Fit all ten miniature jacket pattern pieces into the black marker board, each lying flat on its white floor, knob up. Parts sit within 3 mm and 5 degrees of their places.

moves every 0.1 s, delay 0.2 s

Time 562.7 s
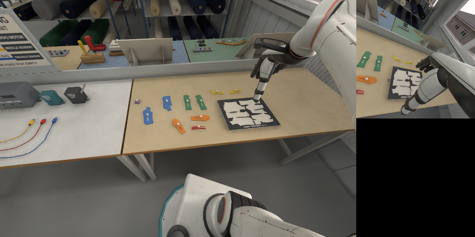C553 R580587356500600501532499595136t521485675i530648677m506649678r482650673l460647646e535530227

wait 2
Ri501500500m501500500r500485502l500497502
Ri503500500m502500500r501441491l502469509
Ri503500500m503500500r502416458l509424494
Rr503430424l510414454
Rr501468434l506446436
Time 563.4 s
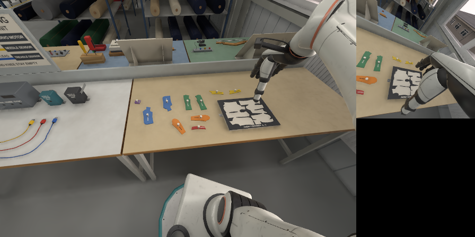C553 R580587356500600501532499595136t521485675i532648677m507649678r483607670l462626654e535530227

Rr501495466l501486452
R500500500i501500500r501500492l500501478
Rr501500498
Rl501501496 B505502500
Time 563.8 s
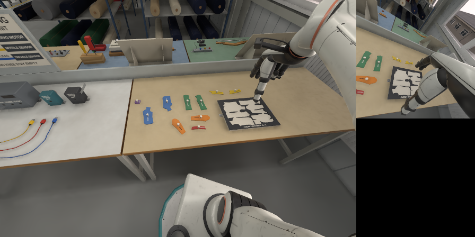C553 R580587356500600501532499595136t521484675i533648677m509649678r485557596l469555591e535530227

Rl501501498 B515507500
B525511500
R500501502 B526512500
B516508500
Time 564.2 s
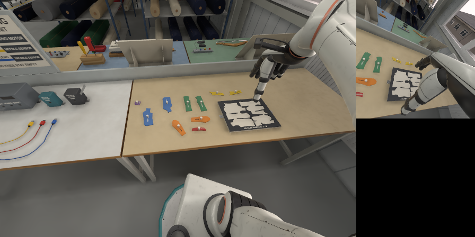C553 R580586356500600501532499595136t521484675i534648677m509649678r486557594l470556585e535530226

hold
hold
hold
hold
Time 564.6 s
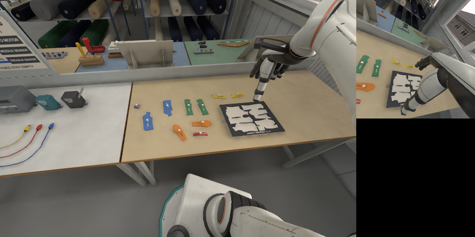C553 R580587356500600500532500595136t521484675i534648677m509649678r486557594l470556585e535530227

hold
hold
R494502504500495500500t500501500i500497501m500499500
R485506509500490500500t500506501i500490501m500493500
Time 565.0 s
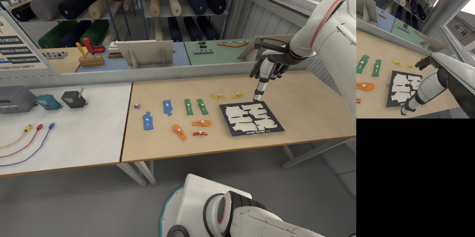C553 R580587356500600500532499595136t521484675i534648677m509649678r486557594l470556585e535530227

R475510516500484500500t500511501i500486501m500488500
R466512520500478500500t500515501i500488500m500488500
R457515522500474501500t500513500i500490499m500488500
R451517522501471502500t500512500i500489500m500488500
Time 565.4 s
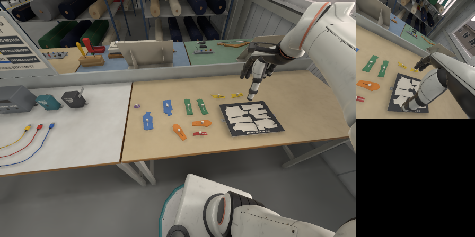C553 R572590361501600500514500599123t521493676i534635678m509640678r486557594l470556585e537529230

R448518522501470502500t500513500i500488500m500488500
R447517519501470502500t500513500i500487500m500488500
R444517516501469502500t500512500i500488500m500488500
R443517514501470502500t500510500i500488500m500488500
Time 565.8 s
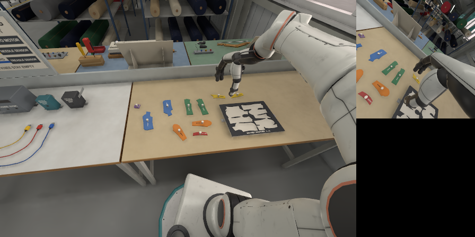C553 R551598371501600499470501595091t522510677i534621678m509625678r486557594l470556585e541528240

R441518511501470502500t500510500i500488500m500488500
R441517508501470502500t500509500i500488500m500488500
R439517505500470503500t500509500i500488500m500488500
R437517502500470503500t500509500i500488500m500488500
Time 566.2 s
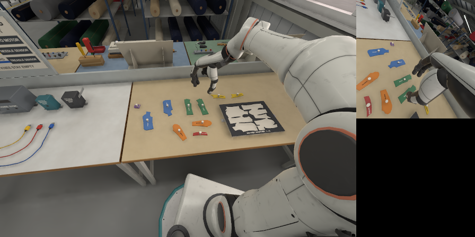C553 R525606377502600500430501572062t521523677i534605678m509609678r486557594l470556585e543529253

R438517498500470502500t500510500i500495500m500488500
R437517495500469502500t500510500i500496500m500495500
R437517492500470502500t500501500
R436517489500470502500t500506499i499494499m500496499r500501498l500500498
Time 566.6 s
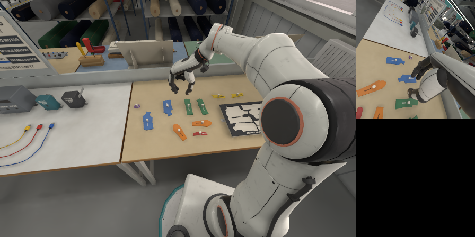C553 R498614379502600500405502532037t521535677i534594678m509594678r486557594l470556585e540532269

R436517485500470502500t500501500i500499500m500498500r500501500l501500500
R437517482500470502500t500506499i500497499m500497499r500500499l501500500
R444515481499473502500t501516496i499494498m500493497r500500497l501500497
R452512481499478502500t500501500i500501500m500499500r500499500l500499500
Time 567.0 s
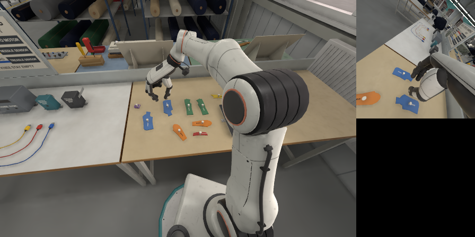C553 R470622374501600501401501486029t522540676i533590678m509591678r486557594l470556584e531539284

R466509485500484501500t500506499i500498500m500497500r500500498l500500499
R481505490500491501500t499492502i501505501m500505502r500500502l500500502
R492501495499496501500i500503501
hold
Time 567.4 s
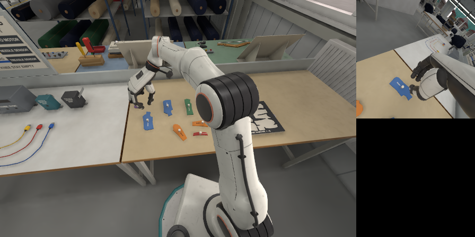C553 R451627367501600501410501457019t522547675i533588677m509588677r486557592l470555583e520547292

Rt500498501
hold
hold
hold
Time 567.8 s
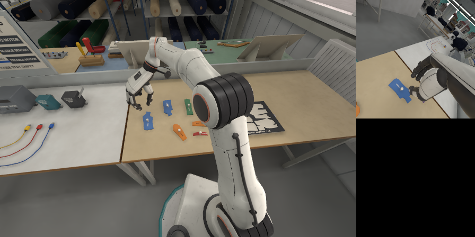C553 R450627367500600500411500455029t521541677i533592678m509592678r486557594l470555585e519548293

R501498498
hold
R501498498
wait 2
R501499499
R501503499e500504500
R501510499e500512500
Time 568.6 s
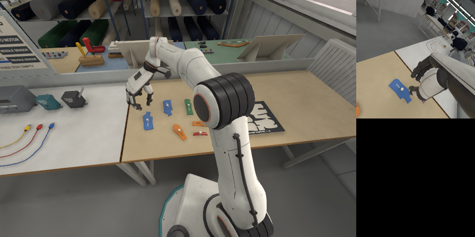C553 R450627367500600500411500455029t521542677i533592678m509592678r486557594l470555585e519548293

R501518499e500519500
R500523499e500522501
R500524499e500521501
R501521499e500520500
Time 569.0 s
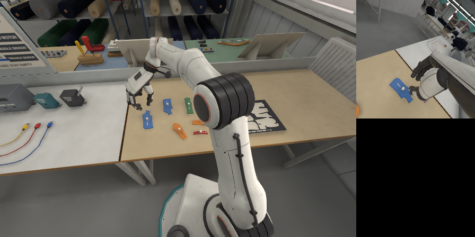C553 R450628367500600500411500455029t521542677i533592678m509592678r486557594l470555585e519548293

R501519499e500520500
R501518499e500520500
R500518499e500520500
R500517499e500520500
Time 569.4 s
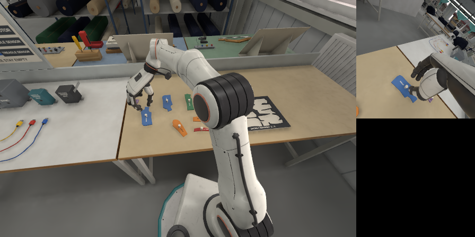C553 R450629367500600500411500455029t521542677i533592678m509592678r486557594l470555585e519548293

R501517499e500519500
R501514499e500518499
R501507499e500514499
hold
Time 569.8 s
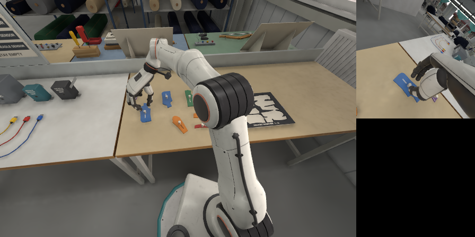C553 R450629367500600500411500455029t521542677i533592678m509592678r486557594l470555585e519548293

hold
hold
hold
R499508501t500502500i500498500m500499500
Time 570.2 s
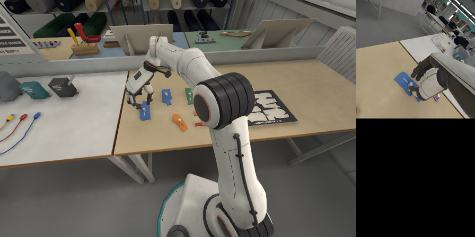C553 R450627367500600500411500455029t521542677i533592678m509592678r486557594l470555585e519548293

R498516504500500501500t500506500i500494500m500495500
R499521503
R500519500t500505500i500494500m500495500
R501513498t500505500i500494500m500495500
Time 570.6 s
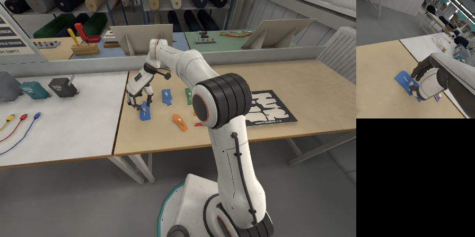C553 R449631368500600500411500455025t521544677i533589678m509590678r486557594l470555585e518549295

R501508499t500504500i500494500m500495500
Rt500505500i500499499m500495500
Rt500506500m500495500
Rt500507499m501500500
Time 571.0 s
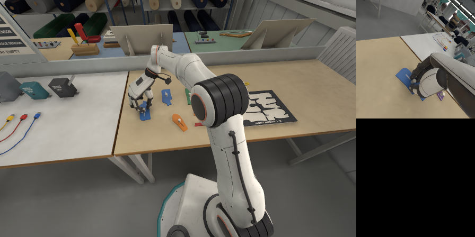C553 R449636368500600500411500455013t521549677i534583679m509583678r486557594l470555585e518550296

Rt500507500i500499500m500501500
R500507498t500508499i500499500
Rt500508499
Rt500507498i499497499m500497499
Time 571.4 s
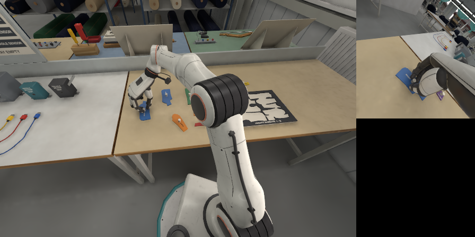C553 R449636369500600500411501455011t522551678i534585678m509582678r486557594l470555585e518550296

Rt501509496i499494498m500494497r500501497l500501497
Rt501514495i498492498m500493497r500500496l501501496
Rm500493497r500500496
R501504498r500500496l501501496
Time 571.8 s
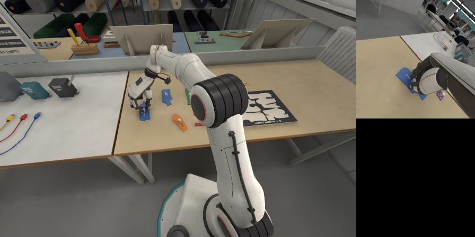C553 R449636369500600501411501455008t521554677i534585678m509582678r486557593l470556584e518550296

R501489499i499495498r500500496
R503474499r500501496l501501497
R513464500500504500500i499494498r500501496l500501497
R526467501500508500500
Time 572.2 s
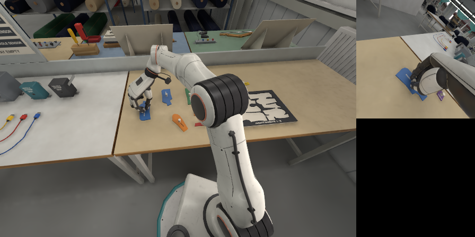C553 R449635368500600500411500455002t521557676i533583678m509579677r486557587l470557579e518550295

R544477503500514501500r499501496l500501497
R558487504500518500500
R564494504500520500500r499501497l500501497
R563498503500520500500
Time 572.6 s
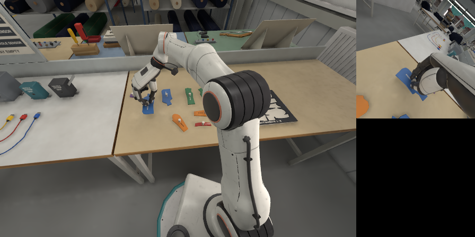C553 R460622369499600500406499467002t521558676i534583678m509579677r486558583l469558575e525543289

R564500504500520499500r500502498
R563500504499520499500
R562499504499520499500
R564499504500520499500
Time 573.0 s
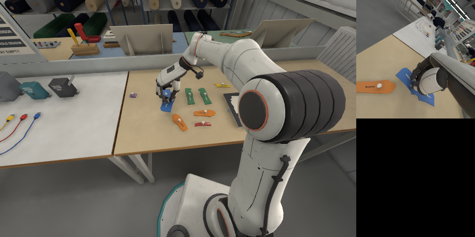C553 R488621371498600501400498497002t521558676i534583678m509579677r486559580l469559573e537536277

R563499504501519499500
R563500505500519499500
R563500505500520498500
R563500504500520498500
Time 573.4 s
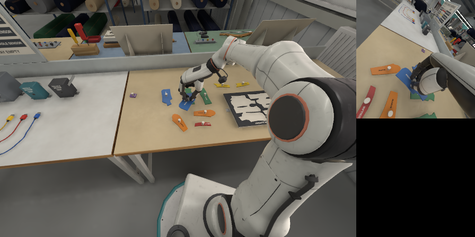C553 R516621373497600500404497528002t521558676i534583678m509579677r486560580l469559572e544532269

R564499504500520498500
R562499505500519499500
R563499505500520498500
R564499505500520498500
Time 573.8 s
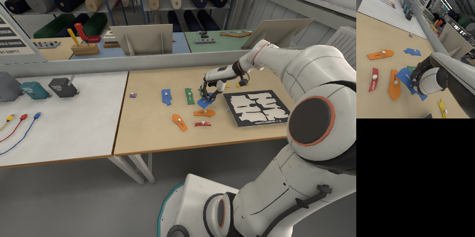C553 R544621375498600500417498556002t521558676i534583678m509579677r486560580l469559572e548531264

R562499505500520498500
R562500505500520498500
R556501505500517498500
R549503504500515498500
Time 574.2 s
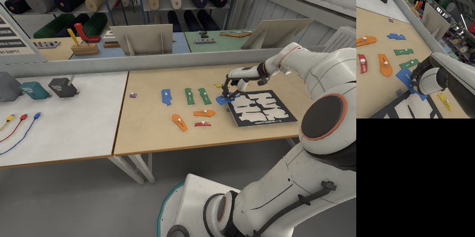C553 R572621377498600500438498579002t521558676i534583678m509579677r486560580l469559572e553532264

R534508503501511498500
R520513502501507498500
R508515501
R502514500
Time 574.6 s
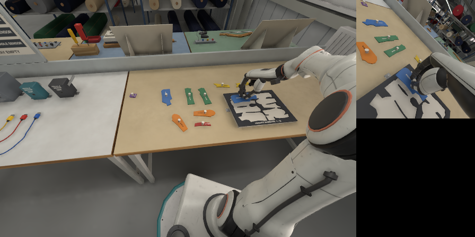C553 R592623378498600501458499591002t521558676i534583678m509579677r486560580l469559572e557533267

R500508500t502509497m500499500r500501499
hold
R499499499
hold
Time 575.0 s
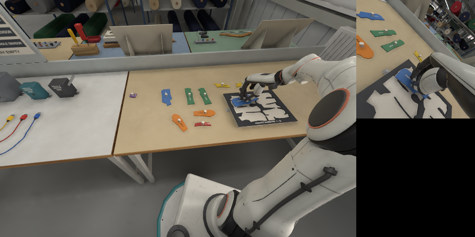C553 R595629379499600501460499592000t521560676i534584679m509576676r486560580l469559572e559534268

hold
hold
hold
hold
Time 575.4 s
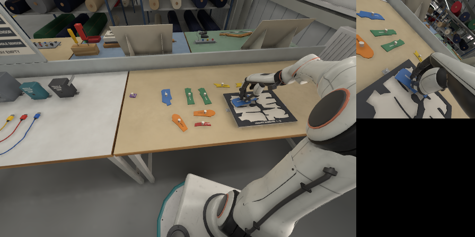C553 R595629379500600501460499592000t522560676i534584679m509577677r486561579l469559572e558534268

R499499499
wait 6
R501500499500506503500
R502501499501511505500
R502504499501510505500
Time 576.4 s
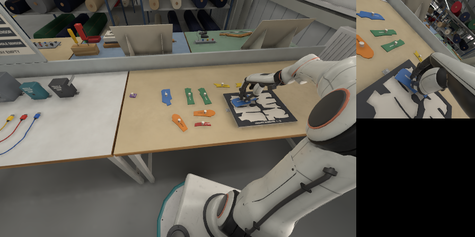C553 R595629379499600501461499592000t522560676i534584679m509577677r486561579l469559572e558534268

R501508498501507503500t500507497i498492497m500499499
R501509499
R500506499501501500500
R499504499
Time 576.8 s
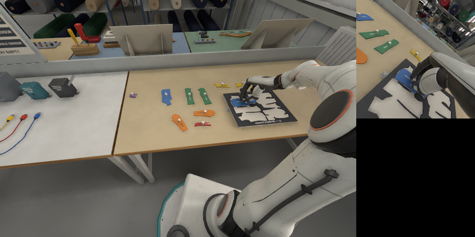C553 R595632379493600502474496596000t522559675i534584678m509577676r486561579l469559572e558533267

R500503499
hold
hold
hold
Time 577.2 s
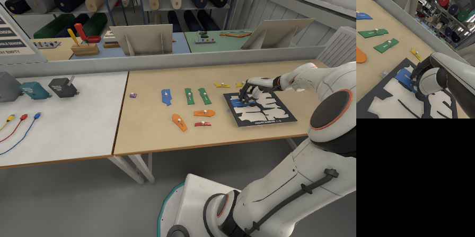C553 R595633379493600503474495597000t522560675i534584678m509577676r486561579l469559572e559534267

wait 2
R499500499
R499497499
hold
R499498499
R499500499
R500502499
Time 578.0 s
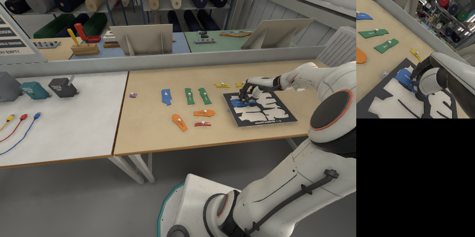C553 R595633379493600503474495596000t522559675i534584678m509577676r486561579l469559572e558533267

R500503499t500507498i498491497m501500500
R499503499
hold
hold
hold
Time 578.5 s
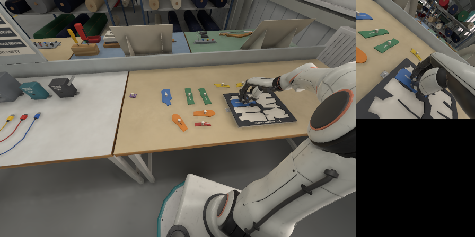C553 R595633379493600503474495597000t522560675i534584678m509578676r486561579l469559572e558533267

hold
hold
R499501499
R500498499
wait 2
R500500499
R500502499
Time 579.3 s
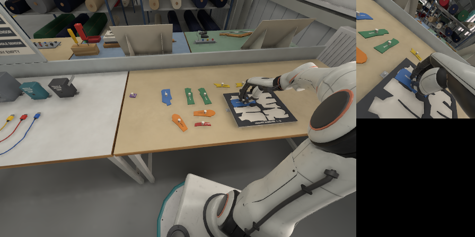C553 R595633378493600503474495596000t522559675i534584678m509578676r486561579l469559572e558533267

R500503499
R500504500
hold
R500504499
hold
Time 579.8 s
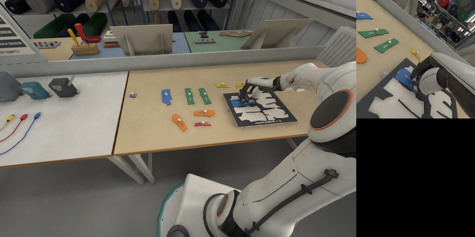C553 R595633379493600503474495597000t522560675i534584678m509578676r486561579l469559572e559534267

hold
Rt499505498
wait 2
Rt500503499i499495498
R500504498t500501500i500501500
Rt500499500m500501500
Rt500498500i500501500m500502500
Rt500496500i499502500m500503500
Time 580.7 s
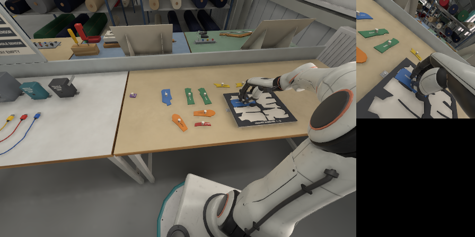C553 R595633378493600503474495596001t523560675i535586678m509578677r486561579l469559572e558534267

Rt500495501i499503500m500504500
Rt499484502i500509500m500511501r500498505l501498504
Rt499479502i499511500m500515502l500498504
R499502499t498476503i499510500m500514502r500498510l501497508
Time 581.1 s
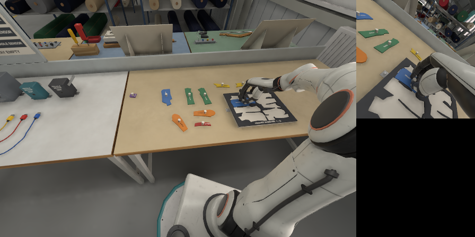C553 R595633378493600503474495596004t523559674i534588678m509581676r486561579l469559572e558533267

R500497498t498478502i499501500m500510501r500499507l500499505
R500487499t499487502m500503501r500499509l501499507
R495477501500498500500t500502500i500495500m500497500l501499505
R485476503500493499500t500508500i500496500m500495500
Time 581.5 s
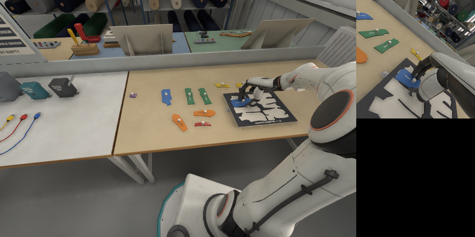C553 R595632378493600503474495596041t521534677i533597678m509597678r486558590l469556580e558533267

R471484506500488499500t501506499i500499499m500499499
R456493509499482499500t501508499i500497499m500497499r500500497l500501498
R446498511499478498500t500499500i500501500m500499500r499500500l500501500
R444499512500477498500t500503500i500498501m500497500r500500499l500500499
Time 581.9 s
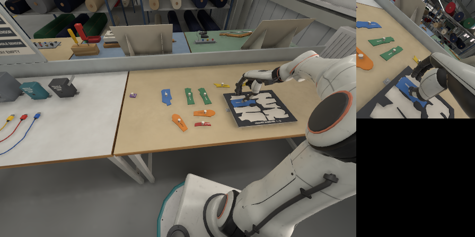C553 R586624381494600502461496592032t521540676i533593677m509594678r486557594l470555585e556533266

R443499511500477499500t500506499i500496500m500496499r500501496l500500497
R443499511500477499500t500500501i500499500m500500501r500500501l500500501
R443499511501476499500t500498501m500501501
R444499511501477500500r500500503l501500502
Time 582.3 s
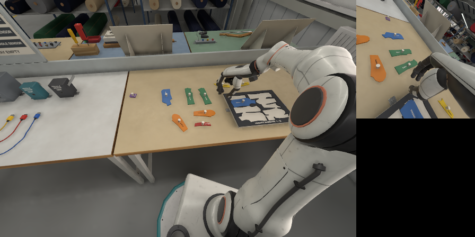C553 R561624386498600500432499573023t522545676i533589678m509590677r486558591l469556582e553534271

R445499511500477500500r500500501
R444499511500477501500l501500500
R447499510500478501500
R452499509500480501500
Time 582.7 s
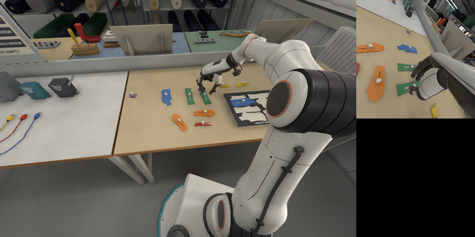C553 R537624392501600500410501544028t521542677i533591678m509591678r486557594l470556584e550538281

R463501507501485502500
R476503505501490502500
R487506502500495501500
R496509500
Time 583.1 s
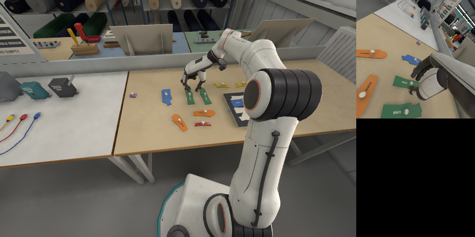C553 R517624396501600500402501518028t521542677i533591678m509591678r486557594l470556585e545544292

R500509499500500501500
hold
R501500499
hold
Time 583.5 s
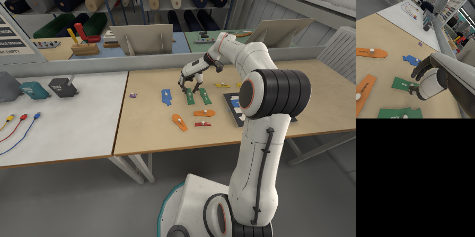C553 R515628396500600500401500515028t521542677i533591678m509591678r486557594l470556585e544546295

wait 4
R501498499
hold
R501499499
hold
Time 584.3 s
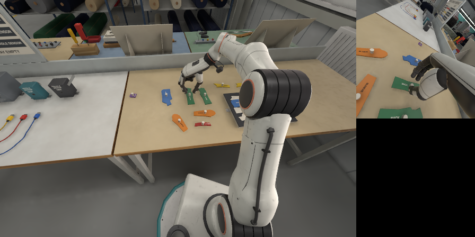C553 R515628396500600500401500515028t521542677i533591678m509591678r486557594l470556585e544546295

R501500499t500503500i500498500m500497500
R501505502t500506500i500496500m500494500
R501511506i500496500
R501515505t500505500i500496500m500494500
R500515501t500505500i500496500m500494500
R500511498t500505500i500495500m500494500
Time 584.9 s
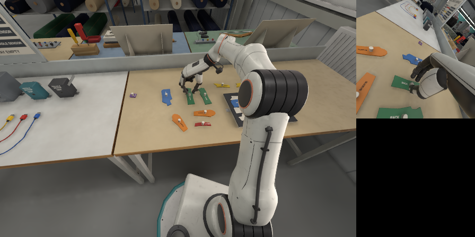C553 R516631398500600500401500515019t522547677i533588678m509586678r486557594l470556585e544547297

R501506499t500505500i500495500m500494500
R501502499t500505500i500495500m500494500
Rt500500499i500495500m500499500
Rt500503499i500499500m500499499
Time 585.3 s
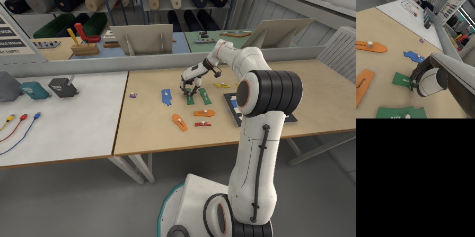C553 R516636399500600500401500515008t522551677i533582678m509579678r486557594l470556585e544548298

Rt500508498i499498499m500497499r500500498l500500499
Rt501513496i499497498m500495497r500500496l500500496
Rt501516495i499495498m499493497r500500496l501500496
Rr500500496l501501496
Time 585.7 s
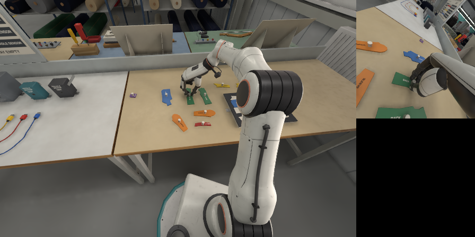C553 R516636399500600500401500515006t522551677i534580678m509578678r486557594l470556584e544548298

Ri499494498r500500496l501501496
Rm500496498r500500496
Rr500501496l500501497
R500499498r500501496l500501497
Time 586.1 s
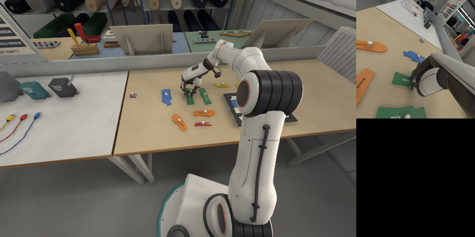C553 R516636399500600500401500515003t522553677i534581678m508575677r486557588l470557579e544548298

R500487498
R502474499r499501496l500501497
R511468499501504500500
R524471498500509500500t501509497r499501497l500501498
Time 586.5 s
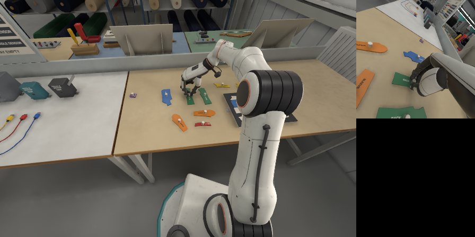C553 R516634398500600500401500515001t521555676i534581678m508574677r486558583l470558575e544548298

R541479497499516501500t501508498m500498499r500502498
R554488497499521501500t501509497m500497499
R560495497500524500500t502511497i498493498r500502499
R559498497500524500500
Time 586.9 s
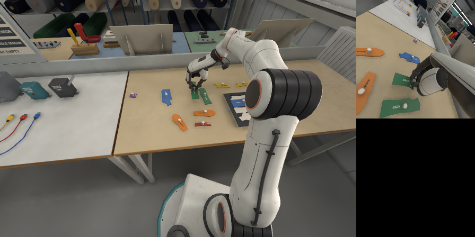C553 R526623398500600500404500529000t521556676i534581678m508574677r486559580l469559573e548544292

R560499497500524500500
R561500497500524499500
R561500497500524499500
R559499497500523499500
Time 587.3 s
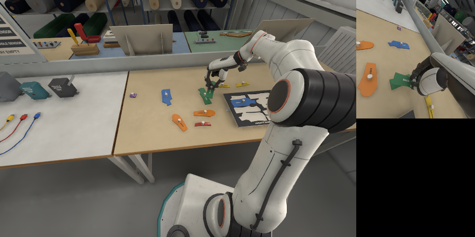C553 R551622397498600499421499561000t521556676i534582678m508574677r486561580l469559573e554540284

R560499496500523499500
R559499497501524499500
R560500497501524498500
R560500497500524498500
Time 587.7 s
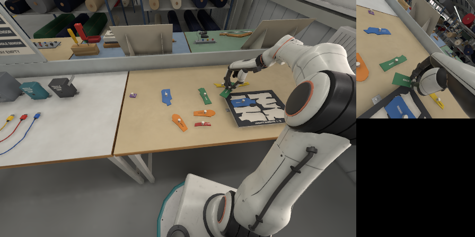C553 R578622396497600499448499585000t521556676i534582678m508574677r486561580l469559573e559538279

R560500497500524498500
R558500497500524498500
R553501498500522498500
R547502499500519498500
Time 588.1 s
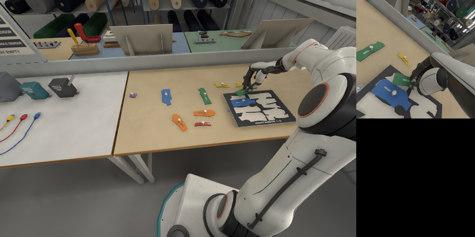C553 R604622394497600501483499598000t521556676i534582678m508574677r486561580l469559573e563538277

R533507499500513498500
R519512499500508498500
R508515499
R502515500
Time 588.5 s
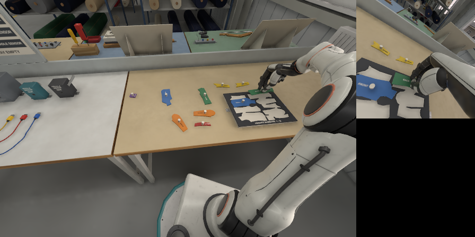C553 R625624393497600501511500599000t521556676i534582678m508574677r486561580l469559573e568540278

R499510500501500499500
hold
hold
hold
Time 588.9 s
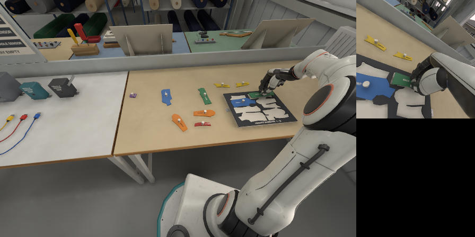C553 R627630393498600501514499599000t521556676i534582678m508574677r486561580l469559573e569541279

hold
R500499499
hold
R500501498501501502500
R499502498502502504500t501510496
R499504498
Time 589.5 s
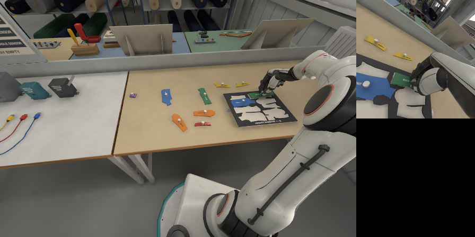C553 R627630393498600502514499599000t521556676i534582678m508574677r486561580l469559573e569541279

R499505499
R500505499
R500503499
hold
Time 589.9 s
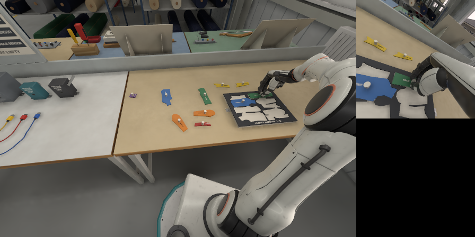C553 R627632393495600503516498599000t521556676i534581678m508574677r486561580l469559573e569541278

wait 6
R499500499
hold
Rt500509497m500497498
hold
hold
R499500499t500505499i499496499m500498500
R498500498t500501500i500499500m500499500
Rt500499500i500501500m500501500
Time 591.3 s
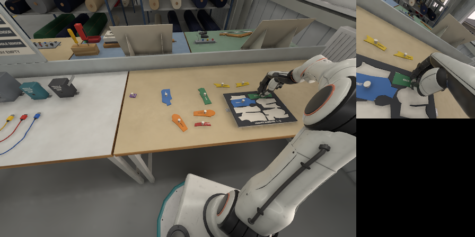C553 R627633393495600503516498599000t521556676i534582678m509574677r486561580l469559573e569541279

Rt500498500i500501500m500502500
R499500499t500497500i500502500m500502500
Rt500496500i500503500m500503500
Rt500490500i499508499m500512500r500498503l500499502
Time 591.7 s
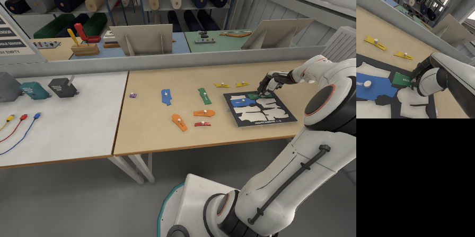C553 R626633393495600503516497599003t521555676i534583679m508576677r486561580l469559573e569541278

Rt500488500i500512499m500518500r500497509l500499505
R499498500t500491501i499512499m501519501r500499507l500498504
R500493500i500504500m501514501r500499504l501498507
R500484500i500497501m501504501r500500503
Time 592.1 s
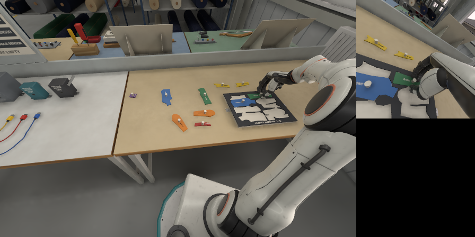C553 R626633393495600503516498599025t521544676i534593678m508589677r486558585l469558576e569541278

R498478504500502500500m500496501r500501504l500501504
R491479515499505499500i500496500m500494500r500501504l501500502
R484486528498508498500m500495500r500500503l501500502
R476494541498512497500l501498502
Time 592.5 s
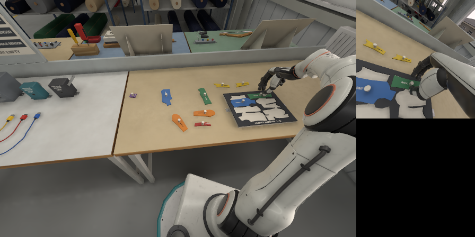C553 R626626395495600503518498598031t521542677i534593678m509595678r486559590l469557582e568540278

R473498548498514496500r500499502l500499502
R471498549498514497500
R474499544499513498500r500499501
R481502533501510498500
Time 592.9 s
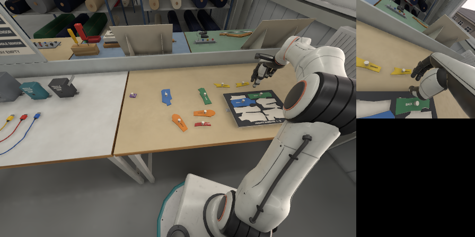C553 R616624413498600500536501593028t521542677i534591678m509592678r486558593l469555584e565544287

R489506519501506499500
R496509507
R499511502
hold
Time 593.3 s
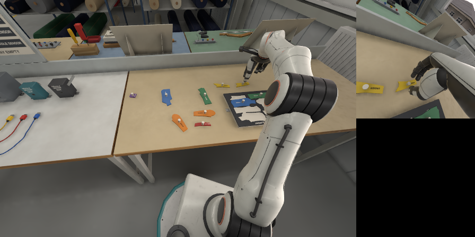C553 R609626425499600499548501588028t521542677i534591678m509592678r486557594l469555585e562551297

R500501499
hold
hold
R500501499t500501500m500499500
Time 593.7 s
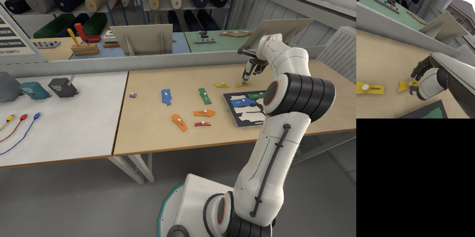C553 R609628426499600500547501588028t521542677i534591678m509592678r486557594l469555585e562551298

R499510500t500506500i500495500m500495500
R499519501
R500518500t500506500i500495500m500495500
R500511499t500505500i500495500m500495500
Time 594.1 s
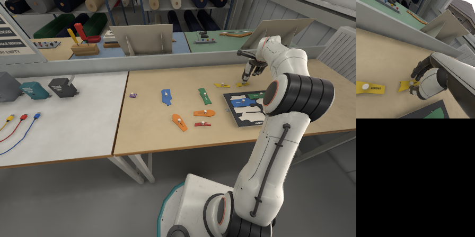C553 R609632426499600500547501588022t521545677i534589678m509589678r486557594l469555585e562552298

R500505499t500505500i500495500m500495500
Rt500505500i500495500m500495500
Rt500506500i500495500m500494500
Rt500506500i500495500m500494500
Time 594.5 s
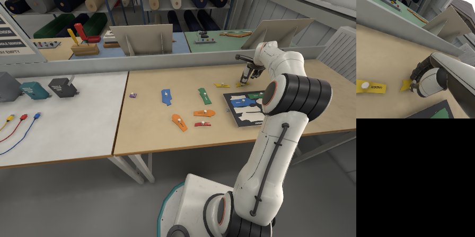C553 R609636426499600500547500588010t521551677i534582678m509582678r486557594l469555585e563552299

Rt500505499i500494500m500500499
Rt500502499i500494500
Rt501509497i499498499m499495498r500500499l501500499
Rt501512496i499497497m499491497r500500496l501501496
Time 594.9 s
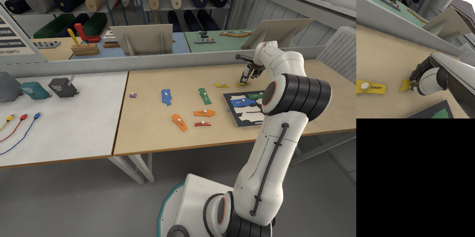C553 R609635426499600500547500588005t521553678i534577679m510581679r486557594l469555585e563553299

Rt502516495i498496497m499490497
Ri498495498r500500496l501501496
Rr500500496l501501496
Rr500500496
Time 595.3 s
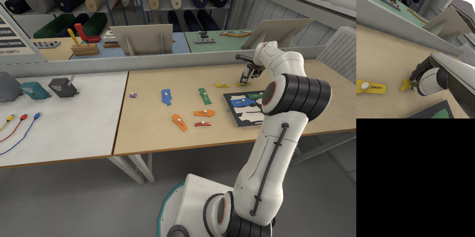C553 R609636426499600500547501588002t521555677i534576677m509579678r486557590l470556581e563553299

R500500498i499495498r500501496l500501497
R500488498t501514496r500501496l500501497
R499475497
R496468490501501499500r499501496l500501497
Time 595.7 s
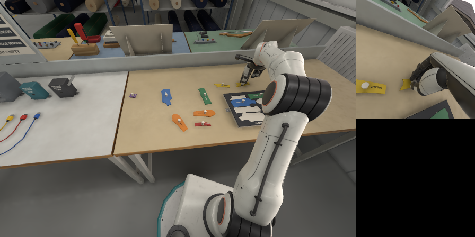C553 R609635426499600499547501588001t521555677i533576678m509579678r486558585l470558577e563552299

R490471481500502500500
R483480468500502500500
R478489457499502500500r500502498l500501498
R475495452499503501500
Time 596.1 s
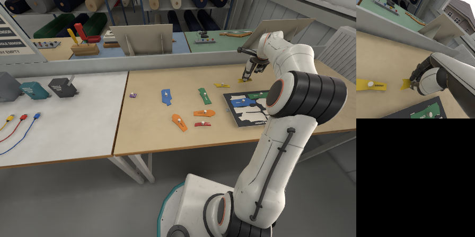C553 R606623420500600501549500587001t521555677i533577678m509579679r486558581l469559574e560547294

R476498454499503501500
R478502457498502500500
R481504463498502500500
R487509474
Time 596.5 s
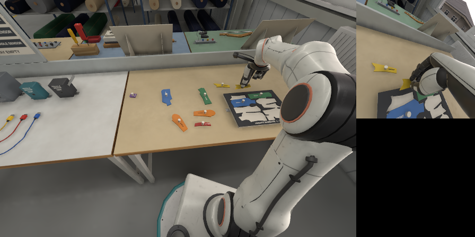C553 R595622401500600501552499585001t521555677i533577678m509579679r486560579l469560572e552535275

R492513485499501501500
R496516492t500513496m500491496r499501500
R499514497498500501500
R500508499
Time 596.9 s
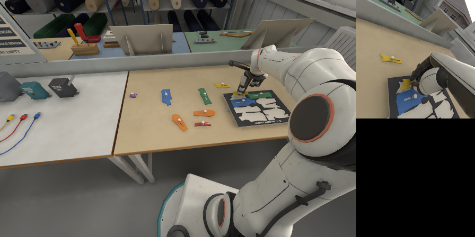C553 R590626391500600501554499584001t521555677i533577678m509579679r486560579l469560572e548532266

hold
hold
hold
hold
R499501499499499499500
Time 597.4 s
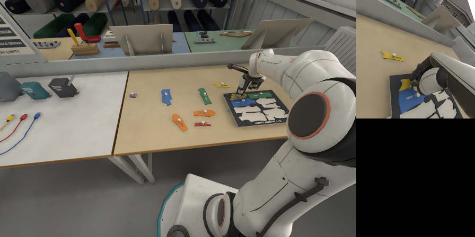C553 R590630391499600499554501584001t521555677i533576678m509579679r485561579l469560572e549532267

R499503500498498498500
R499504500
R500505499
R500505498
R500503499t499513495m499492496
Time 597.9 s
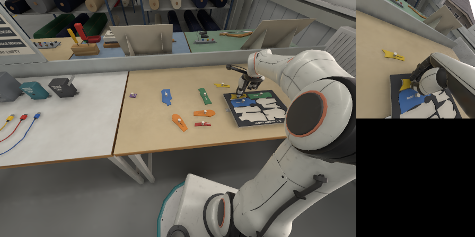C553 R590631391501600497553502585001t521555677i533576678m509579679r485561579l469560572e549532268

hold
hold
R500499499
hold
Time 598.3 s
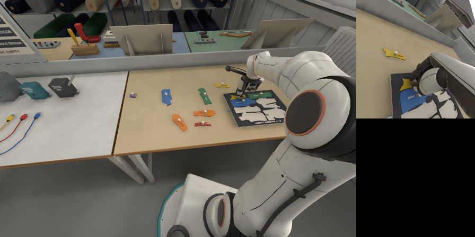C553 R589633391501600497553502585001t521555677i533576677m509579678r485561579l469560572e549533269

hold
Rt500506498i500498499m500496498
R499499498t500499500i500501500m500499500
Rm500501500
Rt500499500i500502500m500502500
Rt500498500i500502500m500502500
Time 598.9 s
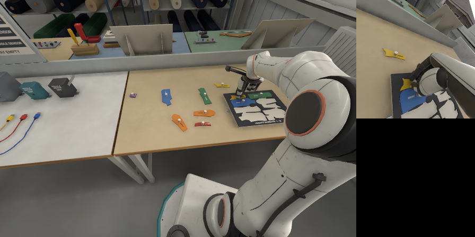C553 R589633391501600497553502585002t521554677i534576677m508580678r485561579l469560572e549533268

Rt500497500i500503500m500503500
Rt500492500i500510501m500508500r500500504l501498504
Rt501490500i501515500m500513499r500498505l500498504
R500498499i500513500r500497510l501497508
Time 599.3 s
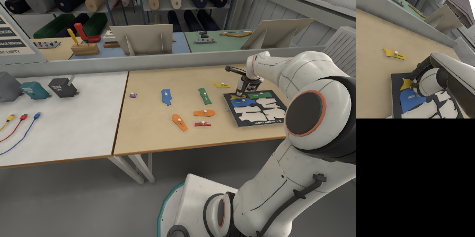C553 R589633391501600497553502585009t520551677i534580677m508583678r485561580l469560572e549533268

R501493499i500505500m501503500l500499505
R501484500t500498500i499499500r500500505l500500504
R495479500500501500500m500497500r500500503l501500502
R483480501i500499500r500500503l501500502
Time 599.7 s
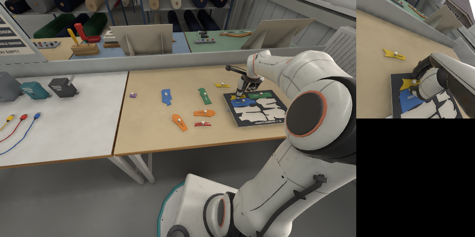C553 R589631391501600497553502585030t521542677i534593678m509594678r486558590l469557580e549532268

R467486503501502500500l501500502
R450493505501504500500r500499502l500500502
R439498507501505500500
R435499508501505500500l501499501
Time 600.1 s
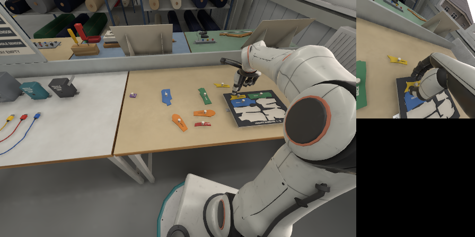C553 R579624393500600498555501583029t521541677i534592678m509592678r486558593l469557582e546532265

R439500507501504500500l501499501
R445500506501504501500
R457501504500503501500
R472504502499502501500
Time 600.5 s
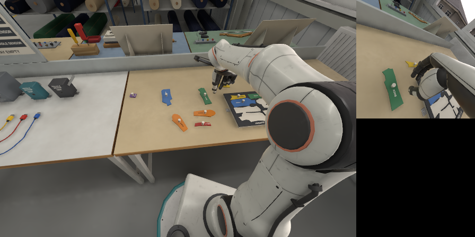C553 R552623397501600501561499579029t521541677i534592678m509592678r486557594l470556584e541532267

R485507501
R495511500
R500510499
hold
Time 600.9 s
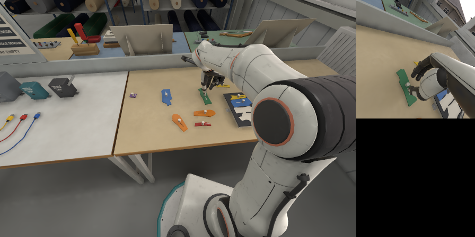C553 R540626398501600500564500577029t521541677i534592678m509592678r486557594l470556584e538533270

R501500498
hold
hold
hold
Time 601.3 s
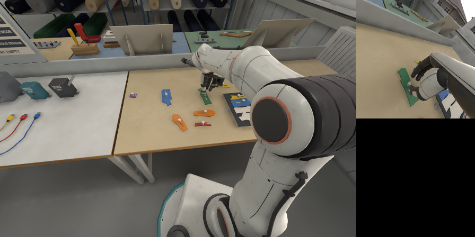C553 R540628398500600500564500577029t521541677i534592678m509592678r486557594l470556584e537533271

hold
hold
R501499499
hold
R501499499
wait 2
R498505501t500505500i500496500m500495500
R496511502
R497515502t500505500i500496500m500495500
R500514500t500505500i500496500m500495500
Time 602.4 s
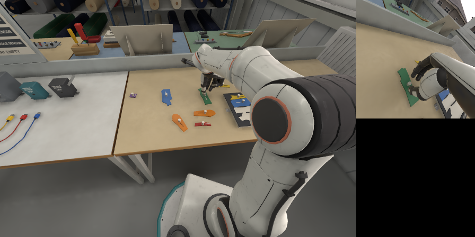C553 R540629398500600500564500577027t521542677i534591678m509591678r486557594l470556584e537533272

R501510499t500504500i500496500m500495500
R501505498t500504500i500496500m500495500
R501502498t500505500i500495500m500495500
Rm500495500
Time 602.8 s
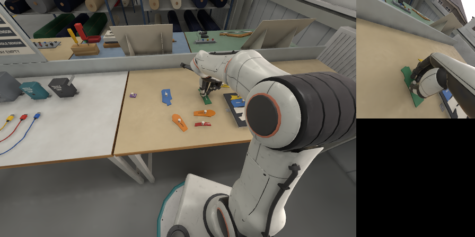C553 R539635399500600500564500577014t521549677i534585678m509583678r486557594l470556584e537534274

Rt500505500i500495500m501500500
Rt500501499i500495500
Ri500495500m500501499
Ri500495500
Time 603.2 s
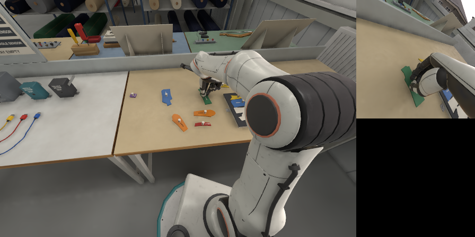C553 R539636399500600500564500577007t522551677i534580678m509580679r486557594l470556584e537534275

Rt500507499i499499500m499497499
Rt500512497i499498498m500495498r500501496l500501497
Rt501515496i498497498m500493498r500500496l501501496
Ri499495497m500493497r500500496
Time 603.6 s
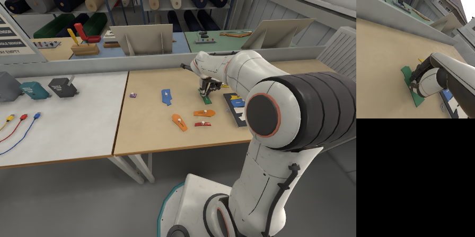C553 R539636399500600500564500577005t522551677i534575678m509581678r486557594l470556584e537534274

R501498499i499495498r500500496l501501497
R501487499r500500496l501501497
R502473498500501500500r500501496l500501497
R508468494501506500500r500501496l500501497
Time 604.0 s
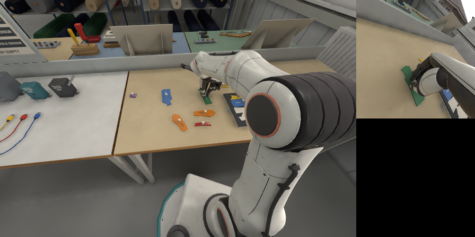C553 R539636399500600500564500577002t522554676i533576677m509580678r486557589l470557580e537534274

R517472490500514500500
R529482484499523499500r500501496l500501497
R537489479500531499500
R541495476500534499500r500501497l500501497
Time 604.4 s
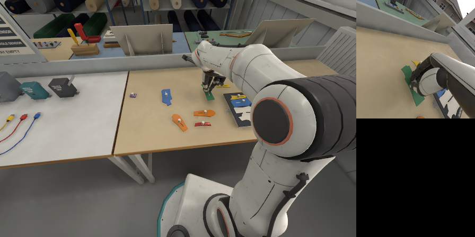C553 R543624397500600501571500570002t522555676i534576677m509580678r486558584l470558576e538533271

R542498476499534499500
R543500476498535499500r499502498
R542500476498535499500
R542500477498534499500
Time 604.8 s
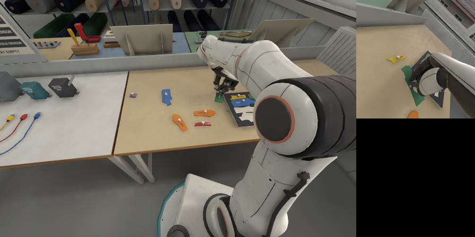C553 R560621387500600501596500528002t522555676i534576677m509580678r486559581l469560573e539533272

R542500477498534499500
R542501476498534499500
R541501476498534500500
R537502479498531500500
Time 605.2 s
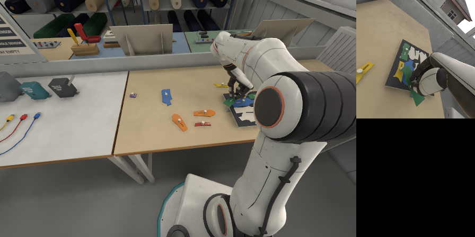C553 R578621377500600501597500477002t522555676i534576677m509580678r486560580l469560572e542536278

R532504482499527499500
R523509486499519499500
R515513491499511500500
R507516495499505500500t500511497i499497499m499493497r500501499
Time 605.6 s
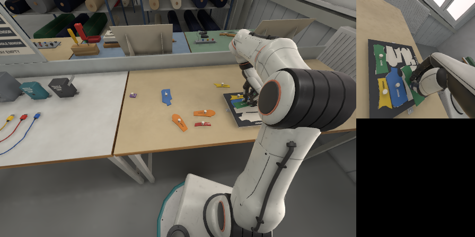C553 R593622368500600500576500435002t522555676i534576677m509580678r486560580l469560572e548540285

R503515498
R500508499
hold
R500499499500500499500
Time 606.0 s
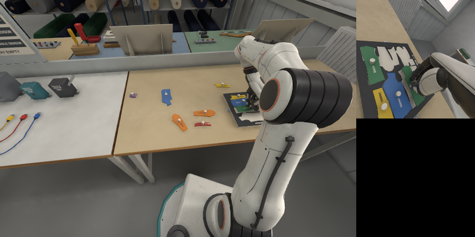C553 R597629366499600499569500428002t522555677i533576677m509580678r486561579l469560572e551541288

hold
hold
hold
hold
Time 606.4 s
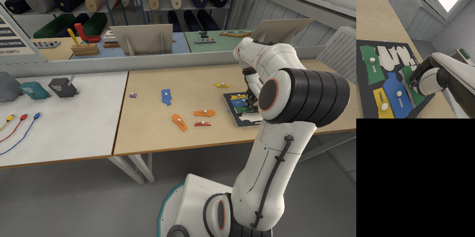C553 R597629366500600499569499428002t522555677i533576677m508580678r486561579l469560572e551542288

hold
R499499499
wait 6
R500502502501499501500t499511496m500492496
R499505504502498502500
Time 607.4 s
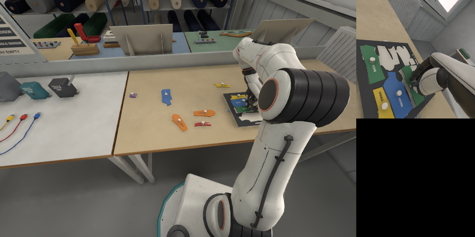C553 R597629366500600499569499428002t522555677i533576677m508580678r486561579l469560572e551542288

R499506502
R500505500
R500504499
R500503499
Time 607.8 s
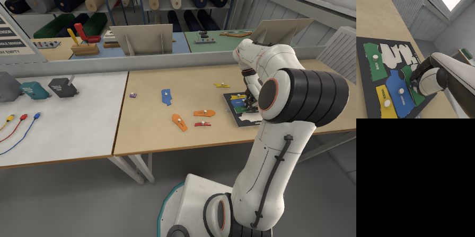C553 R597632367499600501570501429002t522555676i533576677m509580677r486561579l469560572e551542288

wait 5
Rt499506498i500499499m500496498
R500500500t500501500i500499500m500499500
Rt500499500i500501500m500501500
Rt500498500i500502500m500501500
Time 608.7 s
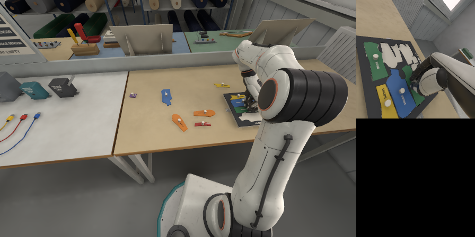C553 R597633367499600501570502429002t522555676i534576677m509580678r486561579l469560572e551542289

Rt500497500i500503500m500502500
Rt500497500i500503500m500503500
Rt500490500i500511500m500509499r500500504l501498504
Rt500486500i501516501m500513500r500498505l500498504
R500499499t500489500i500516501r500497510l501497508
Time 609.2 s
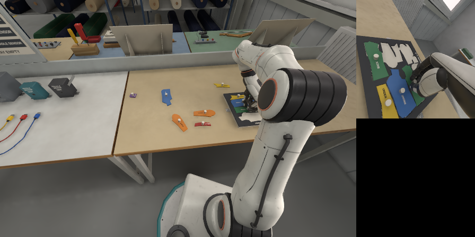C553 R597633368499600501570502429008t522551676i534579677m509584678r486561579l469560572e551542289

R500493499t500495501i500512501m500502501l500499505
R501484498t500500501i499508500m500497500r500500505l500500504
R495477497500501501500t500502500i500498500r500500503l500500502
R483478496500504500500i500494500r500500503l501500502
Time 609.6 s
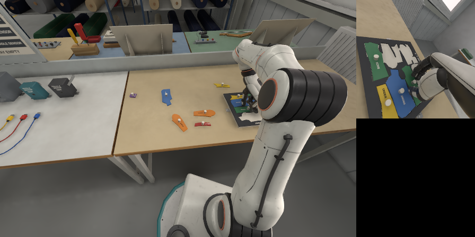C553 R597631368499600501571501429035t521539677i534597678m509594678r486558589l469557580e551542289

R468485496500508499500l501500502
R452493494499512500500r500499502l501500502
R441499493499514500500i500499500
R438501492499515499500l500499501
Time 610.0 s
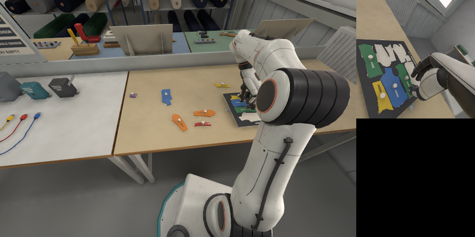C553 R587623366499600501564502423029t522542677i533592678m509592678r486558593l469557583e548541287

R437500491499516500500l500499501
R438500492499515501500
R441500492499515501500
R447500493499513501500
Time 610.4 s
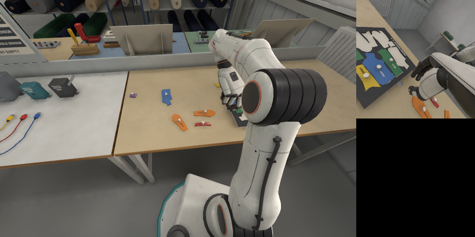C553 R560623364501600501545500411029t522542677i533592678m509592678r486557594l469556584e542541288

R458501494500510502500
R472504495500507502500
R485508496500504502500
R494511498500502502500
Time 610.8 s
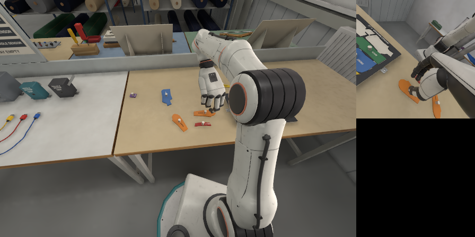C553 R539624361502600501528500404029t522542677i533592678m509592678r486557594l469555584e536543290

R499510499
hold
hold
hold
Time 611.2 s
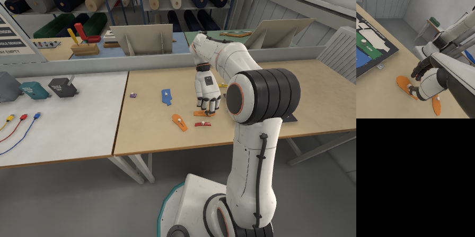C553 R536628361500600500526500403029t522542677i533592678m509592678r486557594l469555584e535543291

hold
hold
R501499498
R502499498
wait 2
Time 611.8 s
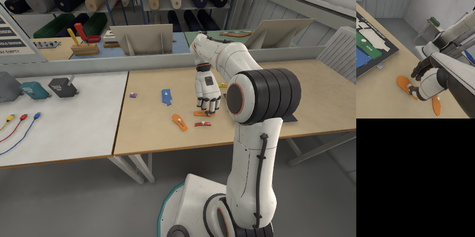C553 R536628361500600500526500403029t522542677i533592678m509592678r486557594l469555584e535543291

hold
R499506502t500504500i500496500m500495500
R499512505
R499515503t500504500i500495500m500495500
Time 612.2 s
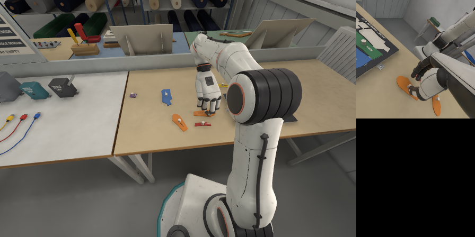C553 R536628361500600501526501403029t522542677i533592678m509592678r486557594l469555584e535543291

R500513500t500504500i500495500m500495500
R501510499t500504500i500495500m500495500
R501506499500500500500t500504500i500495500m500495500
Rt500504500i500495500m500495500
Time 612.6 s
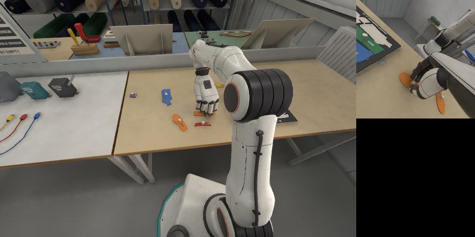C553 R536635363500600500526500403016t522547677i534585678m509584678r486557594l469555584e535545294

Rt499504500i500495500m500495500
Rt499505500i500495500m500495500
Rt499506500i500495500m500500499
Rt500501499i500495500
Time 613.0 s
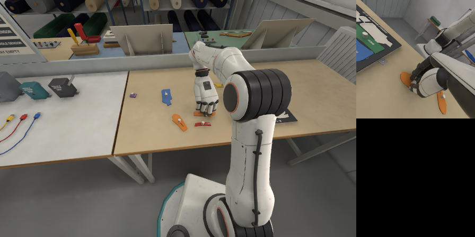C553 R536636363500600500526500403008t522550677i534579678m509579679r486557594l469555584e535546294

Rt500506498i500499499m500496498
Rt501509496i499498498m500492497r500501496l501501497
Rt501513496i499497498m500491497r500500496l501501496
Rt501511497i499498499m499493498r500500496
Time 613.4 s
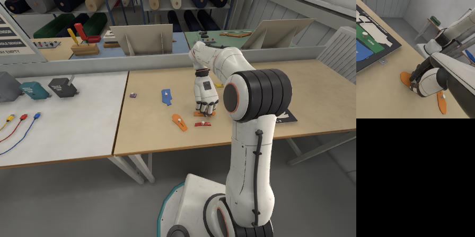C553 R536636363500600500526500403004t522552677i534575678m509580678r486557594l469556584e535546294

Rt500510497r500500496l501501496
R501497499i499497499m499493497r500500496
R501485499t500510497r500501496l501501497
R502473499500499500500r500501496l500501497
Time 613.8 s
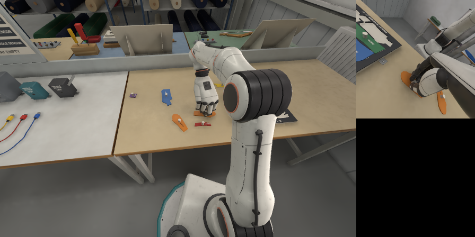C553 R536636363500600500526500403002t522553676i533576677m508578678r486557588l470557579e535546294

R508469500500493500500t499510497r500501496l500501497
R515472502500486500500t499512497m500493497r499501496l500501497
R525481504500476500500l500501497
R534490506500467500500r499502498
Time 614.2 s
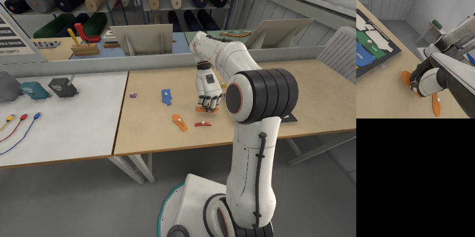C553 R538625363500600500533500406002t522553676i533575677m508578678r486558583l470558575e535544292

R537496507500464499500r500502498
R537498507501464499500
R537498507501464499500t499511496r500502499
R538498507501464499500
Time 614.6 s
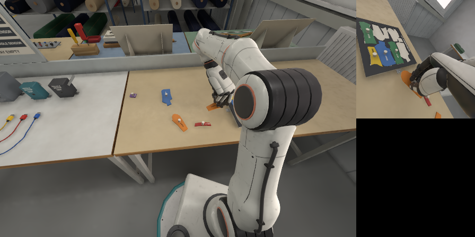C553 R552622366499600500573501432002t522553677i533576677m509578678r486560580l469559573e536540285

R536498507501464499500
R537498507501463498500
R537498506502464499500
R537499507502464499500
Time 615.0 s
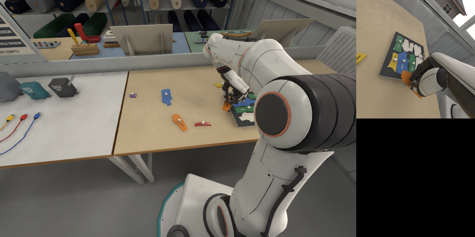C553 R568621370499600499598501481002t522553676i533575677m509578678r486561580l469559572e540534273

R537499507502464499500
R536498507502464500500
R534498506503466500500
R531499506503469500500
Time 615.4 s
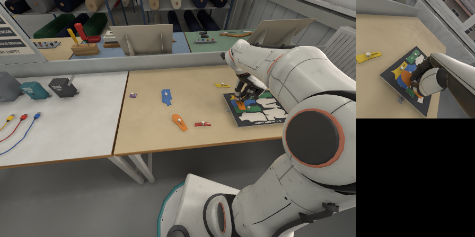C553 R584622373499600498593502536002t522553676i533575677m509578678r486561580l469559572e543530260

R528498505503473500500
R525498504503477499500t498511497
R522498503503480499500
R519499503502482500500
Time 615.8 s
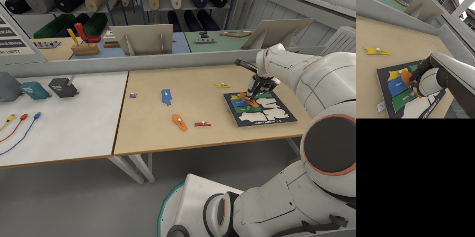C553 R597621376499600498568502573002t522553676i533575677m509578678r486561580l469559572e546529255

R517499503502484500500
R517499503502485500500
R517499503501484500500
R517499504501484501500
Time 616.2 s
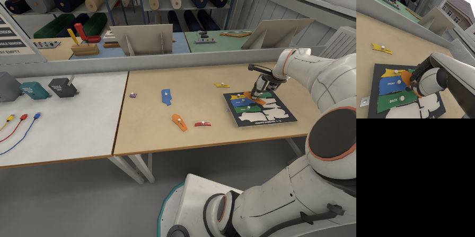C553 R605621378500600499546500589002t522553677i533575677m509578678r486561580l469559572e549530257

R518499504501483501500
R521499504502480500500
R523499504502478500500
R526499505501475501500t497511496i500498499m500492496
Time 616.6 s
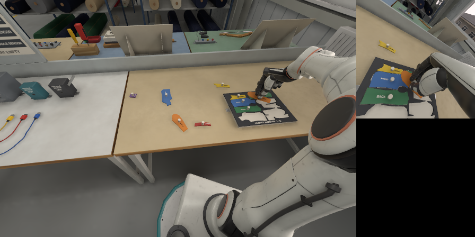C553 R613621380501600499521501598002t522553677i533575677m509578678r486561580l469559572e554532262

R527500506500474501500
R527502506500475501500
R521507504501480501500
R514512502501486501500
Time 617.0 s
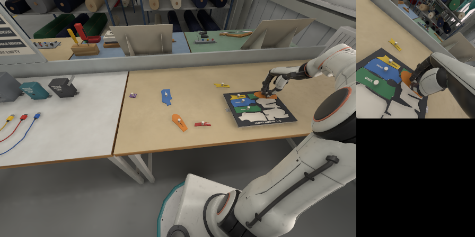C553 R624621382501600500483500599002t522553677i534575677m509578678r486561580l469559572e566537272

R507515500500493501500
R502515499
R500510499
R499503499
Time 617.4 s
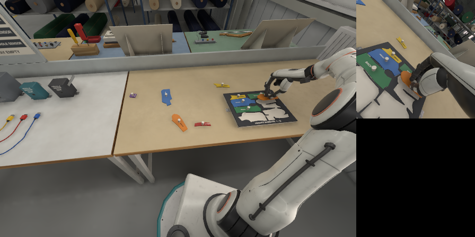C553 R630627383500600500465500594002t521553677i534575677m509578678r486561580l469559572e576544279

hold
hold
hold
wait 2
R499499500
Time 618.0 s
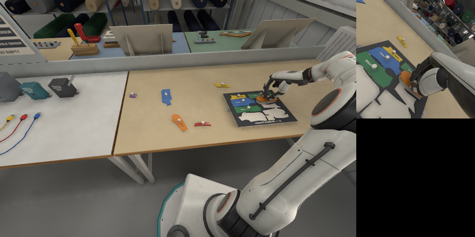C553 R629629383500600500466500594002t521553677i534575677m509578678r486561580l469559572e576545280

R498499500
hold
hold
Rt499512496i499499500
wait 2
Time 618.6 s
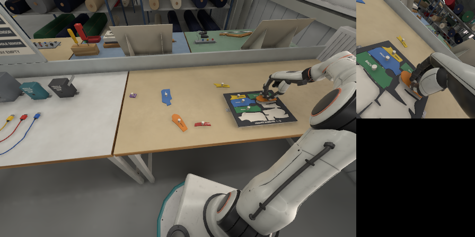C553 R629629383500600500466500594002t521553677i534575677m509578678r486561580l469559572e576545280

R502503497500497497500
R503507495500495495500
R502507496500496497500
R501505498
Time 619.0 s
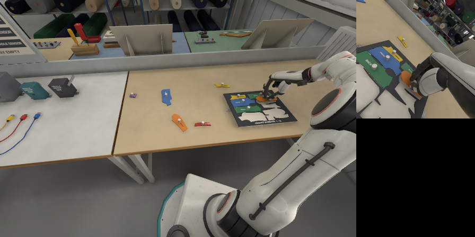C553 R630630383502600500464501593002t522553676i533576678m509579678r486561580l469559572e576545280

R500504499
R499503499
hold
hold
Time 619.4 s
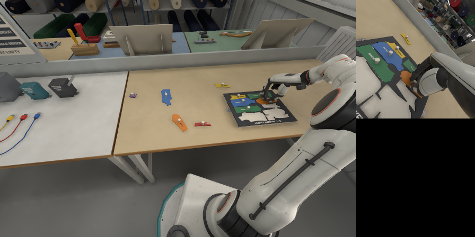C553 R630633382504600500461502592002t522553676i533576678m509579678r486561580l469559572e577545280

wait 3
Rt499506498m499496498
R499501498t501500500i500499500m500499500
Rt500499500i500501500m500501500
Rt500498500i500502500m501502500
Rt499498500i500504500m500503500
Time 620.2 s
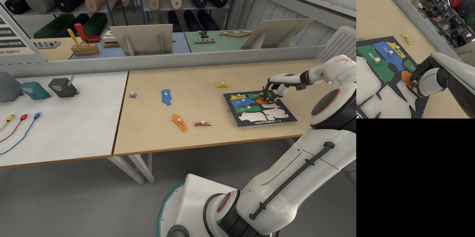C553 R630633382504600500461502592003t522553677i533576678m509579678r486561580l469559572e577545280

Rt500497500i500504500m500503500
R500500499t500492500i501513501m500510500r500497504l501498503
Rt500490500i501516501m500514500r500496505l501496505
R500499499t500493500i500518501m500514500r500498509l501497507
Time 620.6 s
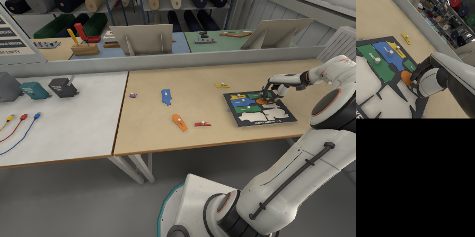C553 R630633382504600500461502592008t522550677i533577677m509581678r486561580l469559572e577545280

R499493499i500514501m500507500r500499506
R498483501i500509501m500505501l500500503
R494477504i500498500m500500501r500500503l500500502
R486478509500498500500i500493500m500497500r500500503l500500502
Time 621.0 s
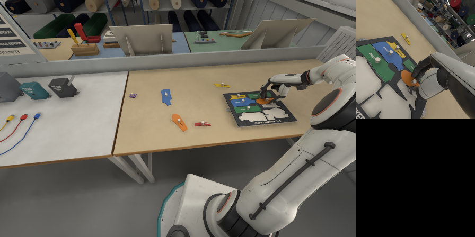C553 R630632382504600500461501592033t522541677i533596678m509595677r486558588l470556580e576545280

R474486517500496501500r500500503l501500503
R461494526500495501500m500497500r500500503
R453498531500494501500l501500502
R452498532500494501500
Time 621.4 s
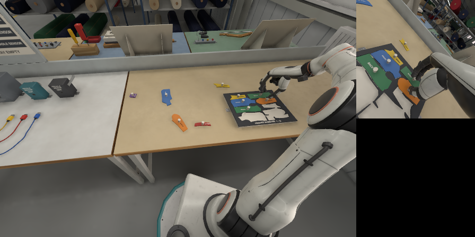C553 R624624386504600501458501591030t522541677i533593678m509593678r486557592l470556582e574544281

R451498532500494502500l500500501
R452500531500494502500
R452500531501494502500
R452499531501494502500
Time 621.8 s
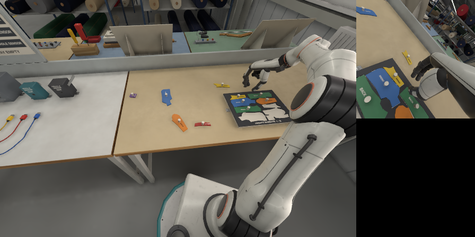C553 R604623401502600499450502587029t522541677i533592678m509591678r486557594l470555584e570546288

R455498530501494501500
R459499527501495500500
R469501520502496500500
R480504513502497501500
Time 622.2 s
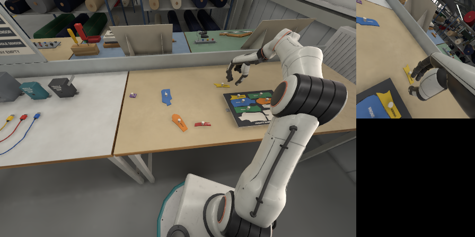C553 R583623415500600499442501582029t522541677i533592678m509591678r486557594l470555585e565551297

R490507506
R497510502
R500508499
hold
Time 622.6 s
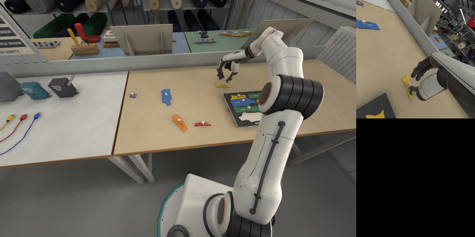C553 R573625422501600500438501579029t522541677i533592678m509591678r486557594l470555585e563555302

R501499499
hold
hold
hold
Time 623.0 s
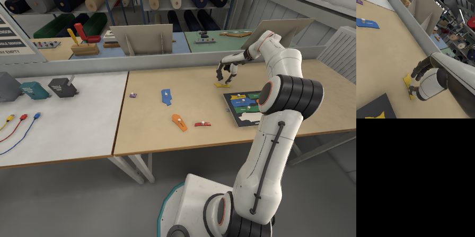C553 R573628422500600500439500579029t522541677i533592678m509591678r486557594l470555585e563555302

hold
R501499498
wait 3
R502506501t500505500i500495500m500495500
R503513503
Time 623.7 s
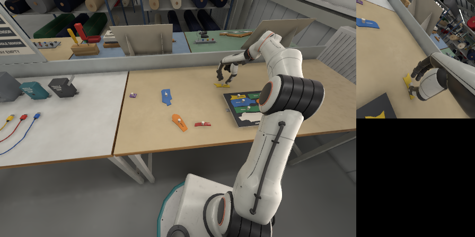C553 R573628422500600500439500579029t522541677i533592678m509591678r486557594l470555585e563555302

R502516502t499505500i500495500m500494500
R501514499500500500500t499504500i500495500m500494500
R500510498t500504500i500495500m500494500
R500506499t500504500i500495500m500494500
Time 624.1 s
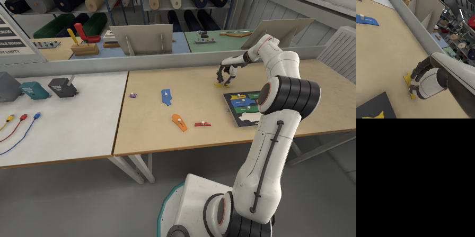C553 R574633423500600500439500579019t522546677i533587678m509586678r486557594l470555585e564557303

Rt500505500i500495500m500494500
Rt500505500i500495500m500494500
Rt500500499i500494500m500498500
Rt500499499i500494499m500500499
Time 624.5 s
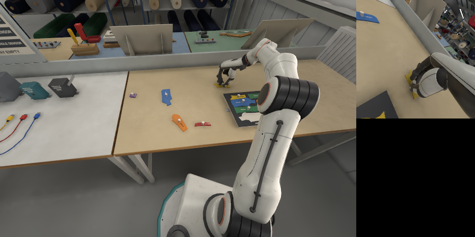C553 R574636423500600500439500579008t521550677i534581678m509579678r486557594l470555585e564557304

Rt500505499i500499499m500497499
Rt501512498i499499499m500495498r500500497l500500498
Rt501516497i499498499m499494498r500500496l501500496
Rt501515496i499496498m499494497r500500496l501501496
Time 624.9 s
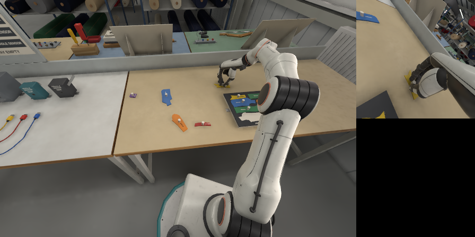C553 R574636423500600500439500579006t521549677i534576678m509577678r486557594l470555585e564557304

Ri499494498m499493497r500500496l501501496
Rr500500496l501501496
R500498499i498493498r500500496
R500486499i498494498r500501496l500501497
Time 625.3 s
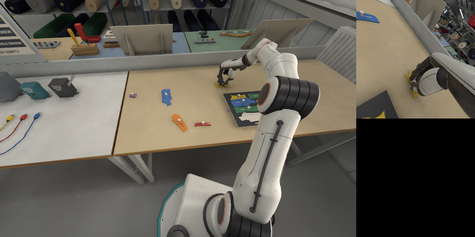C553 R574636423500600500439500579001t522554677i534578678m508575678r486557589l470556580e564557304

R501472498500501500500r500501496l500501497
R505467495500507500500t500510497m500496498r499501496l500501497
R511473490500515500500t500508497i499495498m500497498r499501496l500501497
R519481484500525500500t500509497i499494498m500496498
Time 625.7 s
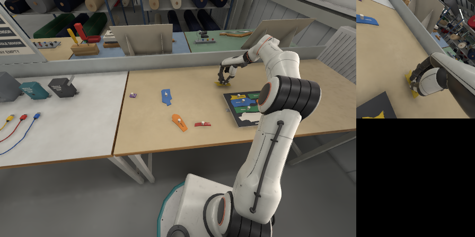C553 R574630423500600500439500579001t522554677i534578678m508575678r486558584l470558576e563556302

R524489479500533499500t500510497r500502498l500501498
R526495477500535499500t500512496i498493497m500495497l500501499
R525498478500534499500r500502499
R523499481500531499500m500495498
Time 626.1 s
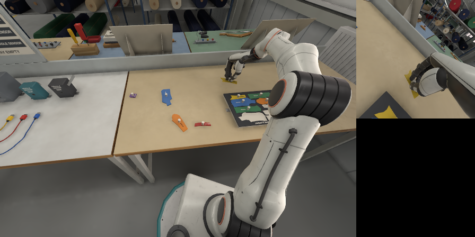C553 R581622417499600500471500596001t522554677i534578678m509575678r486559580l469559573e560545291

R520499483500528498500
R518499483499526498500
R518499484499525498500
R518499484499525498500
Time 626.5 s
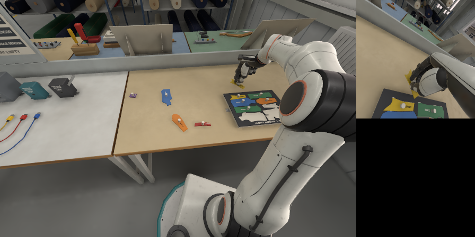C553 R592621408498600501519499598001t521554676i534578678m509575678r486561579l469560572e556538279

R519500483499526498500
R521500482499528498500
R523499481499531498500
R524499480499534498500
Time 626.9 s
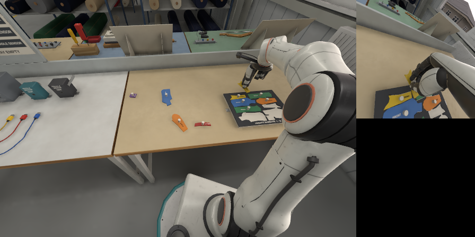C553 R600621401499600501555500584001t521554676i534578678m509575678r486561579l469560572e553535275

R526499479498535498500
R527500478498536498500
R527500477498537498500
R527500477498538499500
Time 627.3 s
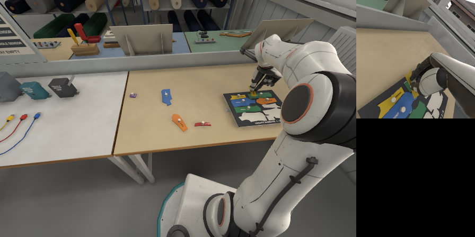C553 R610621393499600502589500546001t521554676i534578678m509575678r486561579l469560572e552535275

R527499478498537499500
R527500477497537499500
R527501477497537500500
R524502480498533500500
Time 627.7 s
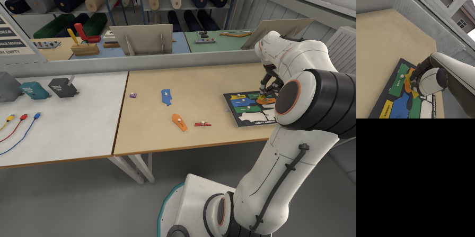C553 R622621383501600502600500492001t521554676i534578678m509575678r486561579l469560572e555539283

R521504483498529500500
R515509487498521500500
R509514491498513500500
R504516495499507500500
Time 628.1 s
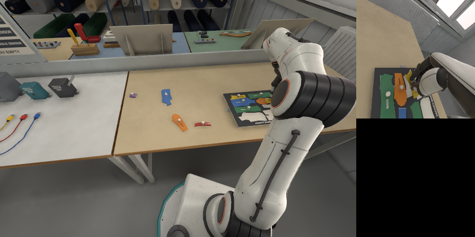C553 R633622374501600501583500444001t521554676i534578678m509575678r486561579l469560572e562547293

R502515498
R500509499
hold
hold
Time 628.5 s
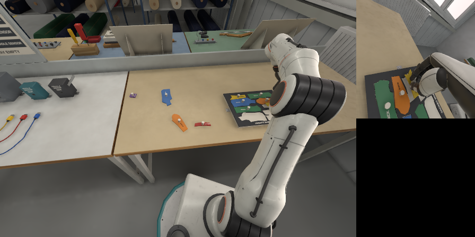C553 R636628372501600500575499434001t521554676i534578678m509575678r486561579l469560572e565551296

hold
hold
R497500501
R495501502
R496503502500501500500
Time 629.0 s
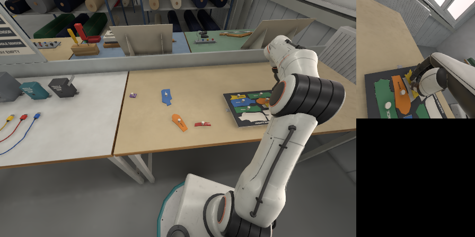C553 R635629372501600500575499434001t521554676i534578678m509575678r486561579l469560572e565551296

R497505501
R498506501
R499505500501500500500
R500504499
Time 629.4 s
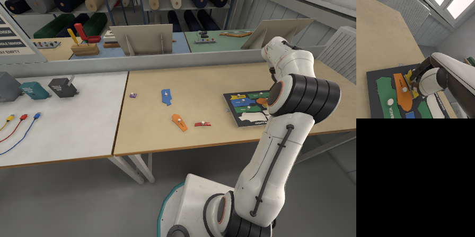C553 R634631373501600499574499433001t521554676i534578678m509575678r486561579l469560572e565552297

R501502498
hold
R500500499
hold
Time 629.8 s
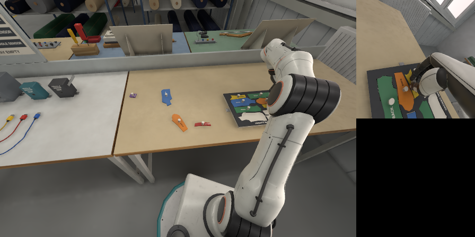C553 R634633373501600500574500433001t521554676i534578678m509575678r486561579l469560572e565552297

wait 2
Rt500506498i499497499m500498499
R499500500t500499500i500499500m500499500
Ri500501500m500501500
Rt500499500i500502500m500502500
Rt500498500i500503500m500503500
Rt500497500i500503500m500503500
Rt500490500i500510500m500513500r500500504l501498504
Rt500484500i500515500m500517499r500498505l500498504
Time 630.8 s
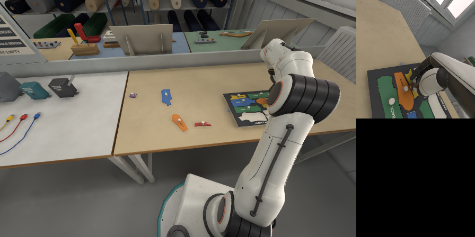C553 R634633373501600500574499433005t521553676i534580678m509577678r486561579l469560572e565552298

R500499500t500483500i500515500m500516499r500497510l501497508
R500493499t500485500i500508500m500505500l500499505
R500483498t500492501i500499501m500499501r500500505l500500505
R494476499500498500500t500503501i500496501m500497501r500500503l500500502
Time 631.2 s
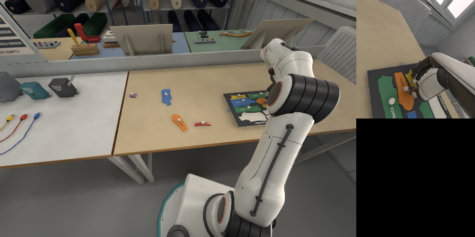C553 R634633373501600500574500433036t521538676i534595677m509595677r486558587l469556579e565552298

R482478501500494500500t500507500i500496500m500498500r500500503l501500502
R466485504500488500500t500508500l501500502
R451493506500482500500r500500502l501500502
R441498507500478500500l500499502
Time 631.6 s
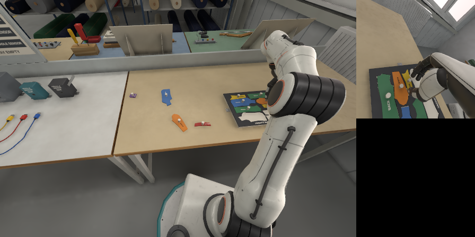C553 R628624374501600500579500438032t521538676i534592678m509592678r486558592l469556582e562549295

R438499507500477500500
R439499507500478500500l500499501
R438499508500478501500
R440499508500478501500l501500500
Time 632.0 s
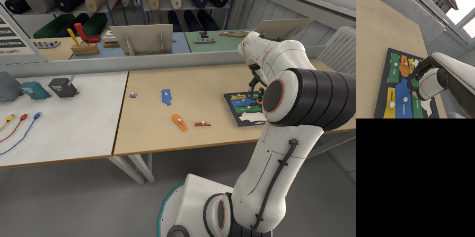C553 R603623378501600500595499468029t521541677i534592678m509592678r486558594l469556584e551540285

R440499507500478501500
R440499507500478502500
R439499508501477502500
R440499508501477502500
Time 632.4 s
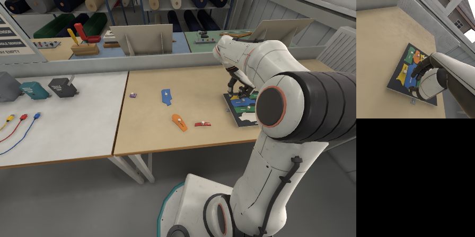C553 R576624382502600500600498501029t521541677i534592678m509592678r486558594l470555584e542535277

R439499507500478502500
R441498508500478501500
R441499508500478502500
R440499508500477502500
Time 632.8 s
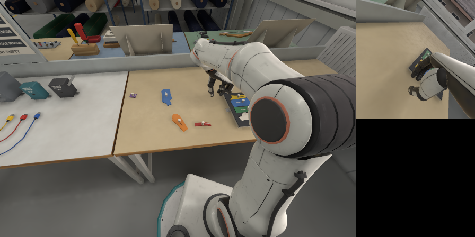C553 R549623386501600500594499535029t521541677i534592678m509592678r486558594l470555584e537533272

R439499508501477502500
R440499508501478502500
R439499508500477502500
R440498509500477502500
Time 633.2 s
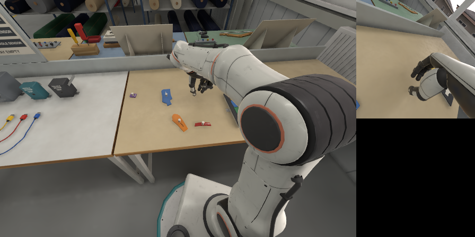C553 R522624390501600500576499565029t521541677i534592678m509592678r486558594l470555584e533533270

R441498509501478502500
R443498508501479502500
R449499507501481502500
R462500506501485502500
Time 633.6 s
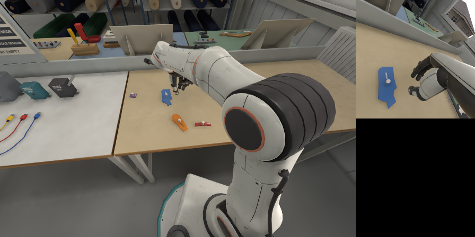C553 R495623394502600499549500587029t521541677i534592678m509592678r486558594l470555584e527535272

R475504504500490502500
R488507503500495502500
R496510501
R501508500
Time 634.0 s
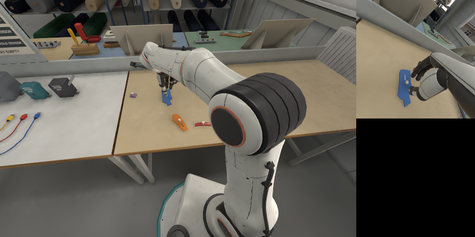C553 R480625396501600499531500595029t521541677i534592678m509592678r486558594l470555584e523537275

R502504500
hold
R501499499
hold
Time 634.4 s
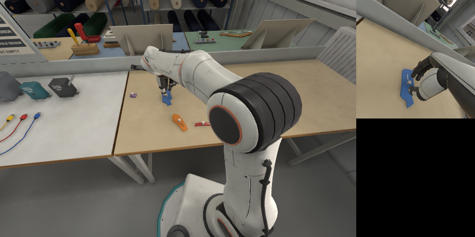C553 R479628397500600499531500595029t521541677i534592678m509592678r486558594l470555584e523537276

hold
R498505502t500505500i500496500m500496500
R496512504501500500500
R498515503t500505500i500496500m500496500
R500514500t500504500i500495500m500496500
R501510499t500504500m500496500
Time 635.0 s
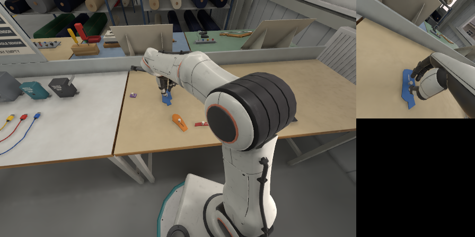C553 R478631398500600500531500595023t521545677i534589678m509589678r486558594l470555584e522538278

R500505499t500504500i500495500m500496500
R500501499t500504500i500495500m500496500
Rt500504500i500495500m500496500
R501500499t500505500i500495500m500495500
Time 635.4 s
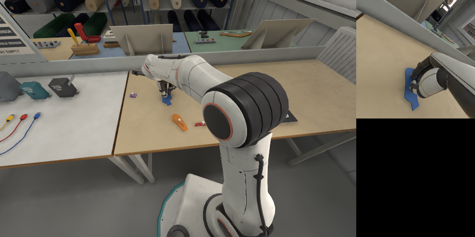C553 R478635398500600500531500595013t522549677i534584678m509584678r486558594l470555584e521539279

Rt500505500i500495500m500495500
Rt500500499i500495500m500501500
Rt500504498i499499499m500499499
Rt500509497i499498498m500496498r500500497l500500498
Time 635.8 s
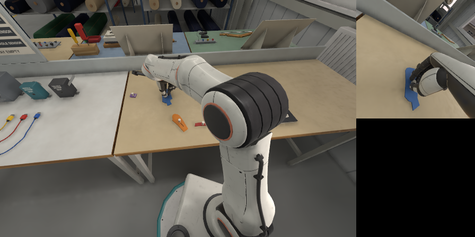C553 R478635398500600500531500595005t522553677i534578678m509580678r486558594l470555584e521539279

Rt501514496i498497498m500493497r500500496l501500496
Rt501512497i499496499r500500496
Rt501510497i499495498r500500496l501501496
R501497499t501510497r500500496l501501496
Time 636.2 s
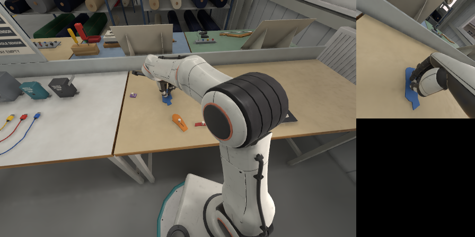C553 R478636398500600500531500595003t522555676i534577678m509580678r486558591l470556582e521539279

R501486499t501511497i499495498r499500496
R502473499500501500500r499501496l500501497
R511468495500504500500r500501496l500501497
R524472491500509500500
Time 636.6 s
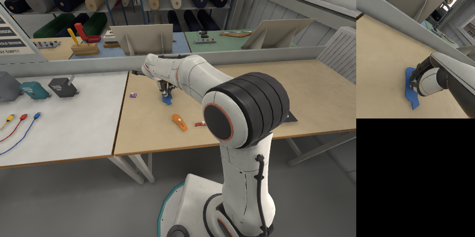C553 R478634398500600500531500595002t522555676i534577677m509580678r486557586l471557578e521539278

R541481485500515500500r500501496l500501497
R554489481500521500500
R561495479500523499500
R561498479499523499500m499493497r499502499l500501499
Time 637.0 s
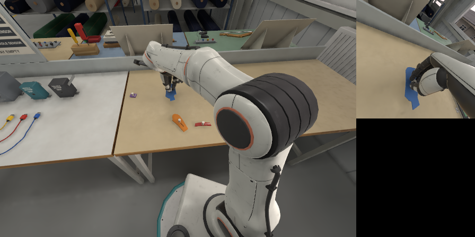C553 R488622394500600501543500590002t522555676i534577678m509580678r486558582l470558574e526535273

R560500478499523499500
R560500478499524498500
R561500479499524498500
R561500479499524498500
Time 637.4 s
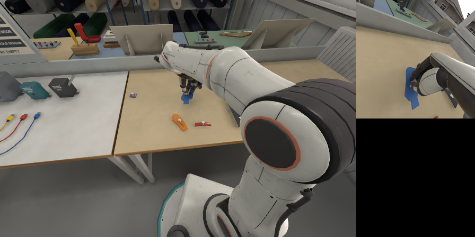C553 R514621385499600501572500570001t522555676i534577677m508580678r486560580l469559572e533532265

R560500479498523498500
R559499479498523498500
R560500479499523498500
R560500479499523498500
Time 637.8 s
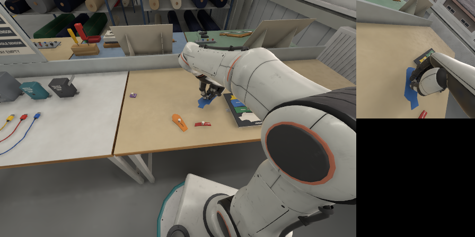C553 R540621376499600501592500540001t522556676i534577677m508580678r486560580l469559572e537530261

R560499479499524499500
R560499479499524499500
R560500479499523498500
R559500479499523498500
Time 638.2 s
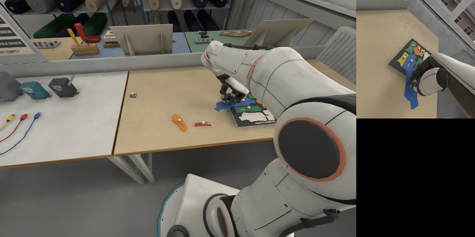C553 R566621367499600500600501506001t522556676i534577677m508580678r486560580l469559572e540530260

R554501481499521498500
R547504483499518499500
R533509488499513499500
R520513493499508498500
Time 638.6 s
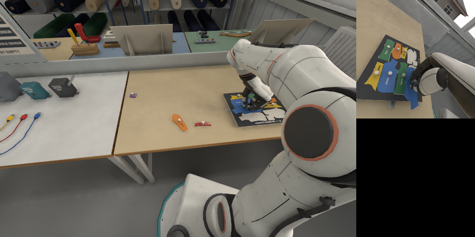C553 R590622358499600500596501473001t522556676i534577677m508580678r486560580l469559572e544531263

R509516496
R503515498t499510497r500501499
R501508499
hold
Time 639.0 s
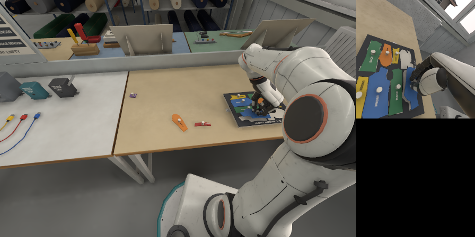C553 R600627354500600499592500460001t522556676i534577677m508580678r486560580l469559572e547532267

R500499499
hold
hold
hold
R499502499501496501500
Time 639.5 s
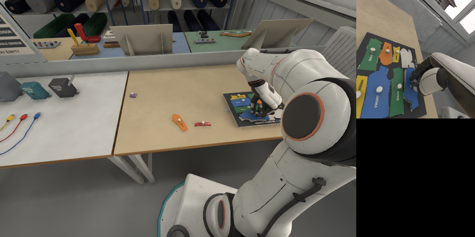C553 R601629354501600499592499460001t521555676i534577677m508580678r486561579l469559572e547532267

R498505498502493502500
R499506498
R500505499501498500500
R500504499
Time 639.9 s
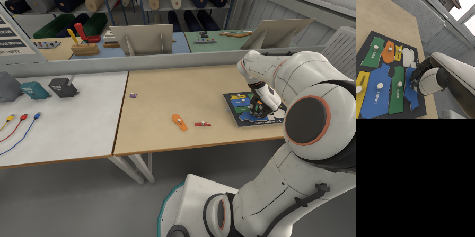C553 R600631354499600501594501466001t521555676i534577677m508580678r486561579l469559572e547532266

R500502499
R500501499
hold
hold
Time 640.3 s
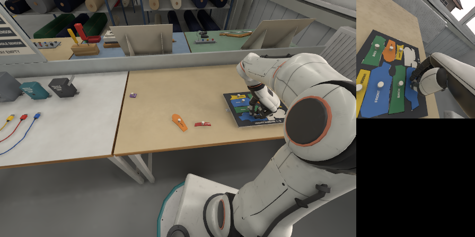C553 R600633354499600501594501467001t521556676i534577677m508580678r486561579l469559572e547531265

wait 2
Rt500505498i499498499m500496498
R499500500t500501500i500499500m500499500
Rt500499500i500501500m500501500
Rt500498500i500502500m500502500
Rt500498500i500503500m500502500
Rt500497500i500503500m500503500
Rt500489500i500510500m500509500r500500504l501498504
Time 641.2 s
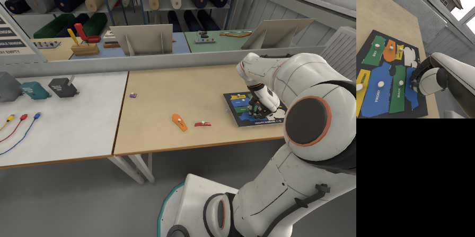C553 R600633354499600501594501467004t522554676i534579678m508582678r486561579l469559572e547531265

Rt500484500i501514500m501514500r500498505l500498504
Rt500484500i500515500m501513500r500497510l501497508
R501494499t500489500i499511500m501509500l500499505
R501483499t500499500m501505500r500500505l501500505
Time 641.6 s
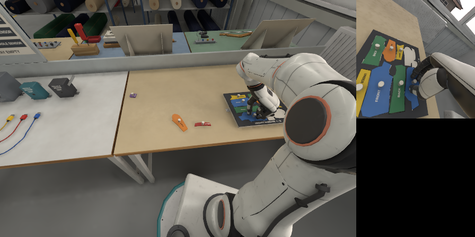C553 R600633354499600501594501467027t522542676i534590677m508592678r486559584l469557576e547531265

R495476498500497500500t500504500i500498500m500497500r500500503l501500502
R484478497500492500500t500505500i500494500m500494500r500500503l501500502
R469485496500484500500m500494500l500500502
R452492495500474500500r500499502l500500502
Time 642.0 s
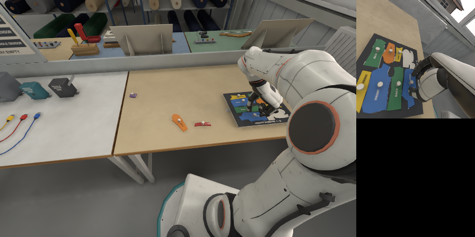C553 R598626354499600501595501470036t522539676i534596677m509597678r486558591l470556582e546531263

R441498494500469500500
R438500494500467500500l501499501
R439500494500467501500
R439499494500467502500
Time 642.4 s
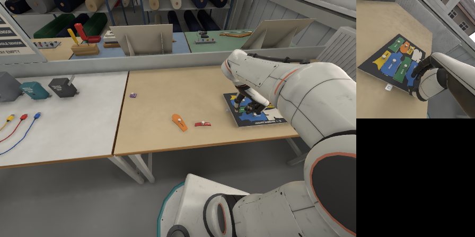C553 R576623352500600500600500509030t522541676i533592677m509592678r486557594l469556584e542528248

R438499494500467502500
R438500494500467502500
R439500494500467502500
R439499495500467502500
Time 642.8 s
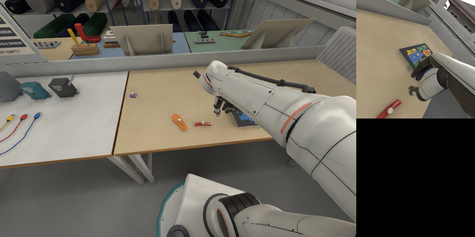C553 R549623350501600500582499557030t522541676i533592677m509592678r486557594l470555584e544529232

R439499495500467502500
R438500495500467503500
R442500495500469503500
R449499496500472503500
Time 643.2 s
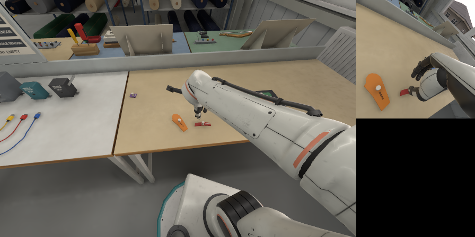C553 R522623349503600500545499589030t522541676i533592677m509592678r486557594l470555584e549530226

R459500497499477503500
R472504498499485503500
R485508499500492503500
R495511499
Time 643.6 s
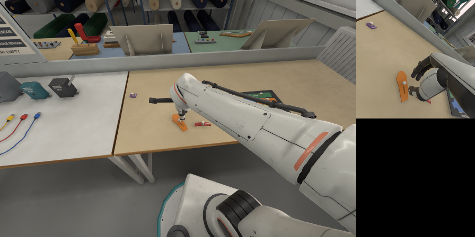C553 R501623347502600500507500600030t522541676i533592677m509592678r486557594l470555584e550530227

R500510500
R501505500
R501501500
hold
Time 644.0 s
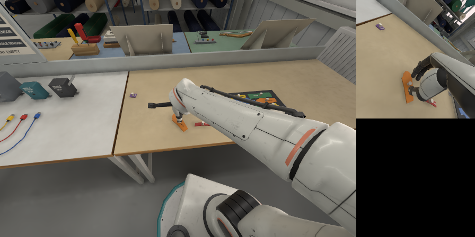C553 R498628347500600500503500600030t522541676i533592677m509592678r486557594l470555584e550530228

hold
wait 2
R502500501
hold
hold
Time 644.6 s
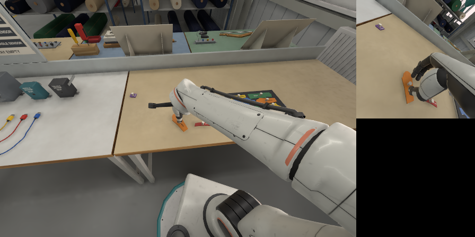C553 R498628347500600500503500600030t522541676i533592677m509592678r486557594l470555584e550530228

hold
R499510501t500504500i500498500m500495500
R499520502
R499520501i500497500m500495500
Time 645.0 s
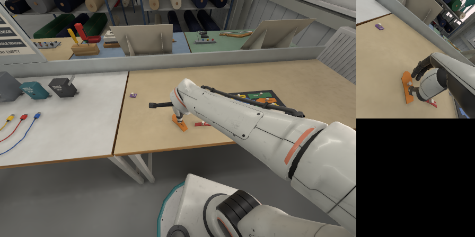C553 R498628347500600500503500600029t522541676i533592677m509592678r486557594l470555584e549530228

R500512500t500503500m500495500
R501505499t500503500i500497500m500495500
Rm500495500
Rt499503500i500497500m500495500
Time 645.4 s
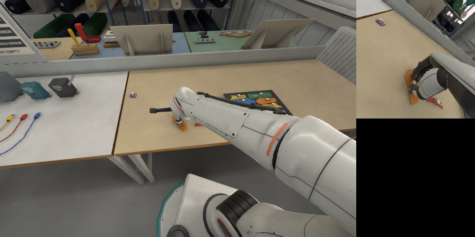C553 R498636348500600500503500600020t522546676i533589677m509585678r486557594l470555584e548529232

Rt499503500m500495500
Rt499503500i500497501m500495500
Rt500504500i500497501m500495500
Rt500504500i500496500m499500500
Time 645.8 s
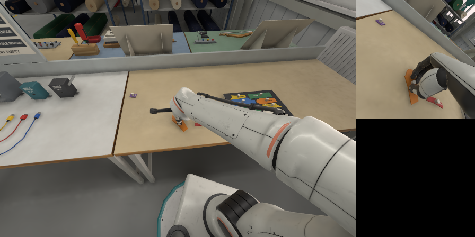C553 R498636348500600500503500600012t521549676i533585677m509579678r486557594l470555584e548529232

Rt500499500i500494500
Ri500494500
Ri500495500
Ri500494500
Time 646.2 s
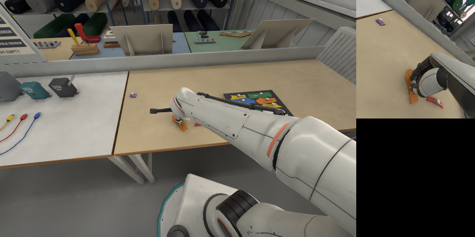C553 R498636348500600500503500600008t521550677i533580678m509579678r486557594l470555584e548529232

Rt500505499i500498499m500498499
Rt501511497i499497498m500495498r500501496l500501497
Rt501513497r500500496l501500496
Rt501508498r500500496l501501496
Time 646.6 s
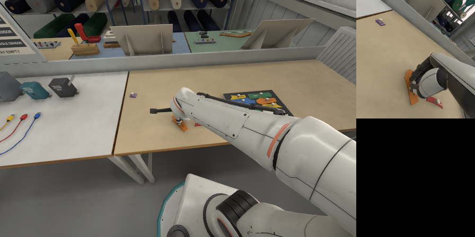C553 R498636348500600500503500600006t521549677i534576678m508577678r486557594l470555584e548529232

Rt501507498i499496498r500500496l501501496
Ri499495498m500496498r500500496
Rt501507498r500501496l500501497
Rr500501496l500501497
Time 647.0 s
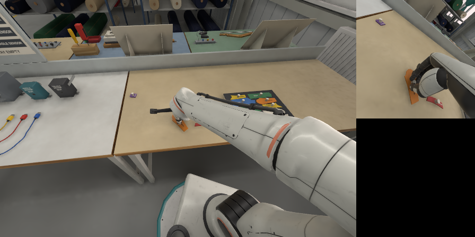C553 R498636348500600500503500600003t521552676i533577677m509577678r486557588l470557579e548529232

R501497500t501508498r500501496l500501497
R501486500m500496498r499501496l500501497
R502473500r499501497l500501497
R512469501500504500500t501509498m500495498r499502498
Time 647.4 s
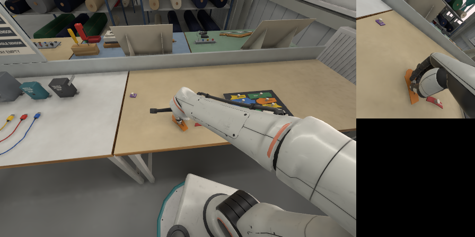C553 R498635348500600500503500600003t521552676i533577677m509577677r486558583l470558575e548529232

R524473502500510500500t501510497i499494498r500502498l500501499
R541482504500518500500
R554489506500523499500t501511497i499493498m499494497r500502499
R559496507499525499500
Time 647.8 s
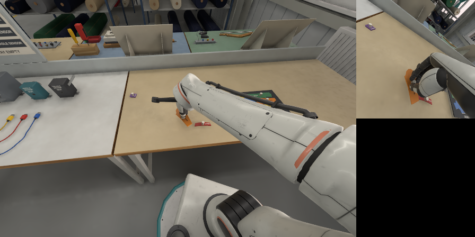C553 R505623349499600501514499599003t521552676i534577677m509576677r486560580l469560572e550530226

R560499507499526499500
R560500507500526498500
R560500507500526498500
R561501507500527498500
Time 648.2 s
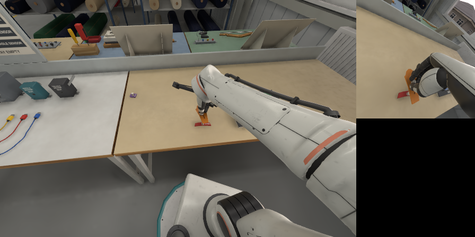C553 R531621351498600500550501587001t521553676i534576678m508576677r486561580l469560572e547531224

R560501506500526497500
R560500506499526497500
R560500507499526498500
R561500508500527498500
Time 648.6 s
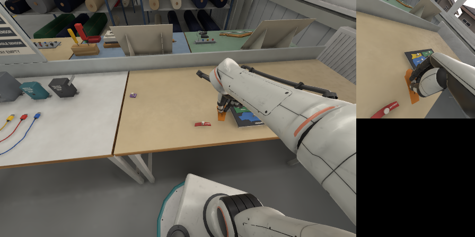C553 R557621354498600500579501561001t521553676i534576678m508576677r486561580l469560572e543529229

R560500507500527497500
R560500506499526497500
R560501507499526498500
R561501507500526498500
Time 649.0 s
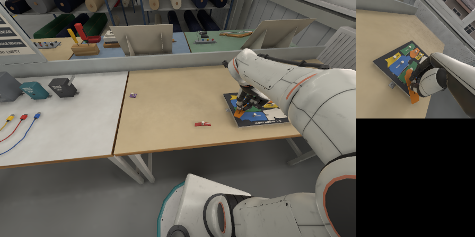C553 R583621357498600500597502526001t521553676i534576678m508575677r486561580l469560572e542528242

R560501507500526498500
R560500507500526498500
R559501507499525498500
R554502506499523498500
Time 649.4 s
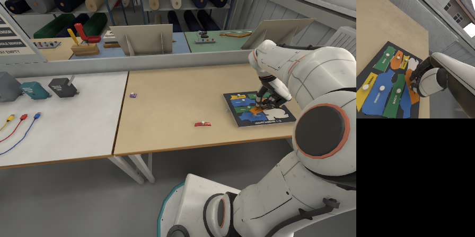C553 R609621359498600500599502486001t521553676i534576678m508575677r486561580l469560572e547530260

R546505505500520499500
R532509503500514499500
R519514501500508498500
R508515500500503498500
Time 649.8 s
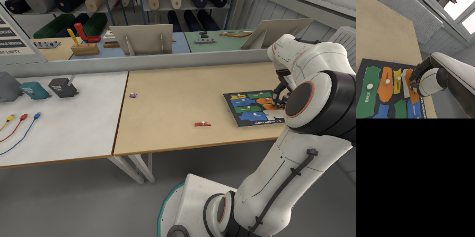C553 R631623362498600500589502455001t521553676i534576678m508576677r486561580l469560572e557537278

R502514500
R500508499
hold
hold
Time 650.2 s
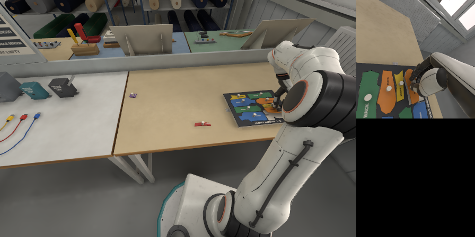C553 R634629362499600500587500451001t521553676i534576678m508575677r486561580l469560572e560541283

hold
R500499500
hold
hold
hold
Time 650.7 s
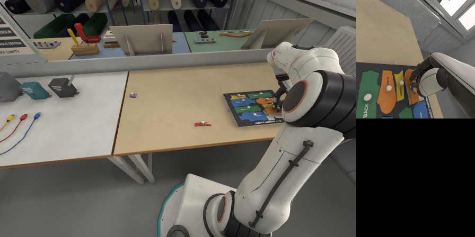C553 R634629362500600500587500451001t521553676i534576678m508575677r486561580l469560572e560541283

hold
hold
R499499498
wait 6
R499502498503501499500
R498505497505502498500
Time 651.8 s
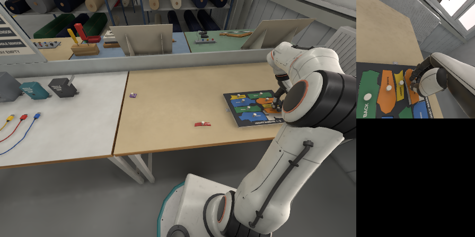C553 R634629362500600500587500451001t521553676i534576678m508575677r486561580l469560572e560540283

R499506498
R500505499
R500505499
R500502499
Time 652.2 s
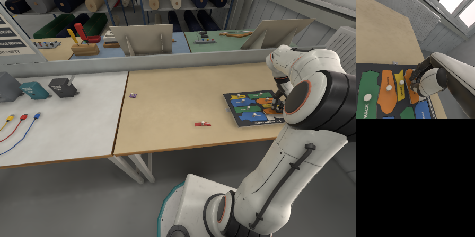C553 R634631362502600504586501450001t521553676i534576678m508575677r486561580l469560572e559539281

R500500499
hold
hold
hold
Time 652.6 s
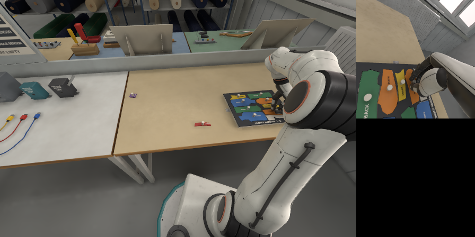C553 R634633362502600504586501450001t521553676i534576678m508576677r486561580l469560572e560540282

hold
R499500499t501509497i498497499m500497499r500500501l501499501
R499500500t500501499i500504500m500505500r500498506l501498505
Rt500492500i500511500m501513500r500496512l501497509
Rt500488501i500512501m501514501r500498507l501497509
R500499499i500514501m501513501
Ri500511500m500508501r500500503l500499503
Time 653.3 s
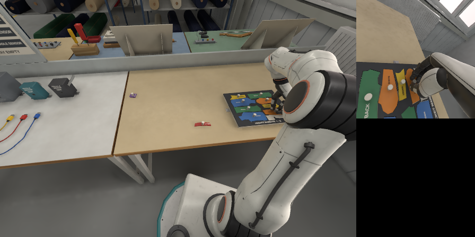C553 R634633362502600504586501450012t521549676i534582677m509584677r486558588l470557579e560540282

Ri500508500m500506501l500500502
hold
R500499499i500498500r500499502
R500494499i500496500m500502501
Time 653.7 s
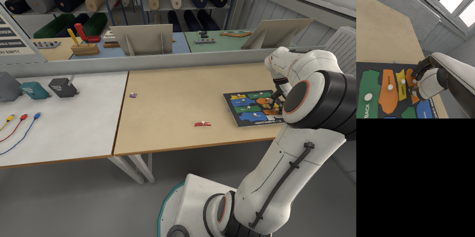C553 R634633362502600504586501450031t521541677i534595678m509593678r486558592l469556584e560540282

R500484498m500501501r500500501
R496477499500499500500m500498500
R485478501500495500500m500497499
R470485504500490500500m500497499
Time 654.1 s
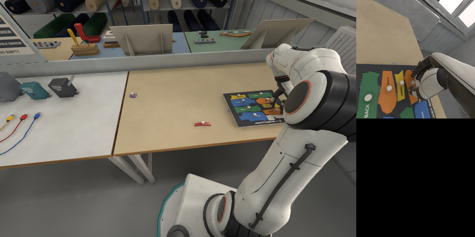C553 R634628362502600504586501450031t521541677i534592678m509595679r486557594l469556584e559539281

R454492507500485500500
R442497509500481500500
R439499509499479500500
R440499509499479501500
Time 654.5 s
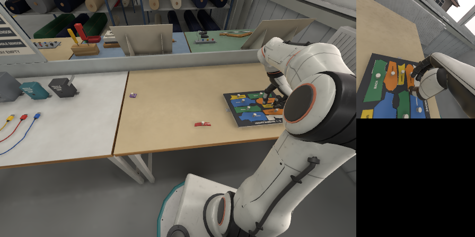C553 R618623365501600504594500466029t521541677i534592678m509592678r486557594l469556584e553535275

R440499510500480501500
R439499510500480501500
R438500509500479501500
R439500509500479502500
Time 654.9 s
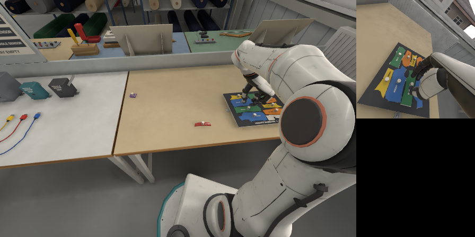C553 R591623370501600503600499497029t521541677i534592678m509592678r486557594l469556584e545532266

R439499510500479502500
R439499510500479502500
R439499510499479501500
R440499510500479501500
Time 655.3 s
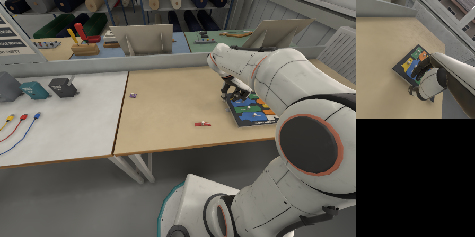C553 R564623374500600502596499529029t521541677i534592678m509592678r486557594l469556584e541530260

R440499510500479502500
R440499510500479502500
R439499510500479501500
R439499510500479501500
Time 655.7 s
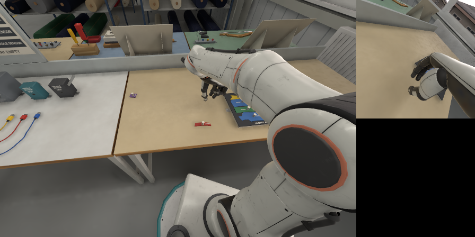C553 R537623379500600501582499557029t521541677i534592678m509592678r486557594l469556584e538530259

R439499510500479502500
R439500511500479502500
R440499511500479502500
R440499510500479502500
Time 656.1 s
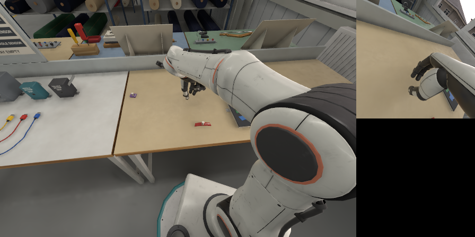C553 R510623384501600500560499580029t521541677i534592678m509592678r486557594l469556584e534531262

R440499510501479502500
R439499511501479502500
R439499511501479502500
R440499511501480502500
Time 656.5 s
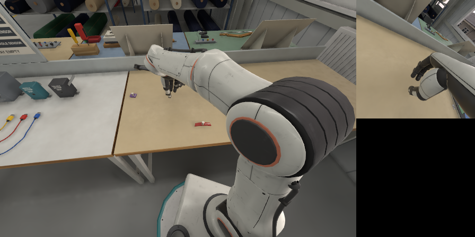C553 R483623389501600499532500595029t521541677i534592678m509592678r486557594l469556584e528533268

R440499510501480502500
R440499510500479502500
R440498511500479502500
R441498511501480502500
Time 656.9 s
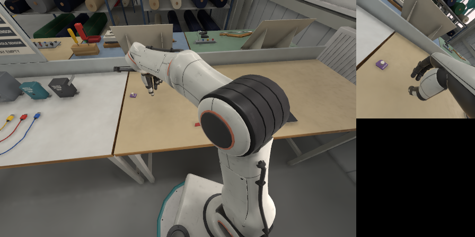C553 R456623393502600499501501600029t521541677i534592678m509592678r486557594l470556584e519538276

R448499509501482503500
R457501508501485503500
R472503506501490502500
R485507503501495502500
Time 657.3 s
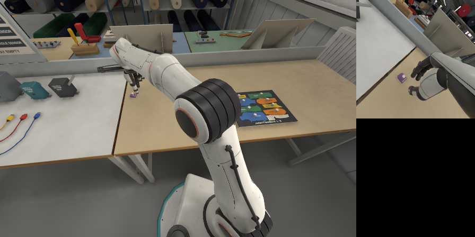C553 R432623398502600499472501596029t521541677i534592678m509592678r486557594l470556584e509546285

R495510502
R500510501
R501505500500500501500
hold
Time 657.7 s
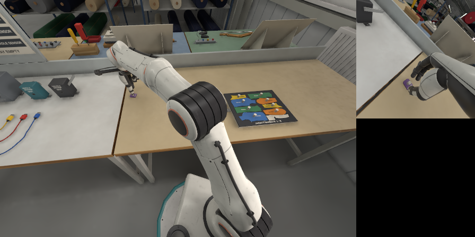C553 R426627399501600500465500594029t521541677i534592678m509592678r486557594l470556584e505551289

hold
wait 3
R502499500
hold
hold
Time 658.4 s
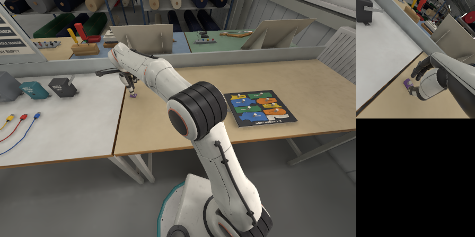C553 R426628399500600500465500594029t521541677i534592678m509592678r486557594l470556584e506551289

hold
R498505501500492500500t500505500i500495500m500496500
R497512503500486500500t500506500m500495500
R499515503500490501500t500506500i500495500m500495500
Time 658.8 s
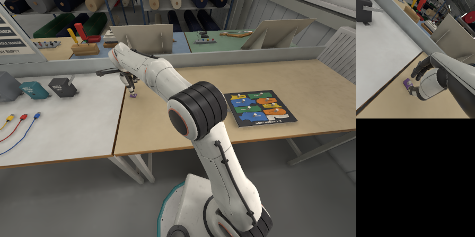C553 R426628399500600500464500593029t521541677i534591678m509592678r486557594l470556584e506551289

R500513500t500505500i500495500m500495500
R501510499t500505500i500495500m500495500
R500506499t500505500i500494500m500495500
Rt500505500i500494500m500495500
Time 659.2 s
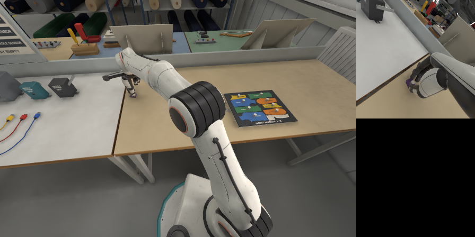C553 R425635400500600500453500588015t522548677i534584678m509585678r486557594l470556584e506553291

Rt500503500i500494500m500495500
R501500499t500500499i500499499m500495500
Rm500495500
Rt500504499i499497499m500499500
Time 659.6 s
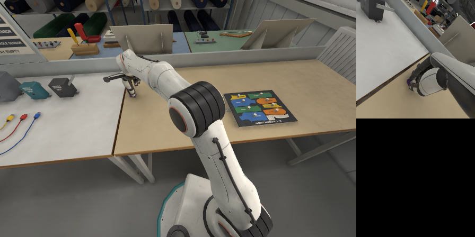C553 R425635401500600500453500588006t521551677i534579679m509579678r486557594l470556584e506553292

Rt501509498i499495499m500500499r500500499l501500499
Rt501514496i499493498m499498498r500500496l501500496
Rt501515496i498492498m499496498
Rm499495498r500500496l501501496
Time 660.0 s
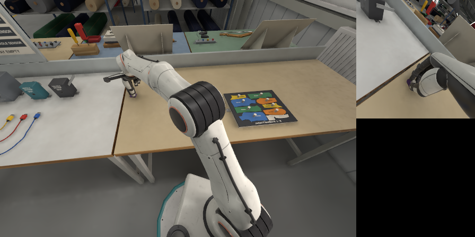C553 R425635401500600500453500588004t521552677i534578678m509577678r486557593l470556584e506553292

Rr500500496l501501496
R501498499t503512496r500500496
R501486499r500501496l500501497
R503473499i498492497r499501496l500501497
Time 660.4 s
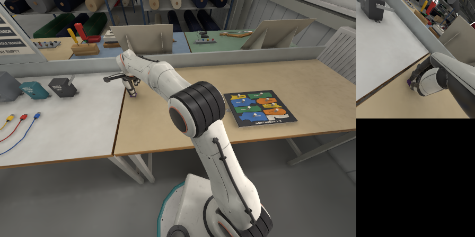C553 R425635401499600500453500588001t520554677i534578679m508576678r486557587l470557578e506553292

R513467496500505500500
R526472493500511500500r499501496l500501497
R543481489500518499500
R557489486500524499500
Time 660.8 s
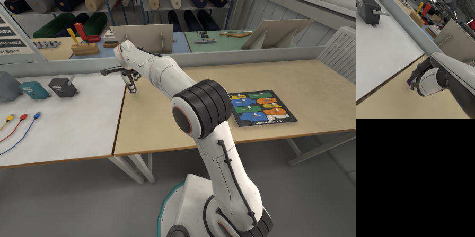C553 R429625400499600500458500591001t520554676i534578679m508576677r486558583l470558575e508550289

R563494484500526499500r500502499l500501499
R563497484500527499500
R563500484499527498500
R563500484499527498500i498491497r500502499
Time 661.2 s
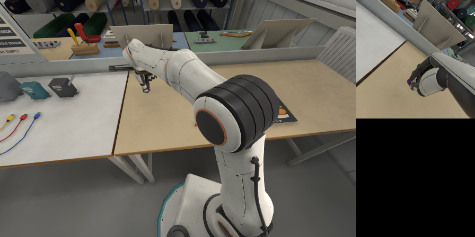C553 R453621394498600501492499600001t520554676i534578679m508576677r486559580l469559573e518539278

R564500484499527498500
R564499484499527498500
R563500484499527497500
R564500484499527497500
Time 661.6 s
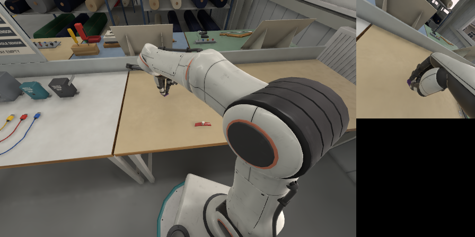C553 R480621387498600501533500595001t520554676i534578679m508576677r486561580l469560572e526533268

R564500485499527498500
R564500485499527498500
R563500484498527498500
R562499484498527498500
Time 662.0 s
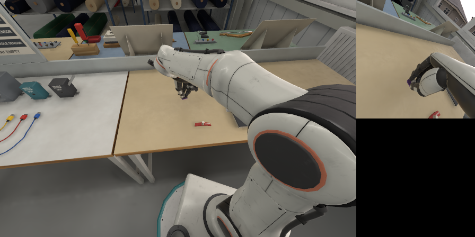C553 R508621380498600502568500574001t520554676i534578679m508576677r486561580l469560572e532531261

R564500484499527498500
R564500484499527498500
R564500485499527498500
R563500485499527498500
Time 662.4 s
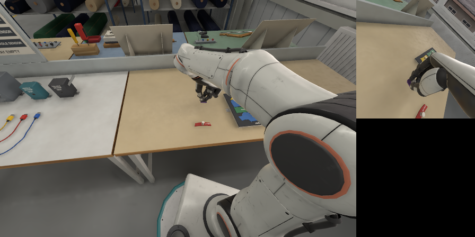C553 R535621373499600502591501541001t520554676i534578679m508576677r486561580l469560572e536530259

R564500484498528499500
R563500484499527499500
R563500485499527498500
R562500485498527498500
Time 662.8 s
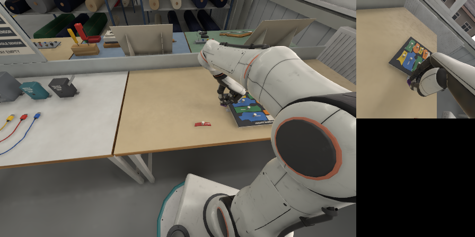C553 R563621366498600501600502501001t520554676i534578679m508576677r486561580l469560572e539530260

R564500485499528498500
R564500484499527499500
R563500484499527499500
R563501485499527499500
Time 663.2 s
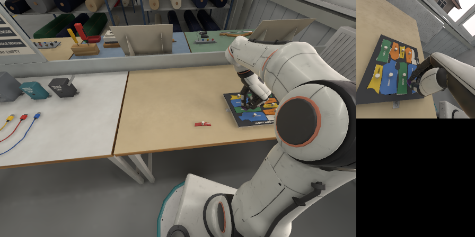C553 R590621360499600501592501461001t520554676i534578679m508576677r486561580l469560572e544532267

R557502486499524499500
R548504488499520498500
R534509492499514498500
R521514495499509499500t503511497i498490496
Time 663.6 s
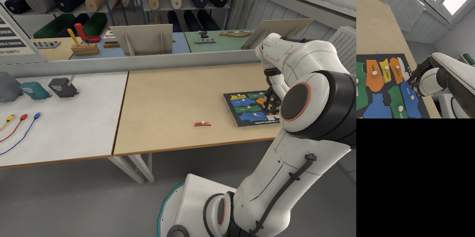C553 R615622353499600501571501429001t520554676i534578679m508576677r486561580l469560572e553536276

R509515497
R502514498500501499500
R500508498
R500502499
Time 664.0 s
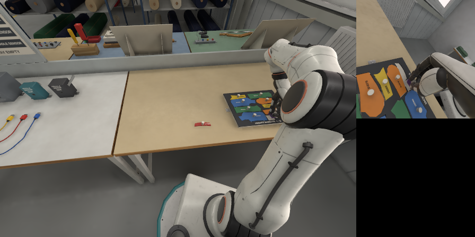C553 R623628351500600500562500422001t520554677i534577678m508576677r486561580l469560572e559540282

Rt503510497i497492497m501498499
Rt503508498i498493498m501499499
hold
hold
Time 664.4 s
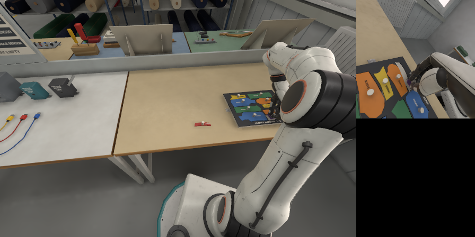C553 R623629351500600500562500422001t520554677i534577678m509576677r486561580l469560572e559540282

hold
hold
R499499499
hold
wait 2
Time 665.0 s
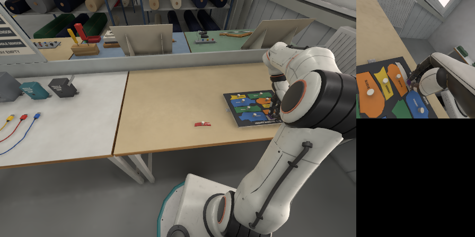C553 R623629351500600500562500422002t521554677i534577679m509576677r486561580l469560572e559540282

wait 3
R500500499501505499500
R500501499501509499500
R501503500501508499500t504509498
R501505500501506499500t504510497i497492497m499497499
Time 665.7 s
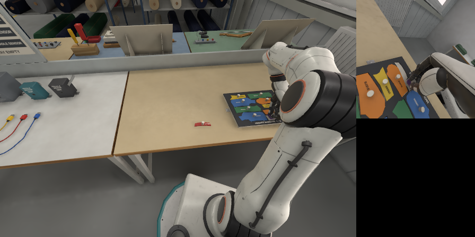C553 R623630351501600500558500419002t521554677i534577679m509576677r486561580l469560572e559540283

R500506499t504512496i497491496
R500505499t503510497i497492497
R500504499t503508498i498493497m500499499
R500503499
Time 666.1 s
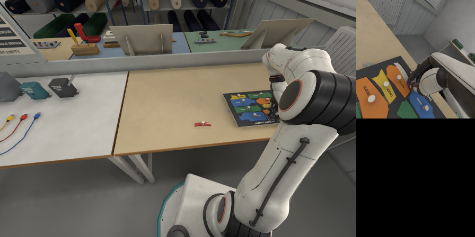C553 R624632352502600501552500415001t521554677i534577678m508576677r486561580l469560572e560542285

R499501499
R500501499t503510497i498493497m500498499
Rt503511497i498492497m500497499
Rt503512496i498491497
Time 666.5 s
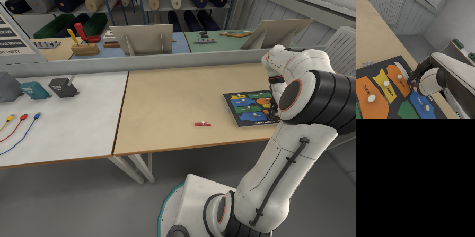C553 R624633352502600501552500415001t521554677i534577678m508576677r486561580l469560572e560542285

hold
Rm500497498
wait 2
Rt502506498i499496498m500499499
R500501500t500501500i500500501m500500501
Rt500499500i500501500m500501500
Rt500498500i500502500m500502500
Rt500498500i500503500m500502500
Rt500497500i500504500m500503500
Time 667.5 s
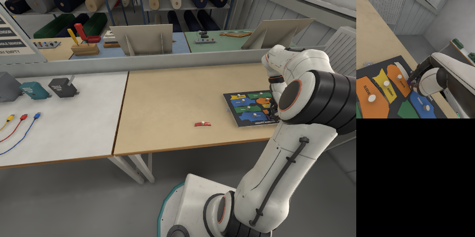C553 R624633352502600501552500415003t521552677i534577679m508577678r486561580l469560572e560542286

Rt501491500i501512500m500510500r500497504l501497503
Rt501485500i501515500m500516500r500496505l500498504
R499499499t501484500i500517500m501516500r500497509l501497508
R499493500t502484501i499512500m501507500r500499506l500500505
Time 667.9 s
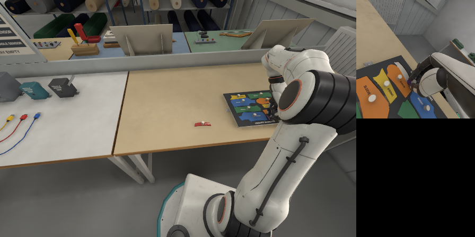C553 R624633352502600501552500415008t521551676i534581677m508581677r486560580l469559573e560542286

R500484499t501492500i499502500m501499500l501499503
R497477498500497500500t500503501i500496501r500500503l500500502
R492478497500490500500t499507501i500494501m500497501r500500503l500500502
R484484497500481500500t499507500r500500503l500500502
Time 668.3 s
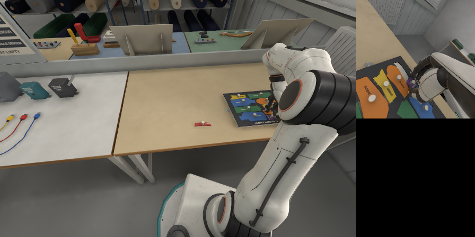C553 R623630352502600501552500415040t522534676i533597677m509595677r486557589l469557580e560541285

R475492496500472500500r500500503l501500502
R469497495500466500500
R469499495500464500500l501500502
R469499495500464500500l500499501
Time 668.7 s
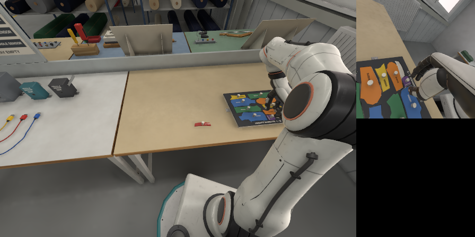C553 R617623351501600501574500433029t521541677i533592678m509592678r486557592l469556583e553535274

R469499495500464500500l500499501
R469499495500464501500
R469499495501464501500
R469499496501464501500
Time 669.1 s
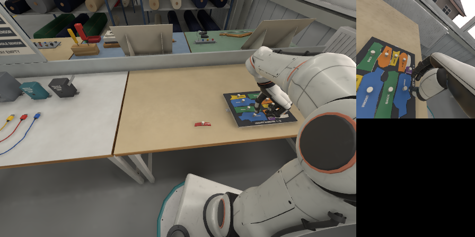C553 R603623350501600501598499482029t521541676i533592678m509592678r486557594l470555584e545529254

R469499496501464501500
R469499496501464501500
R469499495501464501500
R471498496500466501500
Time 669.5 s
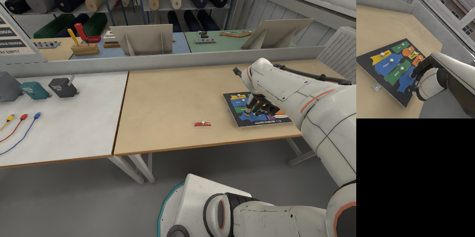C553 R589624348500600500593499537029t521541676i533592678m509592678r486557594l470555585e540529234

R473498497500468502500
R476499497501471502500
R479499497501474502500
R481498498501477502500
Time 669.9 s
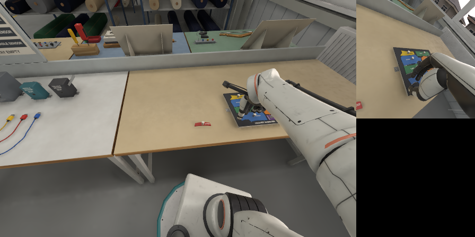C553 R576623347501600499561500579029t521541676i533592678m509592678r486557594l470555585e537531221

R482499498501479502500
R482499498501479502500
R483499498500479501500
R482500498500478501500
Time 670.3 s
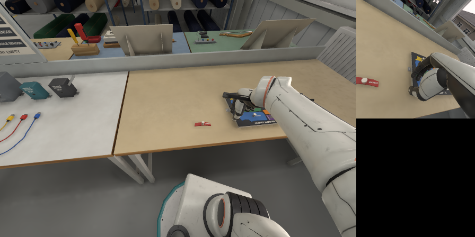C553 R567623346501600500528500596029t521541676i533592678m509592678r486557594l470555585e534533217

R480500498500477502500
R477499498500474502500
R475498498500471502500
R472498498500467502500
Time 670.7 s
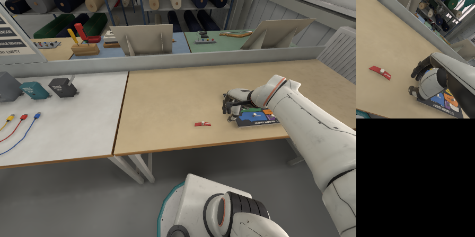C553 R558623345502600500495500600029t521541676i533592678m509592678r486557594l470555585e533532217

R470499497499465503500
R470499497499464503500
R469499497499464503500
R470499498499466502500
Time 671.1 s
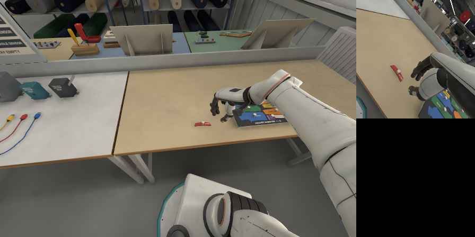C553 R546623344502600501448501586029t521541676i533592678m509592678r486557594l470555585e535531223

R474500498499469502500
R480501498499475502500
R486504498499483502500
R492507499499491502500
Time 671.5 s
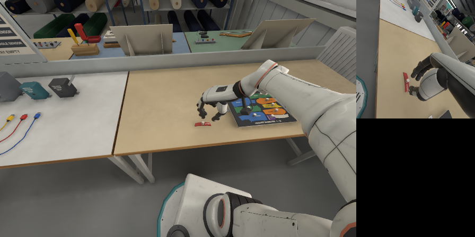C553 R534623342502600501413501549029t521541676i533592678m509592678r486557594l470555585e540529234

R497511500
R500510500
R501505499499500501500
hold
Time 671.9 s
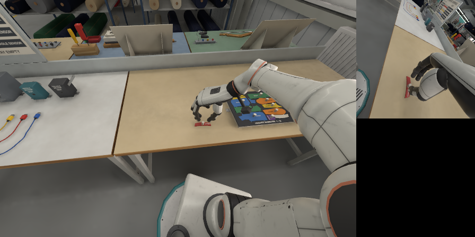C553 R529627342501600501406500533029t521541676i533592678m509592678r486557594l470555585e541528240

hold
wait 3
R501500500
hold
hold
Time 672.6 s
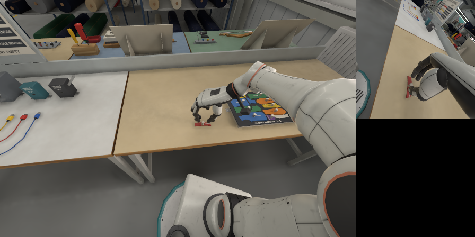C553 R529628342500600500406500533029t521541676i533592678m509592678r486557594l470555585e541528242

hold
R502506501t500504500i500494499m500494499
R503513503
R502516502t500504500i500494500m500494500
R501514500t500504500i500496500m500495500
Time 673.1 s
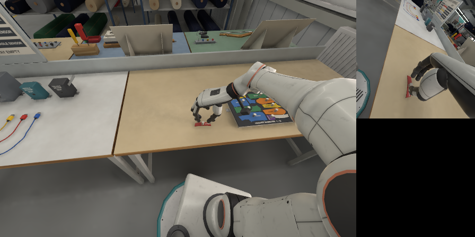C553 R530629342500600500406500533027t521542676i533590678m509590678r486557594l470555585e542528243

R501510500i500496500m500495500
R500505500t500504500i500495500m500495500
R500502499t500504500i500496500m500495500
Rt500504500i500495500m500495500
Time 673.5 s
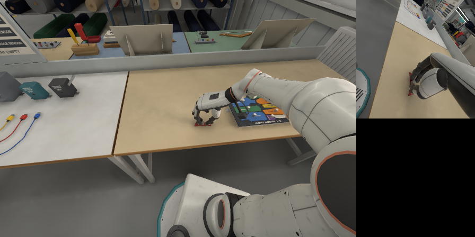C553 R530635343500600500406500533014t522547676i533583678m509583678r486557594l470555585e542528246

Rt500504500i500495500m500495500
Rt500499500i500495500m499500500
Rt500503499i500499499m499498499
Rt500509497i499498498m500497497r500500497l501501497
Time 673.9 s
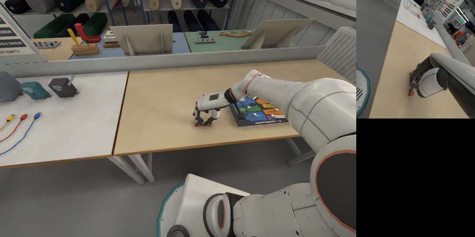C553 R530636343500600500406500533006t522550677i534578678m509577678r486557594l470555585e542528246

Rt501513496i499498498m500495497r500500496l501501496
Rt501508498m500497499r500500496
Rm500496499r500500496l501501496
Rt501507498i499496499r500500496
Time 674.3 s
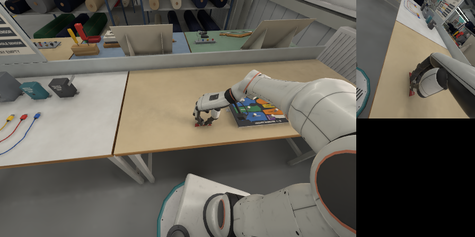C553 R530636343500600500406500533003t521552676i534578678m509577677r486557591l470556582e542528246

R500497500t501508498r500500496l501501497
R500485500i499495499r499501496l500501497
R502473500500501500500t501509498m499495498r499501496l500501497
R509469500500506500500t501510497i499494498r500501496l500501497
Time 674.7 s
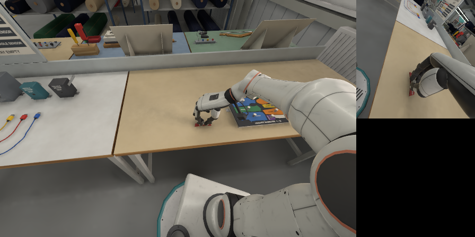C553 R530636343500600500406500533003t522552676i534578678m509576678r486557586l470557578e542528246

R517473501500514500500t501511497m499494498r500501497l500501497
R529482503500523500500r500501497
R539490504500531500500t501512497i498493498r499502498l500501498
R542496504500534500500
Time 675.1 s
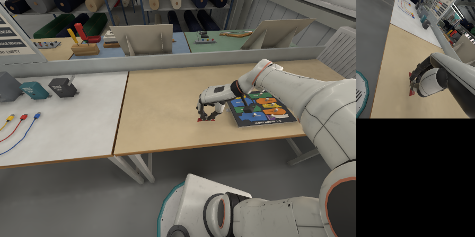C553 R534624343500600500410500543002t522553676i534577678m508575678r486558582l470559574e541528239

R543499504500535499500
R543500504500535499500i498492497r500502499
R543500504500535498500
R543500504500535498500
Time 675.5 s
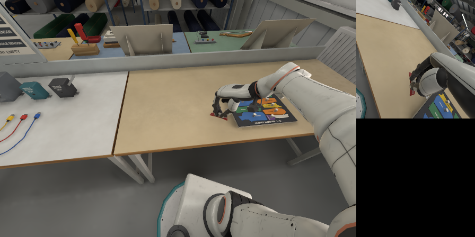C553 R551621345499600500441499581001t522554676i534578679m508575678r486560580l469560572e536529231

R541500504501533498500
R539501504500531498500
R535500504500529497500
R531499504500526497500
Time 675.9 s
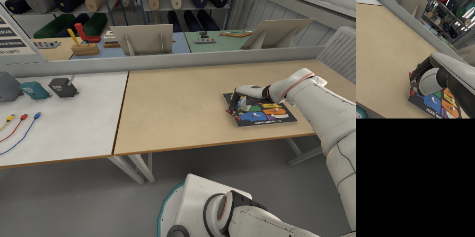C553 R570621347498600500490500599001t522554677i534578678m508575678r486561579l469560572e533530227

R529499503501523497500
R527500503500521498500
R526500502500521498500
R526500503500521498500
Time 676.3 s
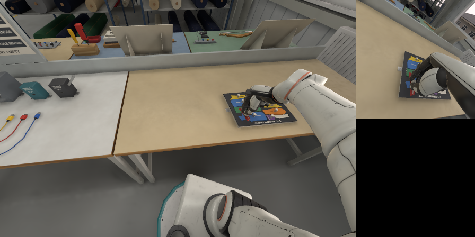C553 R584621349498600501530500595001t522554677i534578678m508575678r486561579l469560572e533530227

R525500503499521498500
R528501503499523498500
R531501503499525498500
R536500504499529498500
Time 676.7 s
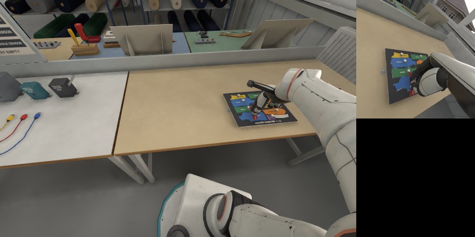C553 R596621350498600501559500581001t522554677i534578678m508574678r486561579l469560572e535529231

R539500505499531498500
R541500505499533498500
R542500505499535498500
R542500505498535498500
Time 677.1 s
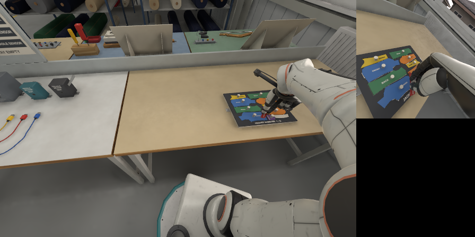C553 R611621351499600502587501549001t522554677i534578678m508574678r486561579l469560572e541528241

R542501506498534498500
R538503505498530498500
R532505504499526498500
R522509503499519499500
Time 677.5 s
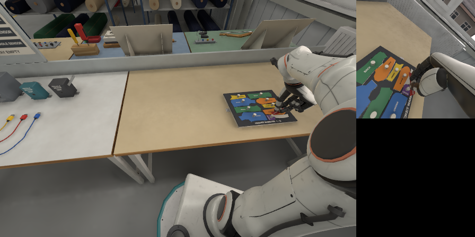C553 R629621353499600501600501498001t522554677i534578678m508574678r486561579l469560572e550530259

R513514501499512499500
R506516500499505499500
R502514499
R500509499
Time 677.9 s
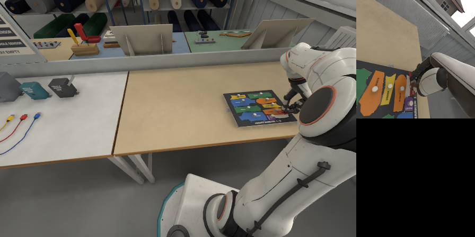C553 R640625354500600501595500469001t522554677i534578678m508574678r486561579l469560572e558535272

hold
hold
hold
R499499499
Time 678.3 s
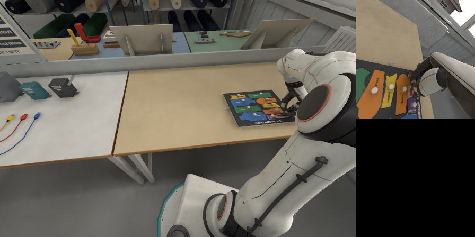C553 R640629354501600500595499468001t521554677i534578678m508574678r486561579l469560572e559536273

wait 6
R499499499t502511496i498491496m500497498
hold
hold
hold
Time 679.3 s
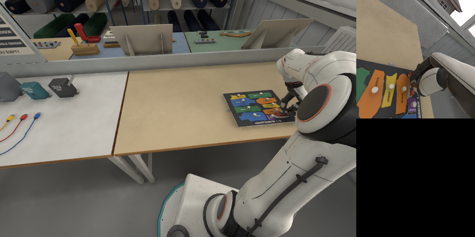C553 R640629354501600500595499468001t522554676i534577678m508575677r486561579l469560572e558536273

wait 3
R498502497502502499500
R497506496503504498500
R498507497502503499500
R499506498
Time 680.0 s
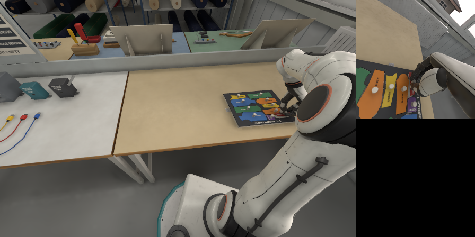C553 R640630354501600501594499467001t522554676i534577678m508575677r486561579l469560572e558535273

R500504498
R500503499
hold
hold
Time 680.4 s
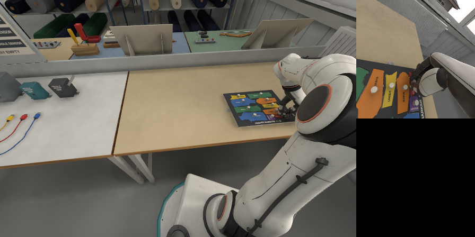C553 R639633353502600503593499464001t522554676i534577678m508575677r486561579l469560572e558535273

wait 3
R499500500t501506499i499496499m500498500
Rt500499500i500499500m500499500
Ri500501500m500501500
Rt500498499i500501499m500502499
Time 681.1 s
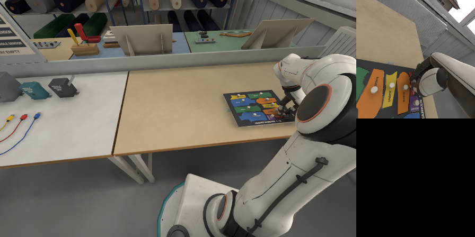C553 R639633354502600503593499464001t521554676i534577678m508575677r486561579l469560572e558536273

Rt500498500i500502500m500503500
Rt500497500i500503500m500503500
Rt500490501i500510500m500513500r500498505l501498505
Rt500485501i499515500m500517500l500498504
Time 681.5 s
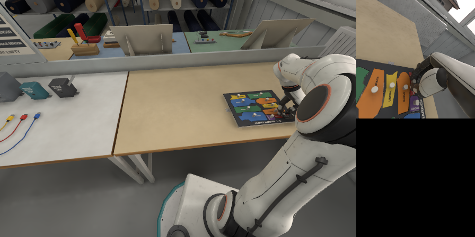C553 R639633354502600503593499464005t521552676i534580678m508577677r486561579l469560572e558536273

R499499499t500484501r500497510l501497508
R499492499t500487500i499504500m501504500l500499505
R500481499t500492500i500498500m501498500r500500505l500500504
R500468497500497500500t500502500r500500503l500500502
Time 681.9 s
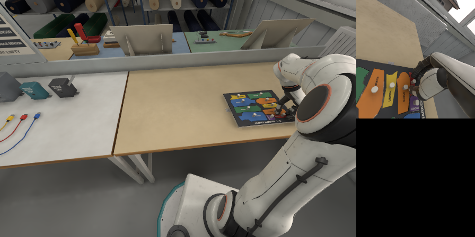C553 R639633354502600503593499464032t522540676i534593678m508593678r486559585l469557577e558536273

R497459496500490500500t500507500r500500503l501500502
R493456493499481500500t500508500l501500502
R490458490499473501500r500499502l501500502
R488463489499468501500l500499502
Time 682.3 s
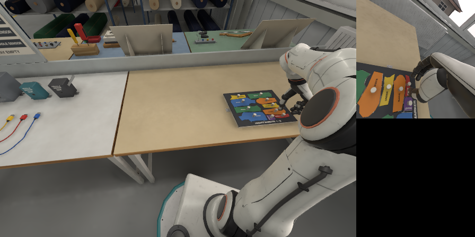C553 R639620353502600503596499471033t522537676i534591678m509592678r486558592l469556582e555533268

R487470488499466501500
R488479488500466501500l500499501
R489487489500468501500
R490494491500473500500
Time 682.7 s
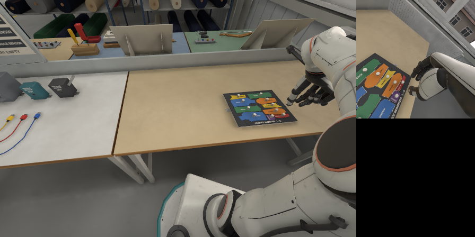C553 R634605349500600500599500517029t522541676i534591678m509591678r486557594l469556584e547529251

R492498493501479500500
R494499495501486501500
R497500497501491501500
R498500498
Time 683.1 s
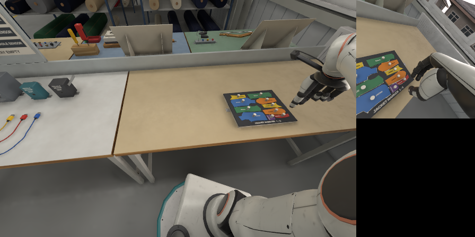C553 R629601345501600499583500556029t522541676i534591678m509591678r486557594l469555585e541528242

R500500499501499500500
hold
hold
hold
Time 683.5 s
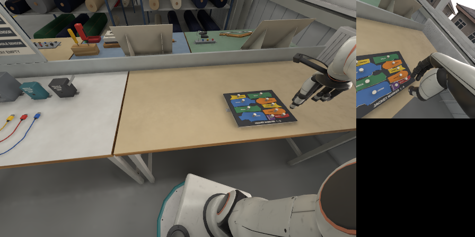C553 R628601344501600500578499563029t522541676i534591678m509591678r486557594l469555585e540528240

hold
hold
hold
hold
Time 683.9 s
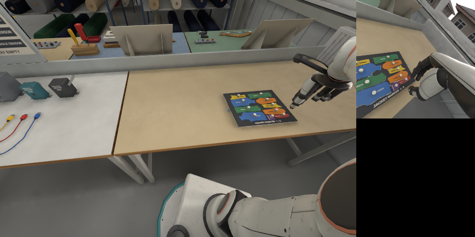C553 R628601344501600500578499563029t522541676i534591678m509591678r486557594l469555585e540528240

hold
hold
hold
hold
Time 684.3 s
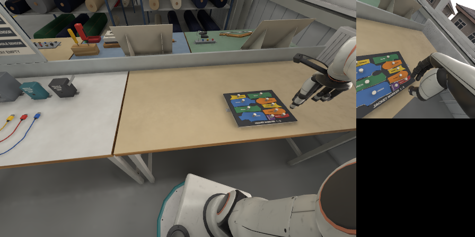C553 R628601344501600500578499563029t522541676i534591678m509591678r486557594l469555585e540528240

done
